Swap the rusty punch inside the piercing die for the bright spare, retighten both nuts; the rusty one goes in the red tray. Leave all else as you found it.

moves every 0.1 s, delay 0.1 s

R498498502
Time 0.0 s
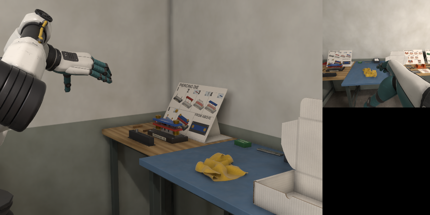C510 R451531516511571569593468518096t515488623i521606624m504606625r487607622l472604602e441526404

R498496502
R498492502e503497500
R497486501e503490499
R497480501e503482499
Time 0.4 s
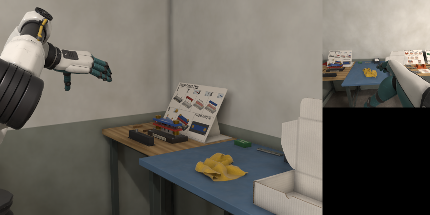C510 R451529516511571569593468518096t515488623i521606624m504606625r487607622l472604602e440525404

R497476501e499474497
R498471502e493468496
R498471502e491468496
R498474503e495473497
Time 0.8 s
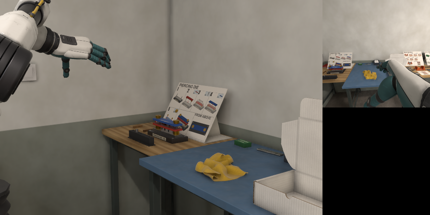C510 R451519515511571569593468518096t515488623i521606624m504606625r487607622l472604602e437513402

R498477503e500477498
R499478503e501477499
R499478503e502478499
R499478503e502478499
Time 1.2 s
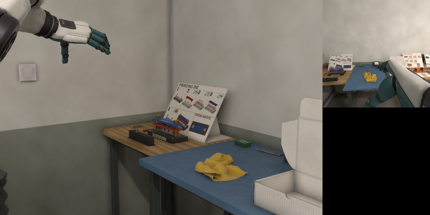C510 R451509515511571569593468518096t515488623i521606624m504606625r487607622l472604602e433497401

R499478503e503479499
R499478503e502478499
R499479503e503480499
R499479503e504481500
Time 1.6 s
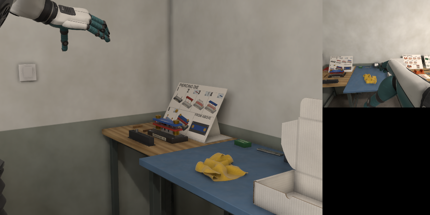C510 R451500515511571569593468518096t515488623i521606624m504606625r487607622l472604602e431486400

R498479503e504481500
R499478503e504479500
R499478504e504479500
R499478504e504479500
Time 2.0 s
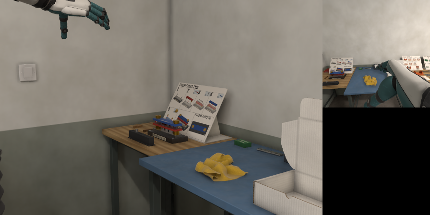C510 R451492515511571569593468518096t515488623i521606624m504606625r487607622l472604602e430475400

R499478503e504480500
R499479503e506482500
R499480504e507483500
R499482504e510486501
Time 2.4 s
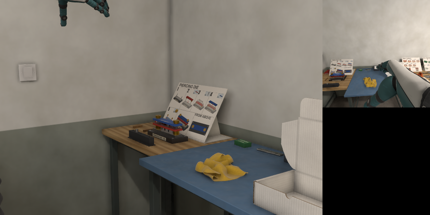C510 R451483515511571569593468518096t515488623i521606624m504606625r487607622l472604602e430465400

R499487503e512492501
R499493503e510499501
hold
hold
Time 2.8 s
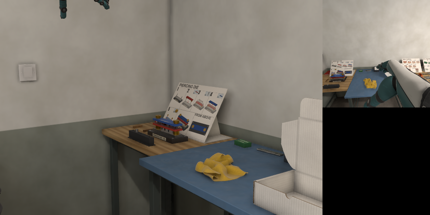C510 R451480515511571569593468518096t515488623i521606624m504606625r487607622l472604602e432462400

R499498503
hold
hold
hold
Ri501500500r500487501l500497502
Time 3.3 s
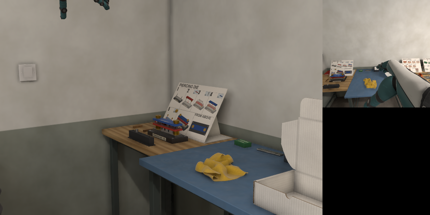C510 R451480515511571569593468518096t515488623i521606624m504606625r487607622l472604602e431462400

Ri502500500m501500500r500460494l502476507
Ri502500500m502500500r502440468l506444494
Rm502500500r503451451l507440465
Rr503478455l504465454
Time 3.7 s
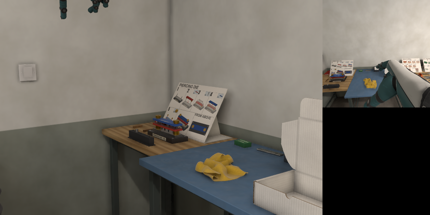C510 R451480515511571569593468518096t515488623i523605624m506606625r489544591l478546594e431462400

Rl501493468
Rl500501487
Rr500500498
R498498504r500500499l501500498
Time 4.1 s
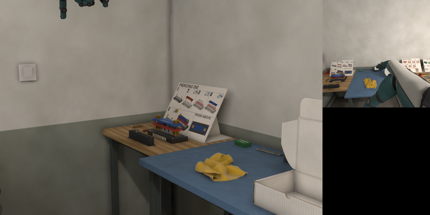C510 R451480515511571569593468518096t515488623i523606624m506606625r490540567l478538561e431462400

R496499505501499502500
R493500508502497504500l500501499
R489501511503495507500
R486502514504494509500
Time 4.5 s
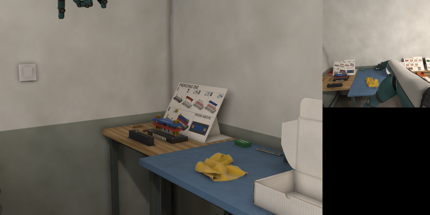C510 R448481517505570571594472521096t515488623i523606624m506606625r490540566l479539560e433463401

R481502517505493513500
R477501519507491516500
R473499520508490519500
R471497520510489521500
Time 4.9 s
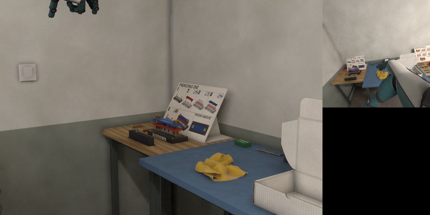C510 R439482523482562576595491530096t515488623i523606624m506606625r490540566l479539560e438465403

R468494520511489525500
R466489520512488529500
R465484519512488532500
R468478517513488535500
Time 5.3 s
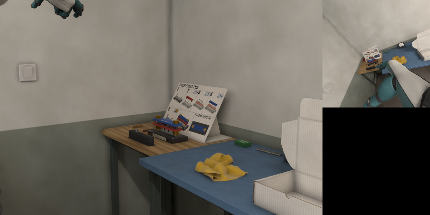C510 R424477530449535579586521546096t515488623i523606624m506606625r490540566l479539560e446470407

R471471514514488539500
R478465511515488543500
R487460509514489546500
R498457507514490549500
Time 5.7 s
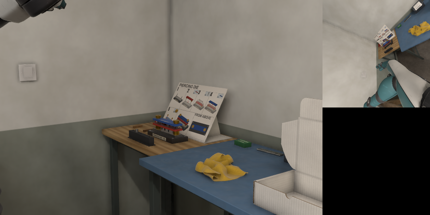C510 R415464533431490572559550563096t515488623i523606624m506606625r490540566l479539560e453478411

R510457505513492551500
R519460503511492552500
R524468502506492549500
R526475502502491547500
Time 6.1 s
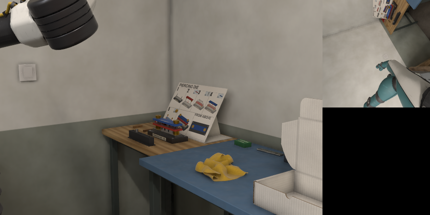C510 R422445533456432559501565576096t515488623i523606624m506606625r490540566l479539560e463495420

R526482503500490544500
R527487504499490543500
R530492506497489544500
R532498508496489544500
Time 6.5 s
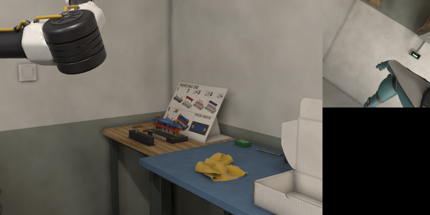C510 R436439534497418558451551570096t515488623i523606624m506606625r490540566l479539560e466506425

R534505511495489544500
R534511513494489544500
R533517516493488545500
R530523518493487545500e501530513
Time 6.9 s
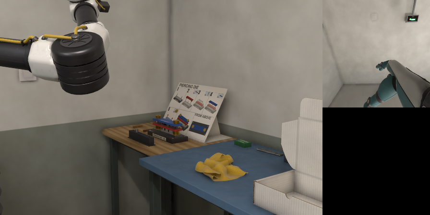C510 R452444538535435568418514556096t515488623i523606624m506606625r490540566l479539560e467516429

R526529520492487544500e499530514
R520535522490487543500e499529512
R515537522489486543500
R508541522489485543500
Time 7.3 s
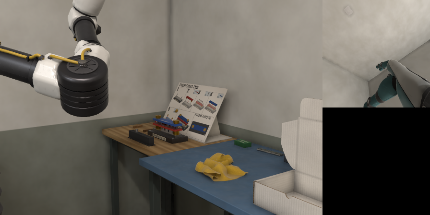C510 R463460546549474583414467540096t515488623i523606624m506606625r490540566l479539560e466527434

R504545523488485542500
R499549522486486540500
R494553521484486538500
R489556519483486537500
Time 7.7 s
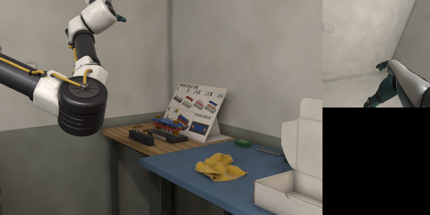C510 R463483555533517593437430535096t515488623i523606624m506606625r490540566l479539560e463538438

R484562517481487537500
R482570513478491533500
R487572508477497522500
R494565503478502510500
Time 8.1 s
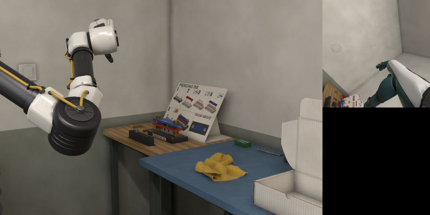C510 R456513560506553585467421551096t515488623i523606624m506606625r490540566l479539560e456550441

R498557499480505504500
R499553495481506502500
R499550493482506502500
R498547491483506502500
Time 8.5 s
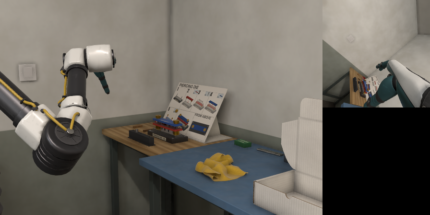C510 R456534558508572569474434571096t515488623i523606624m506606625r490540566l479539560e450558442

R498543490483506503500
R497540489484506503500
R496535488486506503500
R495531488487505502500
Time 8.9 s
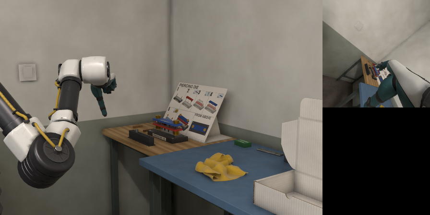C510 R455555552510587549484453587096t515488623i523606624m506606625r490540566l479539560e440568444

R495527488488504502500
R496524489489504503500
R496521490491504502500
R496517492492503502500
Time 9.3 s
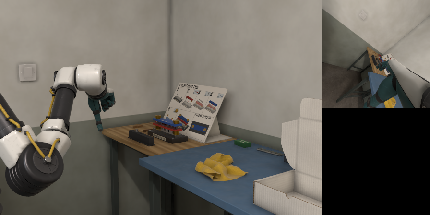C510 R454566547509593534491466594096t515488623i523606624m506606625r490540566l479539560e434572444

R496513493493502502500
R496509495495502501500
R497506496497501500500
R498502498498501500500
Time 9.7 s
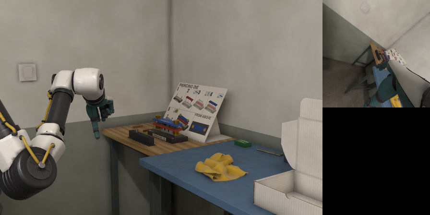C510 R453571543508596527494473596096t515488623i523606624m506606625r490540566l479539560e431574445

hold
hold
hold
hold
R498499502
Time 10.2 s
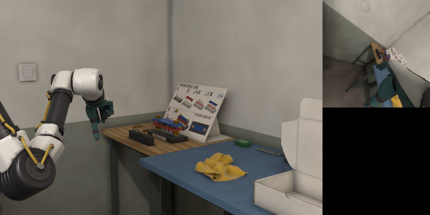C510 R453571543508596526494474596096t515488623i523606624m506606625r490540566l479539560e430574445

R497498502
hold
hold
hold
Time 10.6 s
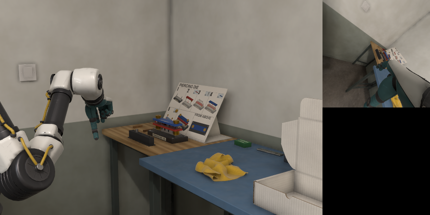C510 R453571543508596526494474596096t515488623i523606624m506606625r490540566l479539560e430575446

B502499500
B507496501
B516491503
B525485505
B533481506
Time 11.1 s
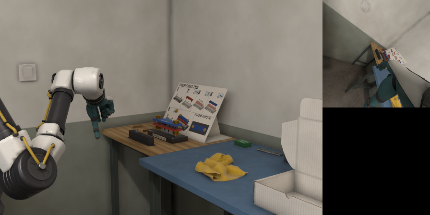C510 R454570545509596527494474596096t515488623i523606624m506606625r490540566l479539560e433575448

B540477507
B546474508
B550472509
B551471509
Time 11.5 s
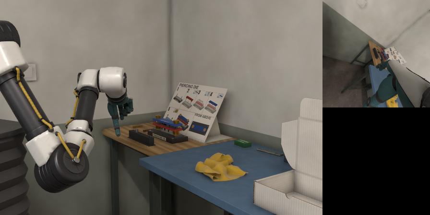C510 R472571558508596527492474596096t515488623i523606624m506606625r490540566l479539560e455575462

B549471509
B548472509
B545475508
B539478507
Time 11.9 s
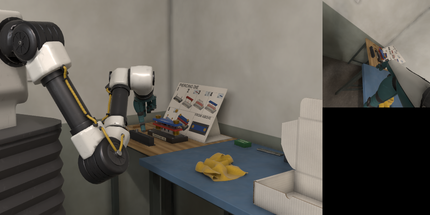C510 R491571573507596527489474596096t515488623i523606624m506606625r490540566l479539560e475575476

B532482506
B524486504
B515491502
R496497499 B507496501
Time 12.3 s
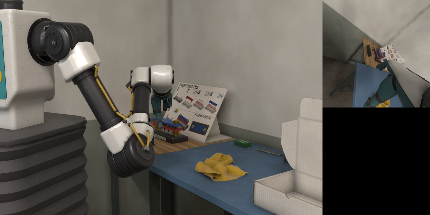C510 R502571582506596527488474596096t515488623i523606624m506606625r490540566l479539560e484575483

B506501501
B511505502
B520508503
B528511505
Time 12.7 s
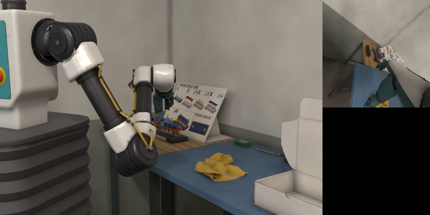C510 R502570585507596527487474596096t515488623i523606624m506606625r490540566l479539560e486576489

B536513506
B542515506
B546516506
B549518507
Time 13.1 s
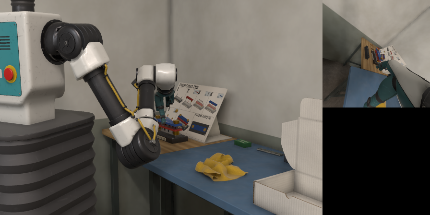C510 R503571601506596527486474596096t515488623i523606624m506606625r490540566l479539560e488576503

B550519508
B551519508
B549518508
B547517508
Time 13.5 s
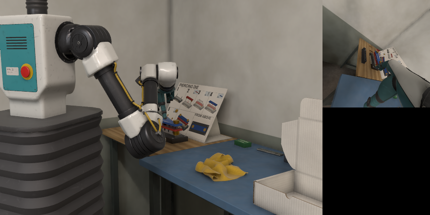C510 R504571628505596527484474595096t515488623i523606624m506606625r490540566l479539560e492575532

B542515507
B536513505
B530510504
B522508503
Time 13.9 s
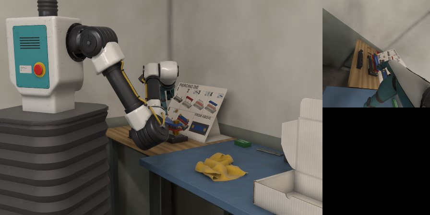C510 R504571646505596527482474595096t515488623i523606624m506606625r490540566l479539560e494575546

B514505502
B506503501
B506507502
B513516504
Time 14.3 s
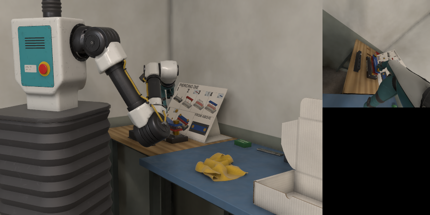C510 R504571654505596527481474595096t515488623i523606624m506606625r490540566l479539560e494575554

B524528506
B532538507
B538544509
B541548510
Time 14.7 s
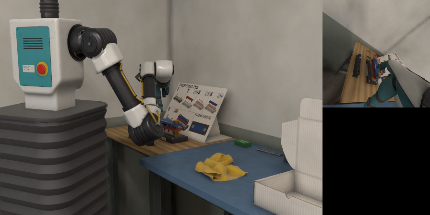C510 R497570665504596528480474594096t515488623i523606624m506606625r490540566l479539560e486577569

B541548509
B538545509
B533538508
B525530506
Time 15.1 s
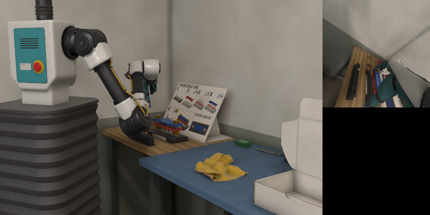C510 R481571695504596527477474594096t515488623i523606624m506606625r490540566l479539560e476575596

B516519504
B508509502
B506509502
B512520503
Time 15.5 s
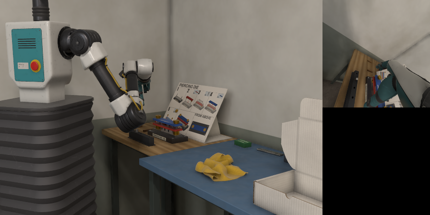C510 R476571704504596527476475594096t515488623i523606624m506606625r490540566l479539560e472575603

B520534506
B526544508
B529550509
B529549508
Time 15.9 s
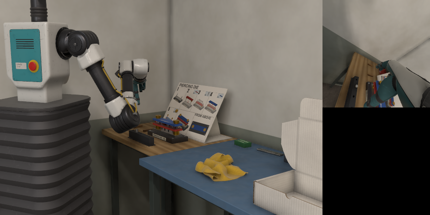C510 R467571714503596528475474593096t515488623i523606624m506606625r490540566l479539560e461577617

B526544507
B520533506
B512519504
hold
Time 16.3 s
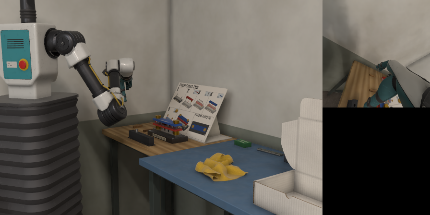C510 R449571735503596527473475593096t515488623i523606624m506606625r490540566l479539560e450575634

hold
hold
hold
hold
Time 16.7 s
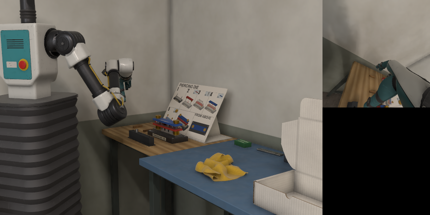C510 R450571734502596528473474593096t515488623i523606624m506606625r490540566l479539560e450575634

hold
hold
hold
hold
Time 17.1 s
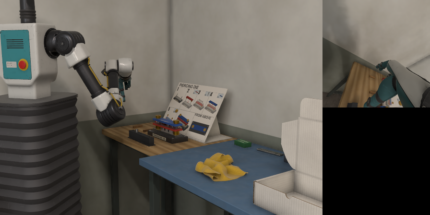C510 R449571735502596527473474593096t515488623i523606624m506606625r490540566l479539560e449575635

hold
R506502503499505500500t500504501i500494501m500495500
R513505507497512500500t500512501i500485501m500488500
R518508509496520501500t500512501i500486501m500488500
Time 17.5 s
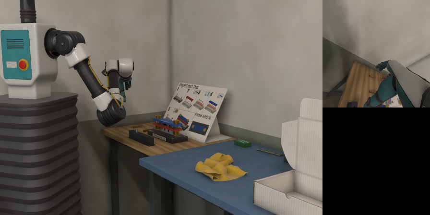C510 R452572735503596527477475594096t515491624i523601625m506603625r490540566l479539560e447577637

R521509510496528501500t500513500i501489500m500488500
R522509510496536501500t500512500i501496500m500488500
R522509509496541501500t500506500i500496500m500495500
R521509509496544502500t500505500i500496500m500495500
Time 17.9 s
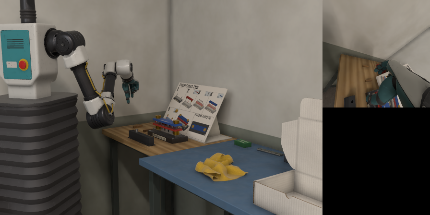C510 R460575739509598520512479597068t515506624i524588626m506588625r490540566l479539560e432582648

R522509509496545502500t500501500i500501500m500499500
R523509509497545502500t500510500i500497500m500494500r500501498l500500499
R523509509497545502500t500501500i500500499m500499500r500500499
R524509509498545503500t500510499i499494499m500495499r500500499
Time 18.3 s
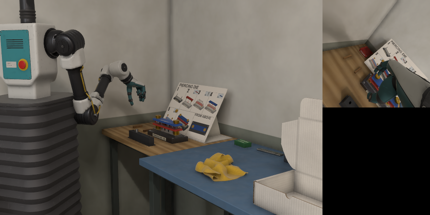C510 R471580742513599506573487567056t515513625i524585626m506582625r490540565l478539559e414580669

R524508509499545503500t500496500i500499500m500501500r500500501
R525508508500546503500t500496500l500500501
R524508508501546503500
R524508507501544503500
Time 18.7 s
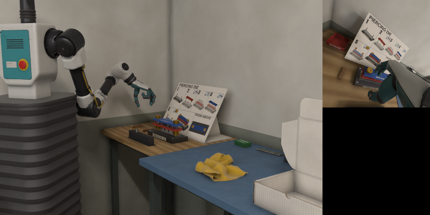C510 R480584745508600498598492518055t515512624i524583625m506582625r490540566l478539559e418575679

R524507507502543503500
R524507507503539502500
R521508506503533502500
R517508504502524502500
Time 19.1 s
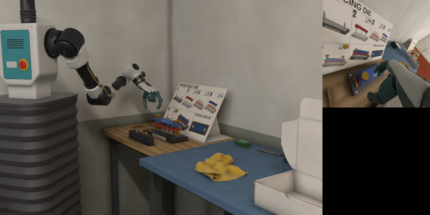C510 R491589749502600498588497453058t515511624i524583625m506583625r490540566l478539560e430559695

R511507502502516501500
R505504501501508500500
R500500500501503500500
hold
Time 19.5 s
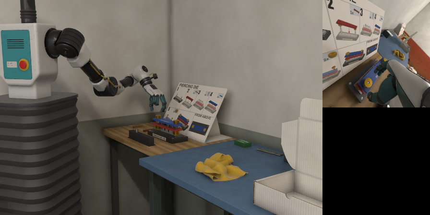C510 R495592751500600500577500436058t515511624i524583625m506583625r490540566l478539560e434554699

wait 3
R499498499
hold
hold
R500504500500503500500t500506500i500495500m500495500
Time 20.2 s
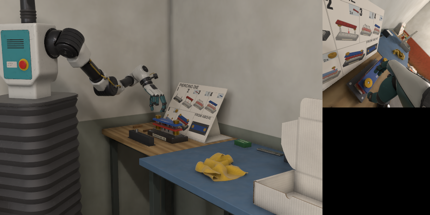C510 R495592751500600500577500436058t515511624i524583625m506583625r490540566l478539560e434554699

R501510501500506500500
R502514501500508499500i500495500m500495500
R501514501500508499500t500504500i500495500m500495500
R500512501500507500500t500504500i500495500m500495500
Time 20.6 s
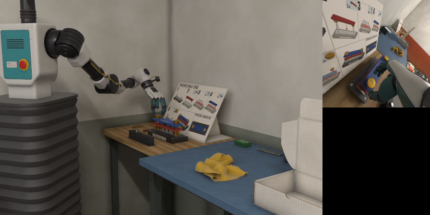C510 R496598751500600500570500429045t515517624i524577625m506577625r490540566l478539560e435550701

R499509500500506500500i500495500m500495500
R499504499t500504500i500495500m500495500
Rt500504500i500495500m500495500
Rt500504500i500495500m500495500
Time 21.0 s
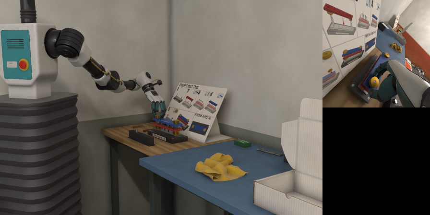C510 R497601752500600500566500425034t515521624i524570625m506570625r490540566l478539560e435548703

Rt500504500i500495500m500495500
Rt500504500i500495500m500495500
Rt500504500i500499500m500495500
Rt500504499i499498499m500498499l501500499
Rt501511497i499494498m500495497r500500498l501500498
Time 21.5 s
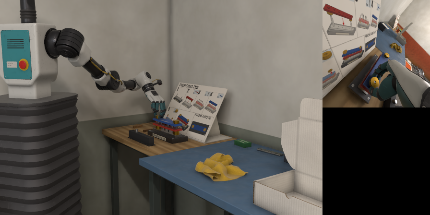C510 R497600751500600500566500425027t515524625i524567626m506565626r490540566l479539560e435548703

Rt501516496i499491498m500493497r500500497l501500497
Rt501512497i499493499m500494498
R498498499500499500500t501512497m500494498r500500497l500500497
R498498499500495500500i499493498r500500497
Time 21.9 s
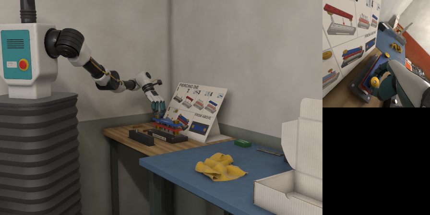C510 R497601751500600500566500425025t515526624i524566626m506565625r490540563l479540556e435548703

R499498499500484500500l500500498
R499498499501472500500t501513497r500500497l500501498
R498498499501459500500t500513497l500501498
R499498500500451500500t499516496i499492498m500493497r500501497l500501498
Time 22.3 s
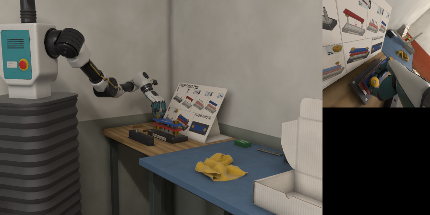C510 R497601751500600500585500447025t517526624i524566625m506565625r491540560l479540554e434555698

R499499500500446500500t499517495i499491497m500492497l500501498
R499499499500443500500r499501498l500501498
R499498499500441500500
R499498499500442500500r499501499
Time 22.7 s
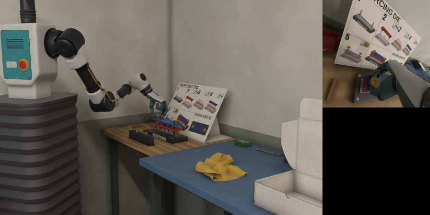C510 R497601751500600500598500521024t517527624i524566625m506565625r490541557l478542551e432570681

R499498499501442500500
R498499499501442501500
R498499499500442501500t499516496r500502499
R498498499500444501500
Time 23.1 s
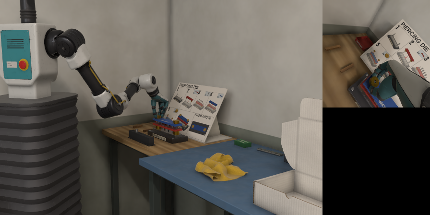C510 R497600751501600500551500586024t517527624i524566625m506565625r490542556l478542551e443573665

R498498499500445501500
R499499499500447501500
R499498499500450501500
R499498499500453501500
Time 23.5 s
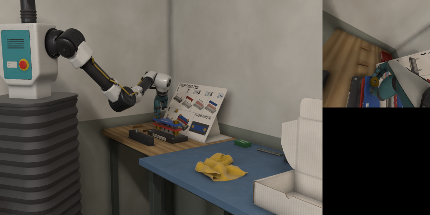C510 R497600752501600500468500595024t516526624i524565625m506565625r490543556l478542551e459562666

R499499499499456501500
R499498499499462501500
R498498498500471501500
R499498498500477501500
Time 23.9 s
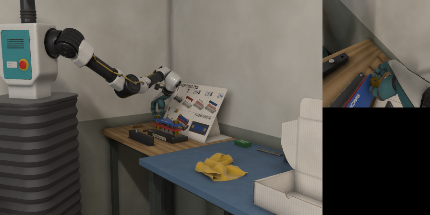C510 R497600752500600500425500566024t516526624i524565625m506565625r490543556l478542551e462550682

R499498498500480500500
R498498498500487500500
hold
hold
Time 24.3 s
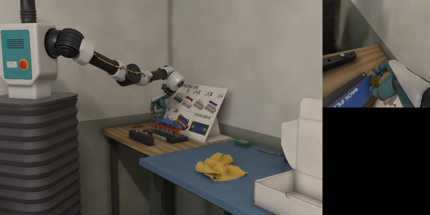C510 R497600752499600500413499550024t516527624i524566625m506565625r490543556l478542551e462539690

hold
Rt500509498i499495499m500495498
R498498498499501499500t500501500i500499500m500499500
R498498499499506499500t500498500i500502500m500502500
R499498499500515500500t500496500i500504500m500504500
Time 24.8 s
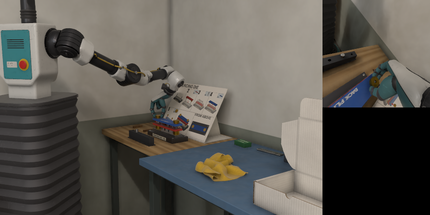C510 R497600752500600499415501552027t516525624i525567625m506566625r490543556l478542551e462542689

R499499498501523500500t500493500i500508500m500509500r500499502l500499501
R499498498500531500500i499508500m500508500r500498504l500499504
R498498499500537500500t499496500i499504500m500505500r500496505l500499503
R497498500501541500500t499499500m500501500r500499506l501499505
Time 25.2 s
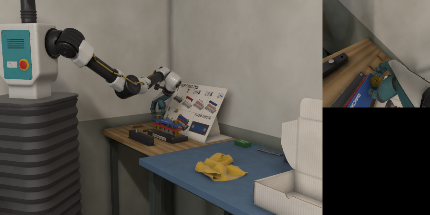C510 R497600751500600499438501578041t516519624i524575625m506575625r490542559l478541553e462553678

R497498500501545500500r500500504
R497498500500549500500r500501503l500500503
R498498500500551500500r500500502l500500502
R498499500500552499500r500500502
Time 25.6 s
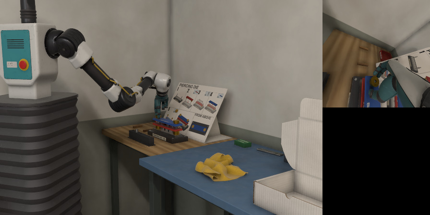C510 R496600751500600499498501600042t515518624i524575625m506575625r490541564l478540558e457565663

R499499500500554499500
R499499501500556499500l501499501
R499499500500558499500
R498499500499558499500
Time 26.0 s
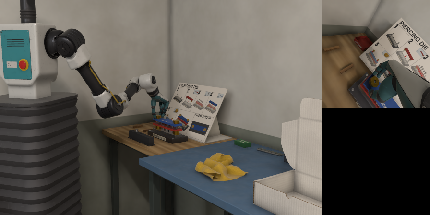C510 R497600751499600501576500565042t515518624i524575625m506575625r490541566l479539559e439574668

R499499500499558499500
R499499501499559500500
R499498501498558500500
R498498500498556500500
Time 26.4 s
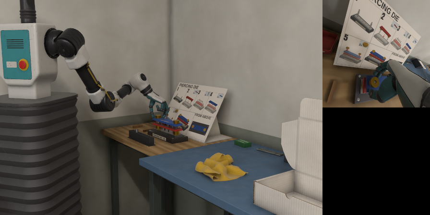C510 R497601752499600501599501489042t515518624i524575625m506575625r490541566l479539560e432567685

R498497499498551499500
R498497499499541499500
R498497499499536500500
R498497499500525500500
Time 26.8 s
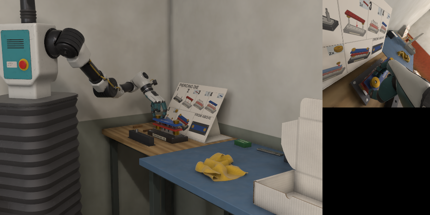C510 R497601752500600500574500432042t515518624i524575625m506575625r490541566l479539560e434552700

R499496499500512500500
hold
hold
R498498499500500500500
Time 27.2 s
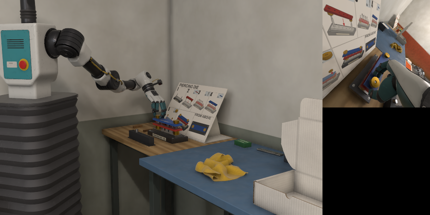C510 R497601752500600500566500425042t515518624i524575625m506575625r490541566l479539560e436547703

hold
Rt500505500i500495500m500495500
hold
Rt500505500i500495500m500495500
Rt500504500i500495500m500495500
R499498499500499500500t500504500i500495500m500495500
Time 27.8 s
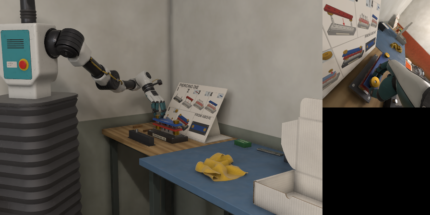C510 R497601752500600500566500425031t515523624i524569625m506570625r490541566l479539560e435547703

Rt500504500i500495500m500495500
R499498499500499500500t500501500i500499500m500499500
R498498499500498500500t501508498i499497499m500496498l500500499
R498499499500494500500t501515496i499494498m500493497r500500497l500500498
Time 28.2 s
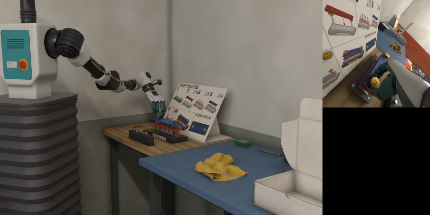C510 R497600752500600500567500426027t515525625i524566626m506567626r490541566l479539559e435548703

R498499499500482500500t501519494i499491497m500491496l501500497
R499498499500470500500r500500497
R499498499500459500500t501518495i499491498m499490497r500500497l501501497
R499498499500451500500
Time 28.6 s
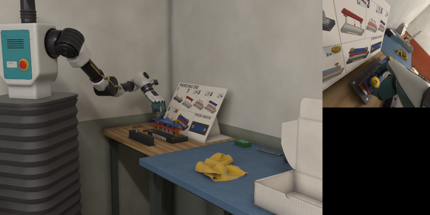C510 R497601752500600500586500449025t516527624i524565625m507567625r490541562l479539556e432560693

R499498499501446500500r500500497l500500498
R499499499500443500500t500519495r500501497l500500498
R499499499500442500500
R499499499500442500500
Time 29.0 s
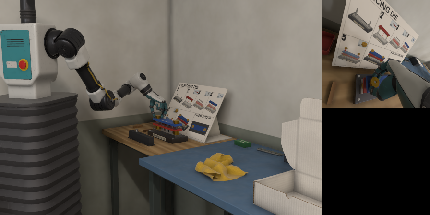C510 R497600752500600499597500525024t516526624i524565625m506566625r490541559l479540553e434572676

R499499499501442500500r500501498l500501498
R499499499501442501500
R500499499500442501500
R500499499500443501500t499519494r499501499l500501499
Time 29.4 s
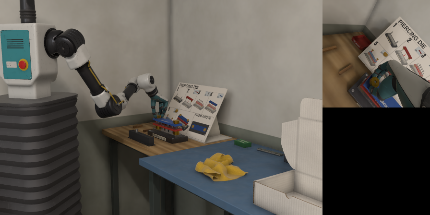C510 R496600752501600500547500588024t516527624i524565625m505566625r490542557l479541551e448572663

R500499499500447501500
R500499499500448501500
R500498499500451501500
R500499500500454501500
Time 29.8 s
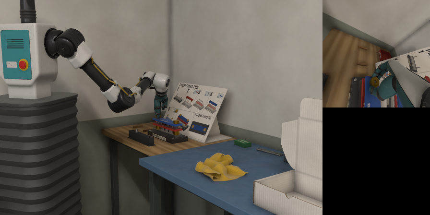C510 R496600752501600500474500596024t516527624i524565625m505566625r490543556l478541551e459562667

R500499500499457501500
R499498500499465501500t498518495m501492497
R499498500500473501500
R499498499500479501500
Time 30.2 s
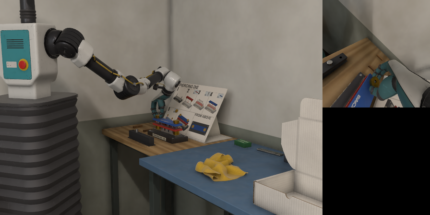C510 R497600752501600500427501568024t516527624i524565625m506566625r490543556l478542551e462549682

R499498499499481501500
R499498499499486500500
hold
hold
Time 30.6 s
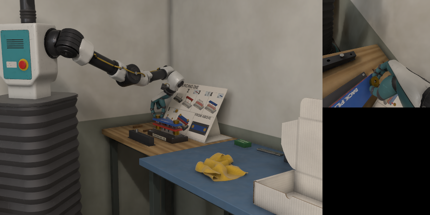C510 R497600752500600501413500550024t516527624i524566626m507566625r490543556l478542551e462539690

hold
R499498499500500500500
hold
hold
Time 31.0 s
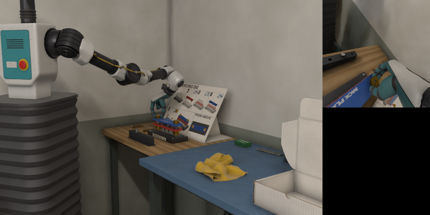C510 R497600752501600501413500549024t516527624i524566626m507566626r490543556l478542551e462539690

hold
Rt498513497i498492498m500493498
R498498499499502500500t499504499i499497499m500498499
R498498500499504500500t500499500i500501500m500501500
R499498500499511501500t500497500i500503500m500503500
R499498500499518501500t500495500i500505500m500505500
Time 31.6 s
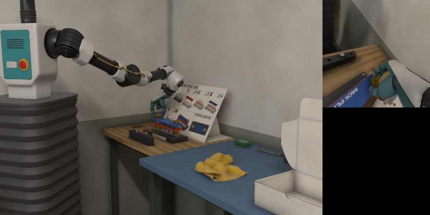C510 R497600752501600500416500555029t516525624i525568626m507568626r490543556l478542551e462543688

R498498498500525500500t499492500i499509500m500508500r500499502l500499504
R497498498500532500500t499495500m500505500r500498506l500499503
R497498498500537500500i500503500r500499504l501498505
R498498499501542500500l500500503
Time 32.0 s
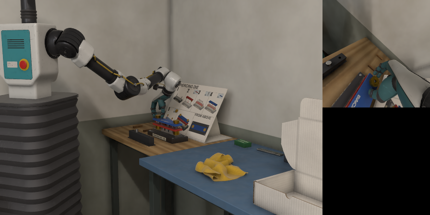C510 R497600752500600499447501585042t515519624i524576626m507575626r490541561l478540555e461557673

R498498500501546500500i500499500r500500502l500500503
R498498500500549500500m499500500l500500503
R498498500500551500500r500500502l501500502
R498499500500553499500r500500502
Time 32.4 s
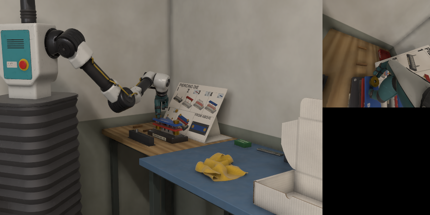C510 R497600752500600500512500599042t515518624i524576626m506575626r490541563l478540558e454568662

R498499500500555499500r500500502l501500501
R498499500500557499500r500500502
R499499500499558499500l500499501
R499499500499559500500r500499501
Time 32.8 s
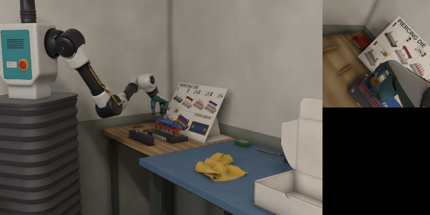C510 R497601751500600501579500561042t515519624i524575626m506575626r490541565l479539559e438574669

R499498501499559500500
R498499500499559499500
R498498500498558499500
R498498500498556500500
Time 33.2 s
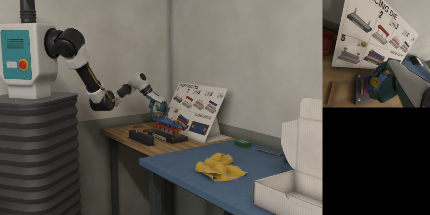C510 R497601752500600501598500482042t515519624i524575626m506575626r490540566l478539560e432566687

R498497500499548500500
R498497499499539499500
R498497499499533500500
R498497499499521500500
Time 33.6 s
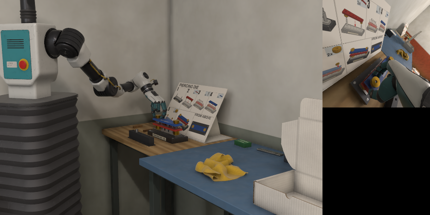C510 R497601752500600500571500430042t515519624i524575626m506575626r490540566l478539560e435551701

R499497498500509500500
hold
hold
hold
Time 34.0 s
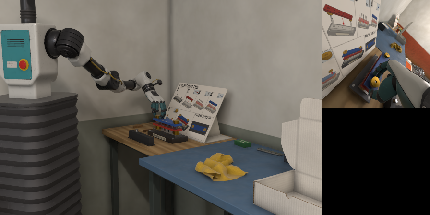C510 R497601752500600500566500425042t515519624i524575626m506575626r490540566l478539560e435547703

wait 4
Rt500505500i500494500m500494500
hold
Rt500505500i500494500m500494500
R498498499500499500500t500504500i500493500m500494500
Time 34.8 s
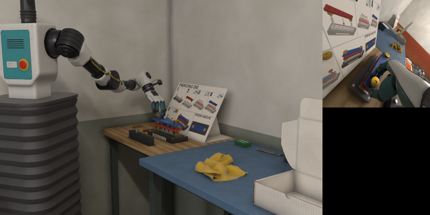C510 R497601752500600500566500425034t515522624i524571626m506570626r490540566l478539560e435547703

Rt500504500i500493500m500494500
Rt500501500i500493500m500499500
R498498499500498500500t500506498i499496498m500496498l501500499
R498498499500494500500t501514496i498494497m500493496r500500497l501500497
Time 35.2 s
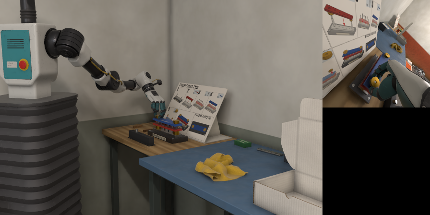C510 R497601752500600500566500425027t515524625i524565627m506566626r490540566l478539560e435548703

R498498500500484500500t501517496i498492497m500492497
R498497499500472500500t500513497i499493498m500494498r500500497l501500497
R498497499500460500500r500500497l501501497
R499498499500451500500t500513497i499491498
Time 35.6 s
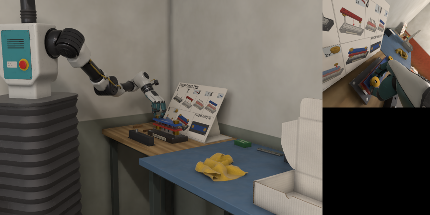C510 R497601752500600500581500442025t516526624i524566625m506566625r490540563l479539557e433556697

R499498499500446500500t500515496m500492497r500500497l500500498
R499498499501443500500t500517495i498490497r500501497l500500498
R499498499501443500500m500492497l500500498
R499498499500442500500r500501498l500501498
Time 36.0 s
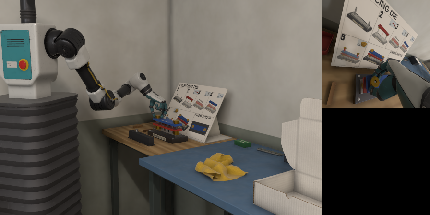C510 R497601752500600500598500522025t517526624i524566626m506565625r490540559l479540553e434573676

R499498499500442500500t499516495r500501498
R499498499500441501500
R499498499501442501500
R499498499501444501500r500501499l500501499
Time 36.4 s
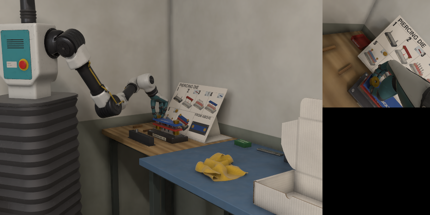C510 R496601752501600499549501587025t516527624i523566625m506565625r490541557l478541552e447572663

R499498499500446501500
R499498499500447501500
R499498499500450502500
R500498499500454502500
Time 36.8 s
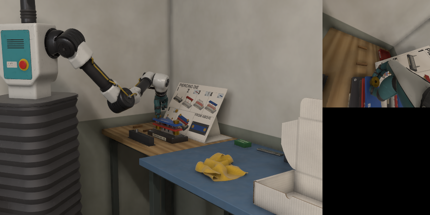C510 R496601752501600500476501597024t516526624i523566625m506565625r490542556l478542551e459562667

R500498499500456501500
R499497499500462501500
R499497499500472501500t498516495i499490497r499501500
R499497499500478500500
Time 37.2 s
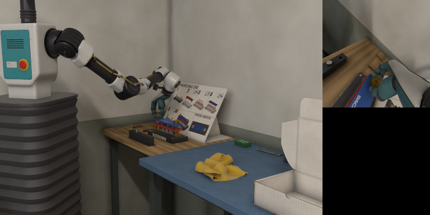C510 R497601752500600500427500568024t516526624i524566625m506565625r490542556l478542551e462549682

R499497499499481500500
R499497499499486500500
hold
hold
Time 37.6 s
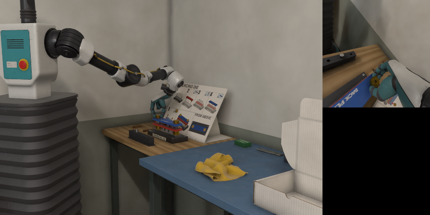C510 R497601752500600500413500549024t517527624i524566625m506565625r490543556l478542551e462539691

hold
R498498499500500500500
Rt497516496
hold
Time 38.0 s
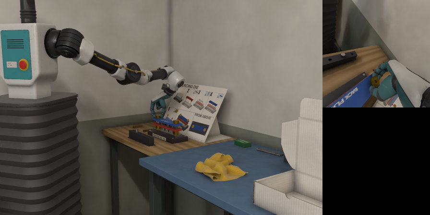C510 R497601752500600501413500549024t516526624i524566625m506565625r490543556l478542551e462539691

hold
Rt498512497i499493498m500494498
R499497499499502500500t500503499i500498499m500498499
R499497499499505500500t500499500i500501500m500501500
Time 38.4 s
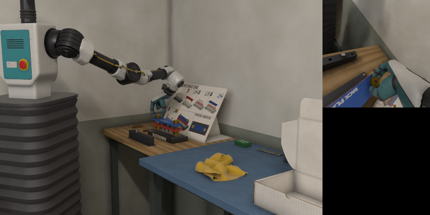C510 R497601752500600500413500549025t516526624i524566625m506565625r490543556l478542551e462539691

R499498499500513500500t500497500i500503500m500503500
R499498498500520500500t500495500i499506500m500506500
R498498497500528500500t499493500i499508500m500508500r500500503l500499501
R498498498500535500500t499496500r500499504l501498505
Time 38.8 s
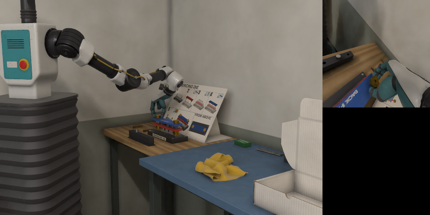C510 R497601752500600500421500562032t516523624i524570625m506569625r490543556l478542551e462547684

R497498499500539500500i500502500r500498507l500499504
R498498499500544500500r500499504l501499506
R498498500501548500500r500500503
R498499500501550500500r500500502l501499504
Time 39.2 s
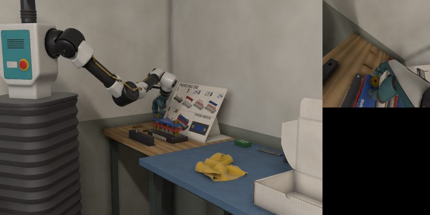C510 R497600751500600499473501596042t515519624i524575625m506575625r490541563l478539557e458564664

R498499500500552500500r500500502l500500502
R498498500500553499500
R498498500500555499500r500499501
R499499500500557499500
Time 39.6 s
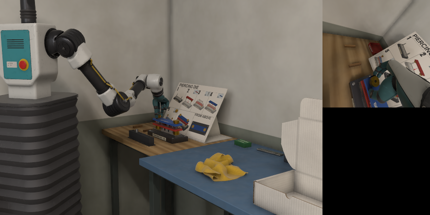C510 R496600751500600500545500589042t515519624i524575625m506575625r490541565l478539560e445573664

R499499500499559500500r500499501
R499499500499559500500
R499499501498558499500
R498499501498558499500
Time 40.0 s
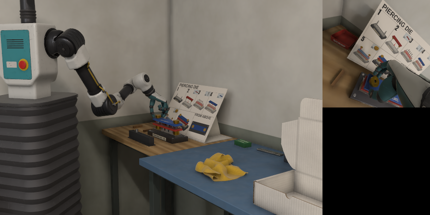C510 R497601751499600501596500527042t515519624i524575625m506575625r490540566l478539560e433571679

R498498500499557499500
R498497499499554499500
R498497499499546500500
R498497499499539500500
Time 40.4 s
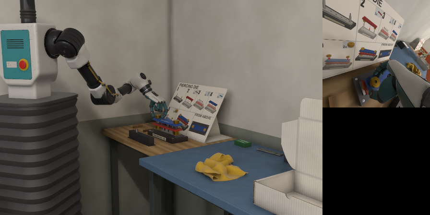C510 R497601752500600501591500459042t515519624i524575625m506575625r490540566l478539560e432562692

R498497499499530500500
R498497499499517500500
hold
hold
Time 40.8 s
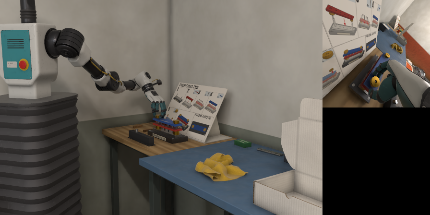C510 R496601752500600500565500424042t515519624i524575625m506575625r490540566l478539560e435547703

R499497499t500503500i500497500m500497500
Rt500504500i500495500m500495500
R499498499500499500500i500495500m500495500
Rt500503500i500495500m500495500
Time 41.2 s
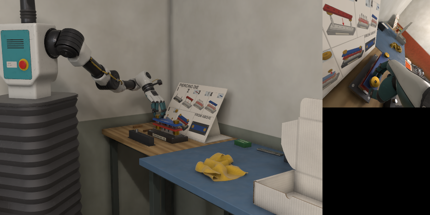C510 R497601752500600500566500425035t515522624i524571625m506571625r490540566l478539560e435547703

Rt500503500i500495500m500495500
R499498499500499500500t500503500i500495500m500495500
R498498499500498500500t500503500i500495500m500498500
R498498500500494500500t499500500i500499500
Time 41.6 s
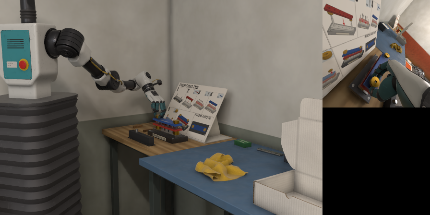C510 R497601751500600500567500425027t515524624i524566626m506566626r490540566l478539560e435548703

R498498500500484500500t500507499i499497499m500496499r500500499l501500499
R498498500500471500500t501512497i499494498m500494497r500500497l501500497
R498499499501459500500t501513497m500493497
R498499499501452500500i499493498m500493497r500500497l501500497
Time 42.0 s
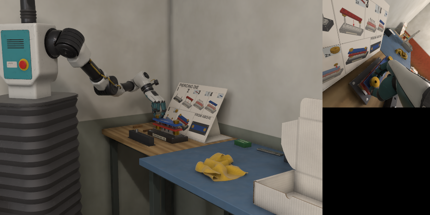C510 R497601752500600499585500448025t516526624i524565625m506566625r490540564l479539558e432560694

R499498499500446500500r500500497
R499498499500444500500t500513497l501500498
R499498499500441500500t500515496i498492497m500492497r500500497l500500498
R499498499500441500500t500516496i498491497l500500498
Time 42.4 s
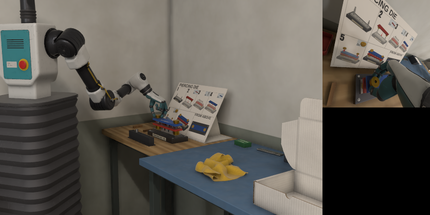C510 R497601752500600500599500511025t516526624i524565625m506566625r490540561l479539555e432570681

R499498499500441500500r500501497l500500498
R499498499501442501500t499515496i499491498l500501498
R499498499501442501500
R499498499500443501500
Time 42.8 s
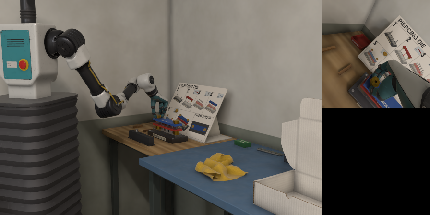C510 R496600752500600499550500587025t516526624i524565625m506566625r490541558l479540552e447572663

R499498499500446501500m500491497r500501499l500501499
R499498499500448501500
R499498499500450501500
R500498499500453502500r500501499l500501499
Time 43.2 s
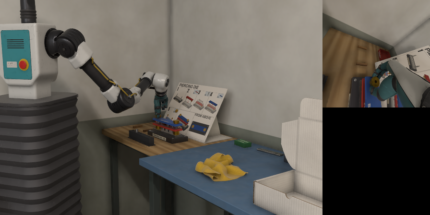C510 R496600752501600500476501597025t516526624i524565625m506566625r490541557l478541551e459562667

R500498499500456502500
R499498499500463501500
R499498499500471501500
R499498499499478501500
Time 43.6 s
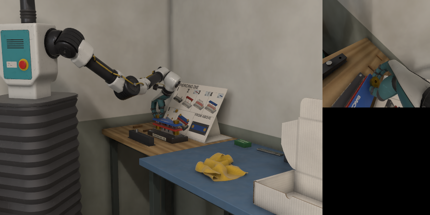C510 R496600752501600500430500572024t516526624i524565625m506565625r490542556l478542551e461552679

R499498499499481500500
R499498498500486500500
hold
hold
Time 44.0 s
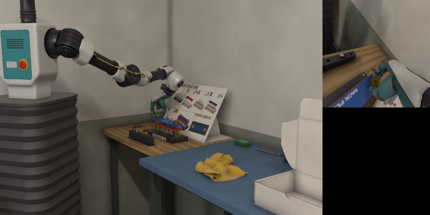C510 R497600752500600501413500550024t516526624i524565625m506565625r490542556l478542551e462540690

hold
R498498499500500500500
hold
Rt498516495m500492497r499501500
hold
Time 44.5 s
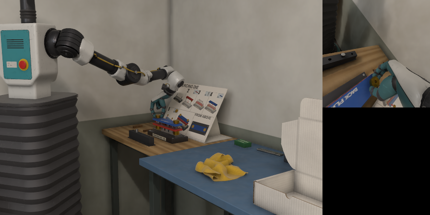C510 R497600752500600501413500548024t516526624i524565625m506565625r490542556l478542551e462540690

Rt498511497i499494498m500495498
R499498499499502500500t500503500i500498500m500498500r501500500
R499498499499505500500t500499500i500501500m500501500r501499500
R499498499499513500500t500497500i500503500m500503500
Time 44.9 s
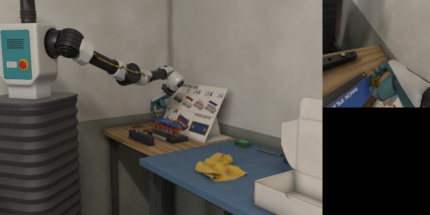C510 R497600752500600501413500550026t516525624i524566626m506566625r490543556l478542551e462541689

R499498498499520500500t500495500i499506500m500506500
R499498497500528500500t499492500i499509500m500508500r500498503l500499501
R498498498500535500500t499496500i500507500r500498506l501498505
R497498499500539500500i500503500l501497505
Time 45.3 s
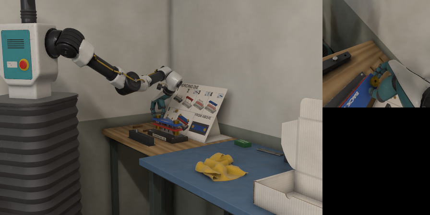C510 R497601752501600500433501574040t516519624i524574626m507573625r491541558l478541551e461555675

R497498500501543500500l501499505
R498498500501547500500r500500502l500500504
R498499500501551500500r500500502
R498498500500552500500
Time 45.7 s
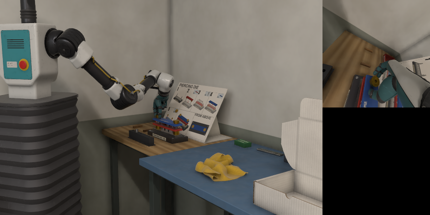C510 R497600751500600500490500600042t515519624i524576626m506575625r491540563l479539558e456567662

R498499500500553500500r499500502l500500501
R499498500500556499500
R499499500499557499500r500500502
R499499500499559499500
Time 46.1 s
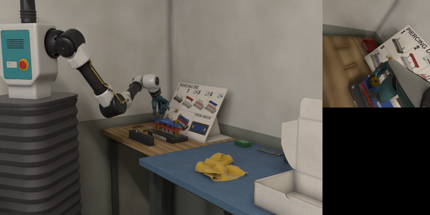C510 R497600751500600501562500579042t515519624i524576626m506575625r490540565l478540559e441574667

R499499500499559499500
R499498500499559499500
R498498500499558500500
R498498500499558500500
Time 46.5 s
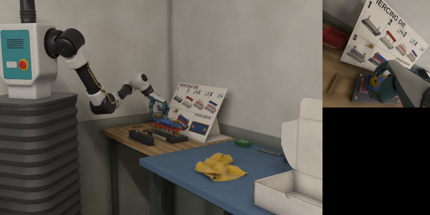C510 R497601751500600501598500517042t515519624i524576626m506575625r490540566l478540559e433571679

R498498500498554500500
R498497500498546500500
R499497499499538500500
R499497499499530500500
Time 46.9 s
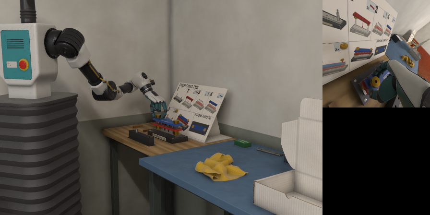C510 R497601752500600500580500440042t515519624i524576626m506575625r490540566l478540559e434553699

R498497498499517500500
R498497498
hold
hold
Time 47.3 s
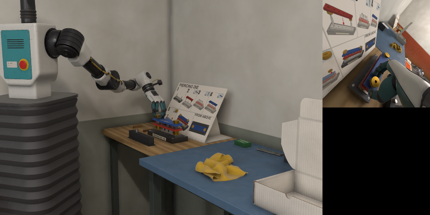C510 R497601751500600500566500425042t515519624i524576626m506575625r490540566l478540559e436547703

Rt500504500i500494500m500495500
hold
Rt499504500i500494500m500495500
Rt499503500i500494500m500495500
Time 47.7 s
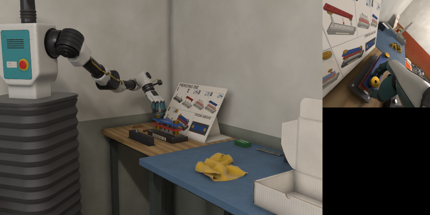C510 R497601752500600500566500425034t516522624i524570626m506571625r490540566l478540559e436547703

R498498499500499499500t500503500i500494500m500495500
Rt500503500i500494499m500495500
R498498499500498500500t500499500i500499499m500495500
R498498500500494500500t500504499i499496499m500498499
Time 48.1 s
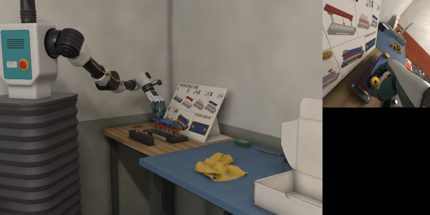C510 R497601751500600500567499426028t515523624i524566626m507566626r490540566l478540559e435548703

R498498500500483500500t501511498i499492499m500496498r500501498l501500498
R498498500501471500500t502518495i499489497m499493496r500500497
R498498499501459500500t501517496m499492497l501500497
R499498499500452500500t501518496i498488497m500491497r500500497
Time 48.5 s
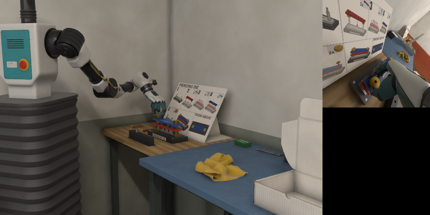C510 R497601752500600500590500456024t516526624i525565626m506565625r490540563l479540557e432560693

R499498499500447500500i498488497r500500497l500500498
R499498499500444500500r500500497l500500498
R499499499500442500500r500500497l500500498
R499499499500441500500
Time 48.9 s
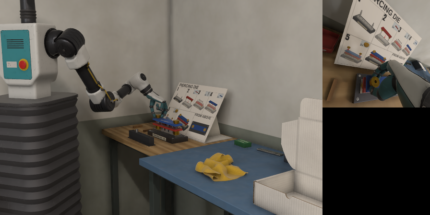C510 R497600752500600500595500532024t516526624i525565626m506565625r491540560l479540554e434572676

R499499499500441500500r499501497l500501498
R498499499500442501500
R498499499500443501500
R499499499500443501500t500517495r500501499l500501499
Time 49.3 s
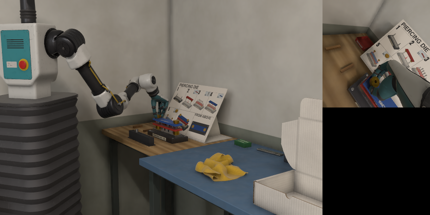C510 R497600752501600499550500587024t516526624i525565626m506565625r490541557l479541552e443573665

R499499499500446501500
R499499499500447502500
R499498498500451502500r500501499
R499498498500453501500
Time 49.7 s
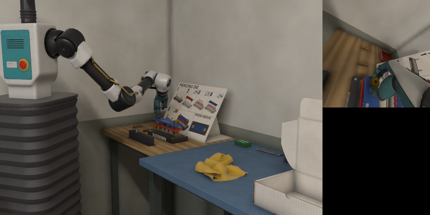C510 R496600752501600500468500595024t515526624i525564626m506565625r490542556l478542551e459562667

R500499498500456501500
R499498498499463501500
R499498498499472501500
R499498498499478501500
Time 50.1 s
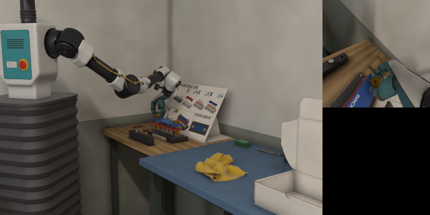C510 R496600752501600500427500568024t516526624i525564626m506565625r490542556l478542551e461553678

R499498498500480500500
R499498498500486500500
hold
hold
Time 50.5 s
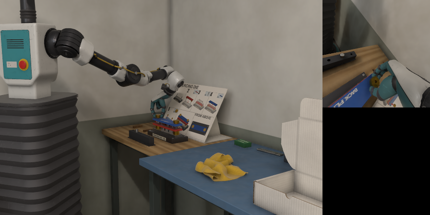C510 R497600752500600501413500549024t516526624i525564626m507565625r490542556l478542551e462539690

R499498498499500500500
hold
hold
Rt500515496i497490497m500493498r500501500
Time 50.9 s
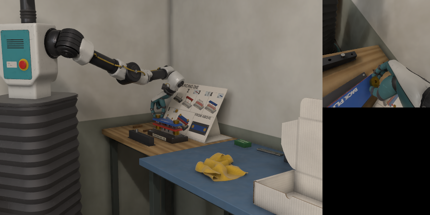C510 R497600752500600500413500549024t516526624i525565626m507565625r490542556l478542551e462539691

Rt500506499i499496499m500497499
R499498498500503500500t500499500i500501500m500501500r500499500
R499498499499510499500t500497500i501502500m500503500r500499500
R499499498499518499500t500495500i500504500m500504500
R499499498500526500500t499491500i499511499m500509500r500500503l500499501
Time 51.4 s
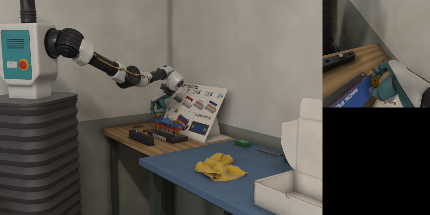C510 R497600752501600500417501556029t516524624i526568626m507568626r490542556l478542551e462542688

R499498497500533500500t499495500m500507500r500499504l501497503
R497498498500538500500i499505499r500497504l501498505
R497498499501542500500t500501500i499499500r500499506
R497498500501546500500l500500503
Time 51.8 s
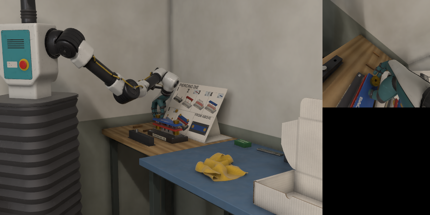C510 R497600751501600499460501592043t515518624i524576625m507575626r490539562l479539556e460561668

R498498500500550500500
R498499501500552500500r500500502l500500502
R499499500500553500500
R498499500500555499500l500500502
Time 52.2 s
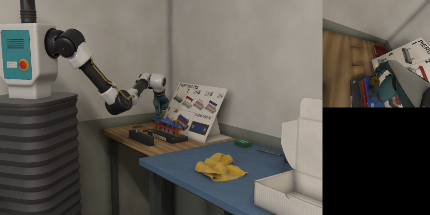C510 R497600751499600500530501595042t515519624i524575626m507575626r490540565l479539558e450571662

R499498500500558499500
R498499500500559499500
R499499500499558499500
R498499501499559499500
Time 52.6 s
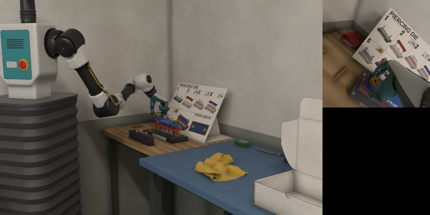C510 R497600751499600501585500552042t515519624i524575626m507575626r490540566l478539560e438574669

R499498501498559499500
R498498500498555500500
R498497499499548500500
R498497499499530499500
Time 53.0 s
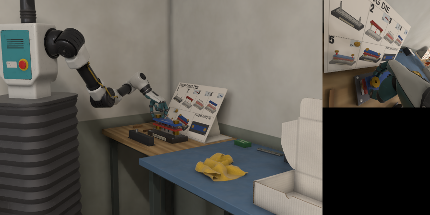C510 R497601752500600501595501468042t515519624i524575626m507575626r490540566l478539560e432564690

hold
R498498498499502500500
hold
Rt500505500i500495500m500494500
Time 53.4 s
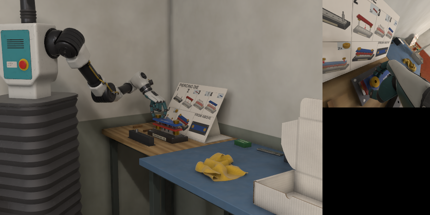C510 R497600751501600500591499458042t515519624i524575626m507575626r490540566l478539560e432561693

hold
R499499500500499500500t500505500i500494500m500494500
Rt500504500i500494500m500494500
Rt500504500i500494500m500494500
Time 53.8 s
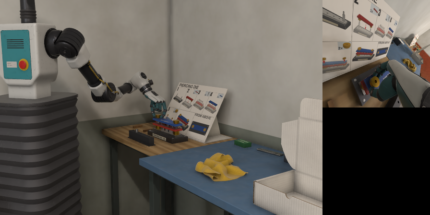C510 R497601751500600500591500458029t515524625i524568626m507568626r490540566l478539560e432561693

Rt500504500i500494500m500494500
R498498500500499500500t500504499i500498499m500498499
R498498500500498500500t500511497i499495498m499495497r500501498l501500498
R498498500500494500500t501518495i499492497m499492496r500500497
R499498499500484500500t501519495i499491497m499491496l501500497
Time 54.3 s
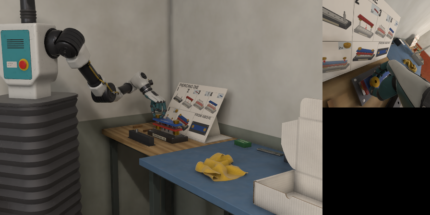C510 R497601752500600500592500460025t515526624i524566625m506566625r490540565l479539559e432562692

R499498499500471500500i499490497m500490496r500500497
R499498499500457500500r500500497l501500497
R499498499500448501500r500500497
R499498499500443501500r500500497l500500498
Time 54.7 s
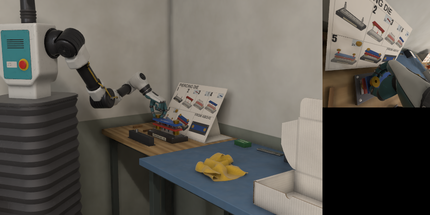C510 R497601751500600499600500506024t516526624i524565625m506565625r491540561l480539555e432571680

R499498499501441500500r499500497l500500498
R499498499501442500500
R498498499501442500500r500501498l500501498
R498498499500443501500
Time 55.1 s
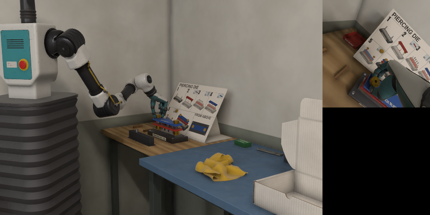C510 R497601752500600499563500578024t516526624i524565625m506565625r490540558l479539553e444573665

R498498499500444501500
R499498499500446501500r499501499l500501499
R499498499500447501500
R499498499500451501500
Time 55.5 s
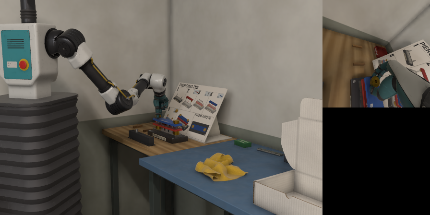C510 R497601752501600499489501599024t516526624i524565625m506565625r490541557l479541551e458564665

R499498499500454501500m500491497r500502499l500501500
R499498499500457502500
R499497499500465501500
R499497499500473501500
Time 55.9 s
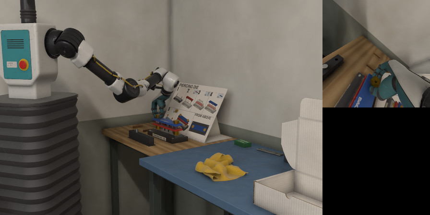C510 R497601752500600500432500573024t516526624i525565625m507565625r490543556l478542551e462551680

R499497499500478500500
R498497498500481500500
R498494498499487500500
R498493499499493500500
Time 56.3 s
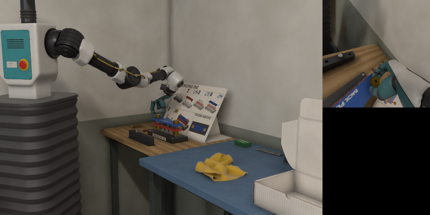C510 R497601752500600501413499550024t515527624i525565625m507565625r490543556l478542551e462538691

hold
R498496498
hold
hold
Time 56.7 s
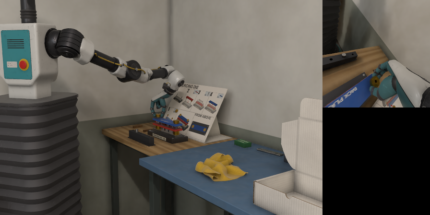C510 R497600752500600500411500546024t515527624i525565625m507565625r490543556l478542551e462536692

R498495498
R498493498500501500500
R498490498500506500500
R498488498500510499500
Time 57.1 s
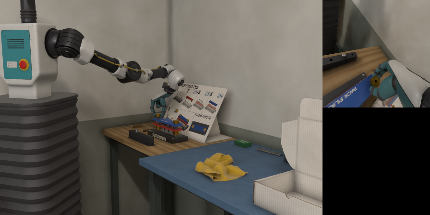C510 R497598752500600500412500548024t515527624i525565625m507565625r490543556l478542551e462540690

R495486496500510500500
R492486495500507500500
R486491492500508500500
R481497489500511500500
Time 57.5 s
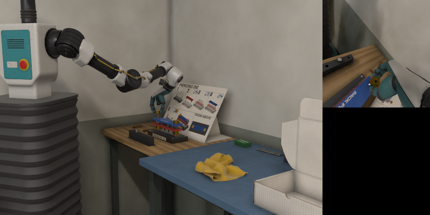C510 R495593751501600500419501558024t515526624i525565625m507565625r490543556l478542551e462550680

R476502484500515500500
R474502482501517500500
R472503482501518501500t502518494i497490497
R472505483500517501500
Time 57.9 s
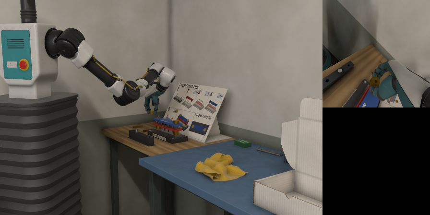C510 R486595744501600500434500575024t515526624i525565625m507565625r490543556l478542551e461563661

R476513486500515500500
R480523489500512500500
R488535493500507501500
R494542497
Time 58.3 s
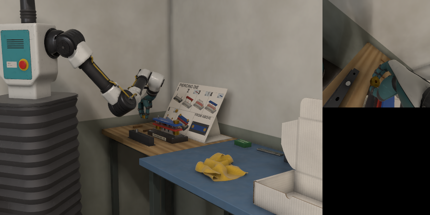C510 R477602738500600500450500586024t516526624i523565625m507565625r490543556l478542551e456570649

R498542499
R499535500
R499527500
R499519499
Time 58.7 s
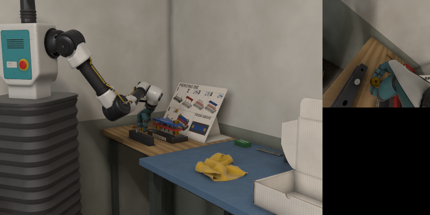C510 R477619738499600500450500587024t516526624i523565625m507565625r490543556l478542551e451573650

R498512499
R499507499
R499502500
hold
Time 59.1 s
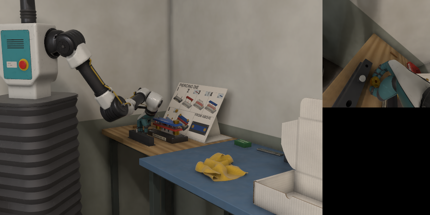C510 R476624738499600500450500587024t516526624i523565625m507565625r490543556l478542551e450574651

R499499500
hold
Rt501514497i499493499m500493498
R499499500500501499500t500505499i500498499m500498499
R499498500t500499500i500501500m500501500
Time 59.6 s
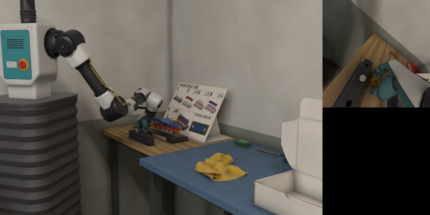C510 R476624738500600500450500587025t516526624i523565625m507565625r490543556l478542551e450574651

Rt500497500i500504500m500503500
R499496500500501500500t500496500i500505500m500505500
R499488500500505500500t500484500i500518500m500519500r500498504l501498502
R499480500500511500500t500487500i500515500m500516500r500499504l500499503
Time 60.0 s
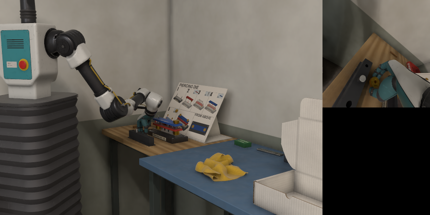C510 R476624738500600500452500588034t515521624i523570625m507570625r490543556l478542551e450574650

R499470499500520500500t500492500r500498507l500498505
R499464499500528500500i500502500m500502500l500500504
R499460500500535500500r500500504l500500502
R498459500500541500500r500500502l501500502
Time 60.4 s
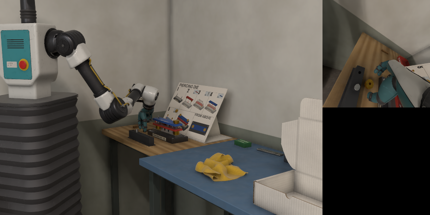C510 R477611738500600500482500598059t515510624i523584625m507584625r490540563l478540557e448576643

R500459499500544500500r500500502
R505461497499544500500
R515468493499544500500r500500501l500500501
R524477488499544499500l500500501
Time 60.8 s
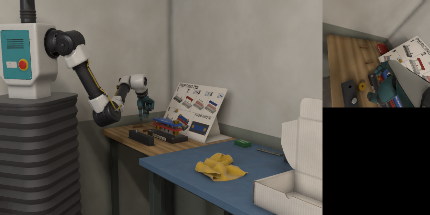C510 R478595737499600501542500591059t515510624i523583625m507584625r490540565l479540558e440579648

R530488484499544499500
R534495481499545500500
R535498481499545500500
R534499481499544499500
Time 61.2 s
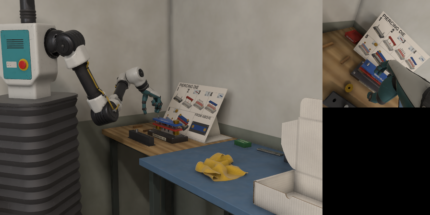C510 R491591730499600501587500549059t515510624i523583625m507584625r490540566l479540559e441578653

R534499482499544499500
R534499482499545500500
R534499482499544500500
R534499481498544500500
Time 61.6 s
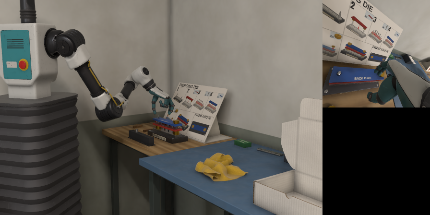C510 R506591723500600501599501488059t515510624i523583625m507584625r490540566l479540559e446573662

R531499482498539500500
R526500485499533500500
R517503489500525499500
R509505493500517499500
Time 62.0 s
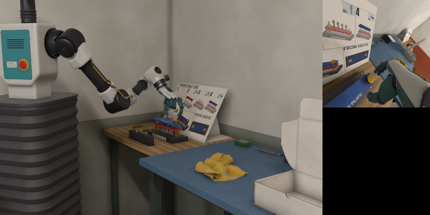C510 R517592718499600500583501444058t515510624i523583625m507584625r490540566l479540559e451567669

R503504497499508500500
hold
R498499500500500500500
hold
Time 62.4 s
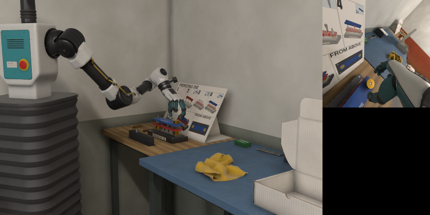C510 R520594716500600500573500431058t515510624i523583625m507584625r490540566l479540559e453565672

hold
R499502499500503500500t500505500i500495500m500495500
R499507499500506500500
R499510500500508500500t500505500i500495500m500495500
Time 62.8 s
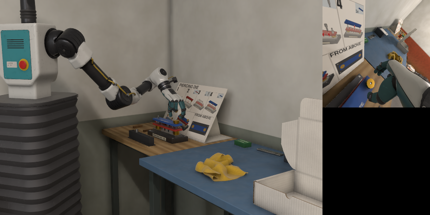C510 R520594716500600500572500430056t515511624i523582625m507582626r490540566l479540559e453565672

R498511500500508499500t500504500i500495500m500495500
R498509500500507499500t500504500i500495500m500494500
R498507499500506500500t499504500i500495500m500495500
R499503499t499504500i500495500m500494500
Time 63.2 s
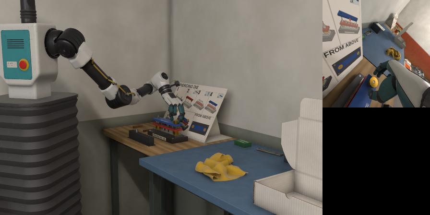C510 R520600716500600500563500422042t516518624i523574625m507574626r490540566l479540559e452563675

Rt500504500i500495500m500494500
Rt500504500i500495500m500494500
Rt500504500i500495500m500494500
Rt500504500i500495500m500494500
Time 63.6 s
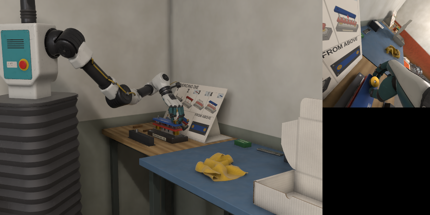C510 R520601716500600500561500421030t515523624i523568626m507567626r490540566l479540559e452563675

Rt500505500i500499500m500499500
Rt500503499i500498499m500497498
Rt501510497i499494498m499494497r500500498l500500499
Rt501516495i499490497m499490496r500500497l500500497
Rt502518495i499490497m499489496r500500497l501500497
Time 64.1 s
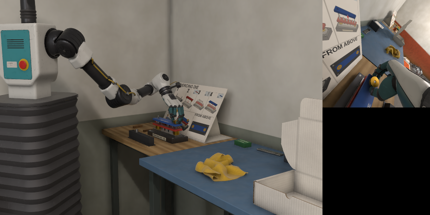C510 R520601716500600500561500421026t515525624i524566625m506565625r490540565l478540558e452563675

R499497500500499500500r500500497
R499497500500495500500r500500497l501501498
R499498500500484500500l500500498
R499498500501471500500r500500497l500500498
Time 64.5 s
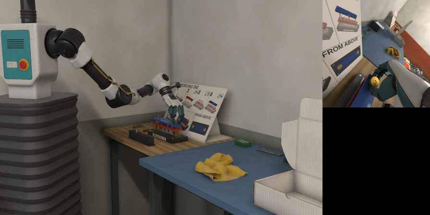C510 R520601716499600499565500424025t515526624i524566625m506564625r490540561l479540555e452565673

R499498499501457500500
R499498499501447500500t500517496m500491497r500501497l500501498
R499498499500443500500t498511498i499493499m501494498l500501498
R499498500500442500500
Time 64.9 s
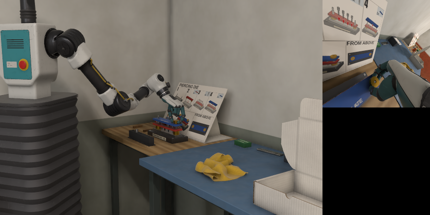C510 R520601716500600500598500478024t517526624i524566625m505564625r490541558l479541552e454571652

R499498500500442500500t498514496r499501499l500501499
R498498500501442500500t498516495i498492497m500493497
R498498499501444501500t499518495i498491497m500492497r500501499
R498498499501447501500t499517495m500491496r500502499
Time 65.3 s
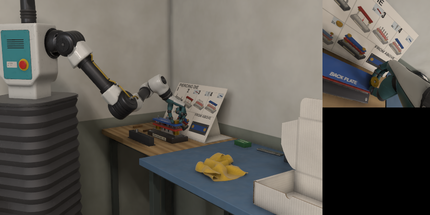C510 R520601716501600499582500557024t516527624i524566625m506565626r490542557l478542551e467561627

R499498499501453501500i498490497m500490496
R499498499500459501500t500516496
R499498499500462501500
R499498499500463501500
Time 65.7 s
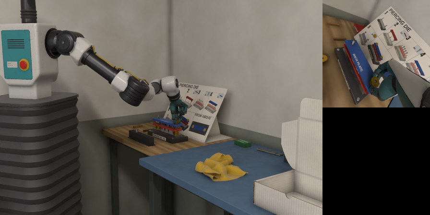C510 R520601716501600499529500596024t515527624i523566625m506565626r490543556l478542551e476548622

R499498499500463501500
R499498498500463501500
R499498498500461501500t500514496i499491498m500491497
R499498498500457500500t500512497i499492498m500492497
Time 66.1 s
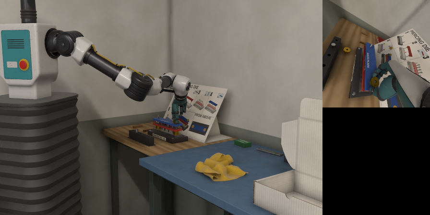C510 R520601716500600500477500597024t515527624i523566625m506565625r490543556l478542551e478547633

R499498499500455500500t500514496i499491497m500491496
R499498499499458500500t500510497i499492498m500492497
R499498499499463500500t500512497
R498497498499474500500t500514496i498491498m500491497
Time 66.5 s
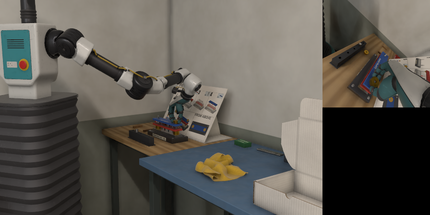C510 R520601716500600500426500567025t515526624i524566625m506565625r490543556l478542551e476546659

Rt499516496i498490498m500490497
R498498498m500491497
R498498498500500499500t499511498i499493498m500493498
Rt499511497
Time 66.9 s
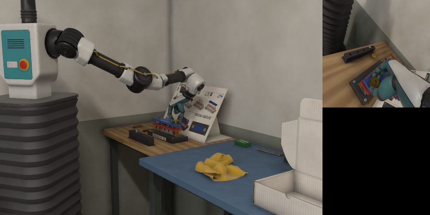C510 R520601716500600500416500555024t515526624i524566626m507565626r490543556l478542551e476544664

Rt499510498m500494498
Rt500505499i499497499m500497499
R498498498500502500500t501500500i500501500m500501500
R499498498500510500500t500498500i500503500m500503500
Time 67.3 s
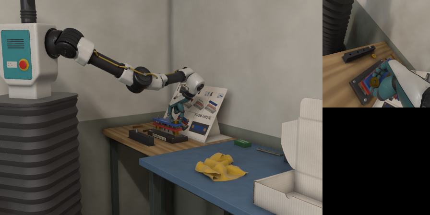C510 R520601716500600500417500555027t515525624i524567625m507566626r490543556l478542551e476544663

R499498498500520500500t500496500i500504500m500504500
R499498498500532499500t500491500i500509500m500510499r500499502l500499501
R498498498500541499500t500495500i500507500m500510499r500498506l500500503
R497498499500545500500i500504500m500505500r500499504l500499504
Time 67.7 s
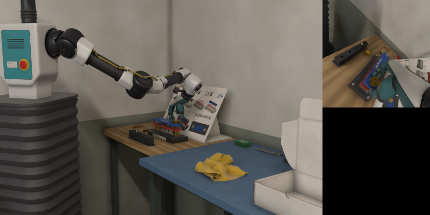C510 R521601716501600499446502584043t515518624i524575626m507576625r490542558l478541552e477548644

R497497500501542500500r500498506l501497504
R498498501501540500500i500499500m500498500r500499505l501498505
R498498501501538500500r500498503
R498499501501538500500r500500502
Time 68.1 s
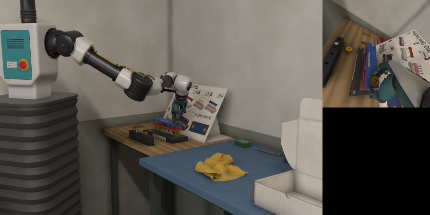C510 R520601716500600499494501600043t515518624i524575626m507576625r490540564l479539558e478547629

R498498501501537500500l500500501
R498498501501538499500
R498498501500541499500
R498499501500545500500
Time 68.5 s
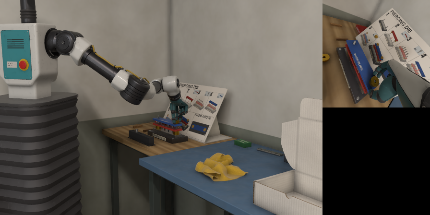C510 R520600716500600500552500585042t515518624i524575626m507575625r490540566l478539559e473552622

R499499501500549500500
R499499501500554499500
R499499501499557499500
R498499501499559500500
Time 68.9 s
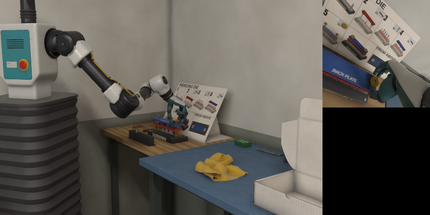C510 R520600716500600501593500537042t515518624i524575626m507575625r490540566l478539559e463565632

R498499501499559500500
R498500501499559500500
R498499501499557501500
R498498500499553501500
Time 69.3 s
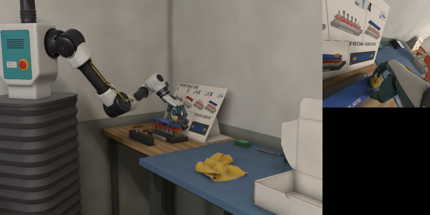C510 R520601716500600501585500448042t515518624i524575626m507575625r490540566l478539559e451569664

R497498500498540500500
R497498500498520500500
R497498499
hold
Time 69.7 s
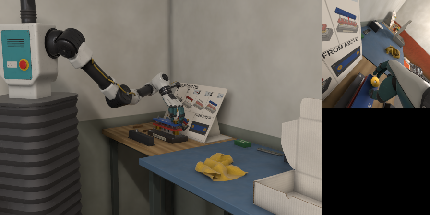C510 R520600716500600500561499421042t515518624i524575626m507575625r490540566l478539559e452563675

hold
Rt500505500i500494500m500495500
hold
Rt500505500i500494500m500495500
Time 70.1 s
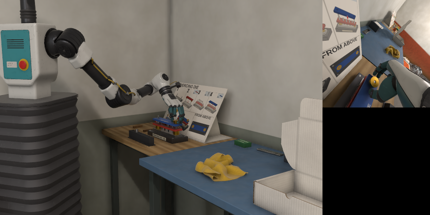C510 R520600716500600499561499421035t515522624i524570626m507572625r490540566l478539559e452563675

Rt500504500i500494500m500495500
R499498499501499500500t500504500i500494500m500495500
Rt500504500i500496500m500495500
R499498499500498500500t500501500m500499500
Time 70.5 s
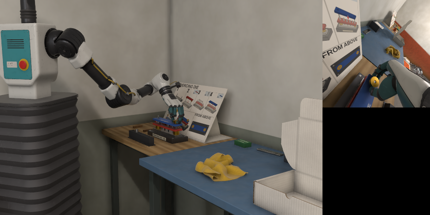C510 R520600716500600500562500421027t515524625i524566626m507567626r490540566l478539559e452563675

R498498500500494500500t501508498i499495498m500497498
R498499500500483500500t501515496i498492497m499494497r500500497l501500498
R499499500500471500500t501519495i498489497m499492497
R499498499500458500500t501518495r500500497l501501497
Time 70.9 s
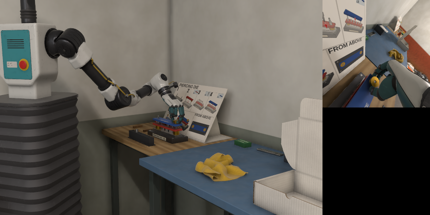C510 R520601716500600500574500433025t516526624i524566625m506566625r490540564l479539558e451565672

R499498499500448500500m500492497r500500497
R499498499500443500500l501500498
R499498499501442500500r500500497l500500498
R499498499501441500500
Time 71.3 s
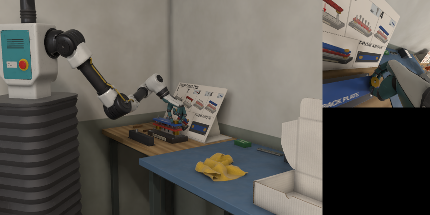C510 R520600716500600500599500511024t516526624i524565626m506565625r490540560l479540555e456571645

R499498499500443501500t500518495r500501497l500500498
R499498499500445501500
R498498499501448501500r500501498l500501498
R498498499501453501500
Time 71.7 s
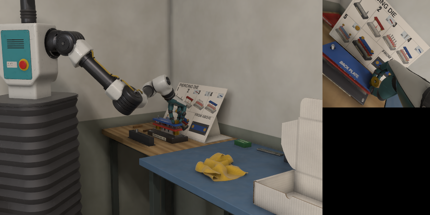C510 R520600716500600499562500579024t515527624i524566626m506566625r490541558l479540553e471556624

R499498499501459501500
R499499499500462501500i498488496r499501499l500501499
R500499499500463501500
R500498499500463501500
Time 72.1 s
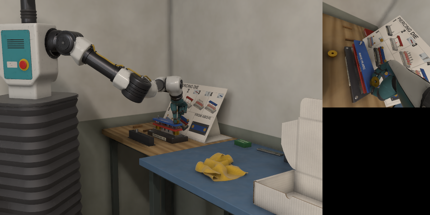C510 R520600716500600500511500599024t514527624i524565626m506566625r490542556l478541551e477547624

R500498499500462501500
R500498499500461500500
R500498499500458500500
R500498499500456501500
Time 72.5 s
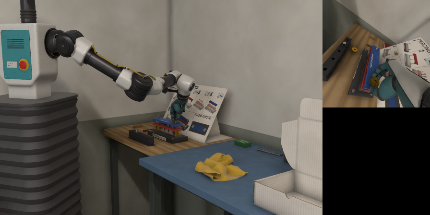C510 R520600716501600500456500590024t515527624i524566626m506566625r490542556l478542551e478548638

R499498499499457501500
R499498499499462500500
R498498499499475500500
R497497499499488500500
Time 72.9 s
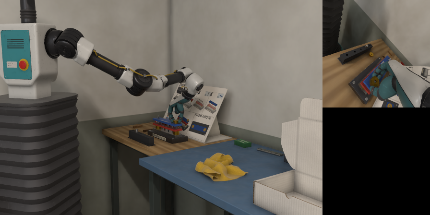C510 R520600716500600501418500557024t515527624i524566626m506566625r490542556l478542551e476544662

hold
hold
hold
R498498499
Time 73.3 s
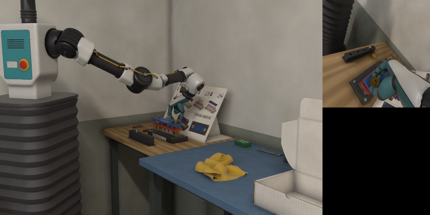C510 R520600716500600500416500554024t515527624i524565626m506566625r490542556l478542551e476544664

R497497499
hold
hold
Rt501516495i498490497m500493498r500501499
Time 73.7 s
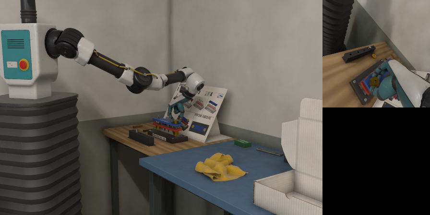C510 R520600716500600500416500554024t515527624i524565625m506566625r490542556l478542551e476544663

R497497499500501500500t500507498i499495499m500497499
R497497499500502500500t500499500i500501500m500501500r500499500
R498497498500510500500t500498500i500503500m500503500r500499501
R499498498500520500500t500497500i500505500m500505500
R499498498500531499500t501493500i500510500m500508500r500500503l500499501
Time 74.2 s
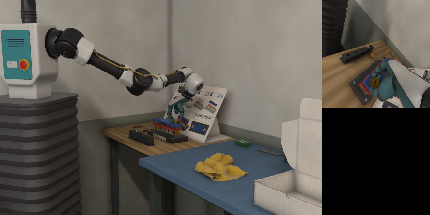C510 R520600716500600500424500566030t514523624i524568626m506569625r490542556l478542551e477546656

R499498498500541499500t501495500i500507500r500499504l501498505
R498498498501545500500r500499507l500499504
R497498499501543500500
R497498500501539500500r500500504l500500502
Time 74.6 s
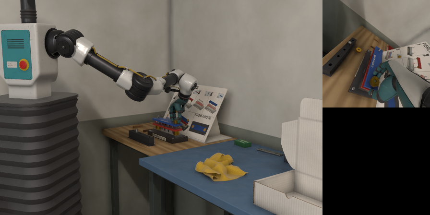C510 R520600716500600499467501594042t515519624i524575626m506575625r490540562l478540555e478548637

R498499501501538500500
R499499501501537500500r500500502
R499498501501537500500l500500502
R498498501500539500500
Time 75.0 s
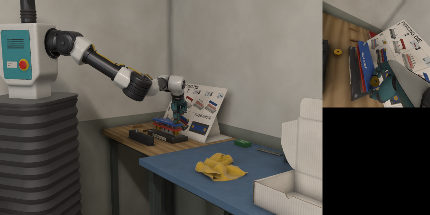C510 R520600716500600500526500597042t515518624i524575626m506575625r490540566l478540557e477547621

R498499500500542500500
R499500500500546499500l501500501
R499499500500551499500
R499499501499555500500
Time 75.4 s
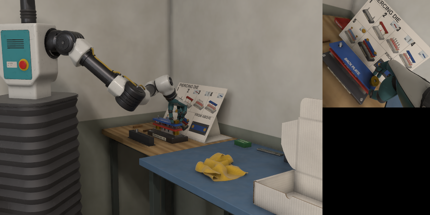C510 R520600716500600501578500562042t515518624i524575626m506575625r490540566l479540559e467560627

R499499501499558500500l500499501
R498500502499559500500
R498500501499559500500
R498499501498559500500
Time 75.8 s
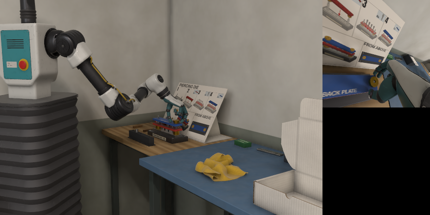C510 R520600716500600502599500484042t515518624i524575626m506575625r490540566l478539560e454571652

R498499500498556500500
R497499501499553501500
R497498500499539501500
R497497500499519500500
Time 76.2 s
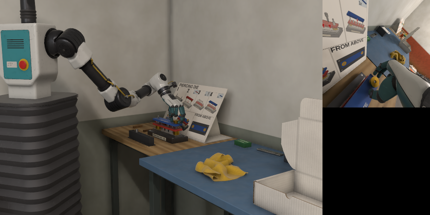C510 R520600716500600501564500423042t515518624i524575626m506575625r490540566l478539560e452564674

hold
hold
hold
hold
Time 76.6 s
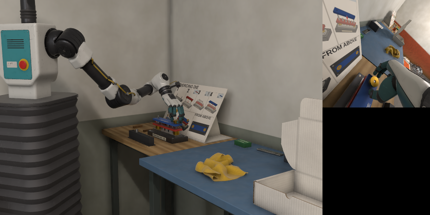C510 R520600716500600500561500421042t515518624i524575626m506575625r490540566l478539560e452564675

hold
R500499500
R500499500
hold
hold
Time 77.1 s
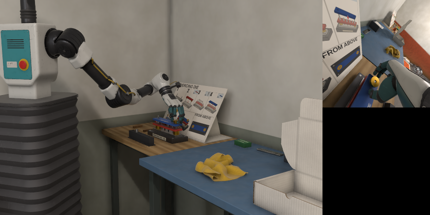C510 R520600716500600500561500421042t515518624i524575626m506575625r490540566l478539560e452563675

Rt500501500i500498500
Rt500505500i500494500m500496500
hold
Rt500504500i500494500m500496500
R499498500500499500500t500504500i500494500m500496500
Ri500494500m500496500
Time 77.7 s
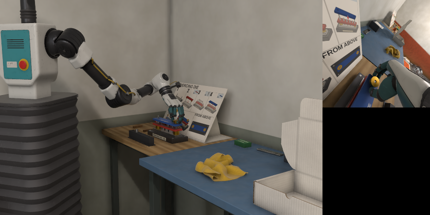C510 R520600716500600500561500421031t515523624i524568626m506570625r490540566l478539560e452563675

R498498499500499500500t500504500i500499499m500496500
R498498499500498500500t500499500m500496500
R498499500500495500500t500501500i499496499m501500500
R499498500500484500500t500508498i499492499m500498499r500500499l501500499
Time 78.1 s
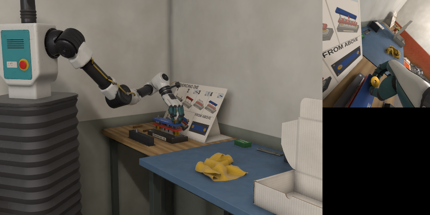C510 R520600716500600500563500423028t515524625i524568625m506567625r490540566l478539560e452564675

R499498499501471500500t501516496i499489498m500494498r500500497l501500497
R499498499501457500500t501519495i498488497m500492497
R499498499500447500500t500515496i498490497m500494497r500500497l501500497
R499498499500443500500t501517495i498490497m500494497r500500497l501501497
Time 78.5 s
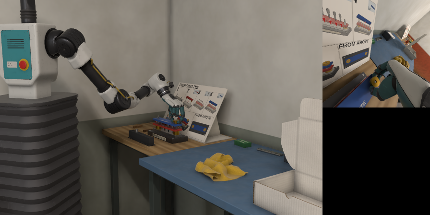C510 R520601716500600500591500460024t516527624i524565626m506566625r490540563l479539557e452571658

R499498499500442500500i499489497m500494498r500500497
R499498499500442500500r500500497l500500498
R499498499501442500500t500517495r500500497l500500498
R499498499501445501500
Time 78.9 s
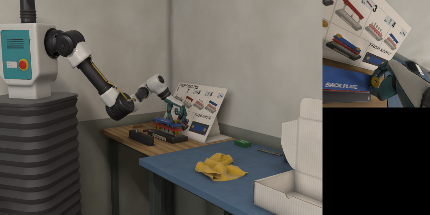C510 R520601716500600499595500531024t516527624i524565626m506566624r490540560l479540554e459569638

R499498500500448501500
R499498500500454501500r500501498l500501499
R499498500501459501500
R500498499501462501500
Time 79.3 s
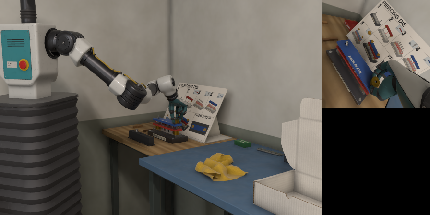C510 R520600716501600499549501587024t516527624i525565626m506566625r490540558l479540553e473553623

R500498499500463501500m500493498r500501499l500501499
R500498500500463501500
R500498500500463501500
R500498500500461500500r499501499
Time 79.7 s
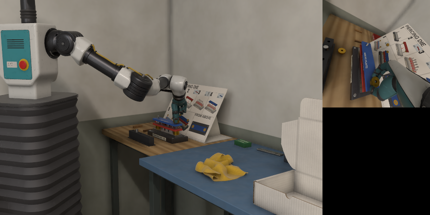C510 R520600716500600500491500600024t516527624i525565626m506566625r490542556l478541551e478547629

R500498500500457500500
R499498500500455500500
R499498500500458500500
R499498500499463500500
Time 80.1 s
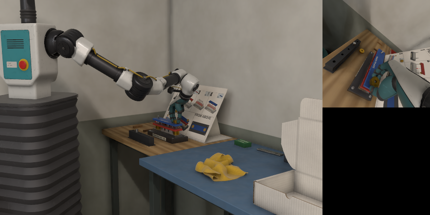C510 R520600716500600501436500577024t516527624i525565626m506566625r490542556l478542551e477548651

R498498500499474500500
R497498500499487500500
hold
hold
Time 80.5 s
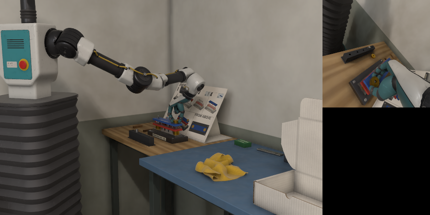C510 R520600716500600501416499554024t517527624i525565626m506566625r490542556l478542551e476543664

Rt498516496m500495498r500501500
R498498500499501500500t499508498i499495498m500497499
R498498500499502500500t501500500i500501500m500501500r500499500
R498498499500509499500t500498500i500503500m500502500r500499500
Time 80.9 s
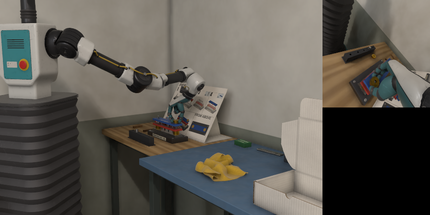C510 R520600716499600500416499554024t517526624i525565626m506566625r490543556l478542551e476543665

R499498499500520499500t500496500i500504500m500505500
R499499497500531499500t499493500i499510500m500508500r500499502l500499501
R499498498500540500500t499493500i499508500r500499504l501497503
R498498498500544500500t498497500i499504500l501498505
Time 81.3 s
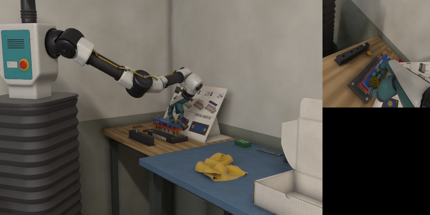C510 R521601717501600500432501574035t517521624i525571626m506571625r490541557l478541551e477548651

R498498499500544500500r500499506
R498498499501541500500t499501500
R498498500501539500500r500500504l500500502
R499499501501538499500r500500502
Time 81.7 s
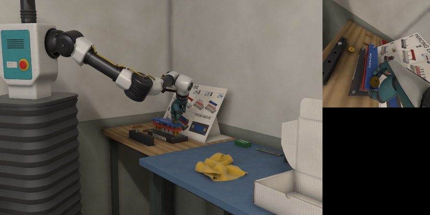C510 R520600716500600499486501599042t515518624i524575626m506574625r490540563l479539556e478547629

R499499501501538499500r500500502l500500502
R499498501500539500500
R499498500500541500500l500500502
R499499500500544499500
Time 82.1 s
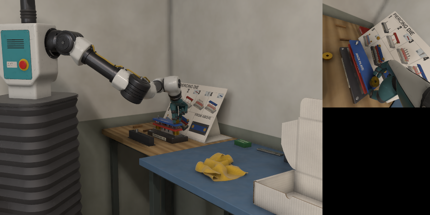C510 R520600716500600500539500592042t515518624i524575626m506574625r490540566l478539558e475550622

R499499500500548499500
R499499501499554500500
R499499501499557500500
R498500501499559500500
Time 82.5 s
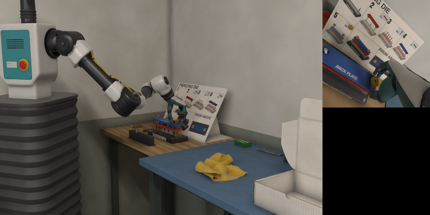C510 R520600716499600501593500537042t515518624i524575626m506574625r490540566l478539560e459568638

R498500501499559500500
R498499501498559500500
R498499501498557500500
R498498500498554500500
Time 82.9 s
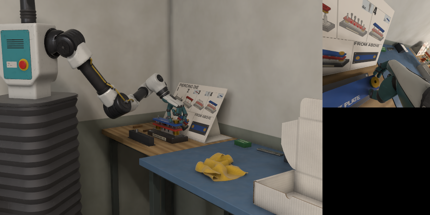C510 R520600716500600501594500466042t515518624i524575626m506575625r490540566l478539560e452571658

R497498500499540500500
R497497500499520500500
R497498499499506501500
hold
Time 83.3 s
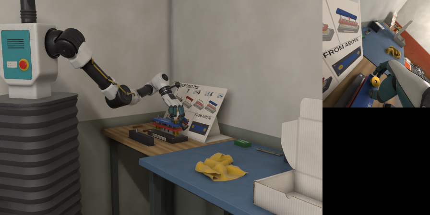C510 R520601716501600500561500421042t515518624i524575626m506575625r490540566l478539560e452563675

hold
R499498499500499500500t500505500i500494500m500496501
hold
Rt500505500i500494500m500495500
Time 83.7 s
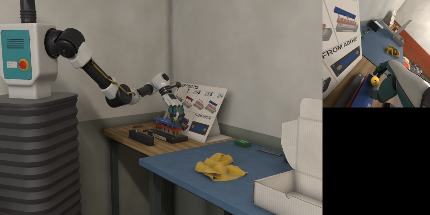C510 R520600716500600500561500421037t515521624i524572626m506573625r490540566l478539560e452563675

Rt500504500i500494500m500494500
R498498500500499500500t500504500i500494500m500494500
Rt500504500i500496500m500495500
R498499500500498500500t500503499i499497499m500498499
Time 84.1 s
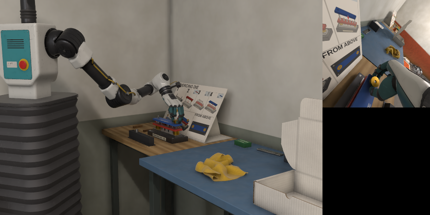C510 R520600716500600500562500421027t515525625i524567626m506567626r490540566l478539560e452563675

R498499500500495500500t500510498i499493498m500495498r500501498l501500498
R498499500500484500500t501517495i499490497m500492496r500500497
R499498500501471500500t501518495i499489497m500491496r500500497l501501497
R499498499501457500500t501518495i498488497m500490496r500500497
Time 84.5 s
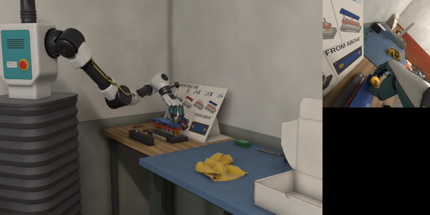C510 R520601716500600499573500432025t516527624i524566626m506566625r490540564l479539558e451567669

R499498499501447500500r500500497l501500498
R499498499500442500500r500500497l500500498
R499498499500442500500r500500497l500500498
R499498500500442500500
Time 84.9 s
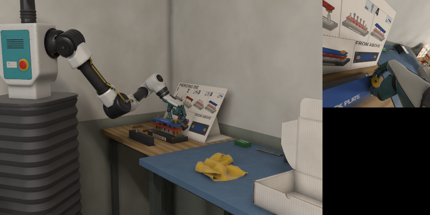C510 R520600716500600500600500499024t515527624i524565626m506566625r490540560l479540555e456571645

R499498500500442500500r500501497l500501498
R499498500501444501500
R499499499501448501500
R499498499501453501500t502518495r500501499l500501498
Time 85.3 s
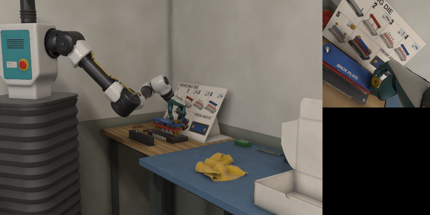C510 R520600716501600499576500565024t515527624i524565626m506566625r490541558l478541553e467561628

R499498500500458501500
R499499500500462501500
R499499499500463501500r499501499
R499499499500463501500
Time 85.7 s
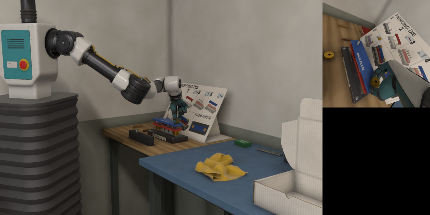C510 R520600716500600499524501597024t515527624i524565626m506566625r490542557l478542551e476548623

R499499499500463501500
R499499499500461500500
R500499499500457500500
R499499499500454500500
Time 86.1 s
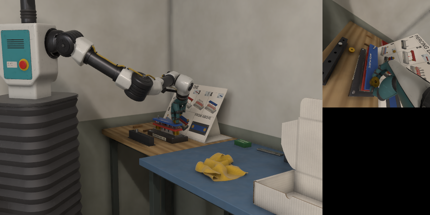C510 R520600716500600500471500596024t515527624i524565626m506566625r490542556l478542551e478548633

R499498500500458500500
R499498500500463500500
R498498499499474500500
R498498499499487499500
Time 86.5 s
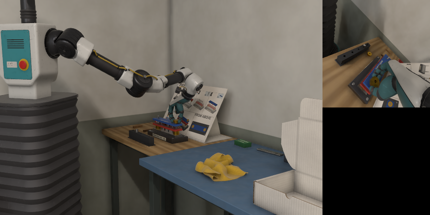C510 R520600716500600501423499564024t516527624i524565626m506566625r490542556l478542551e477546658

R498498499
hold
Rt500518495m499492498r500501500
R498498499500501500500t500508498i499495499m500496499
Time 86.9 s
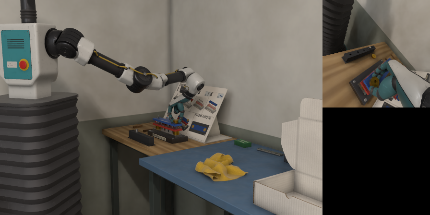C510 R520600716500600500416500554024t516526624i524565626m506565625r490542556l478542551e476543664

R498498499500502500500t500499500i500501500m501500500r500499500
R499499499500509500500t500498500i500503500m501503500r500499500
R499499499500519499500t500496500i500504500m500504500
R499498498500531499500t500492500i500511500m499509500r500499502l500499502
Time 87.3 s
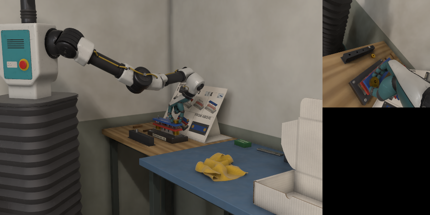C510 R520601717500600500421500561029t516524624i524568626m507567625r490542556l478542551e476546658

R498497497500539500500t499494500i499510499m500507500r500499504l500499503
R498497498501544500500t499497500i500505499m500504500l501497504
R498498499501544500500t499500500i500500499m500501500r500499506l501499505
R497498500501541500500i500498500
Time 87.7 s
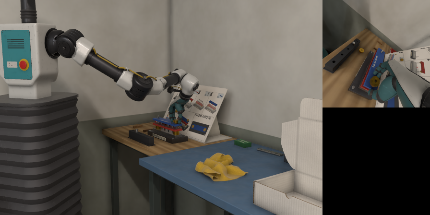C510 R520600716500600499465501594043t516518624i524577625m507575625r490541560l478539555e478548633

R498498501501539500500r500500504l500500503
R498498501501538499500r500500502
R499498501501538499500r500500502l500500502
R499499501500539500500
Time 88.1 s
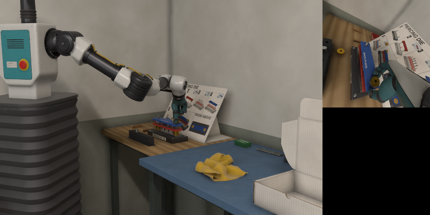C510 R520600716500600500519500598042t515518624i524575625m506575625r490540565l478539558e476547622

R499499501500541500500
R499499501500544500500
R499499501500549499500
R499499501500555499500
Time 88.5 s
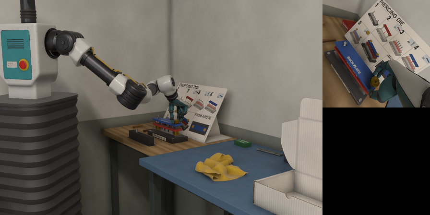C510 R520600716500600500571500570042t515518624i524575625m506575625r490540566l478539560e467561627

R498499500499558500500
R498499501499558500500
R498500501499559500500
R498500501499559501500
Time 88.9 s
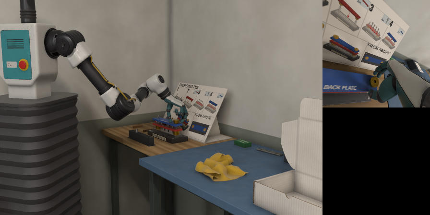C510 R520600716500600501600500496042t515518624i524575625m506575625r490540566l478539560e454571652

R497499501498556501500
R497498501498553501500
R497498500498540500500
R498497499499521500500
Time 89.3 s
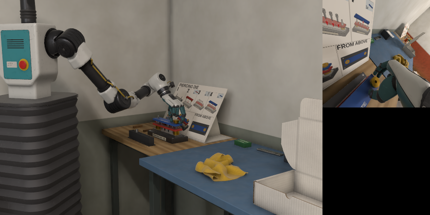C510 R520601716500600501575500433042t515518624i524575625m506575625r490540566l478539560e451566670

hold
R498498499
hold
Rt500505500i500495500m500495500
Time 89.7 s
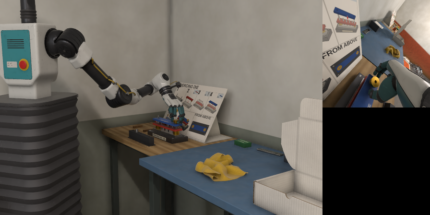C510 R520600716500600500561500421042t515518624i524575625m506575625r490540566l478539560e452563675

hold
R499498500500499500500t500505500i500495500m500495500
Rt500504500i500495500m500495500
Rt500504500i500495500m500495500
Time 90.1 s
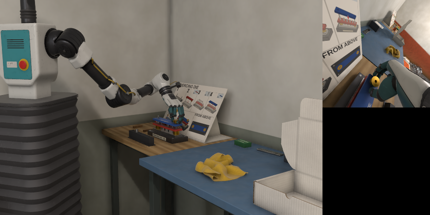C510 R520601717500600500562500421032t515523624i524570625m506569625r490540566l478539560e452563676

R498498499t500504500i500495500m500494500
R498498499500499500500t500501500i500499500m500499500
R498499500500497500500t500508498i499497499m500496498r500500499l501500499
R498499500500489500500t501515496i499493498m500493497r500500497l501500497
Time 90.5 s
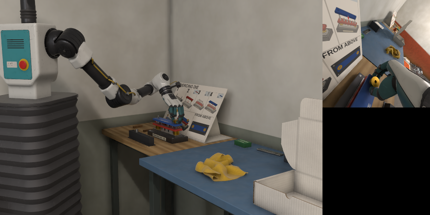C510 R520600716500600500562500422028t515525625i524567626m506567626r490540566l478539560e452564675

R498498499500477500500t501519494i499490497m499491496
R499498499501464500500t501517495r500500497l501500497
R499498499501452500500t500517495i499489497m500490496r500500497
R499498499500445500500r500500497l500500498
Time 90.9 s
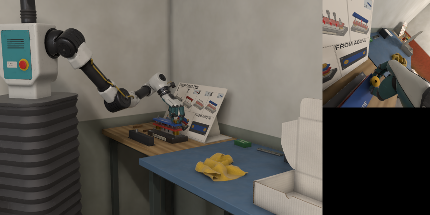C510 R520601716500600500587500451024t516527624i524566625m505566625r490540563l479539556e452570661

R499498499500442500500r500500497l500500498
R500498499500441500500
R499498499501441500500t500518495i498491498r500501497l500501498
R499498500501443500500
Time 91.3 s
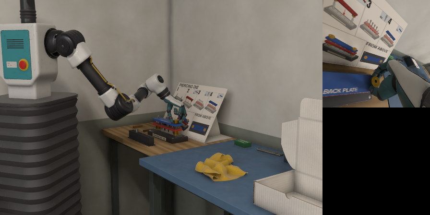C510 R520601716500600499595500531024t516527624i525565625m506566625r490540559l479540554e461567635

R499498500501446501500
R499498500500450501500m500491497r500501498l500501498
R499498500500456501500
R499498500501461501500
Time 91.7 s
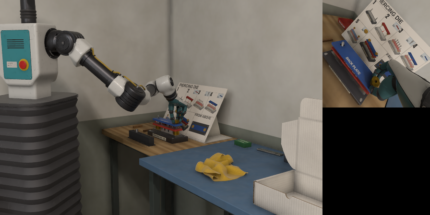C510 R520600716501600499549500587024t516527624i524566626m506566625r490541557l478541551e474551622

R499498500501462501500i498490497r499502499l500501500
R500498500500463501500
R500498500500463500500
R499498500500462500500
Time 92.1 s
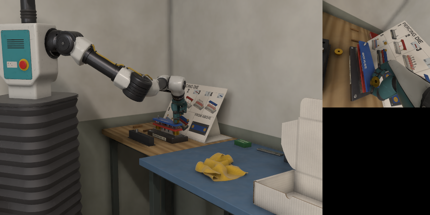C510 R520600716500600500504500600024t516527624i524566625m506566625r490543556l478542551e478547625

R499498500500459500500
R500498500500455500500
R499498500500456500500
R499498500499461500500
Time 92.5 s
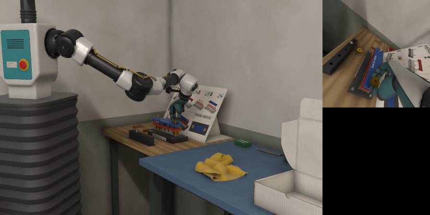C510 R520600716500600500449500586024t517527624i524566625m507566625r490543556l478542551e478548642

R498498500499468500500
R497498500499480500500t498517495
hold
R498498499
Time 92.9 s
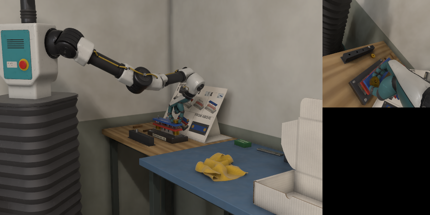C510 R520600716500600501416499554024t517527624i524566625m507565625r490543556l478542551e476543664

hold
Rt498513497i499493498m500494498
R498498499500502500500t500504499i500498499m500498499
R498498499500505500500t500499500i500501500m500501500
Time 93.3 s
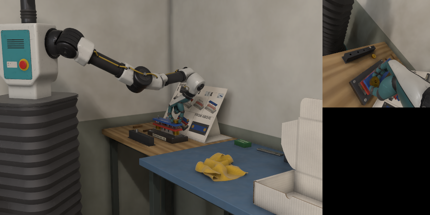C510 R520600716500600500416500554025t517526624i524566625m507565625r490543556l478542551e476543664

R499498499500514499500t500497500i500504500m500504500
R499498499500524499500t500495500i500506500m500506500
R499499497500535500500t499493500i499508500m500508500r500499502l500500503
R498498497500543500500t499495500r500498506l501498505
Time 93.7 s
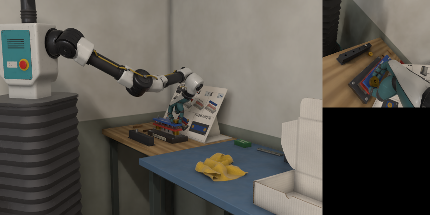C510 R520600717501600500428501569032t517523624i524570625m507569625r490543556l478542551e477547655

R498498498500545500500t499498500i500503500r500499504l501497506
R497498500501542500500t499500500r500499506l500499503
R498498501501540500500r500499505l500500502
R498498501501539499500r500498503l500500502
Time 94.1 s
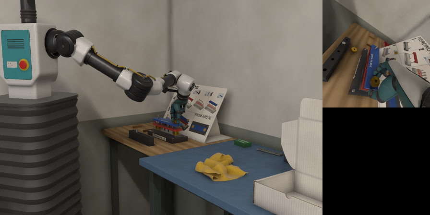C510 R520600716500600499486501599042t516518624i524576625m507575625r490541563l478540557e478547627

R499498501501538499500r500500502
R499499500501538500500
R499499500500540500500
R498499500500543500500l501499501
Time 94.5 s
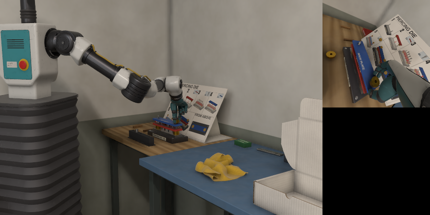C510 R520600716500600500539500592042t516518624i524576625m507575625r490540566l478540559e474551622

R499499501500546499500
R499499501499552499500
R499499501499556500500
R498499501499559500500
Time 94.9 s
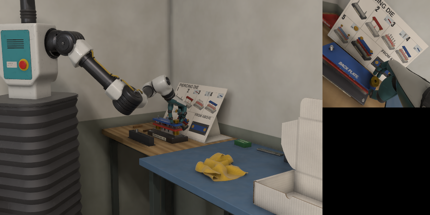C510 R520600716500600501588500547042t515518624i524576625m507575625r490540566l479539560e461567635

R498499501499559500500
R498499501499556500500
R498499501499548500500
R498499500498530500500i500499500
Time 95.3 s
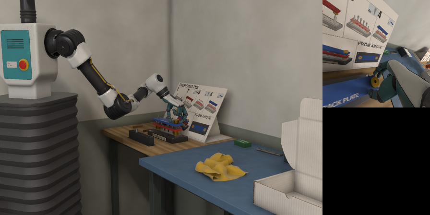C510 R520600716500600501595500469042t515518624i524576625m507575625r490540566l479539560e452570660

hold
hold
hold
hold
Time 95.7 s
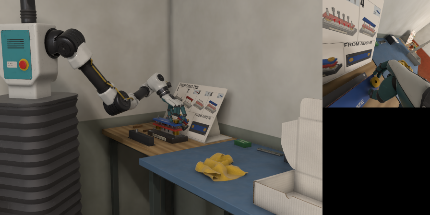C510 R520600716500600500588500453042t515518624i524575625m507575625r490540566l479539560e451569664

hold
Rt500505500i500495500m500495500
hold
Rt499505500i500495500m500495500
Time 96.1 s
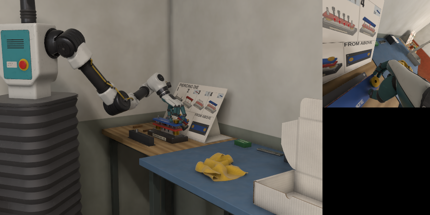C510 R520600716500600500588500453040t516519625i524573625m507574625r490540566l479539560e451569664

Rt499504500i500495500m500495500
R499498500500499500500t500504500i500495500m500495500
Rt500505500i500495500m500495500
R498498500501498500500t500501500i500499500m500499500
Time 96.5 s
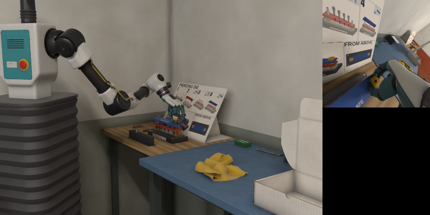C510 R520600716500600499589500454027t515525625i524567626m507567626r490540566l479539560e451569664

R498498500501495500500t501508498i499497499m500497498r500500499l500500499
R498499499500484500500t501515496i498493498m499493497r500500497l501500497
R499499499500471500500t501518494i498490497m499490496
R499498499500456500500t501517495r500500497l501501497
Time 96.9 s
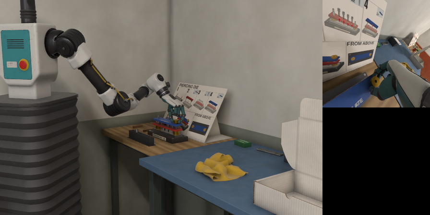C510 R520601716500600500595500468025t516527624i524567626m506567625r490540564l479539558e452571657

R500498499500447500500t501518495i499489497r500500497l501500497
R499498499500443500500t500516496i499491498m500492498l500500498
R499498499501442500500t500518495i499490498r500500497l500500498
R499498500501445501500m500492497l500500498
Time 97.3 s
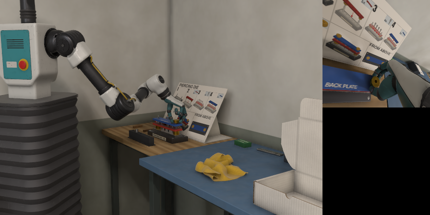C510 R520601716500600499595500531024t516527624i524566625m506565625r490540561l479539555e459569638

R499498500500447501500i499490497r500501497l500501498
R499498500500453501500l500501498
R499498500501458501500
R499498500501462501500t500518495r500501499l500501499
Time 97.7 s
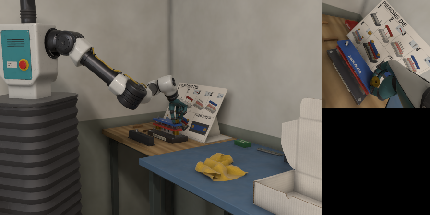C510 R520600716500600499548501587024t515527624i524565625m506566625r490541558l478540552e473552623

R499498499500463500500
R499499499500463500500
R500498500500462501500r500501499l500501499
R500498500500460501500
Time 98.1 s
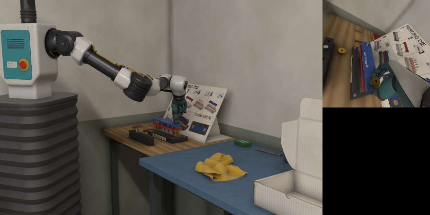C510 R520600716501600499497501600024t514527624i524565625m506566625r490542557l478541551e478547626

R500498500500457500500
R499498500500455500500
R499498500500458500500
R499498500500463500500
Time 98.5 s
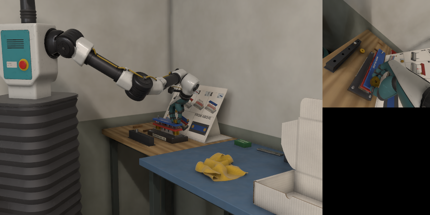C510 R520600716500600500436500577024t514527624i525565625m506566625r490542556l478542551e477547652

R498496500499473500500
R497494500499486500500
R497494500499495500500
R498495499
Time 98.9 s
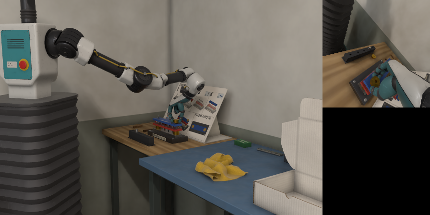C510 R520600716499600501415499553024t514527624i525565625m506566625r490542556l478542551e476543665

hold
R498497499499500499500
R497497500
hold
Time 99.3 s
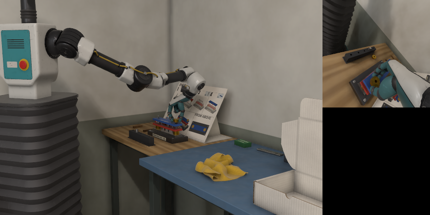C510 R520599716500600500414500552024t514527624i525565625m506566625r490542556l478542551e476542666

hold
R498495499
R498493499500501500500
R498490499500506499500
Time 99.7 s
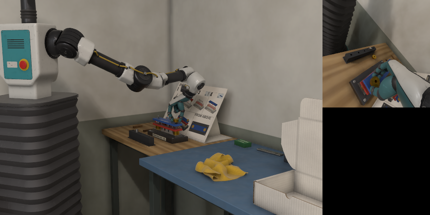C510 R520599716500600500414500552024t514527624i525565625m506566625r490542556l478542551e476542665

R497488499500510499500t502515496i498491498m501493498r499501499
R493485500500510500500t502512497i498493498m501494498
R486485500501508500500
R475491502501510500500t502514497i498492498
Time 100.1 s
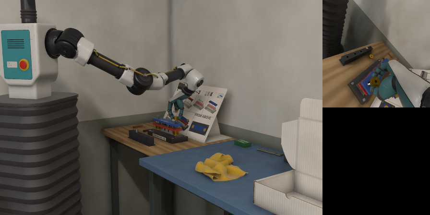C510 R519595717500600500421500561024t514527624i524565626m507566625r490543555l478542550e477546654

R464498504500513500500t502517495i498491497m500492497
R455503506500516500500t502519495i498490497m499491497
R450504507500518500500
R450511506501518501500
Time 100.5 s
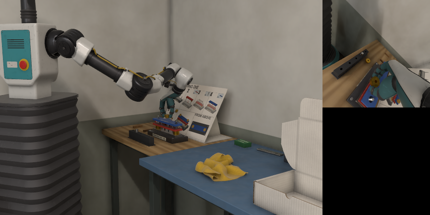C510 R504595719501600499434501575024t515527624i524565625m506566625r490543555l478542550e477550635

R456519506501516501500
R471532505501510501500
R484542503500505500500
R494545501500502500500
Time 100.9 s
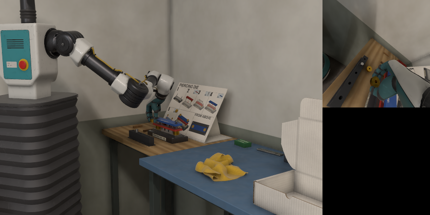C510 R489605720500600500450500586024t515527624i524565625m506566625r490543555l478542550e469558629

R498540501
R499531501
R499523500
R499514499
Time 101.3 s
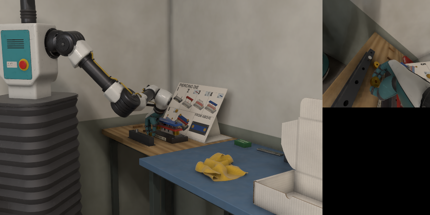C510 R488621721499600500451500587024t515527624i524565625m506566625r490543555l478542550e463565633

R499508499
R499503500
hold
hold
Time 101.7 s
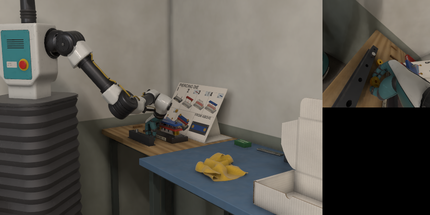C510 R488624721500600500451500587024t515527624i524565625m506566625r490543555l478542550e462566633

Rt501510497i499494498m500495498
R499499500500501500500t500501500i500499500m500499500
R499498500t500498500i500502500m500502500
R499496500500501500500t500496500i500504500m500504500
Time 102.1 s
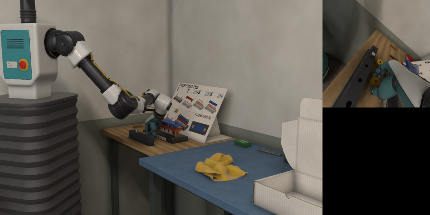C510 R488624721500600500451500587027t515525625i524567626m506567626r490543555l478542550e462566633

R499489500500505500500t500492500i500509500m500509500r500499502l500499501
R499479500500511500500t500480500i500520500m500520500r500498504l500499503
R500467500500519499500t500479500i500521500m500521500r500498507l501498506
R500458500500525500500t501486500r500500505l501499503
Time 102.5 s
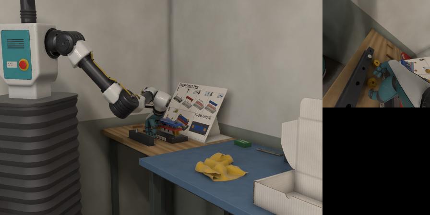C510 R488617721500600500465500594064t514507625i524586626m506586626r490541560l478541554e464564627

R500454500500530500500r500500503l501498503
R500454502500533500500t500499500r500500502l501499503
R507459507500537500500m501501500r500500502l501499503
R519468514500539500500r500500502
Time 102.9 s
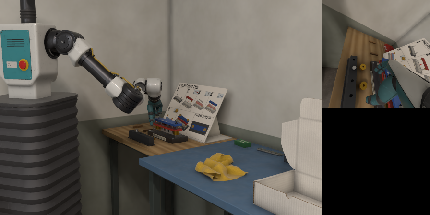C510 R490599721500600500510500599075t515502625i524591625m506592625r490541564l479539558e468558620

R529479521500542500500r500500502l500500502
R535490525500543500500
R533499523499539500500r500499501
R527503520499534500500
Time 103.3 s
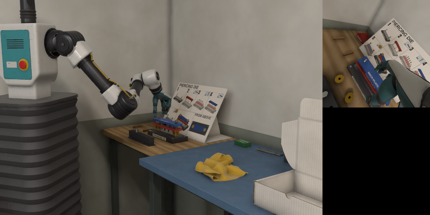C510 R503594730499600501563500578075t515502625i524591625m507592625r490541566l479539560e458569640

R517506513499527499500
R508510507499519499500
R502509502499511499500
hold
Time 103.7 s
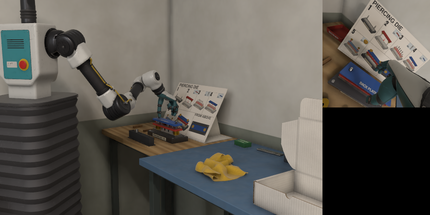C510 R508597734500600500583500556075t515502625i524591625m507592625r490540566l479539560e451573652

R499500500500501500500
hold
Ri500499500m500499500
R498501500t500503500i500495500m500495500
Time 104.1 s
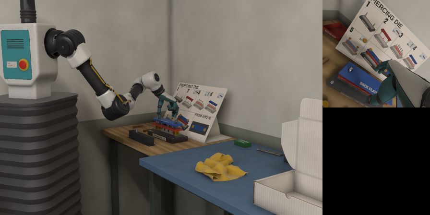C510 R508598734499600500583501555075t515502625i524591625m507592625r490540566l479539560e451573653

R498506500
R498510500t500503500i500495500m500495500
R499512500t500503500i500495500m500495500
R499511500t500503500i500495500m500495500
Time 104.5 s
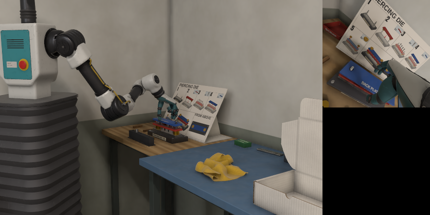C510 R508602734499600500583501555065t515505625i524585625m507585625r490540566l479539560e450574652

R499509499t500503500i500495500m500495500
R499505499t500503500i500495500m500495500
R498502499t500504500i500495500m500495500
Ri500495500m500495500
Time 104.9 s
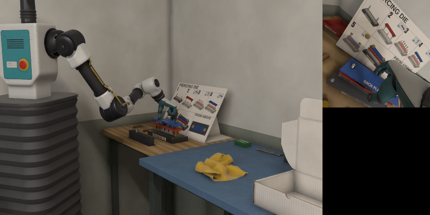C510 R508605734499600500583501555055t515509625i524578625m507579626r490540566l479539560e449574652

Rt500504500i500495500m500495500
Rt500504500i500500499m500499500
Rt500504500i500501500
Rt500505500i500501500
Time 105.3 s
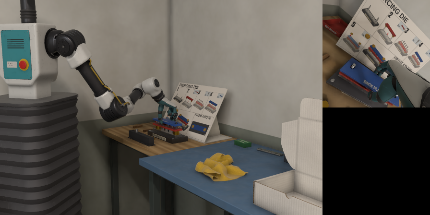C510 R508605734499600500583501555049t515514625i524578625m507577626r490540566l479539560e449574652

Rt500505499
R499498500t500505500
Rt500501500i500499500m500498499
R499497500t501518497i499490499m499490497r500500498l500501498
R499495500t503535489i498482496m499482494r500500497l501500497
R499492500t505544483i498478494m499478492r500500497l501500497
R499488500r500500497l501501497
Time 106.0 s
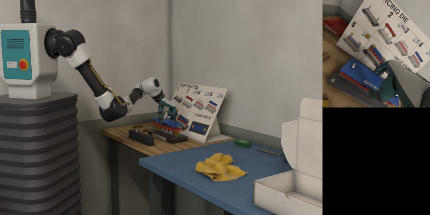C510 R508605734499600500583501555042t515519624i523576625m506576625r490540564l479539558e449574652

R499483500t505543483i498476494m499476492r500500497l501501497
R499479500r500500497
R498474502r500501497l500500498
R495471505
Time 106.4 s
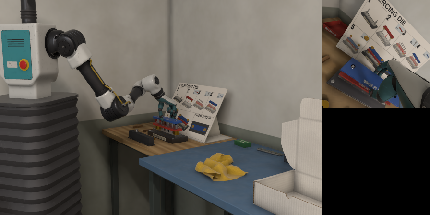C510 R508600734499600500583501555042t516519625i524576625m506575625r490540560l479540554e451573653

R489476515t504544482i498477494r500501497l500500498
R480486526
R472494537
R468497543r500501499l500501499
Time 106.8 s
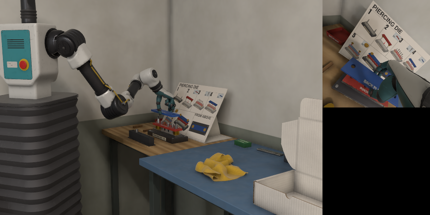C510 R503593742499600500583501555042t516519625i524576625m505575625r490541557l479540552e444573665

R467498545
R467498545
R468498544t503544482r499501499l500501499
R468497545
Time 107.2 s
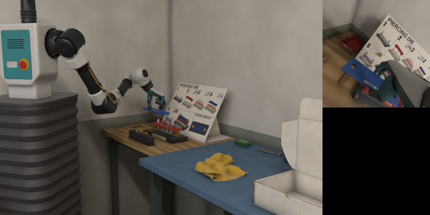C510 R491594758499600499583501555042t516519625i524576625m505575625r490542556l478541551e433571678

R468497544
R468497543
R472502537
R479509528
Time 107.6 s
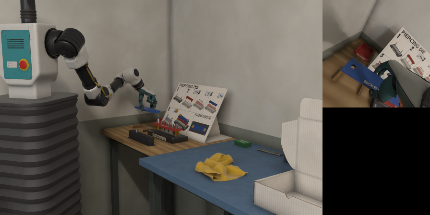C510 R477595779499600499583501555042t515519625i524576625m505576626r489543556l478542551e421562696

R487522516
R494534506
R497541500
R499538498
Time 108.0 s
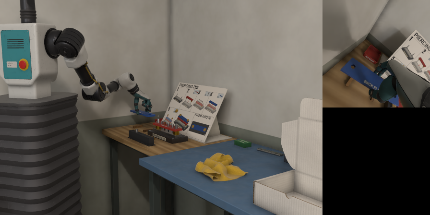C510 R472607785499600499583501555042t515519625i524576625m505576626r489543556l478542551e420560698

R499530499
R499523499
R499515499
R499508499
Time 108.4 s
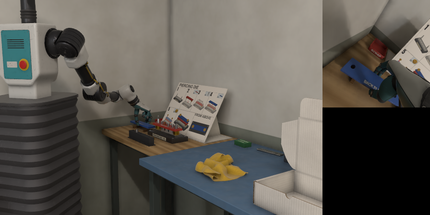C510 R472621785499600500583501555042t514519625i524576625m505576626r489543556l478542551e421560698

R499502499
hold
hold
R499500498500501500500t502532490i498483497m500483495
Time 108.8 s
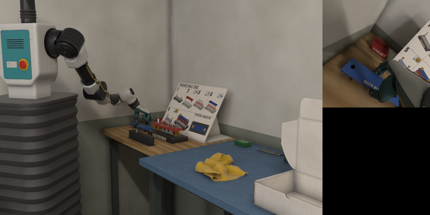C510 R472622785499600500583500555042t514519624i524576625m505576626r489543556l478542551e421559698

Rt500510498i500495499m500495499
R499499498t500499500i500501500m500501500
Rt500497500i500503500m500503500
Rt500495500i500505500m500505500
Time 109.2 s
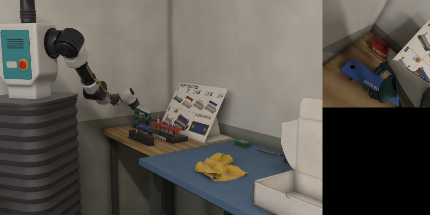C510 R472622785499600500584501555047t514517624i524578625m506578626r489543556l478542551e421559698

R498496499t500489500i500511500m500510500r501497503l500499501
R498488500t501492500i500507500m500507500r500498506l501498505
R498479500t501497500i500501500m500501500r500499505l501497505
R499468499t501501500i500497500r500500503l501499505
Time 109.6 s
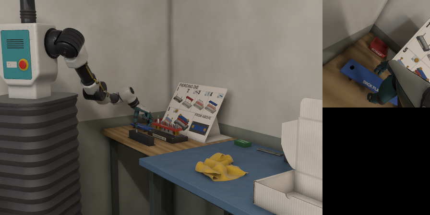C510 R472620785499600500584500555064t515508625i524586626m506586626r490540560l478540554e421559698

R499458498t500502500r500500502l500500504
R501451496r500500502
R504451492r500500502
R511458482r500500502l501500501
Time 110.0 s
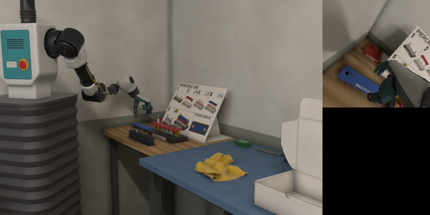C510 R473601784500600500584500555059t515510625i524584626m506584626r490540563l478539558e420561697

R519470470r500500502
R525484460r500500502
R528493456
R528498455
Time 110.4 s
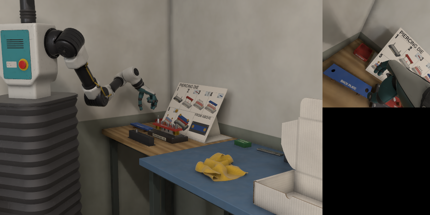C510 R483593769499600500584500555059t515510625i524584626m506584626r490540566l479539559e426568688

R528498456
R528498456
R527498457
R526498459
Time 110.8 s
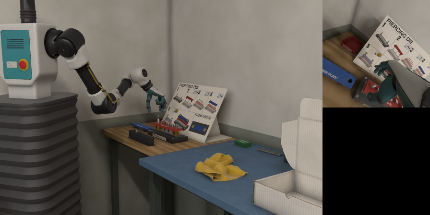C510 R496593751500600500584500555059t515510624i524584626m506584626r490540566l479539559e438573672

R523499463500499500500
R518502470
R513505478
R507508487
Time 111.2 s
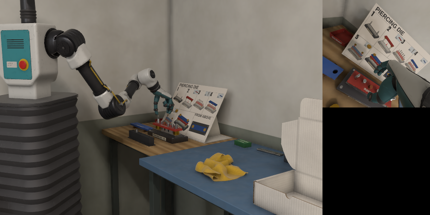C510 R504595739499600500583500556059t515510624i524584626m506584626r490540566l479539559e448574658

R502509495
R500506498
hold
R499499500
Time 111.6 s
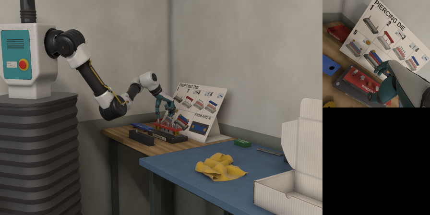C510 R505598737499600500583500555059t515510624i524584626m506584626r490540566l479539559e448574656

hold
Rt500505500i500495500m500495500
R499500500
R499503500i500495500m500494500
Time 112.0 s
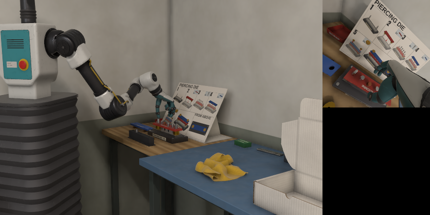C510 R505598737499600500583500555054t515512625i524581626m506581626r490540566l479539559e448574656

R499505500t500504500i500495500m500494500
R498506499t500504500i500495500m500494500
R498506499t500504500i500495500m500494500
R499506499t500504500i500494500m501494500
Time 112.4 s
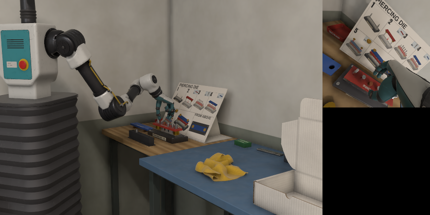C510 R505601737499600500583500555041t515518625i524574626m506573626r490540566l479539559e447575656

R499506500t500504500i500494500m501494500
R499506500t500505500i500494500m500494500
R499506500t500505500i500494500m500494500
R499506500t500505500i500494500m500494500
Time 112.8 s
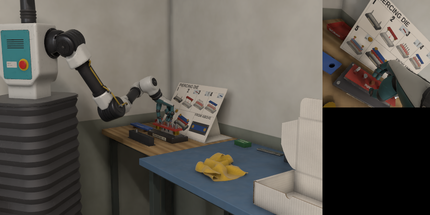C510 R505604737499600500583500555028t515523625i524566626m506565626r490540566l479539559e446575655

R498506499t500505500i500494500m500494500
R498505500500500499500t500505500i500494500m500493500
R499503500t500505500i500494500m500493500
R499502500t500506500i500494500m500493499
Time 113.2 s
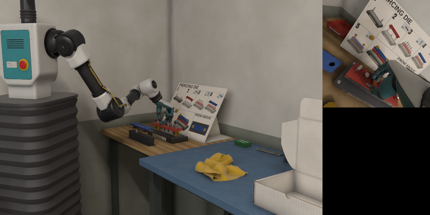C510 R505607737500600500583500555014t515529625i524558626m507557626r490540566l479539559e445576655

Rt500506500i500494500m500499499
Rt500506500i500493500
Rt500503499i499497499m500497499
Rt500508497i498495497m499493497r500500499l500500499
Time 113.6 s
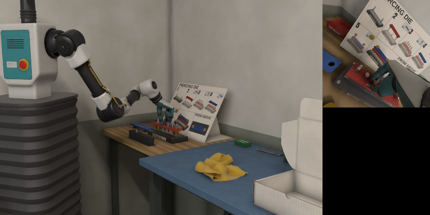C510 R505607737500600500583500555007t515533625i525555627m507556626r490540566l479539559e445576655

Rt501512495i498493496m499490496r500500497l500500497
Rt502514495i498492497
R498496499r500500497l501500497
R498493499r500500497
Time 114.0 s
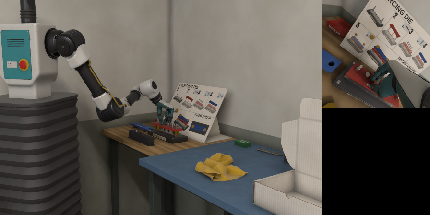C510 R505607737500600500583500555005t515535624i524554626m506555626r490540563l479539556e445576655

R498488500t501511496l501501498
R498484500t501513496i498492497r500500497l500500498
R499480500l500500498
R499476499r500501497l500500498
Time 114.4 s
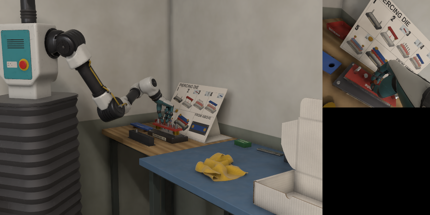C510 R505602737500600500583500555005t516534624i524554626m506554626r490540559l479540553e446575656

R499471499t500509498i498494498m500494498l500501498
R498467501
R495464508501499498500m500494497r500501499l500501499
R490466517502497495500t501510497l500501499
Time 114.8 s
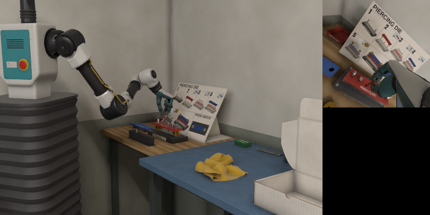C510 R505590738501600501583498556006t515533625i524554626m507554626r490541557l478541552e449573658

R483478530503494491500
R478491540505493488500i499495498r499501499
R475501547506492486500
R475505547506491485500t500513496i499494497r500501499
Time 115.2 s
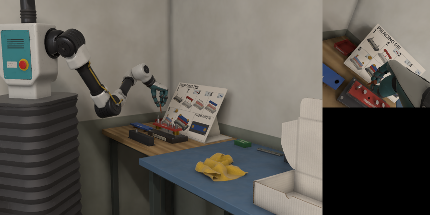C510 R498585751513599507577485562006t516533624i524554626m507554626r490542556l478542551e440574667

R474506547506491485500t501514495i498493497m499493496
R474506547506491485500
R475506547507491485500m499492496
R476508547507491486500
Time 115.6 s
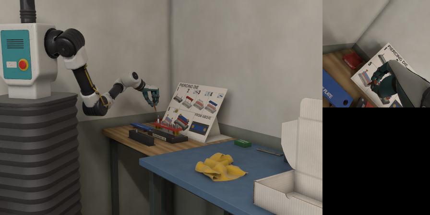C510 R489587771532593517564465569005t515534624i524554625m506554625r490543556l478542551e425575677

R477514544506492487500
R480520538506493488500
R484528528505494491500
R490530517503496494500
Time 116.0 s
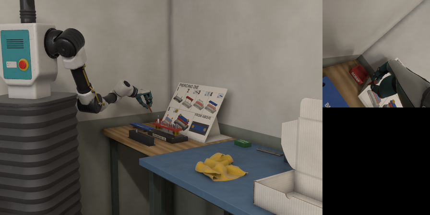C510 R480595790546584529547449572005t516534624i524554625m506554625r490543556l478542551e417572685

R495528507502498497500
R498522502
R499511499501499500500
Rt500509498i499495498m500495498
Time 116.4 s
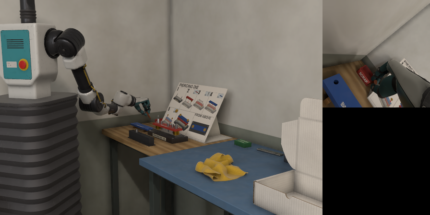C510 R478605793548582532544446572005t516534624i524554625m506554625r490543556l478542551e419571685

hold
hold
Rt500510497
hold
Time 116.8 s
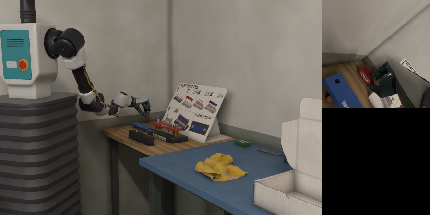C510 R478605793548582532544446572006t515533624i524554625m507554626r490543556l478542551e419571685

R500498499
hold
R500497499
hold
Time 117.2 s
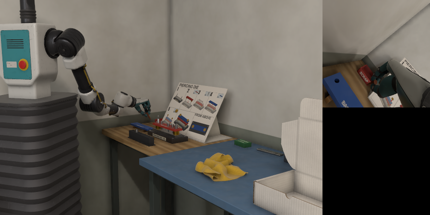C510 R479605793548582532544446572006t515534624i524554625m507554626r490543556l478542551e419571685

hold
hold
B502499500
B510495500
B520490500
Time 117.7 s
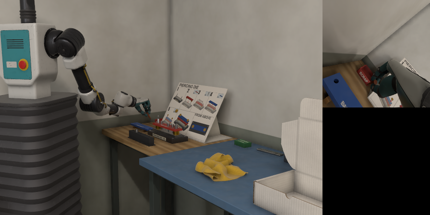C510 R479604793548582532544446572006t515534624i524554625m507554626r490543556l478542551e420571686

B530486500
B537482500
B541480500
B543479500
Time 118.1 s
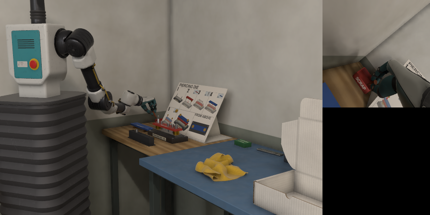C510 R491605805548582532544446572006t515534624i524554625m507554626r490543556l478542551e432571697

B541480500
B535483500
B527487501
B518492501
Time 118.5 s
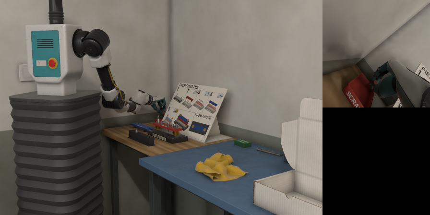C510 R503605817547582532544447572006t515534624i524554625m507554626r490543556l478542551e442571709

hold
hold
hold
hold
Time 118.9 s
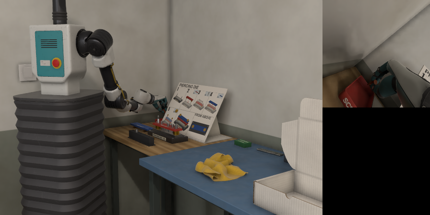C510 R503604818548582532544446572006t515534624i524554625m507554626r490543556l478542551e443572710

hold
hold
hold
hold
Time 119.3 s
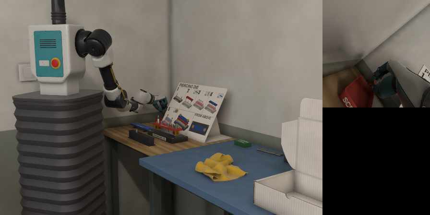C510 R504605819548582532544446572006t515534624i524554625m507554626r490543556l478542551e444571711

hold
hold
R499500499
R500508499
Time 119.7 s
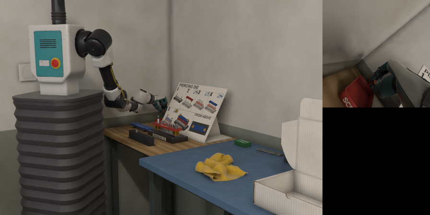C510 R503605818548582532544446572006t515534624i524554625m507554626r490543556l478542551e444571711

R501517498
R500522498
R499520499
R499514499
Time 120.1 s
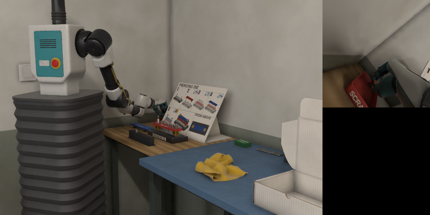C510 R504613818548582532544446572006t515534624i524554625m507554626r490543556l478542551e447570711

R499508499
R498503499
hold
hold
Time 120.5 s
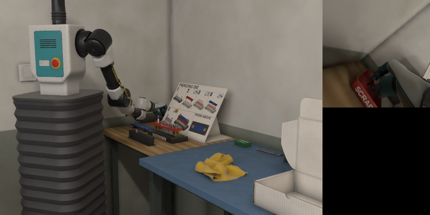C510 R504616818548582532544446572006t515534624i524554625m507554626r490543556l478542551e448570711

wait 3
R499497500
Rt499510497m499494497
hold
hold
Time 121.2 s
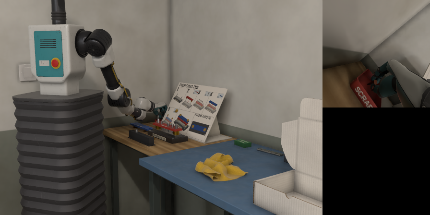C510 R504616818548582532544446572006t515534624i524554625m506554626r490543556l478542551e448570711

Rt500505499i500498500m500497499
R498497500500501500500t501500500i500501500m501500500
Rt500498500i500502500m500502500
Rt500496500i500504500m500504500
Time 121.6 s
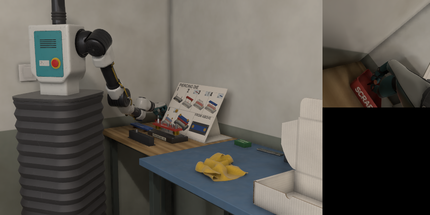C510 R504616818548582531545446572009t515532625i524556626m506555626r490543556l478542551e448570712

R500497499t500490499i500512499m500514499r500499502l500499501
R500495499t500486500i500517500m500517500r500497503l501498505
R499487499t500491500i500513500m500513500r500498506l500499504
R497478498t500497500r500499504l500499503
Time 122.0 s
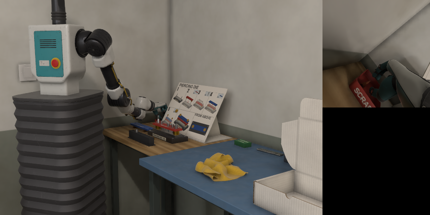C510 R504614818548582531545446572037t515520624i524572626m506572626r490540560l478540554e447570711

R493471495t500501500l500499504
R489470492r500500502l501499504
R485474490m500499500r500500502
R486482489r500500502
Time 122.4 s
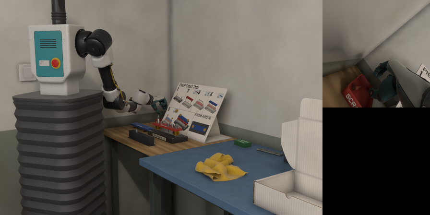C510 R500603816548582532545446571038t515520624i524573625m506573626r490540563l479539559e441574708

R491491493r500500502l500500501
R497496497r500500502
hold
hold
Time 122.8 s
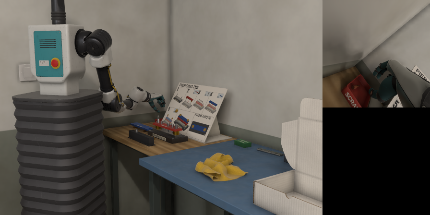C510 R498601814548582532545446572038t515521624i524573625m506572626r490540565l479539559e438575706

B499500500
B492504500
R498498499500499500500r500500501 B480510500
B466517500
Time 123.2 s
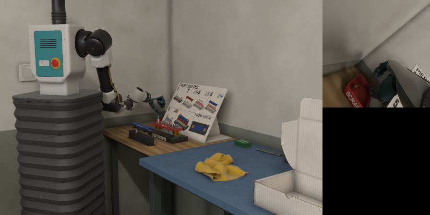C510 R497603812547582531545447572038t515521624i524573625m506572626r490540566l479539560e435575703

B456522500
B450525500
R499497499 B449525500
B457522500
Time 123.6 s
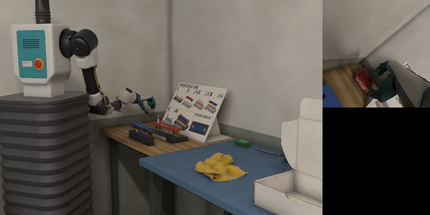C510 R479600795548582532544446572038t515521624i524573625m506572626r490540566l479539560e420575687

B467517500
B481509500
hold
hold
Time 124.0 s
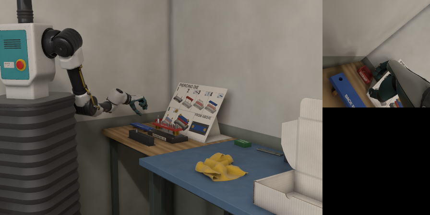C510 R472600788548582532544446572038t515521624i524573625m506572626r490540566l479539560e414574681

hold
hold
hold
hold
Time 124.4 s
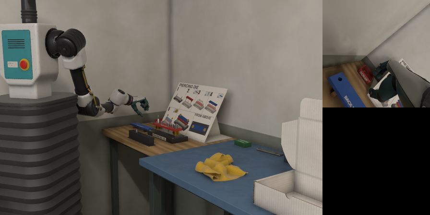C510 R474602789547582532544447572038t515521624i524573625m506572626r490540566l479539560e414575681

hold
hold
hold
hold
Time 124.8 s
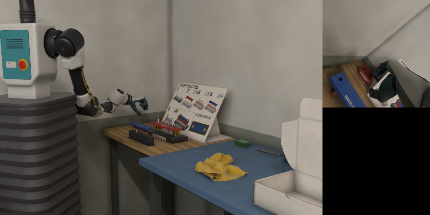C510 R473601788547582532544447572038t515521624i524573625m506572626r490540566l479539560e413575680

R500496490499501502500
R502493479497501505500
R504491466496502508500
R506489457494502510500
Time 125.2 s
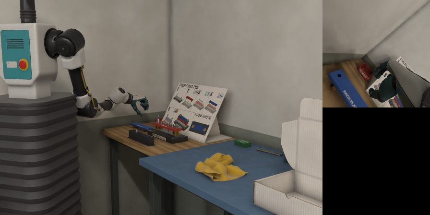C510 R475600781543586529549452573037t515521624i524573625m506572626r490540566l479539560e412577676

R507489449493503512500
R505489446492503512500
R501493445492502513500
R497495444491502514500
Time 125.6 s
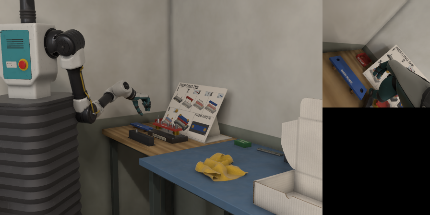C510 R477597759528594519558468575037t515521624i524573625m506572626r490540566l479539560e415582664

R492499444491503514500
R488503446492504513500
R486506450492503512500
R486507455492503512500
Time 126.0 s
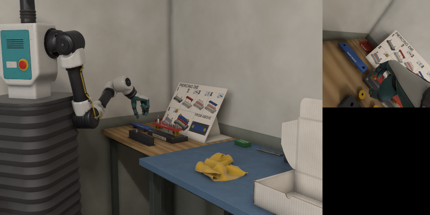C510 R473598739512599509564486575037t515521624i524573625m506572626r490540566l479539560e418584653

R489511465494503509500
R493517476496502506500
R496518487497501504500
R498514495
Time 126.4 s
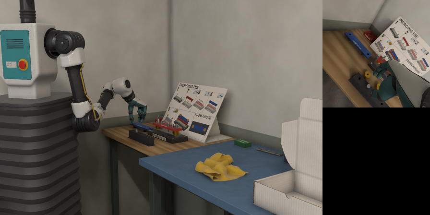C510 R469605725500600501567499574037t515521624i524573625m506572626r490540566l479539560e421585639

R499508499
hold
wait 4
R499499501
R499499502
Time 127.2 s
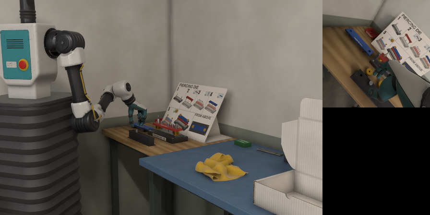C510 R469607725500600500567500574037t515521624i524573625m506572626r490540566l479539560e421585638

hold
hold
R499499500
R499500500t500505500i500494500m500494500
R499504500
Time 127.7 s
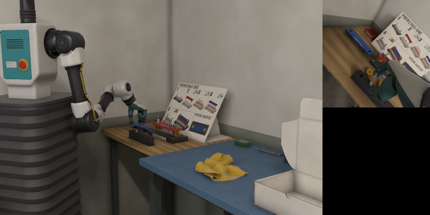C510 R469607725500600500567500574037t515521624i524573626m506572626r490540566l479539560e421585639

R499508500t500505500i500494500m500494500
R499511500t500504500i499494500m500494500
R500511500t500504500i500494500m500494500
R500510500t500504500i500494500m500494500
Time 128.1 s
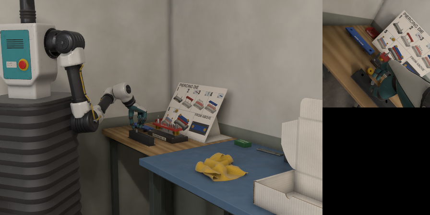C510 R469611725500600500567500574022t515527624i524564626m506564626r490540566l479539560e420585638

R499508500t500504500i500494500m500494500
R499505500t500504500i500494500m500494500
Rt500505500i500494500m500494499
Rt500505500i500494500m500494500
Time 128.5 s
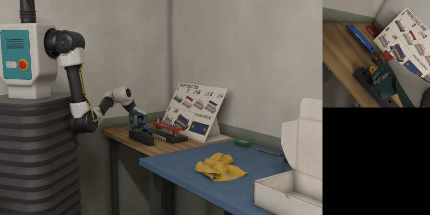C510 R469614725500600500567500574010t515532624i524557626m506556626r490540566l479539560e419585637

Rt500501499i499498499m500498499
Rt500507498i499496498m500497498r500500499l500500499
Rt501512496i498494497m499495496r500500497l501500497
Rt501515495i498493497m499493496
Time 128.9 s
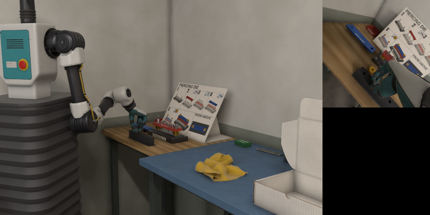C510 R469614725500600500567500574007t515533624i524555626m506554626r490540566l479539559e419585637

Rr500500497l501501497
Ri498492497r500500497l501500497
Rr500500497l500500498
R499496501r500500497l500500498
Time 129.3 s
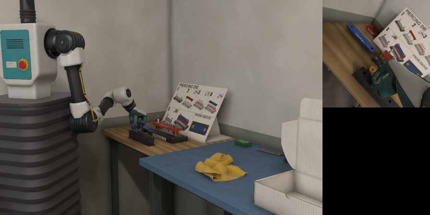C510 R469614725500600500567500574005t515535624i524555625m506554625r491540561l479539555e419585637

R499493501
R499488501r500501497l500501498
R499484500
R499480500
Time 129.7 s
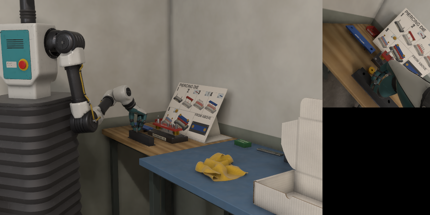C510 R469611725500600500567500574005t515535624i524555626m506554625r491540558l479540553e420585638

R499476500r499501499l500501499
R499471500
R500467501
R507465503500501500500t500513496r500501499l500501499
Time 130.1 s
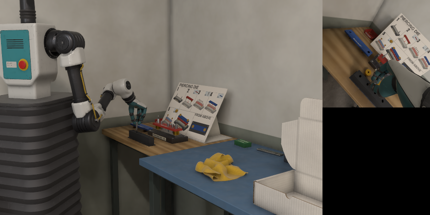C510 R469603725500600500567500574005t515535624i524555626m506554625r490541557l478541552e422585640

R516466506500503500500
R528475510500506500500
R539486513500508500500
R545494514500509500500
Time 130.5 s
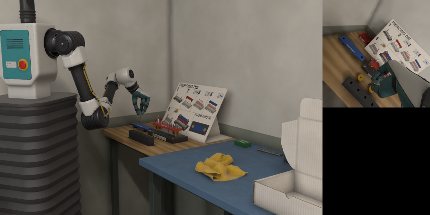C510 R477590728500600500571500570005t515534624i524555625m506554625r490542556l478542551e436581647

R546497515500509500500
R542498514500509500500
R537498512500508499500
R530500509500507499500
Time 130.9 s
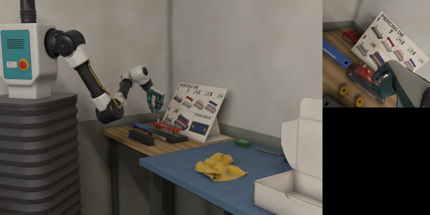C510 R496589734499600500580501561005t515534624i524555625m506554625r490542556l478542551e448575654

R523502508500505499500
R514505505500503499500
R506507502
R500505500
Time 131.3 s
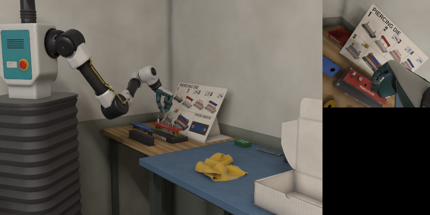C510 R505591737500600500583500555005t515534624i524555625m506554625r490542556l478542551e450573657

R499501499
hold
hold
hold
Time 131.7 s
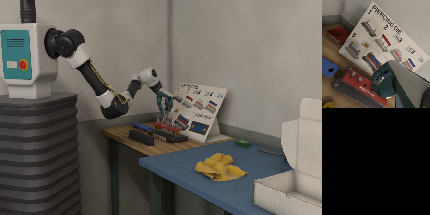C510 R505593737500600500583500555005t515534624i524555625m506554625r490542556l478542551e449573657

Rm500494498r500501499
R498498499
hold
hold
hold
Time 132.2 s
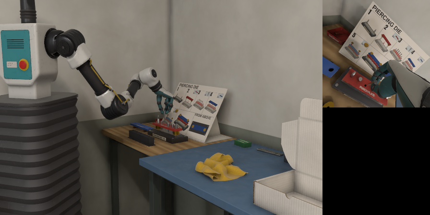C510 R505593737500600500583500555005t515534624i524555625m506554626r490543555l478542551e449573657

R499499500500500499500
R499501501500500498500
R499503500500500497500
R499504500
R499504500
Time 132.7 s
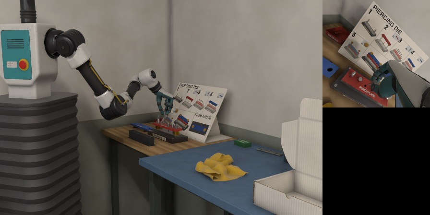C510 R505594737503600500583498556005t515534624i524555625m506554626r490543555l478542551e448574657

R499504500
R498504500
R498504500
R499504499
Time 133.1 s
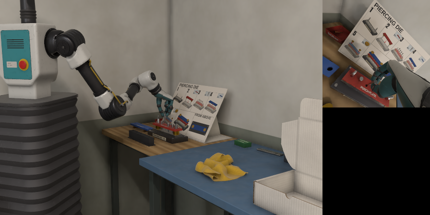C510 R505597737503600500583498555005t515534624i524555625m506554626r490543555l478542551e447574657

R499504499
R499504499
R499504500
R499503500
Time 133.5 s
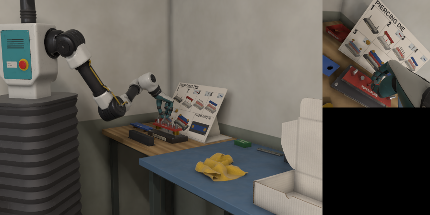C510 R505599737503600500583498555005t515534624i524555625m506554626r490543555l478542551e447575656

R498503500
R498504500
R499504500
R499504500
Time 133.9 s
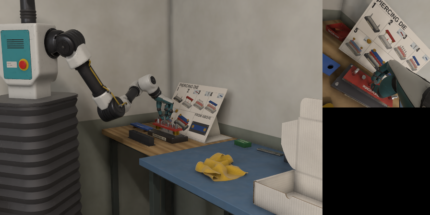C510 R505601737503600500583498555005t515534624i524555625m506554626r490543555l478542551e446575656

R499503500
R498504499
R499504499
R499504500
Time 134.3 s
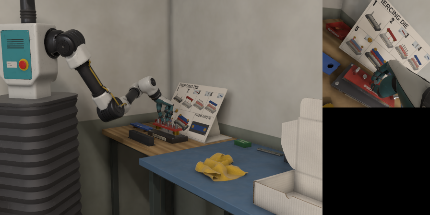C510 R505604737503600500583498555005t515534624i524555625m506554626r490543555l478542551e445576655

R499503500
R498503500
R499504499
R499504500
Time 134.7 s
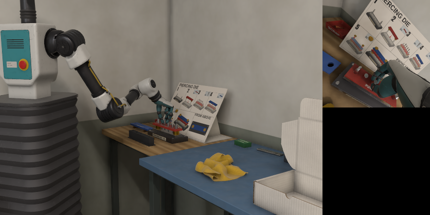C510 R505606737503600500583497555005t515534624i524555625m506554626r490543555l478542551e444576655

R499504500
R498503500
hold
hold
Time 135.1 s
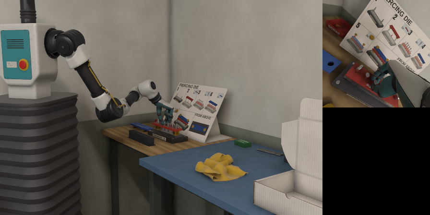C510 R505607737503600500583497555005t515535624i524555625m506554626r490543555l478542551e444576655

R499499500t500506498i499496498m500497498
R499498500500501500500t500499500i500499500m500499500
Rt500498500i500502500m500502500
Rt500496500i500504500m500504500
Rt500490500i500513499m500514499r500499502l500499501
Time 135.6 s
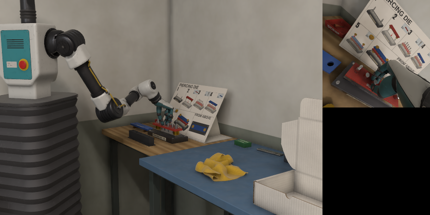C510 R505607737503600500584498555009t515532624i524557626m506556626r490543555l478542551e444576656

R499495499t500475500i500525499m500526499r500498506l501497503
R499487499t501461498i500531500m500531500r500499504l500499504
R499478500t501475499m500523500r500499503l500499503
R497469503t500493500r500499505l500499505
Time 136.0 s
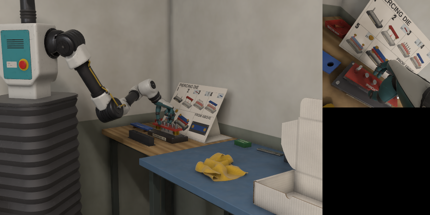C510 R505605737503600500584497555070t515501624i524586626m506586625r490541560l478540554e445576656

R493466509t500504501
R485473520r500500504l501500504
R477486532499500501500t500502500
R472495540
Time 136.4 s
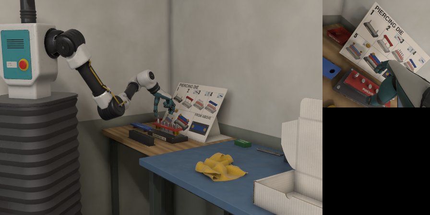C510 R501594743503600500584497555076t515501625i524592625m506592625r490540565l479539559e442574666

R469498545500499501500
R468501546
R469501545
R469500545501500500500
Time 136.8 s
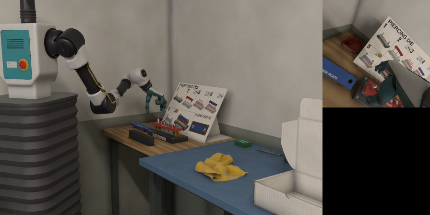C510 R491594759501600499583499555076t515502624i524592625m506592625r490540566l479539560e432572679

R469501545501500501500
R469508543
R472516539
R480526527
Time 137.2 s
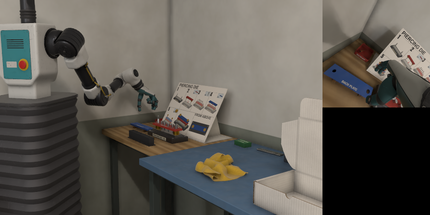C510 R476597779500600500583500555076t515502624i524592625m506592625r490540566l479539560e421562696

R488533515
R495534505
R498528501
R500519499
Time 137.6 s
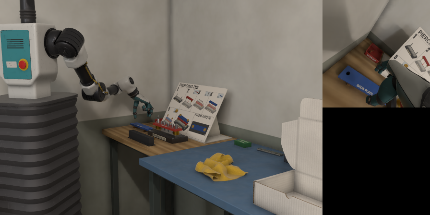C510 R472610786500600500583500555076t515502624i524592625m506592625r490540566l479539560e420560698

R499513499
R499505499
R499500499
hold
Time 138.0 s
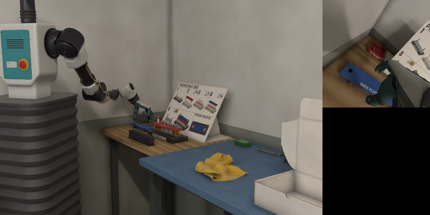C510 R472615786500600500583500555076t515502624i524592625m506592625r490540566l479539560e420560698

hold
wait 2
R499503499t500505500i500495500m501495500
R499508499
R499511499t500505500i500495500m500495500
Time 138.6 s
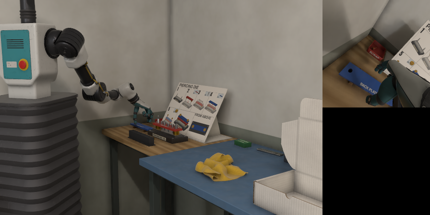C510 R472617785500600500583500555070t515504624i524589625m506590625r490540566l479539560e420560698

R499511499t500505500i500495500m500495500
R499510499i500495500m500495500
R499507499t500504500i500495500m500495500
R499503499t500504500i500495500m500495500
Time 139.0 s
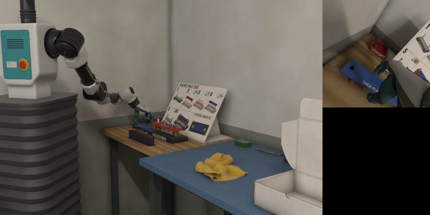C510 R473622785500600500583500555059t515510624i524583625m506583625r490540566l479539560e421559699

Rt500504500i500495500m500495500
Rt500504500i500495500m500495500
Rt500504500i500495500m500495500
Rt500504500i500495500m500495500
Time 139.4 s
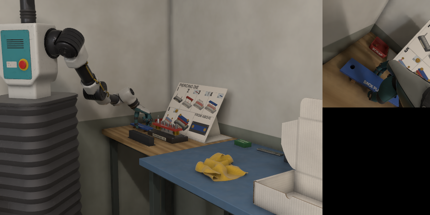C510 R473622785500600500583500555049t515514624i524577625m506578625r490540566l479539560e421559699

Rt500499500i499500500m500498500
Rt501516498i499493499m500493498r500500499l500500499
Rt502533491i499484496m499486495r500500497l500500497
Rt504545484i498478494m499479492
R499497499t504543484i498478494r500500497l501500497
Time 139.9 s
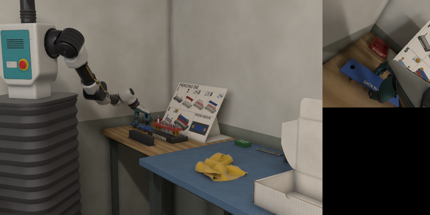C510 R472623785500600500583500555042t515518624i524574625m506575625r490540563l479539557e421559699

R499491500t504544483i498476493m499477492r500500497
R499483500l501501498
R499468500r500500497l500500498
R499456500
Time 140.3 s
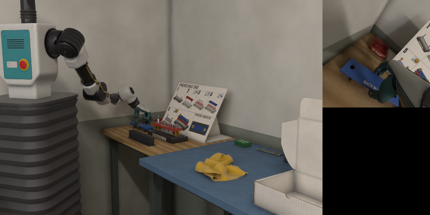C510 R473620785500600500583500555042t515518624i524574625m506575625r491540561l479540555e420560698

R498446500r499500497l500500498
R499443499
R502449496
R506458491i497476493r500501499l500501499
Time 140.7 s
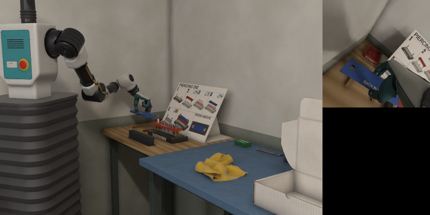C510 R473598785501600500583499555042t515518624i524574625m506574625r490540558l479540553e419561698

R513473479
R521486467
R527495457r500501499l500501499
R529495454
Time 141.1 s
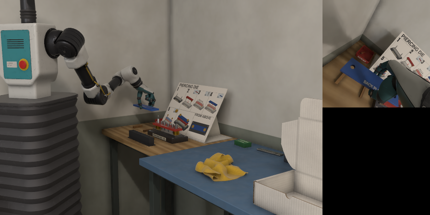C510 R481592773501600500583499555042t515518624i523574625m506574625r490541557l478541552e424566691

R530495453
R530495453r500502499
R530496454
R529496454
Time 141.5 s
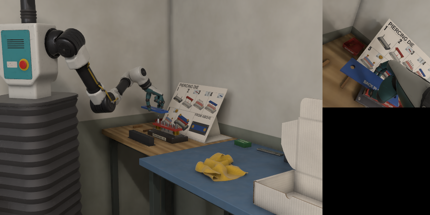C510 R493592756500600500583499555042t515518624i523574625m506574625r490543556l478542551e433571679

R528495457
R525496461
R520498467
R515500474
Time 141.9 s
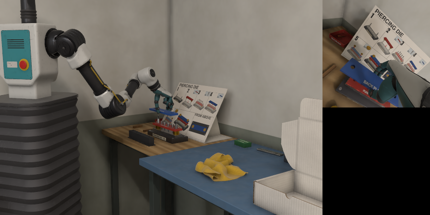C510 R504592740501600500583499556042t515518624i523574625m506574625r490543556l478542551e446573662

R509504484
R504506492
R500504497
hold
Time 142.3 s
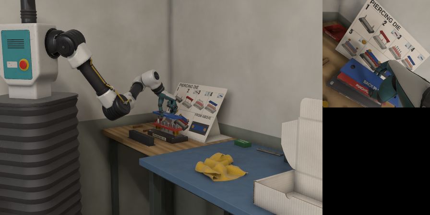C510 R508596734500600500583500555042t515518624i523574625m506574625r490543556l478542551e452573652

R499495500500500500500
hold
hold
R498497500
R499498500
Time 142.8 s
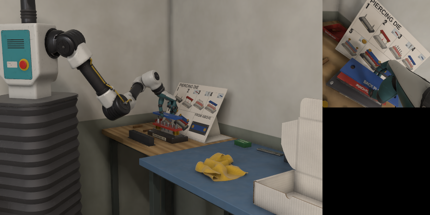C510 R509596734500600500583500555042t515518624i523574625m506574625r490543556l478542551e452572652

R499500500
R499501500
R498502500
R498501499
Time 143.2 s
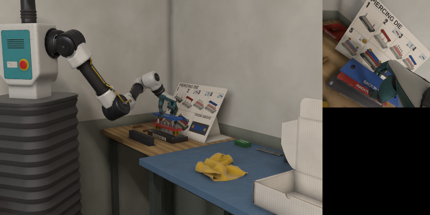C510 R509597734500600500583500555042t515518624i523574625m506574625r490543556l478542551e451573652

R498501499
R499501499
R499501499
R499500499
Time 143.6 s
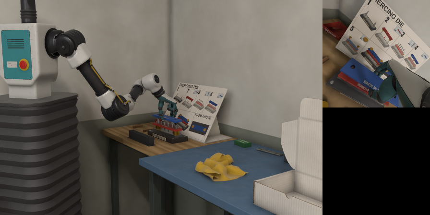C510 R509600734500600500583500555042t515518624i523574625m506574625r490543556l478542551e450573652

R498501499
R498501500
R498501500
R499501500
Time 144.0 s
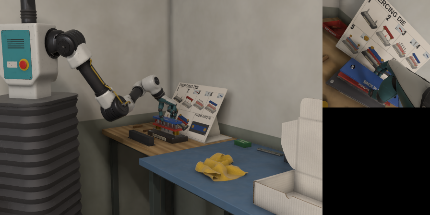C510 R508602734500600500583500555042t515518624i523574625m506574625r490543556l478542551e450574652

R499501499
R498501499
R498501499
R499501500
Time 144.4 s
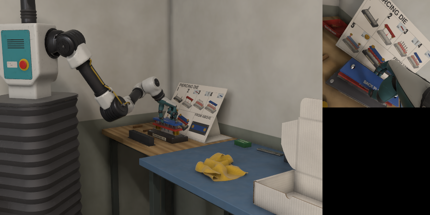C510 R508604734500600500583500555042t515518624i523574625m506574625r490543556l478542551e449574652

R499499500
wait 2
R499501499t501524495i499488498m500488497
Rt499500500i500500501m500499500
R499500499t500498500i500502500m500502500
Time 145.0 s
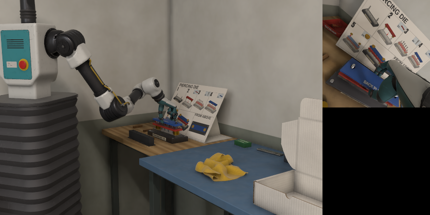C510 R509605734500600500583500556043t515517625i523574625m506574625r490543556l478542551e449574652

Rt500497500i500504500m500504500
R498499500t500490499i500510499m500510499r500499502l500499501
R498497500500499500500i500510500m500510500r500496503l501497503
R498489500500493500500t500496500i500504500m500504500r500499505l501498505
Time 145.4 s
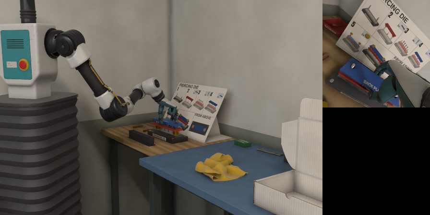C510 R508605734500600500583500556058t515510624i523582625m506582625r490542557l478541552e449574652

R499481499500485500500t500501500r500499504l500499503
R498472500500473500500r499501505l500500502
R494469500500463500500t500502500l500501503
R484475501500458500500r500500503
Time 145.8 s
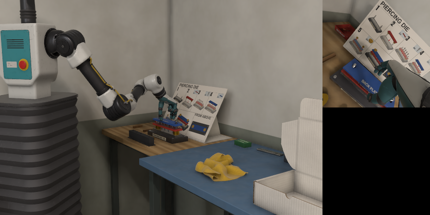C510 R508599734500600500570500572061t515508624i523584625m506584625r490541562l478539556e455571648

R472486503500457501500l501500502
R459495506501457501500r500500501
R451500507501457501500r500499501l500500501
R447503507500457501500l500500501
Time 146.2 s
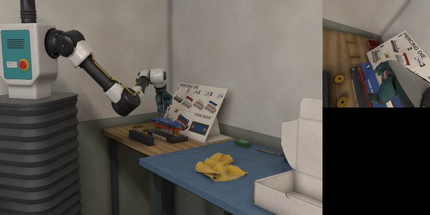C510 R496593736501600500510500599060t515509624i523584626m506584625r490541565l479539559e464565641

R450507507500458501500
R462518506500466501500
R474530504500474501500
R486536502500486501500
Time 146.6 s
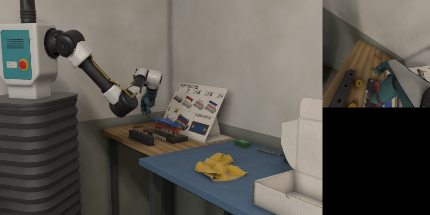C510 R478598738500600500458500591060t515509624i523584626m506584625r490540566l478539559e458569647

R495535500500495500500
R498531499
R499525499
R499516500
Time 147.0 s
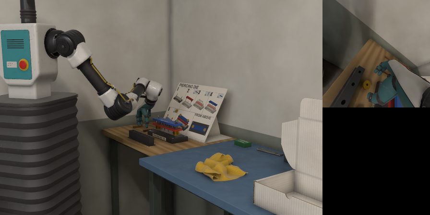C510 R477613738500600500451500587060t515509624i523584626m506584625r490540566l478539559e453572649

R498510500
R498504500
R499501499
hold
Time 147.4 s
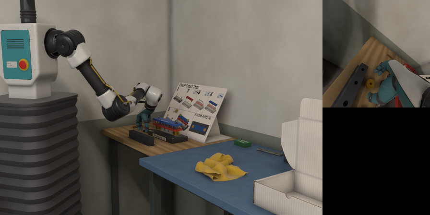C510 R476617738500600500451500587060t515509624i523584626m506584625r490540566l478539559e452573649

hold
R499503500t500505500i500495500m500495500
R499508500
R499511500t500505500i500495500m501495500
R499511500t500504500i500495500m501495500
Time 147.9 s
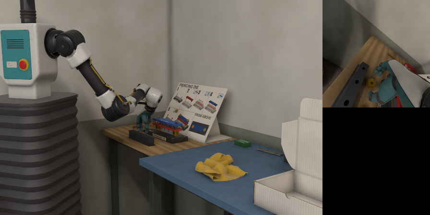C510 R477619738500600500451500587053t515513624i523580626m506580625r490540566l478539559e451573649

R499510500t500504500i500495500m500495500
R499508500t500504500i500495500m500495500
R499504500t500504500i500495500m500495500
Rt500504500i500495500m500495500
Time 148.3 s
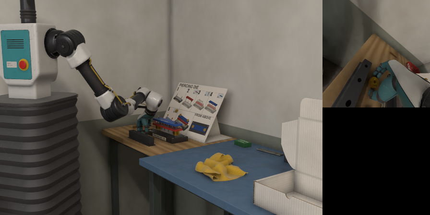C510 R477624738500600500451500587041t515518624i523574626m506573625r490540566l478539559e450574650

Rt500504500i500495500m500495500
Rt500504500i500494500m500495500
Rt500504500i500494500m500495500
Rt500504500i500494500m500495500
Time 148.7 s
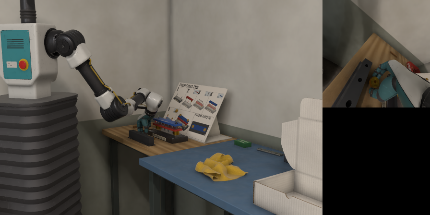C510 R477624738500600500451500587030t515523624i523567626m506567625r490540566l478539559e450574650

Rt500501500i500499500m500495500
R499499499t500503499i500497499m500498499
Rt501511498i499494498m500496498r500501498l500500499
R499497499t501518496i499491497m499494497r500500497l501500497
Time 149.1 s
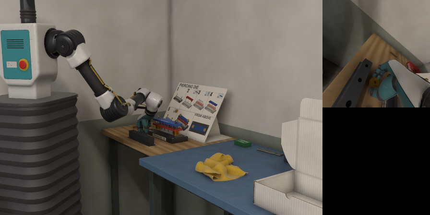C510 R477624738500600500451500587027t515523624i524565626m506564626r490540566l478539559e450574650

R499489500t501514497i499493498m499495498r500500497
R499479500i499492498m500494498r500500497l501501497
R499466500t501514497r500500497
R498456500t501515497i499491498m500493498r500500497l500500498
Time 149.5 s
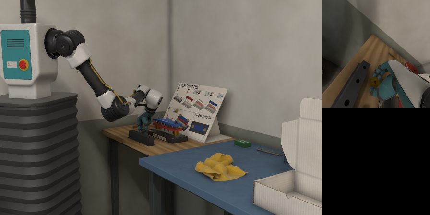C510 R477617738500600500451500587025t515525624i524564626m506564625r490540561l479540555e452573649

R499449500t502517496m500492497r500500497l500500498
R501448501500499500500t502519495i498490497m499491496l500500498
R507454505500495500500r500501498l500501498
R514464511500491501500r500501498l500501498
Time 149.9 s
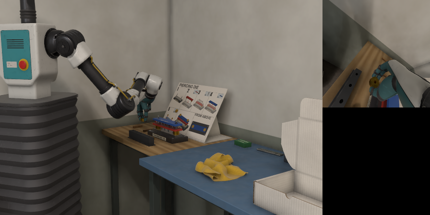C510 R478597739501600500449500586024t515525624i524564626m506563625r490540558l479540553e459568650

R522480516500487501500m500492497
R527491520500484500500
R528497521500483500500r499501499l500501499
R525497519500484500500
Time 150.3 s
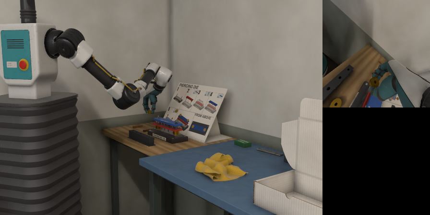C510 R487593745500600500434500575024t515525624i523564626m506563625r490541557l478541552e462562662

R521499515500486499500
R516501511500489499500r500502499
R509505506500493499500
R504507502500496499500
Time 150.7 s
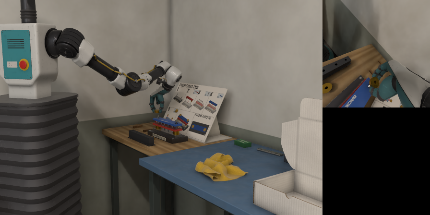C510 R496594752499600500421499561024t515525624i523564626m506563625r490543555l478542551e462548682

R501505500
hold
hold
hold
hold
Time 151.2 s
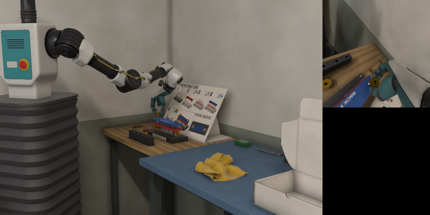C510 R497596752500600500420500560024t515525624i523564626m506563625r490543555l478542551e462547684

hold
R497498498
hold
hold
hold
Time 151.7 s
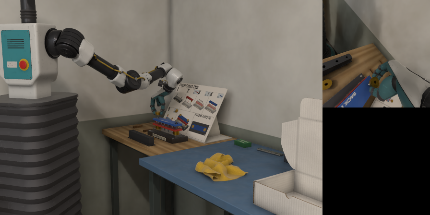C510 R496596752500600500420500560024t515525624i523564626m506563625r490543555l478542551e462547683

hold
R498499499
R498500500500499500500
R498502499500498500500
R498502499500497500500
R498503499500497500500
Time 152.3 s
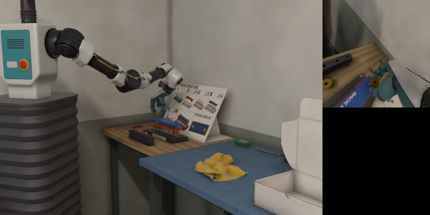C510 R496598752500600500419500558024t515525624i523564626m506563625r490543555l478542551e462546685

R498502499500496500500
R499502499500496500500
R499502499500497500500
R498503499500497500500
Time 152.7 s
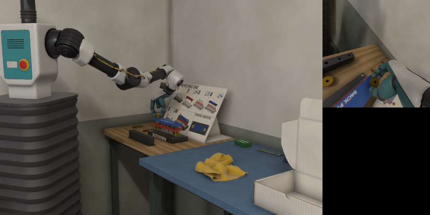C510 R496599752500600500416500554024t515525624i523564626m506563625r490543555l478542551e462544687

R498501499
hold
R498499499500499499500
hold
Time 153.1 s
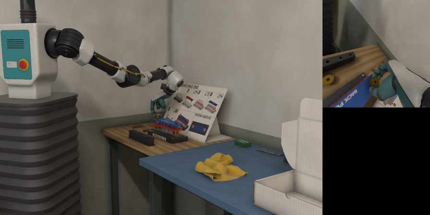C510 R496600752500600500415500552024t516525624i524564626m506563625r490543555l478542551e462542689

hold
R499500499500510500500
R499500499500521500500
R499500498501531500500t500519495i499489497m500493498
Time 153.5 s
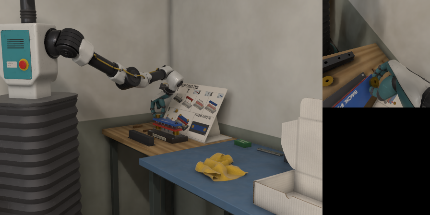C510 R496600752500600500419500559024t516525624i524564626m506563625r490543555l478542551e461544687

R499500498500536500500
R498500499500540500500
R498500499500545500500
R498500499501549500500
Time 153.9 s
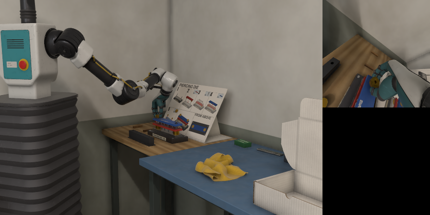C510 R496600752500600499467501594024t513525624i525564626m506564626r490543555l478542551e459562667

R498500499501551500500t504519495m500492497
R498500499500553500500
R498500499500554500500
R498500499500557499500
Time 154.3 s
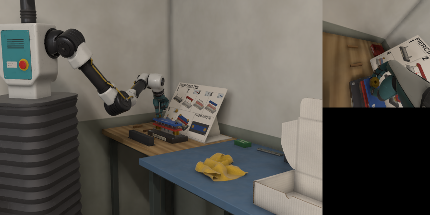C510 R497600752500600500530500596024t513525624i525564626m507564626r490543555l478542551e452569662

R497500499500558499500t506519495i497490497
R497500499499560500500
R497500499499559500500
R497500500499560500500
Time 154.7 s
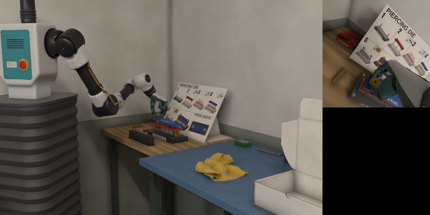C510 R497600752499600500594501534024t515526624i524565626m507564626r490543555l478542551e434573676

R497499500500558499500
R497499500500558499500
R497499500499554500500
R497499501499546500500
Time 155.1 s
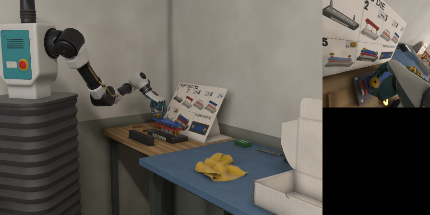C510 R497600751500600500590500457024t515526624i523565626m507564626r490543555l478542551e432561693

R497499501500539500500
R497499500500531500500
R498499500500518500500
hold
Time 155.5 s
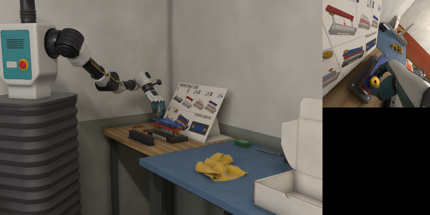C510 R497600751500600500565500424024t515526624i524565626m507565626r490543555l478542551e435549702

hold
hold
R499498499500500500500
hold
hold
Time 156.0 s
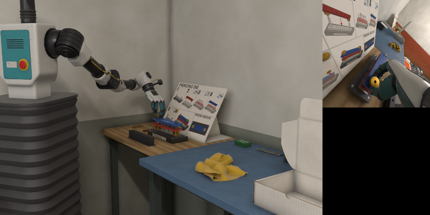C510 R497600751500600499564499423024t516526624i524565626m506564626r490543555l478542551e436547704

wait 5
Rt502514496i499490497m500492497
R498498500500499500500t501506499i499496499m500497499
R498499500501497500500t500499500i500501500m500501500
R498499501501489500500t500497500i500503500m500503500
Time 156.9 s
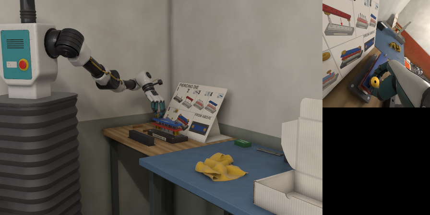C510 R497600751500600499565499424025t515525624i524566626m507565626r490543555l478542551e436547704

R498499500501478500500t500495500i500505500m500505500
R498499500500466500500t500491500i499511499m500511499r500499502l500499501
R498499499500457500500t500495500i500508499m500510499r500498506l501497503
R499498498500451500500t500498500i500504500m500505500r500498504l501498506
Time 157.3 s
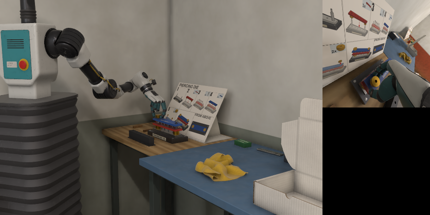C510 R496600752500600500591500459044t515517624i523576625m507576625r490542558l478541552e432561693

R499499498500446500500t500501500i500499500m500499500r500499507l501499504
R499498499500444500500r500499505
R499498499501442500500i500499500r500499504l500500502
R500498500501442500500r500500502
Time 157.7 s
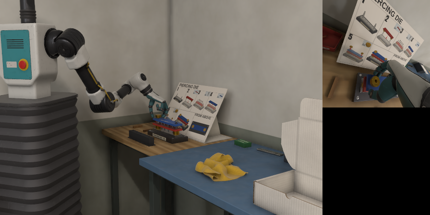C510 R496600752500600500593501537042t515518624i523575625m507575625r490540565l479540557e434573675

R499498500501442500500l500500502
R499498500501443500500r500500501l500500502
R498498499501444500500
R499498499500445501500
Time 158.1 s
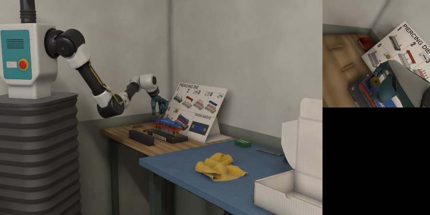C510 R496601751501600500537500593042t515518624i523575626m507575625r490540566l478539559e448572662

R499498500500447501500
R499498500500449501500
R499498500500449501500
R500497500500451502500
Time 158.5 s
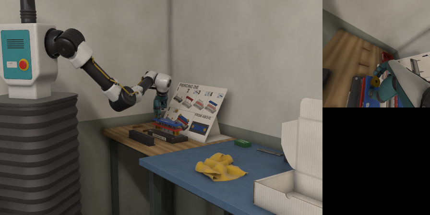C510 R496601751502600500465501594042t515518624i523575626m507575625r490540566l478540559e459562667

R499496500500457502500
R498496500500466501500
R498497499500473500500
R498497498500476500500
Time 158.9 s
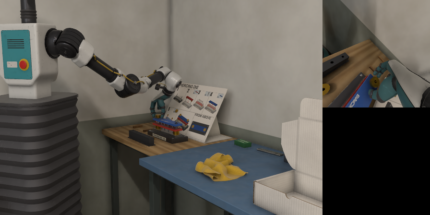C510 R497601752500600500423500564042t515518624i523575626m507575625r490540566l478540559e462549683

R497497498500484500500
R497497499500493500500
R499498498
hold
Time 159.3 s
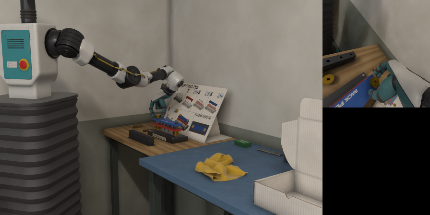C510 R496600752500600500414500552042t515518624i523575626m507575625r490540566l478540559e462542689

hold
Rt500505500i500495500m500495500
hold
R498498499500501500500t500505500i500494500m500495500
Rt500504500i500494500m500495500
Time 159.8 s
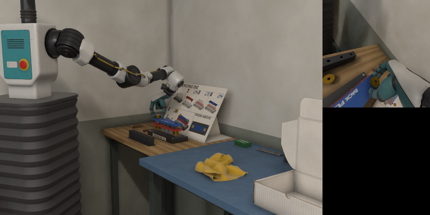C510 R497600752500600500414500552034t515522624i523571626m506571625r490540566l478540559e462542689

Rt500504500i500494500m500495500
R498497499500501500500t500501500i500494500m500495500
R498498499500502500500t500499500i500499500m500495500
R498498498500505499500t500507499i499496499m500497499r500500499
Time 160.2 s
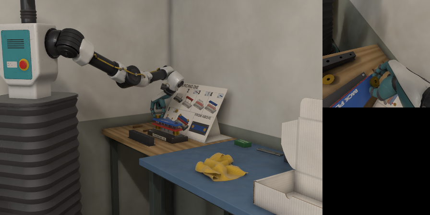C510 R496600752500600500415500553028t515523625i524566626m507566626r490540566l478540559e462543688

R499498498500515499500t501516496i499493497m499496497r500500497l501500498
R499498498500525500500t502522494i499490497m499493496
R499498498500534500500r500500497l501501497
R498498499500541500500t503519495i498489497m500491497r500500497
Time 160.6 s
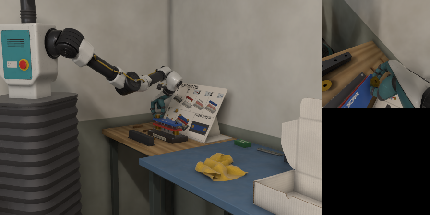C510 R497600752500600500427500569025t514526624i524566626m506566625r490540564l479540558e462551680

R498498499501546500500r500500497l500500498
R498498499501548500500r500500497l500500498
R498498499500550499500
R498498500500552499500t504518495i499488497r500501497l500501498
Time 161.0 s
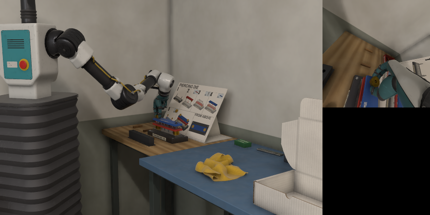C510 R497600752500600500489500599025t514527624i523566626m506566625r490540560l479540555e456567662

R498498500500555499500
R498498500500557500500
R498498500500558500500t504518495r500501498l500501498
R498498500499559499500
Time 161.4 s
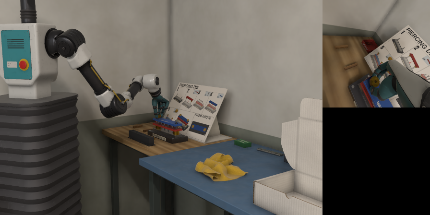C510 R497600751499600501562500578025t514526624i524566626m506566625r490541558l478541553e441574667

R497498500499558499500
R497498500499558499500r499501499
R498498501499558500500
R498498501498557500500
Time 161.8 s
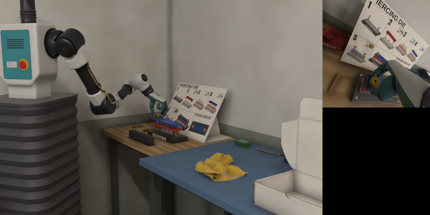C510 R497601751500600502600500508025t515526624i524566626m506566625r490542556l478542551e432569683

R498498501498554500500
R498498501499548500500
R498497500499540500500
R498497500499532500500t505519495r500501500
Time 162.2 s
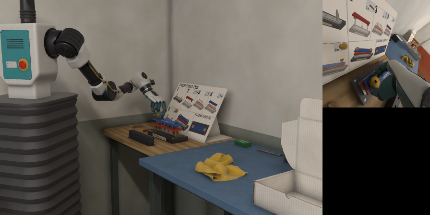C510 R497601751500600501579501439025t514526624i524565626m506565625r490542556l478542551e434554699

R498497500499519500500
hold
hold
Rt505518495
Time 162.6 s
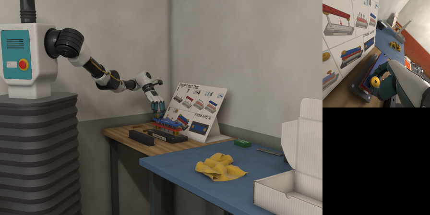C510 R496601751500600500563500422025t514526624i524565626m506565625r490543556l478542551e436547704

Rt502509498i499495499m500496499
R498497500500498500500t499500500i500501500m500501500
R498498501500491500500t500498500i500502500m500502500
R498498500499481500500t500496500i500504500m500504500
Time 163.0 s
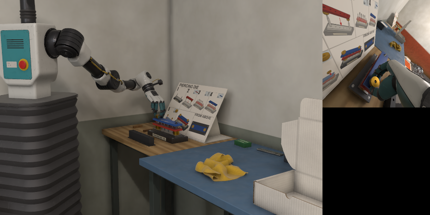C510 R496601751500600501564500423026t514525624i524566626m506566626r490543556l478542551e436548703

R498498500499469501500t500491500i500510500m500508500r500498502l500499502
R498498499500459501500t500494500i499508499m500508500r500497504l500499503
R498498498500452500500t501497500i499504499m500505500r500498506l501498505
R499498498501447499500m500501500l500499503
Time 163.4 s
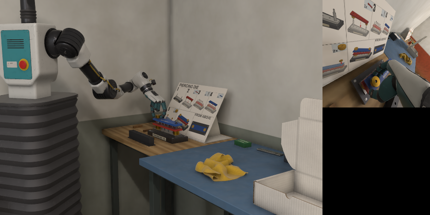C510 R496601752499600500589501454042t514518624i524575626m506574626r490541558l478541553e432560694

R499498499501443500500l500500503
R499498499500441500500t500501500r500500502l500500502
R499498500500442500500r500500502
R499498500501442500500r500500502l501500501
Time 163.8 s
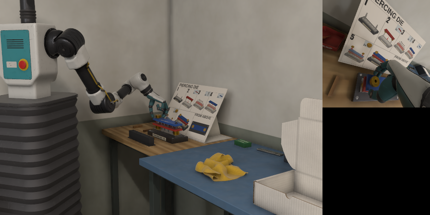C510 R496601751500600499592500540043t515518624i523576625m506575626r490540563l478540557e436574673

R499498500501442500500r500500502l501500501
R499498500501443500500r500500502
R499498500500445501500l500499501
R499497500500447501500
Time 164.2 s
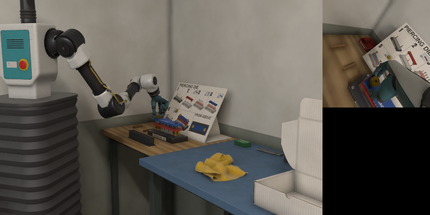C510 R496601751501600500533500594042t515519624i523576625m506575626r490540566l479540559e451570662

R499497500501448502500
R499497500501449502500
R500497500500449501500
R499497501500454501500
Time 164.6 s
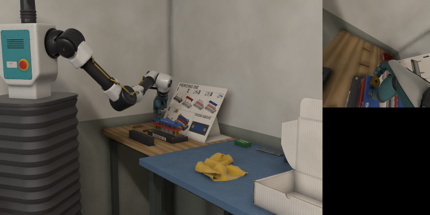C510 R496601751501600500461500592042t515519624i523576625m506575626r490540566l478539559e460559670

R498496501500465501500
R497496500500472501500
R498497498500474500500
R498497498500480500500
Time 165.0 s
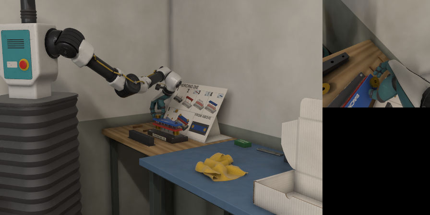C510 R497601752500600500422500563042t515519624i523576625m506575626r490540566l478539559e462546685

hold
hold
R498498498500500500500
hold
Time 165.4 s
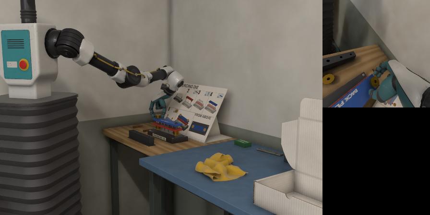C510 R497600752500600500415500552042t515519624i523576625m506575626r490540566l478539559e462542689

Rt500501500i500499500m500498500
Rt500505500i500496500m500495500
Ri500496500m500495500
Rt500505500i500495500m500494500
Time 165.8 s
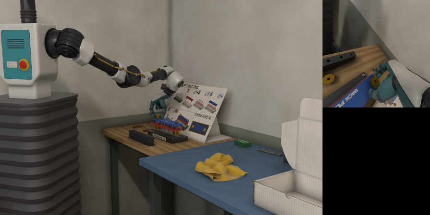C510 R497600752500600500415500552037t515521624i523573625m506572626r490540566l478539559e462542689

R498497499500501500500t500504500i500496500m500494500
Rt500504500i500496500m500494500
Rt500499500i500496500m500494500
R498498498500502500500i500496500m500499499
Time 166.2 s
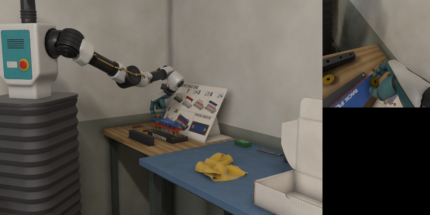C510 R497600752500600500415500553028t515524625i523568625m506566626r490540566l478539559e462542688

R498498498500503500500i500495500
R499499498500511499500t500502500i501500500m500498499
R499498498500521499500t500509498i500497499m500494499r500500499
R499499498500530500500t501516496i499494498m500491497r500500497l501500497
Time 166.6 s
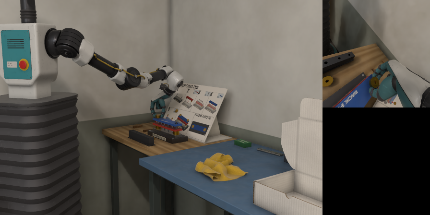C510 R496600752500600500421500561027t515523625i524566626m506565625r490540566l478539559e462550682

R499499498500539500500t502520495i498491497m499489496
R498498499500544500500t503518495r500500497
R498498499500547500500r500500497l501501498
R498498499501550500500m500489496l501501498
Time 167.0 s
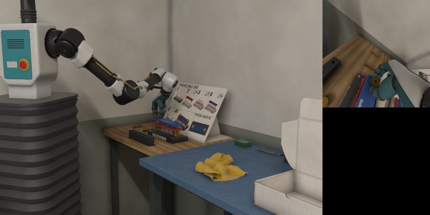C510 R496600752500600499465501594024t514526624i524565625m506565626r490540562l479539556e459563666

R498498499501552499500r500500497l500501498
R498498499500554499500
R498499500500556500500m500488495r500501497l500500498
R498499500500558500500
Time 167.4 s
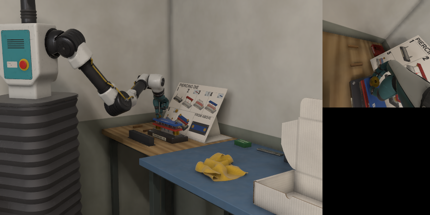C510 R497600752500600500528500596024t515527624i524566625m506565626r490540560l479540554e451571662

R498498500499558499500r500501498l500501498
R497498500499558499500
R497498500499559499500
R498498500499559499500r500501499l500501499
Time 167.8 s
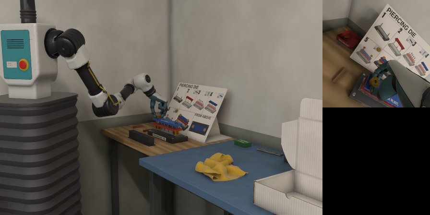C510 R497601751499600501594500535024t515526624i524566625m506565625r490541557l478541552e433572677

R497498500499557500500
R497498500499555500500
R497498500499550500500r499501499
R498497500499543499500
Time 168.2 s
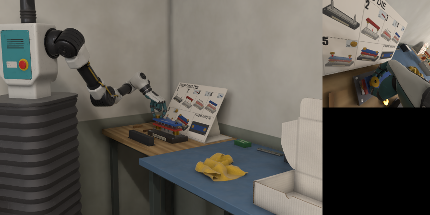C510 R497601751500600501591501458024t515526624i524565625m506564625r490542556l478542551e433559695

R498497501499537500500
R498497500500525500500
R498497500
R498497500500503500500
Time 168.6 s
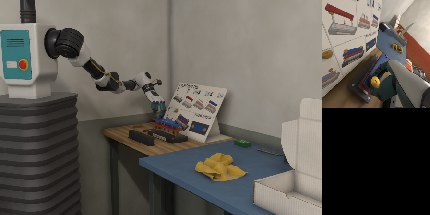C510 R497601751500600500564500423024t515526624i524565625m506564625r489543556l478542551e436547703

hold
Rt501516496i499492498
Rt501510498i499495499m500492497
R498497500500499500500t500505499i500498500m500496499
R498497500500498500500t500499500i500501500m500501500
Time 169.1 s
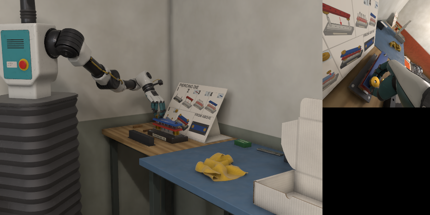C510 R497601751500600500563500422025t515526624i524566625m506565625r489543556l478542551e436547704

R498498501500490500500t500498500i500502500m500502500
R498498500500480500500t500496500i500504500m500504500
R498499499500468500500t500493500i500508500m500509499r500498502l500499501
R499498499501458500500t500495500m500509499r500498506l501498505
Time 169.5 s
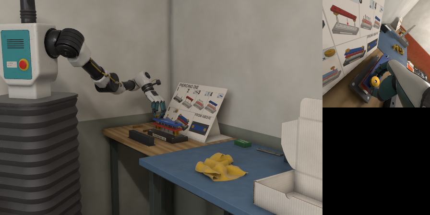C510 R496600752500600500577500436032t515523624i524570625m506569626r489542556l478542551e433556698

R499499498500452500500i500504500m500506499r500499505l501497505
R499498498500447500500m500501500r500500503l500499504
R499498499500443500500r500501504l500500503
R499498499501442500500
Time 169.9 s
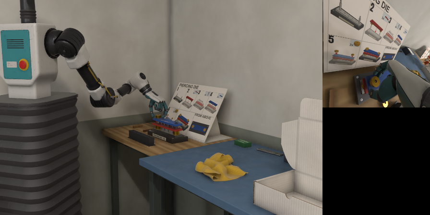C510 R496601752499600500600501492042t515519624i524575625m506577625r490541561l478540556e432568685

R499499499501442500500m500499500r500500502
R499498500501442500500r500500502l501500501
R499498500501442500500
R499498500501443500500r500499501
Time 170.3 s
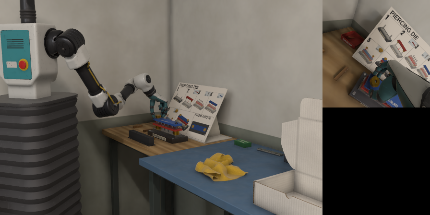C510 R496601752500600500566500575042t515519624i524575625m506575625r490541565l478540558e443573665

R499498500500445501500r500499501l500499501
R499497500500447501500
R499497500500448501500
R499498499500450502500
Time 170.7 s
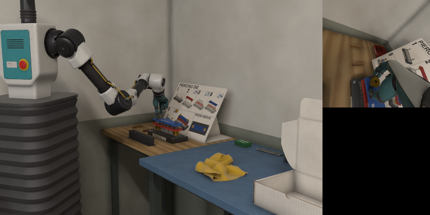C510 R496601752501600499503501600042t515519624i524575625m506575625r490540566l478539559e455568662

R500498499500450502500
R499497500501455501500
R498496500501465501500
R498497499500472501500
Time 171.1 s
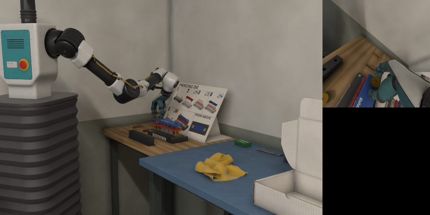C510 R497601752501600500439500580042t515519624i524575625m506575625r490540566l478539560e461556675

R498497499499475500500
R497497499500482500500
R497497499500491500500
hold
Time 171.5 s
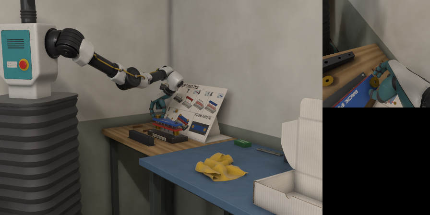C510 R496601752500600500415499553042t515519624i524575625m506575625r490540566l478539560e462542688

hold
Rt500502500i500497500m500498500
Rt500505500i500495500m500495500
Ri500495500
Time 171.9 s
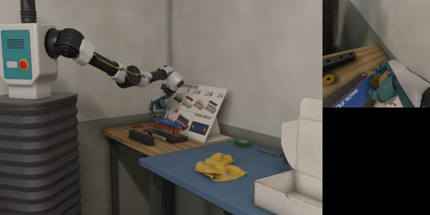C510 R497600752500600500415500552040t515520624i524574625m506574625r490540566l478539560e462542689

Rt500504500i500495500m500495500
R498497499500501500500t500504500i500495500m500496500
Ri500495500m500495500
R498498498500502500500t500499500i500494500m500495500
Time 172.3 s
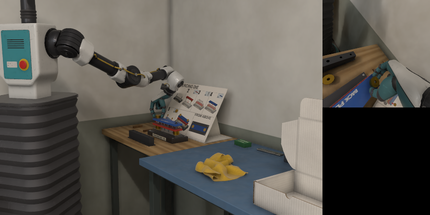C510 R496600752500600500415500553030t515524624i524568626m506568625r490540566l478539560e462542688

R498498498500505500500i500499500m500495500
R499499498500515499500t500505499i499498499m500499499
R500499498500525499500t501514497i499495498m500498498r500500498l501500498
R499499498500534500500t502520495i499491497m500494497r500500497
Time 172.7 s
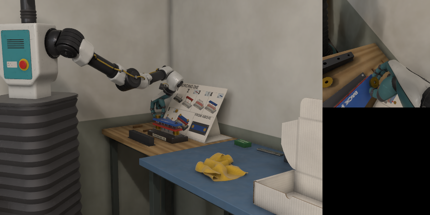C510 R496600752500600500421500561028t515523624i524566626m506565625r490540566l478539560e462547684

R498498499500541500500t503519495i498490497m500491497l501501497
R498498499501546500500r500500497
R498498499501548500500t504517496r500500497l501500498
R498498499500550500500r500500497l500500498
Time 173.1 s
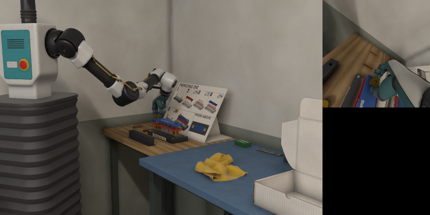C510 R497601752500600500464500593024t513526624i524565625m506566625r490540563l479540556e460561667

R498498500500553499500r500500497l500500498
R498498500500555499500
R498498500500556499500t505517495r500501497l500501498
R498498500500557500500
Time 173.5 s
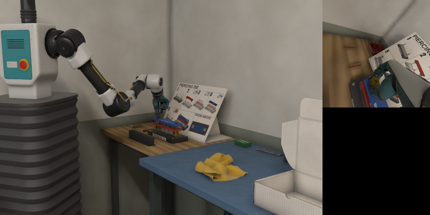C510 R497600752499600501546500589024t513527624i524566625m506566625r490540559l479540554e445573664

R498498500499558500500
R498498500499559499500r500501498l500501498
R498498500499559499500
R498498500499558499500
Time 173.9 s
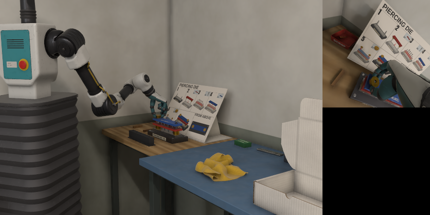C510 R497601751499600501596500526024t515526624i524566625m506565625r490541557l478541551e433572679

R498498500498555500500r500502499
R498498501498553500500
R498497501499548500500
R498497500499541500500
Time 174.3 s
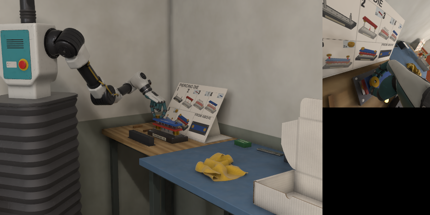C510 R497601752500600501588500452024t514526624i524565625m506565625r490543555l478542551e433558696

R498497500499533500500
R498497500499519500500
hold
hold
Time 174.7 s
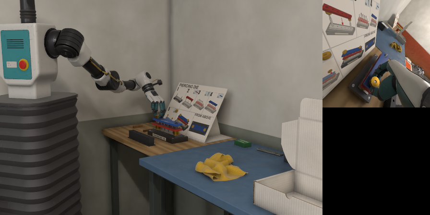C510 R497601752501600500564500423024t514526624i524565625m506565625r490543555l478542551e436547704

Rt504516496
Rt502508498i499495499m500496498
R498497500500499500500t499500500i500501500m500501500
R498498500500491500500t500498500i500502500m500502500
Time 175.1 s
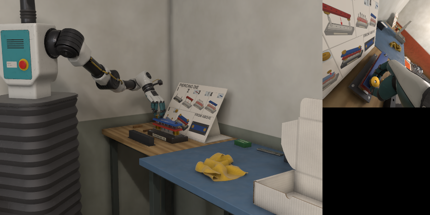C510 R496601752500600500564500423026t514526624i524566626m506567625r490543555l478542551e436547704

R498498500500481500500t500496500i500504500m500504500
R498498499500469500500t501492500i500508500m500508500r500498502l500499502
R498498499500459500500t501494500m500508500r500499503l500499503
R499499498500452500500t501497500i500504500m500504500r500498507l501498506
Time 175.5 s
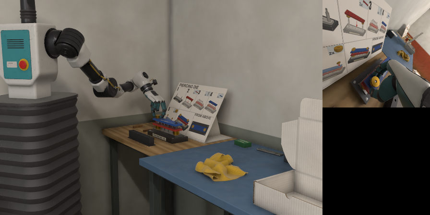C510 R496601752500600500589500454041t515519624i524574626m506575625r490542557l478541552e432560694

R499499498500447500500l500500504
R499498498500444500500r500499503l500500502
R499498499500443500500r500500502l500500502
R500498500501442500500r500500502
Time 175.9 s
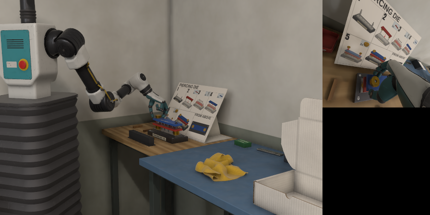C510 R496601751500600499595500530042t515518624i524575626m506576625r490540563l478540557e434573677

R499498500501442500500
R499498500501443500500r500500502l501500501
R499498500500443501500
R499498499500444501500l500500501
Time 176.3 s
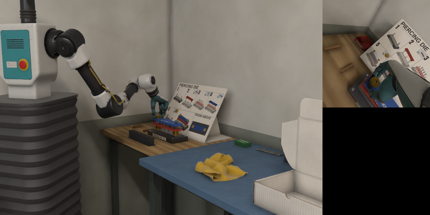C510 R496601752501600499542500591042t515518624i524575626m506576625r490540565l479540558e447572663

R499497500501447501500
R499498500501449501500l500499501
R499497500500449501500
R499497499500450501500
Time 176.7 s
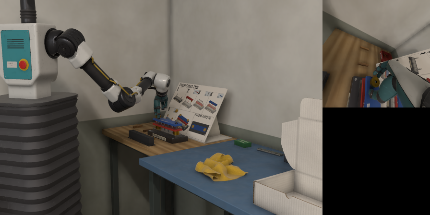C510 R496601752501600500470501596042t515518624i524575626m506576625r490540566l479539560e459563666

R499497500500454502500
R499497500500464501500
R498497500500471501500
R498497498500475500500
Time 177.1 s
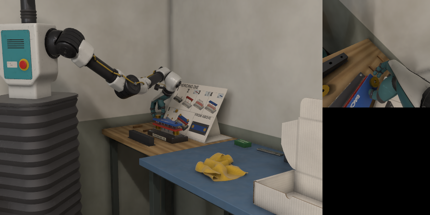C510 R497601752500600500425500566042t515518624i524575626m506576625r490540566l479539560e462550681

R497496498500481500500
R497497499500490500500
hold
hold
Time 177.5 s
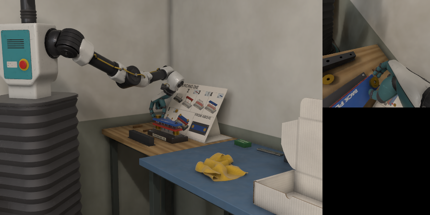C510 R496600752500600500414499552042t515518624i524575626m506576625r490540566l479539560e462542689

Ri500498500m500499500
Rt500504500i500494500m500495500
Rm500495500
R498498499500501500500t500504500i500494500m500495500
Rt500503500i500494500m500495500
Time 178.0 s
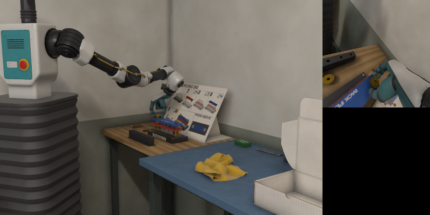C510 R496600752500600500414500552034t515522624i524570626m506571625r490540566l479539560e462542689

Rt500503500i500494500m500495500
R498497498500501499500t500503500i500494500m500495500
R498498498500502499500t500499500i500499499m500495500
R499498498500505500500m500495500
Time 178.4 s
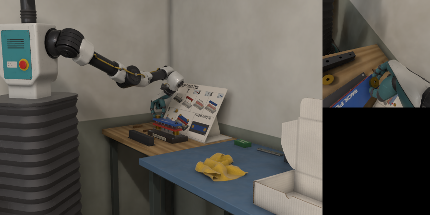C510 R496600752500600500415500553028t515523624i524565626m506566625r490540566l479539560e462543688

R500498498500515500500t500505499i499495499m500499499
R500498498500525500500t501513498i499491499m500495498r500500498l500501498
R499499497500534500500t502519496i498488497m500492496r500500497l501500497
R499499498500541500500t503518495i498487496m499490495l501501497
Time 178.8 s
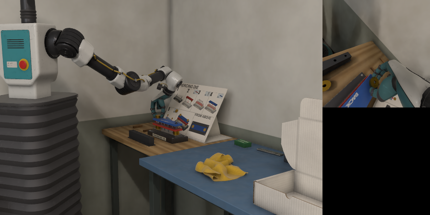C510 R496600752500600500431500572025t514525624i525564626m506565626r490540565l478539558e462554676

R498499498500547500500m499490496r500500497l501501497
R498499498500550500500r500500497
R498499498500551500500l500500498
R498499498500552499500t505517496r500500497l500500498
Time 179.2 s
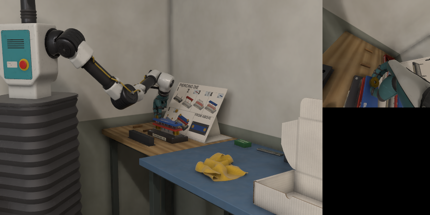C510 R497600752500600500481500598024t513525624i525564626m506564625r491540561l479540555e458564664

R498499499500554499500
R497499499500556499500i497487496r499501497l500501498
R497499499500558500500
R497499499499559500500
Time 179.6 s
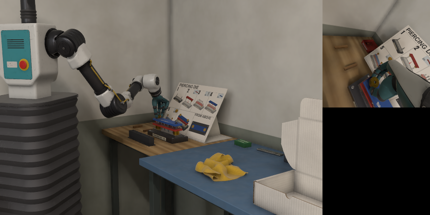C510 R497600752500600501554500584024t514525624i525564626m506564625r490541558l479540553e445573664

R497499499499559500500r500501499l500501499
R497499499499559499500
R496499500499558499500
R496499500499556500500m500492497r500501499
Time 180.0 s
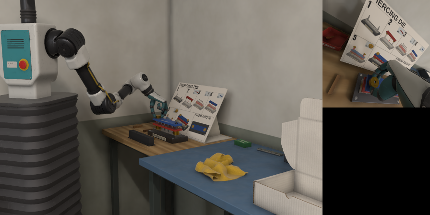C510 R497600751500600501600500508024t515525624i524564626m506564625r490542557l478542551e432569683

R497498501499554500500
R497498501499548500500
R497498501499541500500
R497498501500532500500
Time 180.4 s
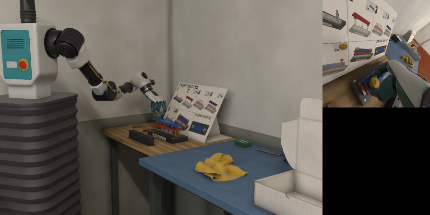C510 R497601751500600500580500440024t514525624i524564626m506564625r490543556l478542551e434554699

R497498501500520500500
hold
hold
R499498499500500500500
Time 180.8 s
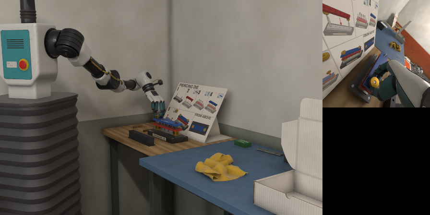C510 R497601751500600500563500423024t514525624i524564626m506564625r490543556l478542551e436547704

hold
hold
R498498500
hold
R499498499
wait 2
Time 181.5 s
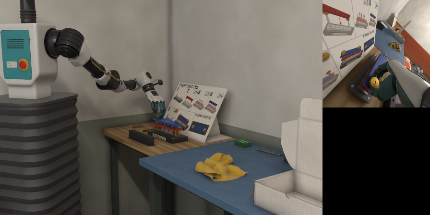C510 R497601751500600500563500423024t514525624i524564626m506564625r490543556l478542551e436547703

hold
Rt503512497i499491497m500495498
R498498501500499500500t501503500i500498500m500499500
R497498502500495500500t500499500i500502500m500502500
R497498502501485500500t500497500i499504500m500504500
R498499500501474500500t500493499i499508499m500508499r500500501l500500501
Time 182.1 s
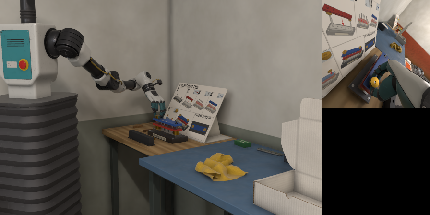C510 R497600751500600500567500426028t514524624i525567626m506566626r490543556l478542551e435548703

R498499499500462500500t501493500i499511499m500510499r500500503l501498503
R498498499500454500500t501497500i500507499r500499503l501497504
R499498498500448500500i500502500m500503500r500498506l500499504
R499498498500444500500l500500503
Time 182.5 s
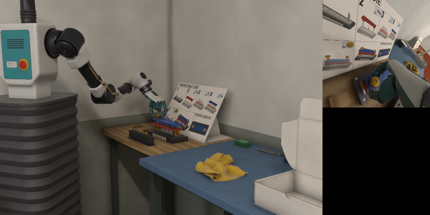C510 R496600752499600500596501473044t515517624i524576625m506576625r490542559l479539555e432563692

R499498499500444500500m500499500r500500504l500500503
R499498499501443500500i500499500r500500502
R499499500501443500500r500500502l500500502
R499499500501443500500r500500502
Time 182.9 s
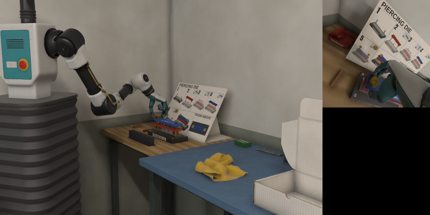C510 R496601751500600500580500560043t515518624i524575625m506576625r490541565l478540558e438574670

R499498500501443500500l501500501
R499497500501443501500r500500501
R499498500500444501500
R499498500500446501500
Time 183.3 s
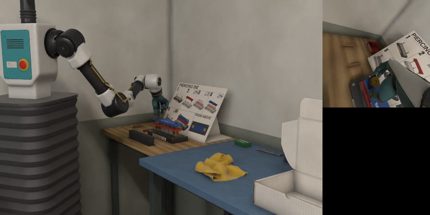C510 R496601752501600499513500599043t515518624i524575625m506576625r490541566l479540559e453569662

R499498500500448501500
R499497500500450501500
R499497499500454502500
R499497499500462502500
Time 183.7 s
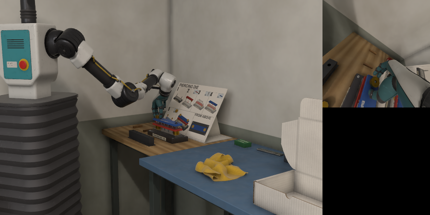C510 R497601752501600500445501584043t515518624i524575625m506576625r490541566l479540559e461557673

R498497499501473501500
R497497499501487500500
R498497498
hold
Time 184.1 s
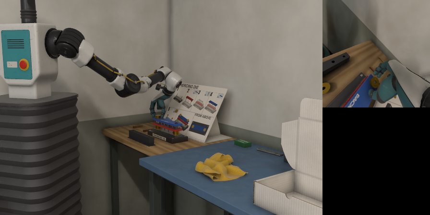C510 R496600752500600501427500568043t515518624i524575625m506576625r490541566l479540559e462551680

hold
hold
hold
R499498501
hold
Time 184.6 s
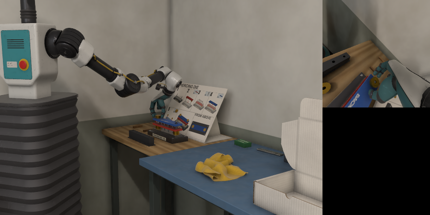C510 R496600752500600500427500568043t515518624i524575625m506576625r490541566l479540559e462551680

hold
hold
Rt500504500i500495500m500496500
hold
Rt500504500i500495500m500496500
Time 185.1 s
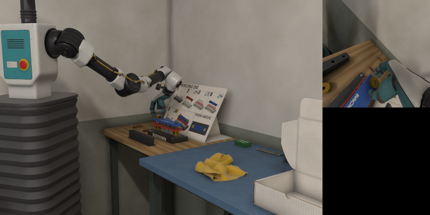C510 R496600752500600501427500568038t515520624i524572625m506573625r490541566l479540559e462551680

Rt500504500i500495500m500496500
R498498499500501500500i500495500m500496500
Rt500503500i500495500m501496500
R499498499500502500500t500499500i500494500m501496500
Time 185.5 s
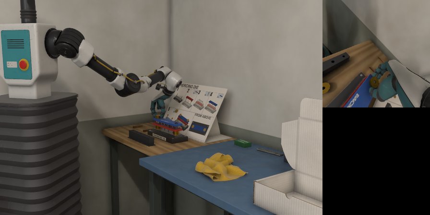C510 R496600752500600500427500569030t515523624i524567626m506569625r490541566l479540559e462551680

R499498499500505500500i500499500m500496500
R499499499500517500500i500500499m500495500
R499499498500529500500m500495500
R499498498500539500500t500504499i499495499m500499499
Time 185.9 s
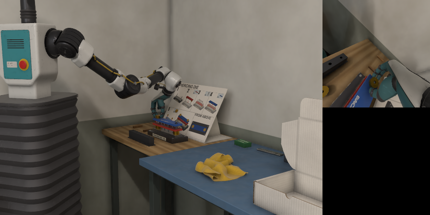C510 R496601752500600500440500580028t515522624i524566625m507564626r490541566l479540559e461557673

R499498498500546499500t501512498i499492499m499496498r500500498l500500498
R499499499500550499500t501518496i499489498m499492496r500500497
R498499499500552500500t502517496i498489497m499490496l500500497
R498499500500554500500t502517496i498488496m500490496r500500497
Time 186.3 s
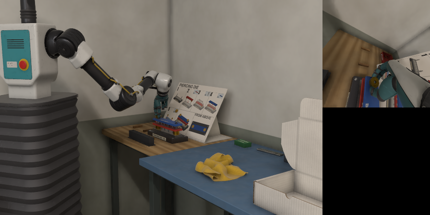C510 R497600752500600500492500600025t514525624i524564626m506565625r490541564l479540558e457566663

R498499500500557500500t503517496r500500497l501500498
R498499499500557499500r500500497l501501498
R498499499499558499500r500500497l500501498
R498499499499558500500
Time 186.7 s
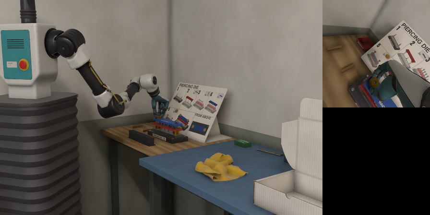C510 R497600752500600501572500569024t514525624i525563625m506564625r490540560l479540555e439574669

R497499500499558500500r500501497l500500498
R497498500499558500500
R497498500499557500500t504518496l500501498
R497498500499553500500r499501499
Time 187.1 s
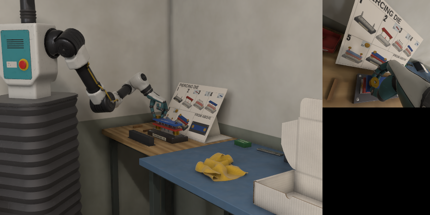C510 R497601752500600501600501493024t513525624i525563625m506564625r491541557l479541552e432567687

R497498500499544500500
R497498501499536500500
R497498501499528500500t505518495i497489497r500501499l500500499
R497498501499522501500
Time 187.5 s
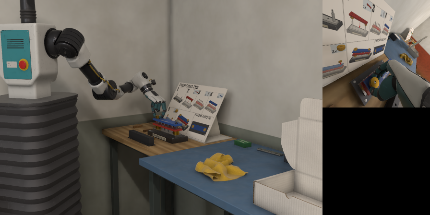C510 R497601752501600501579500439024t513525624i525563625m506564625r490542557l478542552e434554699

R497498501500518501500
R497498500500512501500
hold
hold
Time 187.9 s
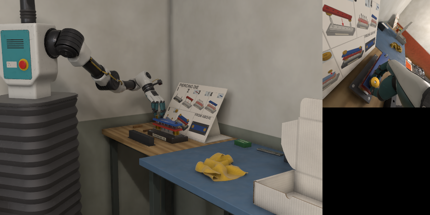C510 R497601752501600500564500423024t513526624i524564626m506565625r490543556l478542551e436547703

Rt506517496i498487496
hold
Rt503509498i499493498m500495498
R498497501500501501500t499500500i499500500m500500501
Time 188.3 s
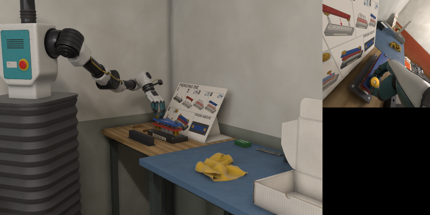C510 R497601751501600500564500423024t514526624i524564626m506565625r490543556l478542551e436547704

Rt499498500i500502500m500502500
Rt500496500i500504500m500504500
R497497500t501490500i500513499m500510499r500499502l500499501
Rt501485500i499521499m500519499r500497503l501497503
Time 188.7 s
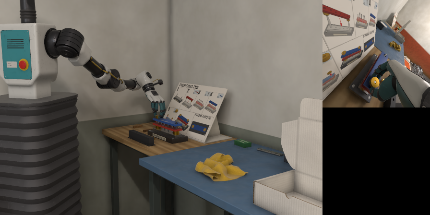C510 R497600752500600500563500422029t513523624i524567626m506568626r490543556l478542551e436546704

R498492499500495500500t501489500i499515499m500515499r500498506l501498505
R499485499500487500500i500506500m500507500r500499504
R498481496500478500500i500499500r500500503
R496484492500472500500m500499500r500500502l500500502
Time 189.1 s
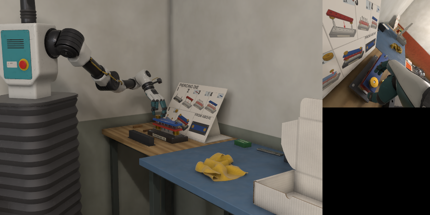C510 R497597752500600500572500430061t515510624i524585625m506585625r490540562l479539556e434553700

R496487489500468500500r500500502
R496490487500466500500r500500502l500500502
R495494484500461500500r500500502
R493498480500456500500r500500502l501500502
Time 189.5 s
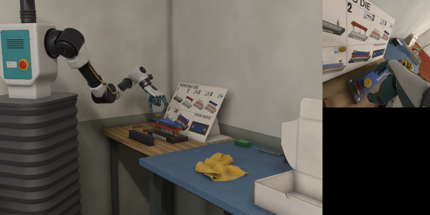C510 R495592748500600500595500470060t515509624i524584625m506584625r490540564l478539558e432568685

R492500477500452500500
R492500475500450500500r500500501
R493499475500448500500
R493499476500447500500
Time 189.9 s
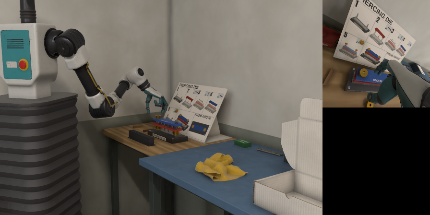C510 R493593738500600500593500538060t515509624i524584625m506584625r490540566l479539559e438578660

R493500476500447500500
R492500477500449501500
R492502477500450501500
R492504479500451502500
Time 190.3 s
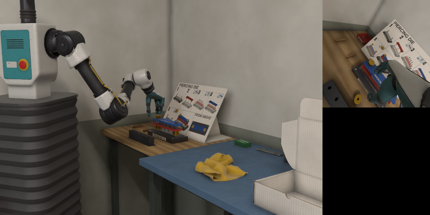C510 R490593728501600499543500591060t515509624i524584625m506584625r490540566l479539559e460567631

R493509483500453502500
R496512487501455502500
R498516492501460501500
R500519496500467501500
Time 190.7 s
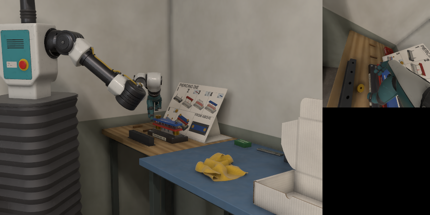C510 R488598721501600500478500597060t515509624i524584625m506584625r490540566l479539559e473552622

R500522499500476501500
R499523500500487501500
R499523500
R499523499
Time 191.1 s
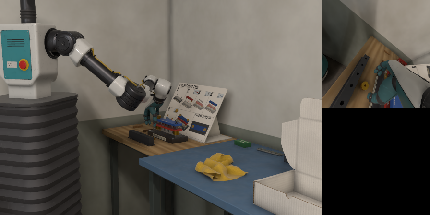C510 R488608721500600500451500587060t515509624i524584625m506584625r490540566l479539559e469559629

R500521499
R499516500
R499510501
hold
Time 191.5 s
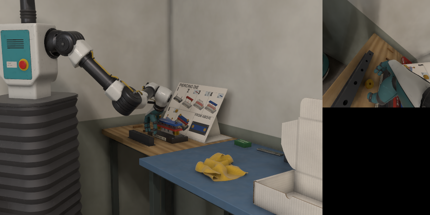C510 R488616720500600500451500587060t515509624i524584625m506584625r490540566l479539559e466562630

R499500500
hold
hold
R499503500t500505500i500495500m500495500
R499508500
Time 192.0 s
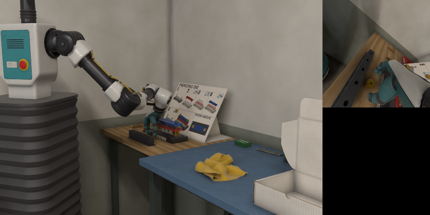C510 R488617721500600500451500587060t515509624i524584625m506584625r490540566l479539559e465563631

R499511500t500505500i500495500m500495500
R499511500t500504500i500495500m500495500
R499510500t500504500i500495500m500495500
R499508501t500504500i500495500m500495500
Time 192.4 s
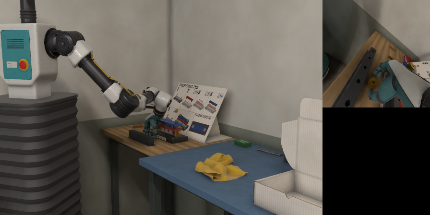C510 R488622720500600500451500587046t515516624i524576625m506577625r490540566l479539559e462565632

R499504500t500504500i500495500m500495500
R499501500t500504500i500495500m500495500
Rt500504500i500495500m500495500
Rt500504500i500495500m500495500
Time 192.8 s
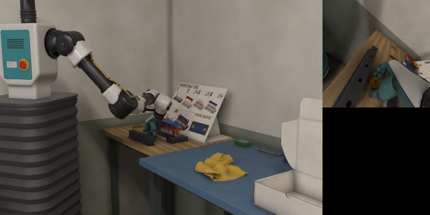C510 R488624721500600500451500587036t515520624i524571625m506571625r490540566l479539559e462566633

Rt500504500i500495500m500495500
Rt500505500i500495500m500495500
Rt500505500i500495500m500495500
Rt500504499i500498499m500499499
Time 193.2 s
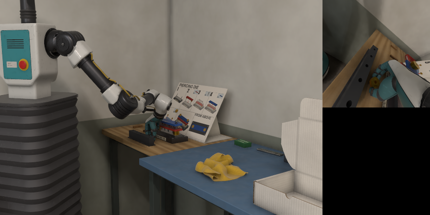C510 R488624721500600500451500587027t515524625i524565626m506565626r490540566l479539559e462566633

Rt501511497i499496498m500496498r500500498l500500498
R499497500t502518495i499493498m500493497r500500497
R499489500t502519495i499492498m500492497r500500497l501500497
R499479500i499490497m499490496r500500497
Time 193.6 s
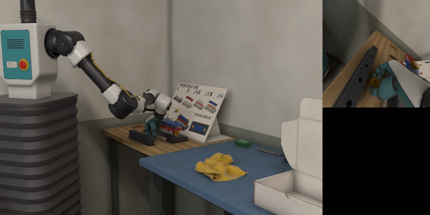C510 R488623720500600500451500587024t515526624i524565625m507565625r490540563l479539557e462566633

R499466500r500500497l501501497
R499457501i498490497r500500497
R500449500t501518495m500491497r500500497l500500498
R502448500500499500500r500501497l500500498
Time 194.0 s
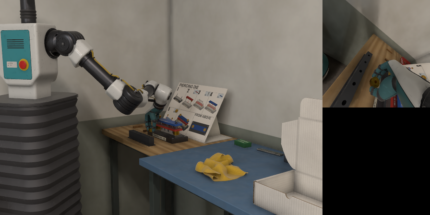C510 R488607721500600500451500587024t515526624i524564625m506564625r490540560l479540554e470558628

R512454498500495500500
R524465497500490500500
R537479495500486500500r499501498l500501499
R545491494500484501500
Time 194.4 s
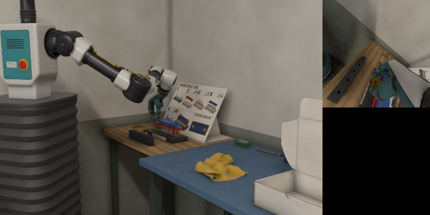C510 R498593719501600500441500581024t515526624i524564625m506565625r490541557l479540552e478548631

R545497494500483501500
R541498494500484500500r500502499l500501499
R533500495499486499500
R525502496499489499500
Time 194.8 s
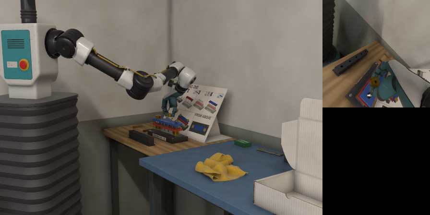C510 R516593717500600501425499566024t515526624i524564625m506565625r490543556l478542551e478547649

R514506497499493500500
R506508498499496499500
R501506498
R499501499500500499500
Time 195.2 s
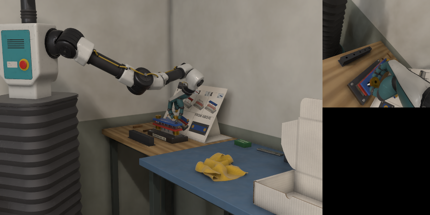C510 R520596717500600500420500560024t515526624i524564625m506565625r490543556l478542551e477545659

hold
hold
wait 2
R498498498
R497499498
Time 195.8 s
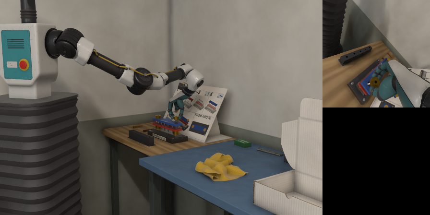C510 R520596717500600500420500560024t515526624i524564625m506565625r490543556l478542551e477545659

R498500498500499500500
R498501498500498500500
R497502499500497500500
R497502499500496500500
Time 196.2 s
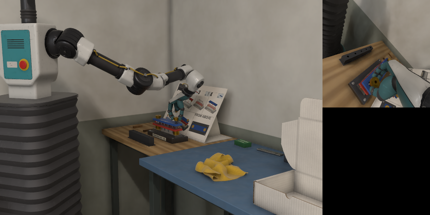C510 R520597716500600500419500559024t515526624i524564625m506565625r490543556l478542551e477545659

R498503499500496500500
R498503499500497500500
R498502499500497500500
R498502499500496499500
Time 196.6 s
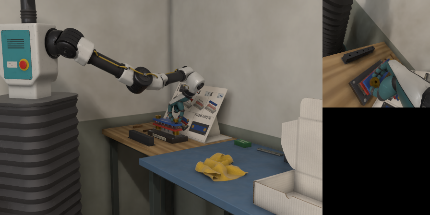C510 R520600716500600500416500554024t515526624i524564625m506565625r490543556l478542551e476543664

R498501499
hold
hold
R499499499500511500500
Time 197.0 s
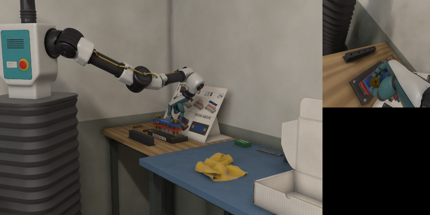C510 R520600716500600500415500552024t515526624i524564625m506565625r490543556l478542551e476543665

R499499499500523500500
R500499498500535499500
R500499498500541499500
R499499498500544500500
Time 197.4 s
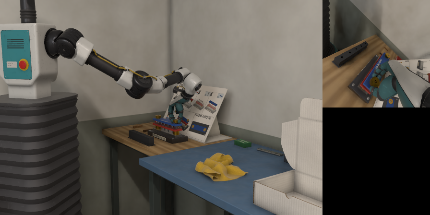C510 R520600716501600499444501583024t515526624i524565625m506565625r490543556l478542551e477548645

R499499499501542500500
R499499499501540500500
R499499499500539500500
R499499499500539500500
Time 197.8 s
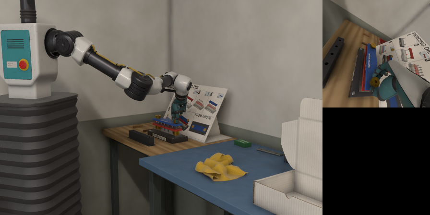C510 R520600716500600499498501600024t514526624i524565625m506565625r490543556l478542551e478546626

R498499499500539499500
R498499499500539499500
R498499499500542499500
R499499499500544500500
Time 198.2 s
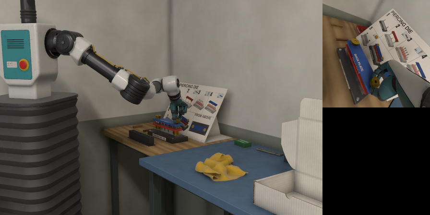C510 R520600716500600500551500586024t514526624i524565625m506565625r490543556l478542551e473552622

R499499499500549500500
R499499499500555499500
R498499499499559499500
R498499500499559500500
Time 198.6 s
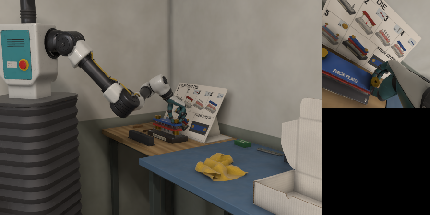C510 R520600716500600501592500538024t515526624i524565625m506565625r490543556l478542551e464564632

R498499500499559500500
R498499500499559500500t503517496i498489497m500490496
R498499500499556500500
R498498500499554500500
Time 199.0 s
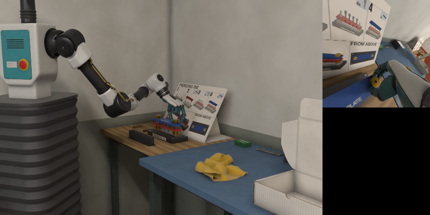C510 R520600716500600501586501449024t515526624i524564625m506565625r490543556l478542551e452569665

R498498500499538500500
R498498500499518500500
hold
R498498500500501500500
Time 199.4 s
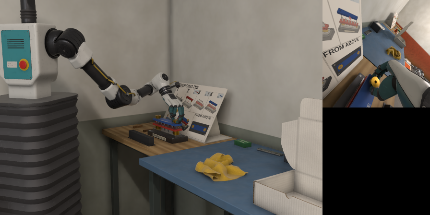C510 R520600716500600500563500423024t515526624i524564625m506565625r490543556l478542551e452564675

hold
Rt502516496i498491497m500491496
R498499500500499500500t501507499i499496499m500496499
R498499500501497500500t500499500i500501500m500501500
R498499500501490500500t500497500i500502500m500502500
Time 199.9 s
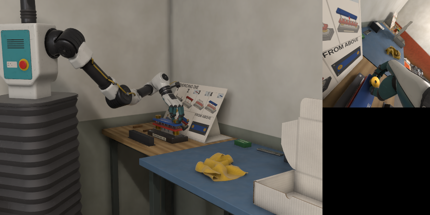C510 R520600716500600499564499423025t515525624i524565626m506565626r490543556l478542551e452564674

R498499500500480500500t500495500i500504500m500504500
R499499500500465500500t500492500i500509500m500509500r500499502l500499501
R500498499500452500500t500495500i499509499m500509499r500498506l501498505
R500498498500444500500t500498500i500505500r500499504l500499504
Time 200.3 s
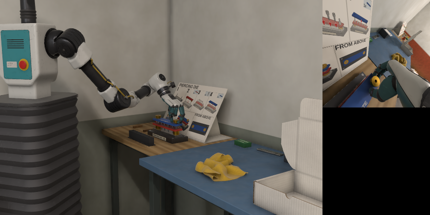C510 R520601717500600500587500451039t515519624i524573626m506573626r490542557l478541552e451570662

R499497498500442500500i500501500m500501500r500497504l500499503
R499497499501442500500i500499500r500498504l500500502
R499498500501442500500m500498500
R499498500500442501500m500499500l501500502
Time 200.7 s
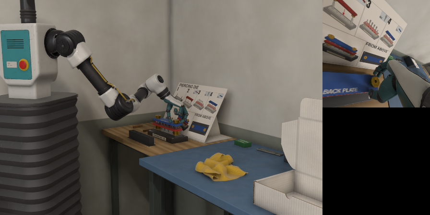C510 R520601716500600499598500520043t515518624i524576625m506576625r490539563l478540556e458570642

R498498500500443501500r500501502
R499497501501448501500l500500502
R499497501502456501500
R500497501501461501500
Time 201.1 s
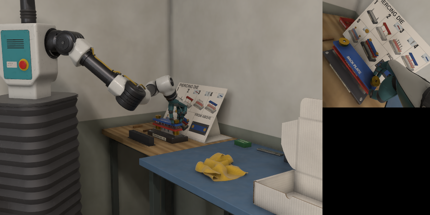C510 R520601716500600499548501588042t515518624i524575625m506575625r490540566l478540558e474550622

R500498500500462501500l501499501
R501498500500463501500
R500497500501463500500
R500497500501462500500
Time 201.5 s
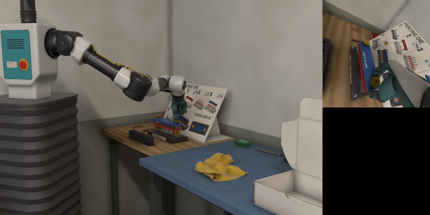C510 R520601716500600499496501600042t515518624i524575625m506575625r490540566l479539560e478546628

R499498500500459500500
R498498501500456500500
R498498501500459500500
R498498501500463500500
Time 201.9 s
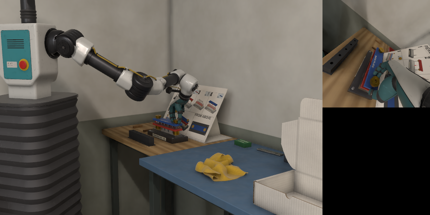C510 R520601716501600500448500586042t515518624i524575625m506575625r490540566l479539560e478548642

R498498500499467500500
R497497499499477500500
R497497498498489500500
hold
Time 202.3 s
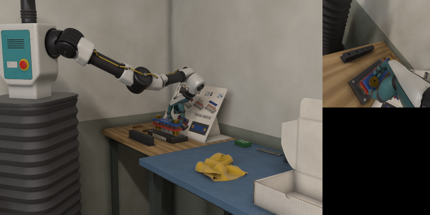C510 R520600717500600501416499554042t515518624i524575625m506575625r490540566l479539560e476543664

hold
hold
hold
R497498499
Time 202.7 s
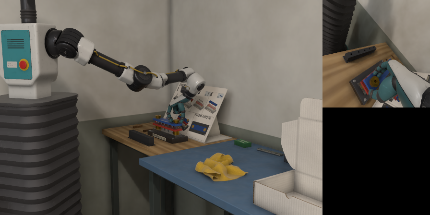C510 R520600716500600500414500552042t515518624i524575625m506575625r490540566l479539560e476542666

hold
R497497498
R497497498
hold
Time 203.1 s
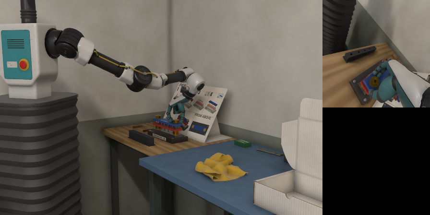C510 R520600717500600500414500552042t515518624i524575625m506575625r490540566l479539560e476543666

hold
Rt500505500i500495500m500495500
hold
Rt500505500i500495500m500495500
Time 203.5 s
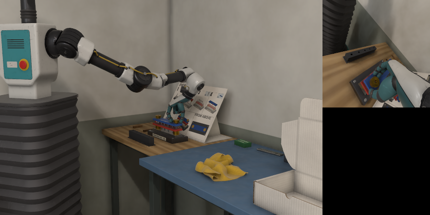C510 R520600716500600499415500552037t515521624i524572625m506573625r490540566l479539560e476543666

R498498499501501500500t500504500i500495500m500495500
Rt500504500i500496500m500495500
R497497498500501500500t500499500i500495500m500495500
R497497499500502500500t500499500i500501500m500495500
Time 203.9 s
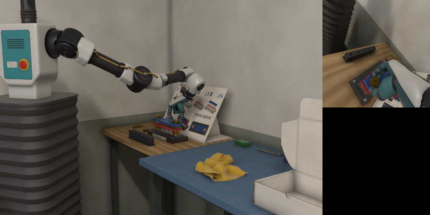C510 R520600716500600500415500553028t515524625i524567626m506566626r490540566l479539560e476543665

R498498498500505500500t501508498i500498499m500498499
R499498498500517499500t501517496i499494498m500496497r500500497l500500498
R499498498500529499500t502519495i499493498m500494497
R498498497500539499500t502514497i499494499m500494498r500500497l501500497
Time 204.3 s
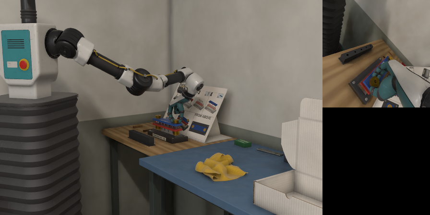C510 R520600716501600499429501570025t514527624i524567625m507566625r490540564l479539558e477547653

R498498498500544500500t503515496i499493498m499493497r500500497
R498498499501545500500t503516496i499491498m499491497r500500497l501501497
R498498499501541500500t503517495r500500497
R498498499501539500500r500500497l500500498
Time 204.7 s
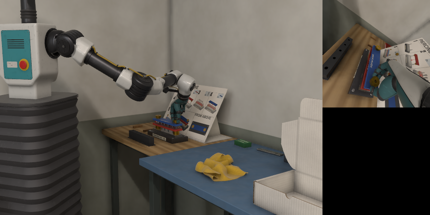C510 R520600716500600499475501597025t514527624i524567625m506566625r490540561l479539555e478547634

R498498499500538500500t504517495r500501497l500500498
R497498500500537499500
R497498500501537499500
R498498500501539499500i498490497m500490496r499501499l500501499
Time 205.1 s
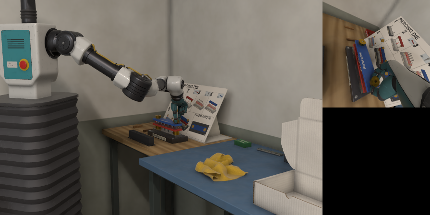C510 R520600716500600500533500594025t514527624i524567625m506567625r491541558l479540553e476547621

R498498500500544500500
R498498500500549500500
R498498500500554499500r500501499l500501499
R498498500499557499500
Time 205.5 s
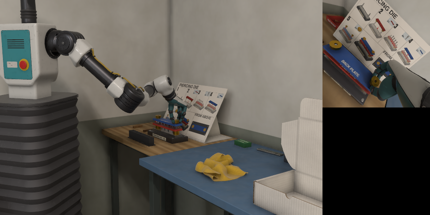C510 R520600716500600501584500554025t515527624i524567625m506566625r490542557l478541552e465563629

R498498501499559499500
R498498501499559500500
R498498501499559500500
R498498500499558500500
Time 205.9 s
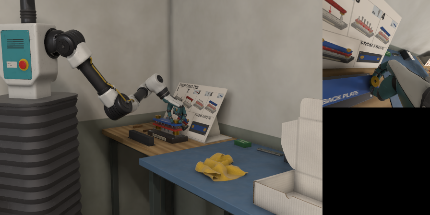C510 R520601716500600501597501474025t515527624i524567625m506566625r490542556l478541551e453571656

R498498500498552500500
R498497501498543500500
R498497500499527500500m500492497r500501499
hold
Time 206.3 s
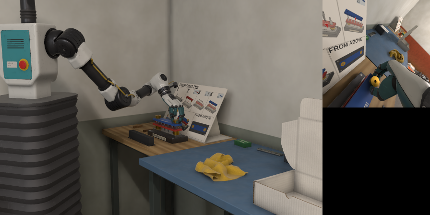C510 R520601716500600500567500426025t515527624i524567625m506566625r490542556l478541551e452566671

hold
hold
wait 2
R499497501
hold
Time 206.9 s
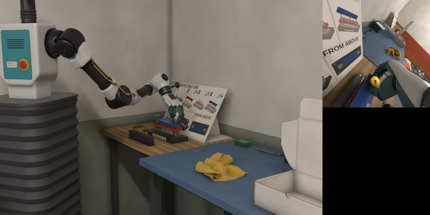C510 R520601716500600500564500423025t515527624i524567625m507566625r490543556l478542551e452564674

hold
Rt502514497i499492498m499493498
Rt501505499i500497499m500497499
R499497500500497499500t500499500i500501500m500501500
R499497500500488499500t500497500i500503500m501503500
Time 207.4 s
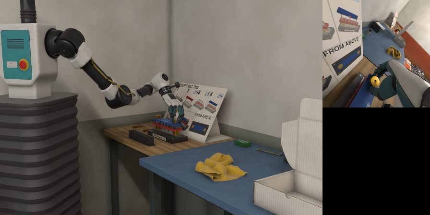C510 R520600716500600500565500424027t515526624i524568625m506567625r490543556l478542551e452564674

R499498500500477500500t500495500i500504500m500505500
R499498499500463501500t500493500i500507500m500508500r500499502l501498502
R500499498500450500500t500495500i500505500m500507500r500498506l501498506
R500498498500443500500m500503500r500499505l500500504
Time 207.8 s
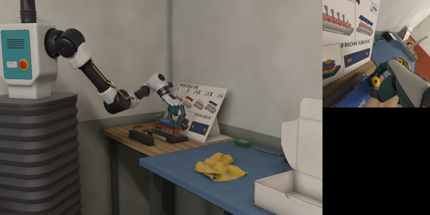C510 R520600717500600500593500463041t515519624i524575625m507575625r490542558l479540554e452570660

R499498498500442500500r500499503l500499503
R499498500501442500500r500498503l500500502
R498498500501442500500r500498503
R498498500501442501500r500499503l500500502
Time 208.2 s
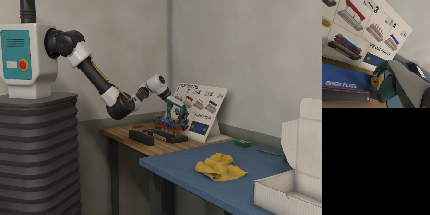C510 R520600716501600499590500544042t515519624i524575625m507575625r490539563l478540557e462566634

R498498500500444501500
R499498500501450501500
R499497501501458501500r500501501l501500501
R500498500501462501500
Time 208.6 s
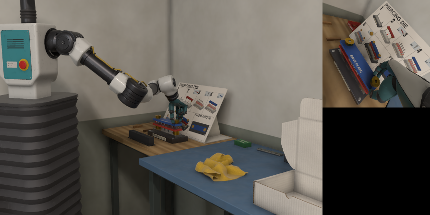C510 R520600716501600499539501592042t515519624i524575625m507575625r490539565l478539559e475550622

R500498500500463501500r500501501
R501498500500463501500
R500497500501462501500
R499498500501460500500
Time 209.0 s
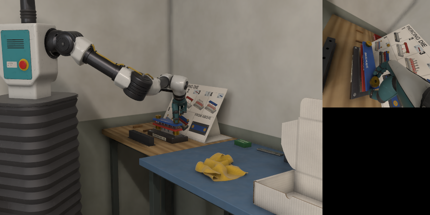C510 R520600716500600499487501599042t515519624i524575625m507575625r490540566l479539559e478546628

R499498500500458500500
R499498501500456500500
R498498501500460500500
R497498501499464500500
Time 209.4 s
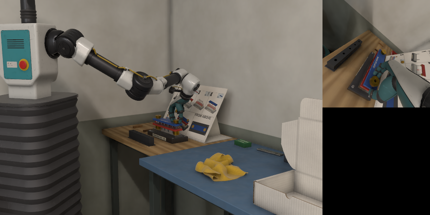C510 R521600716500600501439500580042t515519624i524575625m507575625r490540566l479539559e478548643

R498498499499468500500
R497497499499478500500
hold
hold
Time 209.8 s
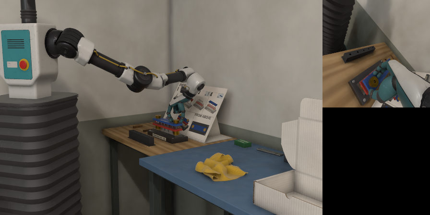C510 R520600717500600501414500552042t515519624i524575625m507575625r490540566l479539559e476542666

hold
hold
hold
hold
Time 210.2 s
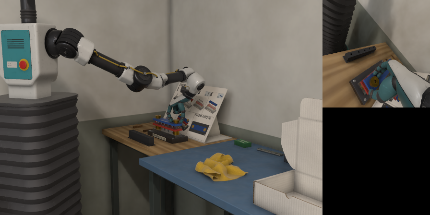C510 R520600716500600500415500552042t515519624i524575625m507575625r490540566l479539559e476543666

R496498499
hold
hold
R498498498
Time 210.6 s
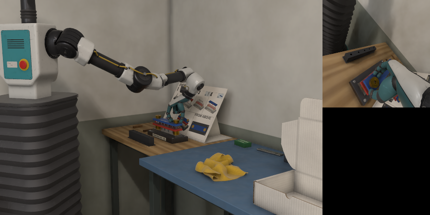C510 R520600717500600500415500552042t515519624i524575625m507575625r490540566l479539559e476543665

hold
Rt500505500i500496500m500495500
hold
Ri500496500m500495500
Rt500504500i500496500m500495500
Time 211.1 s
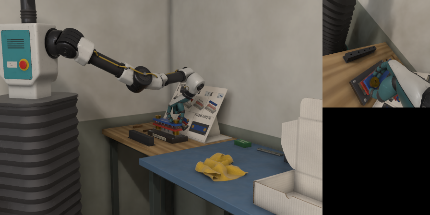C510 R520600716500600500415500552034t515523624i524571625m506571625r490540566l479539559e476543665

R498498499500501500500i500496500m500495500
Rt500504500i500496500m500495500
R498498499500501500500t500499500i500496500m500499500
R497497499500502500500t500498500i500496500
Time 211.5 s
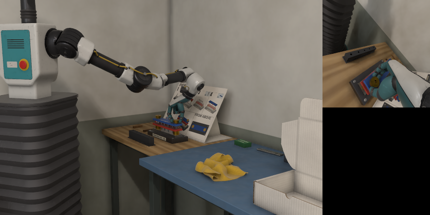C510 R520600716500600500415500553028t515524625i524567625m507567626r490540566l479539559e476543665

R498498498500510500500t500504499i500499500m500497499
R499499498500522499500t501512498i499497499m500494498r500500498l500500499
R499498497500533499500t501517496i499496498m499492497r500500497l500500497
R499498498501541499500t502516496i499493498m499492497
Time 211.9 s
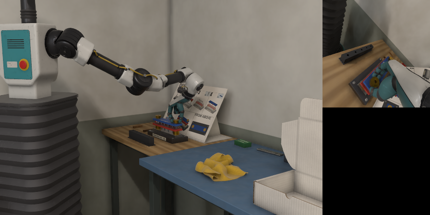C510 R520601716501600499428501569025t515526624i524566625m507566625r490540565l479539559e477548651

R498498498501545500500t502517496i499492498m499490497r500500497l501500497
R498498499501544500500t503517496i498491498m500490496r500500497
R498498499501541500500l501501498
R498498500501539500500r500500497l500500498
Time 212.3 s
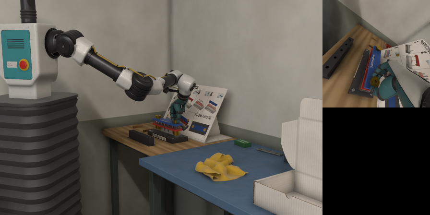C510 R520600716500600499480501598024t514527624i524566625m506566626r491540561l479540555e478546628

R498498500500537500500
R498498500500537500500t503516495m500489496r500501497l500500498
R498498500501537499500
R498498500501540499500
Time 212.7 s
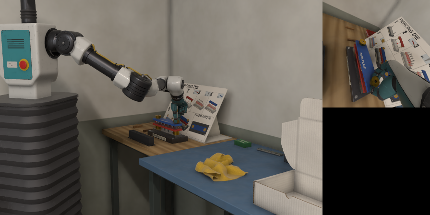C510 R520600716499600500532501595024t514527624i523566625m506566626r491541558l479540553e475549621

R498498500500545499500r499501499l500501499
R498498500500551500500
R498498500500556499500
R498498500499558499500i499490497r500501499l500501499
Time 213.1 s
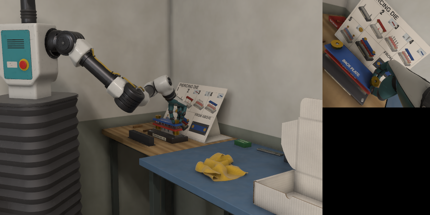C510 R520601716499600501583500556024t515527624i524567626m506566626r490542557l479541552e463564631

R498498500499560500500
R498498500499560500500
R498498500499559500500
R498498501499556500500
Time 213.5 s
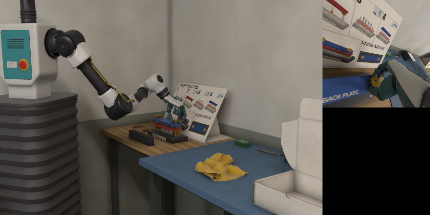C510 R520601716500600501597501476024t516527624i524566625m506565625r490542556l478542551e452571658

R498497500499550500500
R498497500498537499500
R498497500499520499500
hold
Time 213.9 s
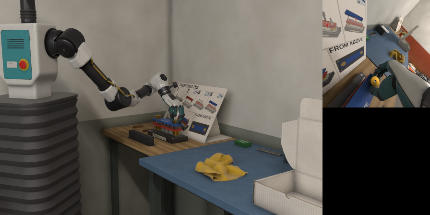C510 R520601716500600500568500427024t515527624i524566625m506565625r490542556l478542551e452565672

R498497500500501500500
hold
hold
Rt501510498i499495499m500494498
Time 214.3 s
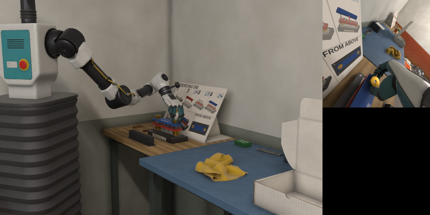C510 R520601716500600500563500423024t515527624i524566625m506565626r490542556l478542551e452564674

R498497500500499500500t500502500i500499500m500499500
R498497500500494500500t500498500i500502500m500502500
R498498499500484500500t500496500i500503500m500503500
R499498499500471500500t500492500i500507500m500509499r500499501l500499501
R499498499500457500500t500494500i499507500m500509499r500497503
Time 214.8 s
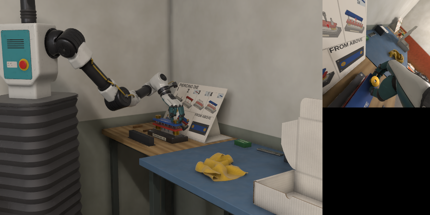C510 R520601716500600500579500438034t515522624i524571626m506571626r490542556l478542551e451568669

R500498499500447500500i499505500m500506499r500499506l501498505
R499499498500442500500i500501500m500501500r500499505l501499504
R499498498500441500500
R499498499501441501500r500500502l500500502
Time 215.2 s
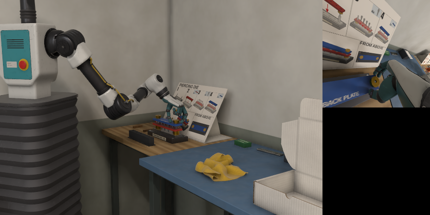C510 R520601716501600499599500513042t515519624i524575626m506576625r490540562l479540555e456570644

R499498500501443501500m500499500r500500502
R498498500501443501500r500500502l500500502
R498498501501447501500r500500502l500500502
R499497501501454501500r500500502
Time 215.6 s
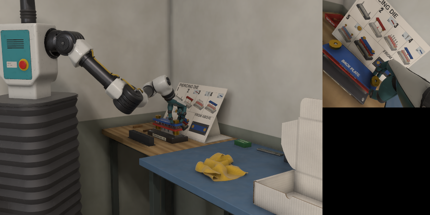C510 R520601716500600499567500574042t515519624i524575626m506575625r490540564l478540558e468559626

R500497501501459500500l500500501
R501498500500462500500
R501498500500463501500l501499501
R500498500500463501500
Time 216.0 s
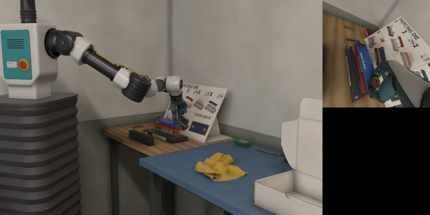C510 R520601716501600499508501600042t515519624i524575626m506575625r490540566l479539559e477546624

R500497500501462501500
R499498500500459501500
R499498500500457500500
R498498501500457500500
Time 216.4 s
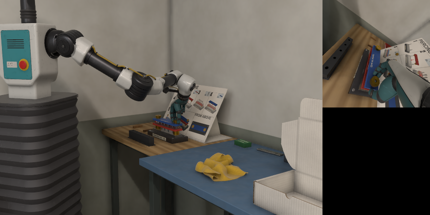C510 R520600716500600500453500588042t515519624i524575626m506575625r490540566l479539560e478548640

R498498500500461500500
R497498500499465500500
R497498499499472500500
R497497499499485500500
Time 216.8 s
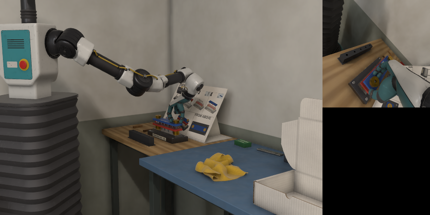C510 R520600717500600501417499555042t515519624i524575626m506575625r490540566l479539560e476544663

hold
R498498497
hold
hold
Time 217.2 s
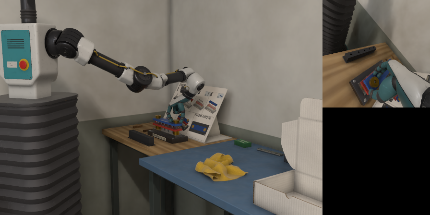C510 R520600716500600500415500552042t515519624i524575626m506575625r490540566l479539560e476543665

Rt500504500i500494500m500495500
Rt500505500
Ri500494500m500495500
Rt500504500i500494500m500495500
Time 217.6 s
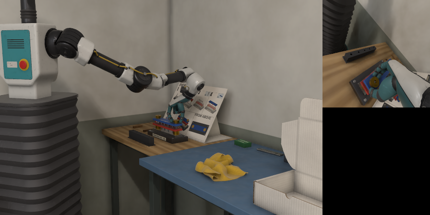C510 R520600716500600500415500552032t515523624i524569626m506570625r490540566l479539560e476543665

Rt500504500i500494500m500495500
R497498499500501500500t500504500m500495500
R497498499500503500500t500499500i499499499m500495500
R498498498500506500500t500505499i499496499m500499499
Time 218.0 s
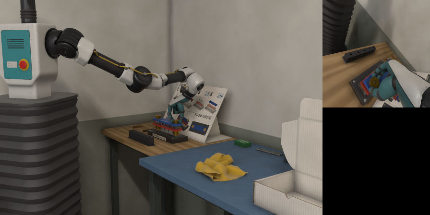C510 R520600717500600500416500554027t515523625i524566626m506565626r490540566l479539560e476544664

R499498498500516499500t501513497i499493498m500497498r500501498l500501498
R500498498500528499500t502520495i499490498m500494497r500500497l500500497
R499498498500539499500t503517495i498490497r500500497l501500497
R499498498501545500500t503518495i498489497m499492497r500500497l501500497
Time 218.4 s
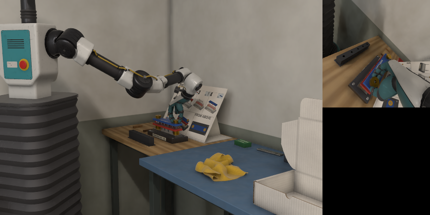C510 R520600716501600499439501579025t514526624i524566626m507566625r490540563l479539557e477548647

R498498498501545500500m499491497r500500497
R498498499501541500500i498488497r500500497l500500498
R498498499500539500500t504517496r500500497l500500498
R498498499500538500500
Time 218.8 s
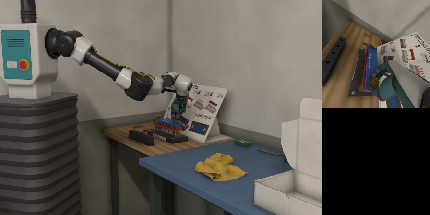C510 R520600716500600499495501600025t513526624i524566626m506566625r491540560l479539554e478546627

R498498499500537499500i498488496r500501498l500501498
R498498499501536499500
R498499499501538499500
R498499499500544499500t505517495r499501498l500501499
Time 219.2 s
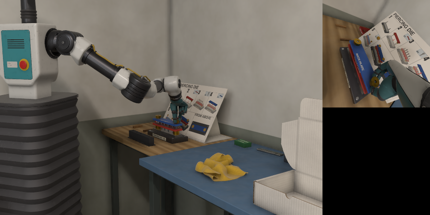C510 R520600716500600500539500592025t513527624i524566626m506566625r491541558l479540552e476548621

R498498500500549500500
R498498500500555500500
R498498500499557499500r500502499l500501499
R498498500499558499500
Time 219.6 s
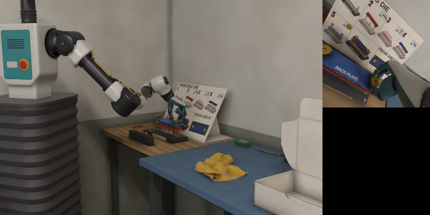C510 R520600716500600501593500536024t515526624i524566626m506565625r490542556l478541551e461567635

R498498500499559500500
R498498500499559500500
R498498501499559500500
R497498501499553500500
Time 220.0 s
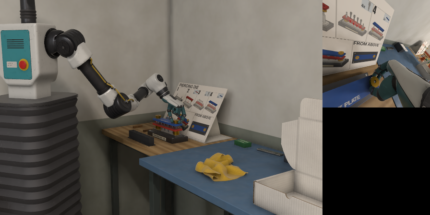C510 R520601716500600501589501455025t515526624i524566626m506565625r490543556l478542550e452570662

R497498501499543500500
R497497500499527500500
R498497500
R498497500499502500500
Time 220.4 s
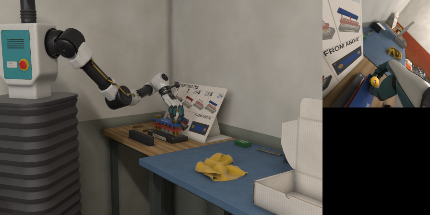C510 R520601716500600500564500423024t516526624i524566626m506565625r490543556l478542550e452564674

hold
Rt501514496i499490497m500494497
R498498501500499500500t500505499i499496499m500498499
R498498501500497500500t500499500i500501500m500501500
R498498500500488500500t500497500i500503500m500502500
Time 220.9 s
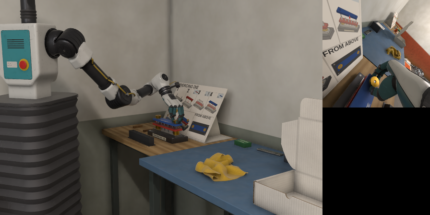C510 R520601716500600500564500423026t515526624i524567626m506566625r490543556l478542550e452564674

R498498500500477500500t500495500i500504500m500504500
R499498499500463500500t500492500i499508499m500509500r500499502l500499501
R500498498501451500500t500495500m500509499r500498506l501498505
R500498498501444500500i500504500m501506500r500499505l500498504
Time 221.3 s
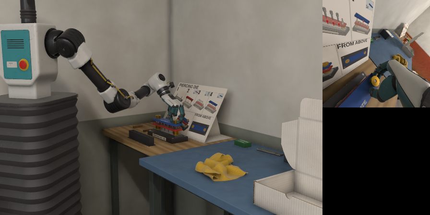C510 R520601716500600500589500455040t515519624i524574625m506573625r490542557l478541551e452570660

R499498498500442500500i500500501m501501500r500499503l501499506
R499498499500441500500i500499500m500499500r500498504l500499504
R499498500500441500500m500498500l500499504
R498498500501443500500r500499503l500500502
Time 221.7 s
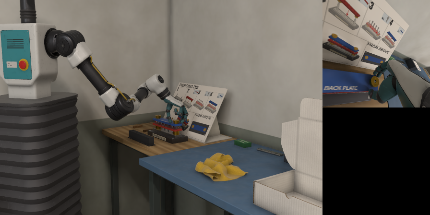C510 R520601716500600499597500524043t515518624i524575626m506576625r490540562l479539557e458569640

R498498500501444501500
R499497500501451501500r500501501
R500497501501457501500r500501501
R500498500500462501500
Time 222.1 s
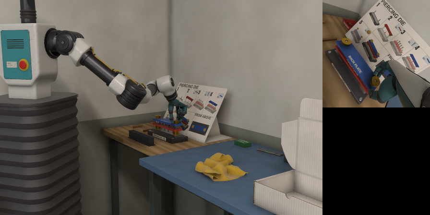C510 R519600716501600499545500589042t515518624i524575625m506575625r490540565l478539559e475549621

R501498500500463501500
R501498500500463501500
R500497501501463501500
R499497501501460501500
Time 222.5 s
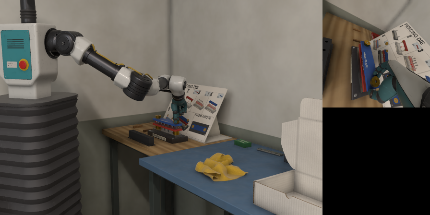C510 R520601716500600499494501600042t515518624i524575625m506575625r490540566l478539559e478546628

R499498500500458500500
R498498500500457500500
R498498500500460500500
R498498500500463500500
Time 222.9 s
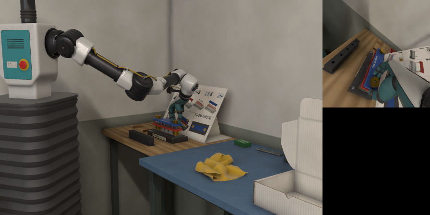C510 R520600716500600500439500580042t515518624i524575625m506575625r490540566l478539559e477548649

R498498500499468500500
R497498499499479500500
hold
R498498497
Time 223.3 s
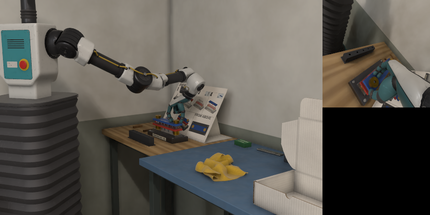C510 R520600717499600501415499553042t515518624i524575625m506575625r490540566l478539559e476543665

hold
Rt500504500i500495500m500495500
hold
Rt500504500i500495500m500495500
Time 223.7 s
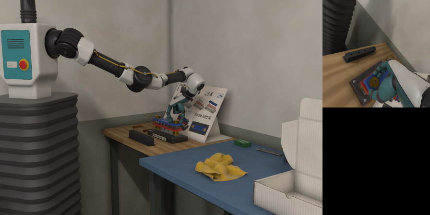C510 R520600716500600500414500552038t515520624i524572625m506572625r490540566l478539559e476543666

Rt500504500i500495500m500495500
Ri500495500m500495500
R498498498500501500500t500504500i500495500m500495500
Rt500499500i500495500m500495500
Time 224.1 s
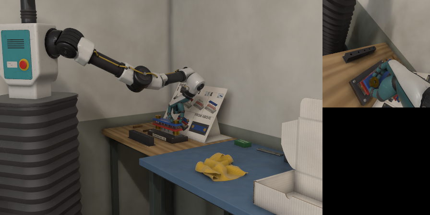C510 R520600717500600500415500552028t515523624i524567625m506566625r490540566l478539559e476543665

R498498498500502499500t500504499i500498499m500498499
R498498498500506499500t501511498i499496499m500496498r500500498l500500498
R499498498500517499500t501519496i499493498m499493497r500500497l501500497
R499498498500529500500i499492498m499492497
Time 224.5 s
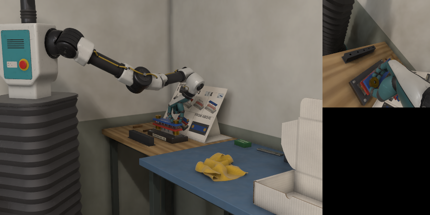C510 R520600717500600500418500558026t515525624i524565625m506565625r490540565l478539558e476546659

R499498498500538500500t502518495i498489497m500490496r500500497l501501497
R498498498500544500500r500500497
R498498498501544500500r500500497l500500498
R498498499501542500500t504517495r500500497l500500498
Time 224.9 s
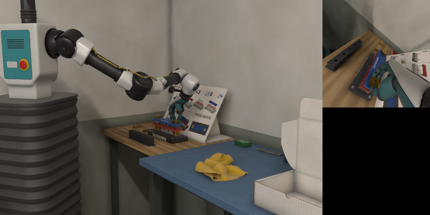C510 R520600716500600499453501588024t514527624i524566625m506565625r490540561l479540555e478548641

R498498499501539500500
R498498499500538499500r500501497l500501498
R498498499500537499500
R498498499500537499500
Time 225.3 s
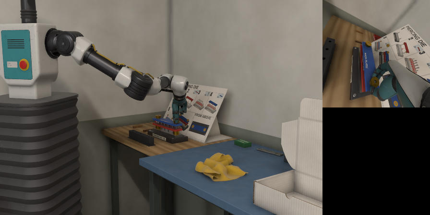C510 R520600716500600499514501599024t514527624i524565626m507566625r491541558l479541552e477546622

R498498499501539499500t505517495m499489496r499501499l500501499
R498498499500544499500
R498498500500549500500
R498498500500554500500i498488496r500502499
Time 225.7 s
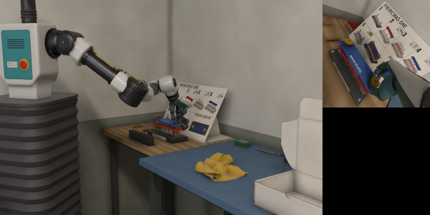C510 R520600716500600500559500581024t515527624i524566626m506565625r490542556l478542551e472553622

R498498500499557499500
R498498500499559499500
R498498501499559500500
R498498501499559500500
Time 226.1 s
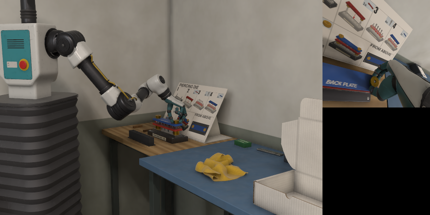C510 R520601716500600501600500506024t516526624i524566625m506564625r490543556l478542551e455571648

R497498501499559500500
R497498501498552500500t501518495m500491497
R497497501498543500500
R497497500499527500500
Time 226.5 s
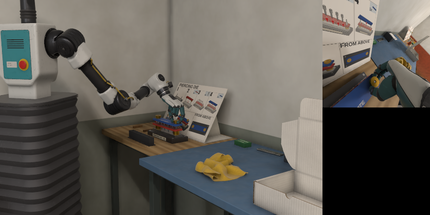C510 R520601716500600501576500435024t515526624i524565625m506564625r490543556l478542551e452566671

hold
hold
R498497500500501500500
hold
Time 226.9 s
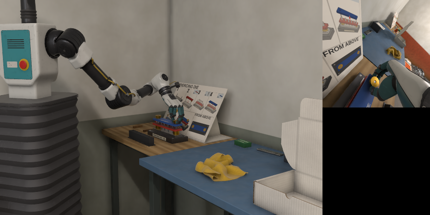C510 R520601716500600500564500423024t515526624i524565625m506564625r490543556l478542551e452564674

hold
Rt502514497i499491498m500492497
R498498500500499500500t501505499i500497499m500497499
R498498500500496500500t500499500i500501500m500501500
R498498500500488500500t500497500i499503500m500503500
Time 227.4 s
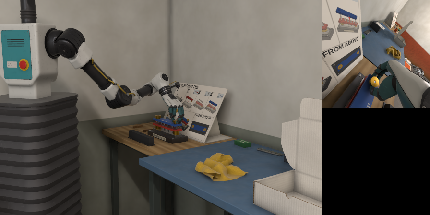C510 R520601716500600500564500423025t515526624i524566625m506565626r490543556l478542551e452564674

R498498500500478500500t500495500i499504500m500504500
R499498499500463500500t500492500i500508500m500510500r500499502l500500502
R500498499500451500500t500495500i500508499m501510499r500498506l501498505
R500498498500444500500i500504499m501505499r500498504l500499503
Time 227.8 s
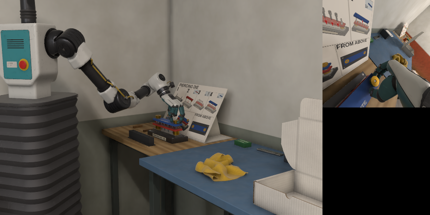C510 R520601716500600500584500446036t515521624i523572626m506571626r490543556l478542552e451569666

R499498499500443500500i500501500r500497504l500498505
R499498499500443500500i500499500m500498500r500498504l500499504
R499498500501442500500l501499503
R498498500501443501500i500499500
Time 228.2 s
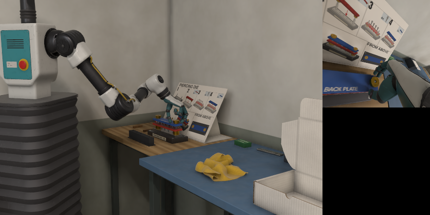C510 R520601716501600499594500533043t515518624i524576625m507576625r490539563l478539558e462566634

R498498500501445501500r500501501l501500501
R499497500501451501500r500501501l500500501
R500497500501458501500r500501501
R500498500501462501500r500500501
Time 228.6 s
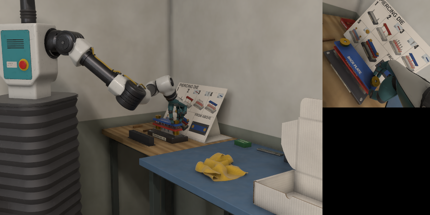C510 R519600716500600499548500588042t515518624i524575625m506575625r490540565l479539560e474550622

R500498500500463500500
R501498500500464500500
R501497500500464501500
R500498500500462501500
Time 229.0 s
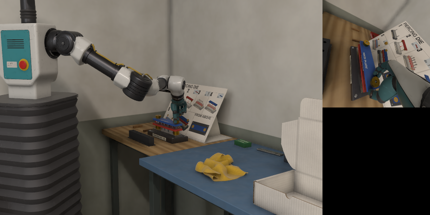C510 R520601716501600499497501600042t515518624i524575625m506575625r490540566l479539560e478546627

R499498501500458500500
R498498501500457500500
R498497501500462501500
R498498500500470501500
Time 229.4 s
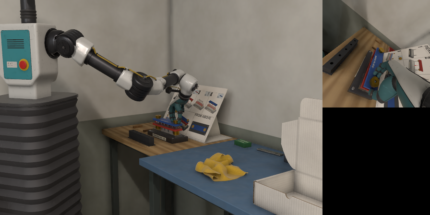C510 R520600716501600500443500582042t515518624i524575625m506575625r490540566l479539560e477548647

R497498499500482500500
hold
hold
hold
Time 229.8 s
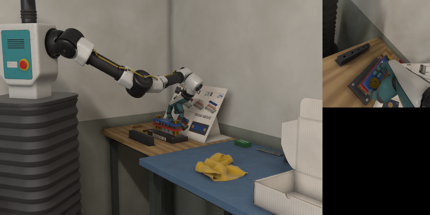C510 R520600716500600501426499568042t515518624i524575625m506575625r490540566l479539560e477547654

hold
hold
R499498500
R499498500
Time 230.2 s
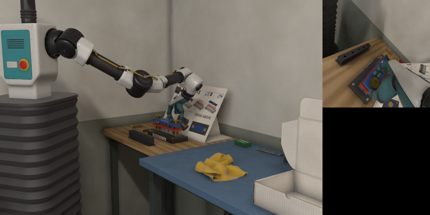C510 R520600716500600500427500568042t515518624i524575625m506575625r490540566l479539560e477547654

hold
hold
Rt500504500i500496500m500496500
hold
Rt500504500i500496500m500496500
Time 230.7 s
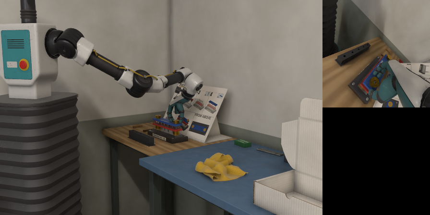C510 R520600716500600500427500568038t515520624i524573625m506573625r490540566l479539560e477547655

R498498500500501500500t500504500i500496500m500496500
Ri500496500m500496500
R498498499500501500500t500504500i500496500m500496500
R498498499500502500500t500499500i500496500m500496500
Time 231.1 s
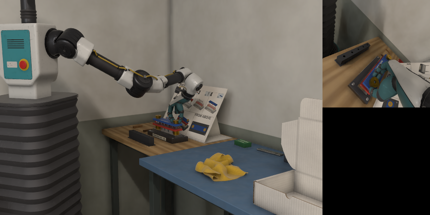C510 R520600716500600500427500569030t515523624i524568625m506568625r490540566l479539560e477547655

R498498499500505500500i500496500m500496500
R499498499500516499500t500504500i500499500m500499500
R500498498500529499500t501513498i499498500m500498499r500501498l500500498
R499498497500537500500t501518496i499494498m500494497r500500497l501500497
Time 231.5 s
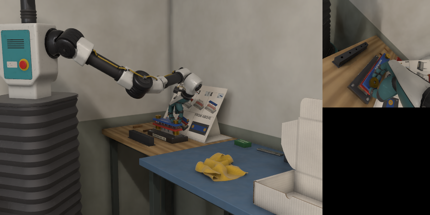C510 R520600717500600500435500576028t515523624i524565625m506565625r490540566l479539560e477548650

R499498498500540500500t502517495i499491497m499492496r500500497
R498498499500541500500t503517495i498488496m499489496r500500497l501501497
R498498500501539499500r500500497
R498498500501538499500t504516496i498488497r500500497l500500498
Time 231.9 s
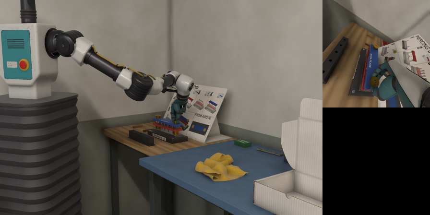C510 R520600716500600499490501599024t514527624i524566625m506566625r490540562l479540556e478546626

R498498500501538500500r500500497l500500498
R499498500500539500500
R498498500500539499500r500501498l500501498
R498498500500541499500
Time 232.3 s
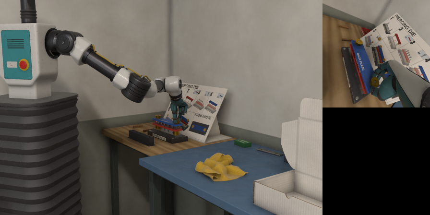C510 R520600716499600500542500591024t513527624i524565625m506565625r491540558l479540553e474551622

R499498500500548499500
R499498500500555499500t506518495r499501499l500501499
R499498500499558499500
R499498500499560500500
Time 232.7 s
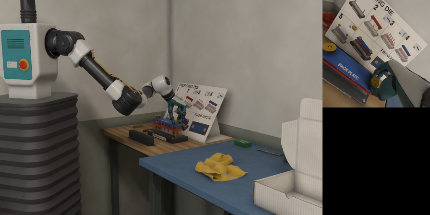C510 R520600716500600501590500543024t512527624i524565625m506565625r490541557l478541552e460567636

R498498500499560500500r500501499l500500499
R498498499499557499500t510518495
R498497501499548499500
R498497502499539500500t515518495r500501499
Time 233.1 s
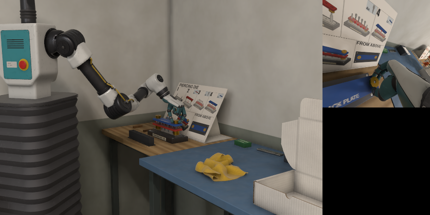C510 R520601716500600501597500474022t508527623i524565625m506563624r490542556l478542551e453571656

R498497503500525500500i498489496m500494498
R499497504500515500500t517517496i497488496m500496499
R499497503499510500500
R499498503499508500500
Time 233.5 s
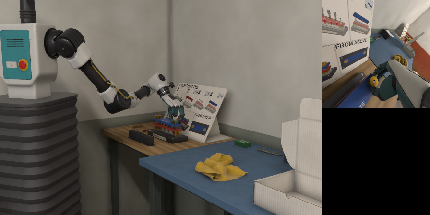C510 R520601716500600500578500438022t511527624i524565625m506563625r490543556l478542551e451567669

R499498502500508499500
R499498502501508500500
R499498502500507500500
R499498502500506500500
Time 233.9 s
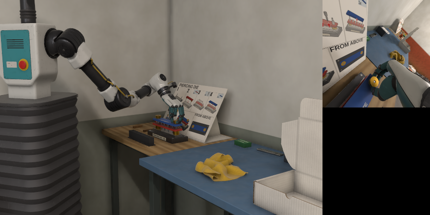C510 R520601716500600500572500430023t510527624i524565625m506563625r490543556l478542551e451566672

R499498502500506500500
R499498502500506500500
R499498502500506500500
R499498502500505500500
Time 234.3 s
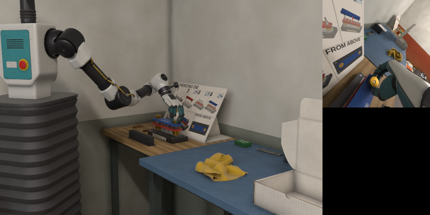C510 R520601716500600500567500425023t510527624i524565625m506563625r490543556l478542551e452565674

hold
R499498502500502500500
R499498500500500500500
hold
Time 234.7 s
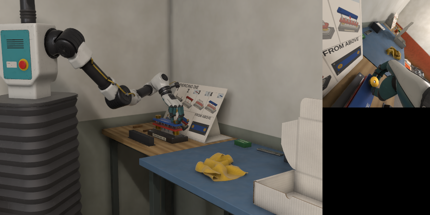C510 R520601716500600499564499423023t510527624i524565625m506563625r490543556l478542551e452564674

hold
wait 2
Rt512515496i498489497m500495498
R499497501t504506499i499496499m500498499
Rt500499500i500501500m500501500
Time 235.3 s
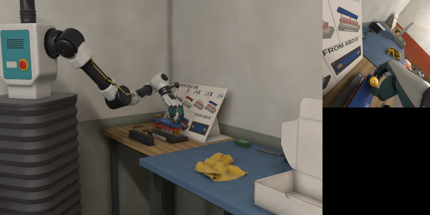C510 R520601715500600499565499424023t511526624i523566626m506563625r490543555l478542551e452565674

R500495502t500497500i500503500m500503500
R500491501500497500500t501495500i500505500m500505500
R499485500500491500500t503485500i500515500m500518500r500499502l500499501
R497478499500485499500t504476500i500524500m500530500r500498506l501498505
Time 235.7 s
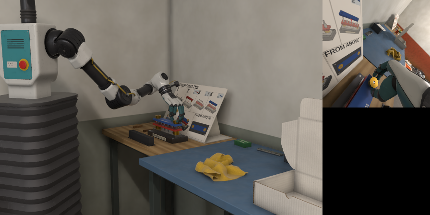C510 R520598716500600499569500428039t511519624i523574626m506571625r490543556l478541551e452565673

R495472497501481498500i500521500m500524500r500499504l501499504
R488471493501480492500m500512500r500499506l500499503
R480475488501482485500t501496500r500499505l500500502
R473479485502486479500t501499500r500499505
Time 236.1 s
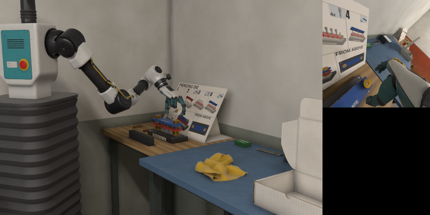C510 R517587714511599502585491448081t514499624i523594626m506595625r490540563l478539556e450571661

R470482483503489477500r500500502l501500502
R470485484503491478500r500500501
R473487485503492479500l500500502
R477489487503493482500l500500502
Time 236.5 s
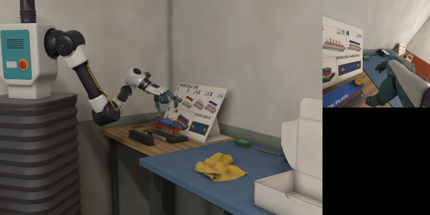C510 R506581707540591510585467460081t515499624i523594626m506595625r490540566l479539558e438580646

R482491489502495485500
R486494492501496489500
R490496495501497492500
R494497498
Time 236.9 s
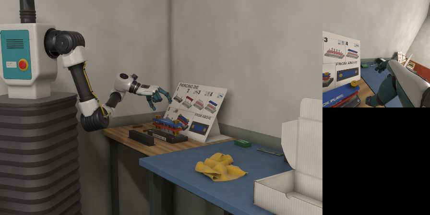C510 R501578703554583515581454464081t515499624i523594626m506595625r490540566l479539559e430583637

hold
hold
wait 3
R500499501
hold
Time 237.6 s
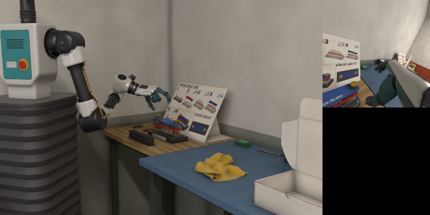C510 R501578703555582516581453464081t515499624i523594626m506595625r490540566l479539559e430583636

R500499501
hold
hold
hold
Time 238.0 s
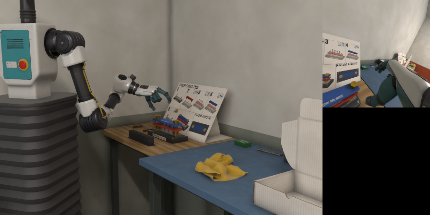C510 R501578703555582516581453464081t515499624i523594626m506595625r490540566l479539559e430583636

hold
hold
hold
hold
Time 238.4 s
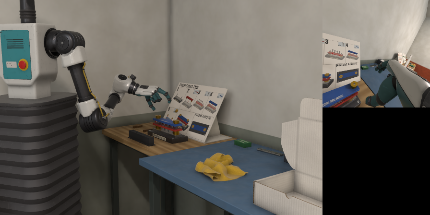C510 R501578703555582516581453464081t515499624i523594626m506595625r490540566l479539559e430583636

hold
hold
hold
hold
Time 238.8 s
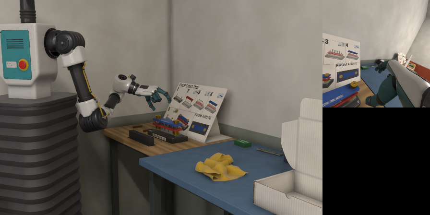C510 R501578703555582516581453464081t515499624i523594626m506595625r490540566l479539559e430583636

done
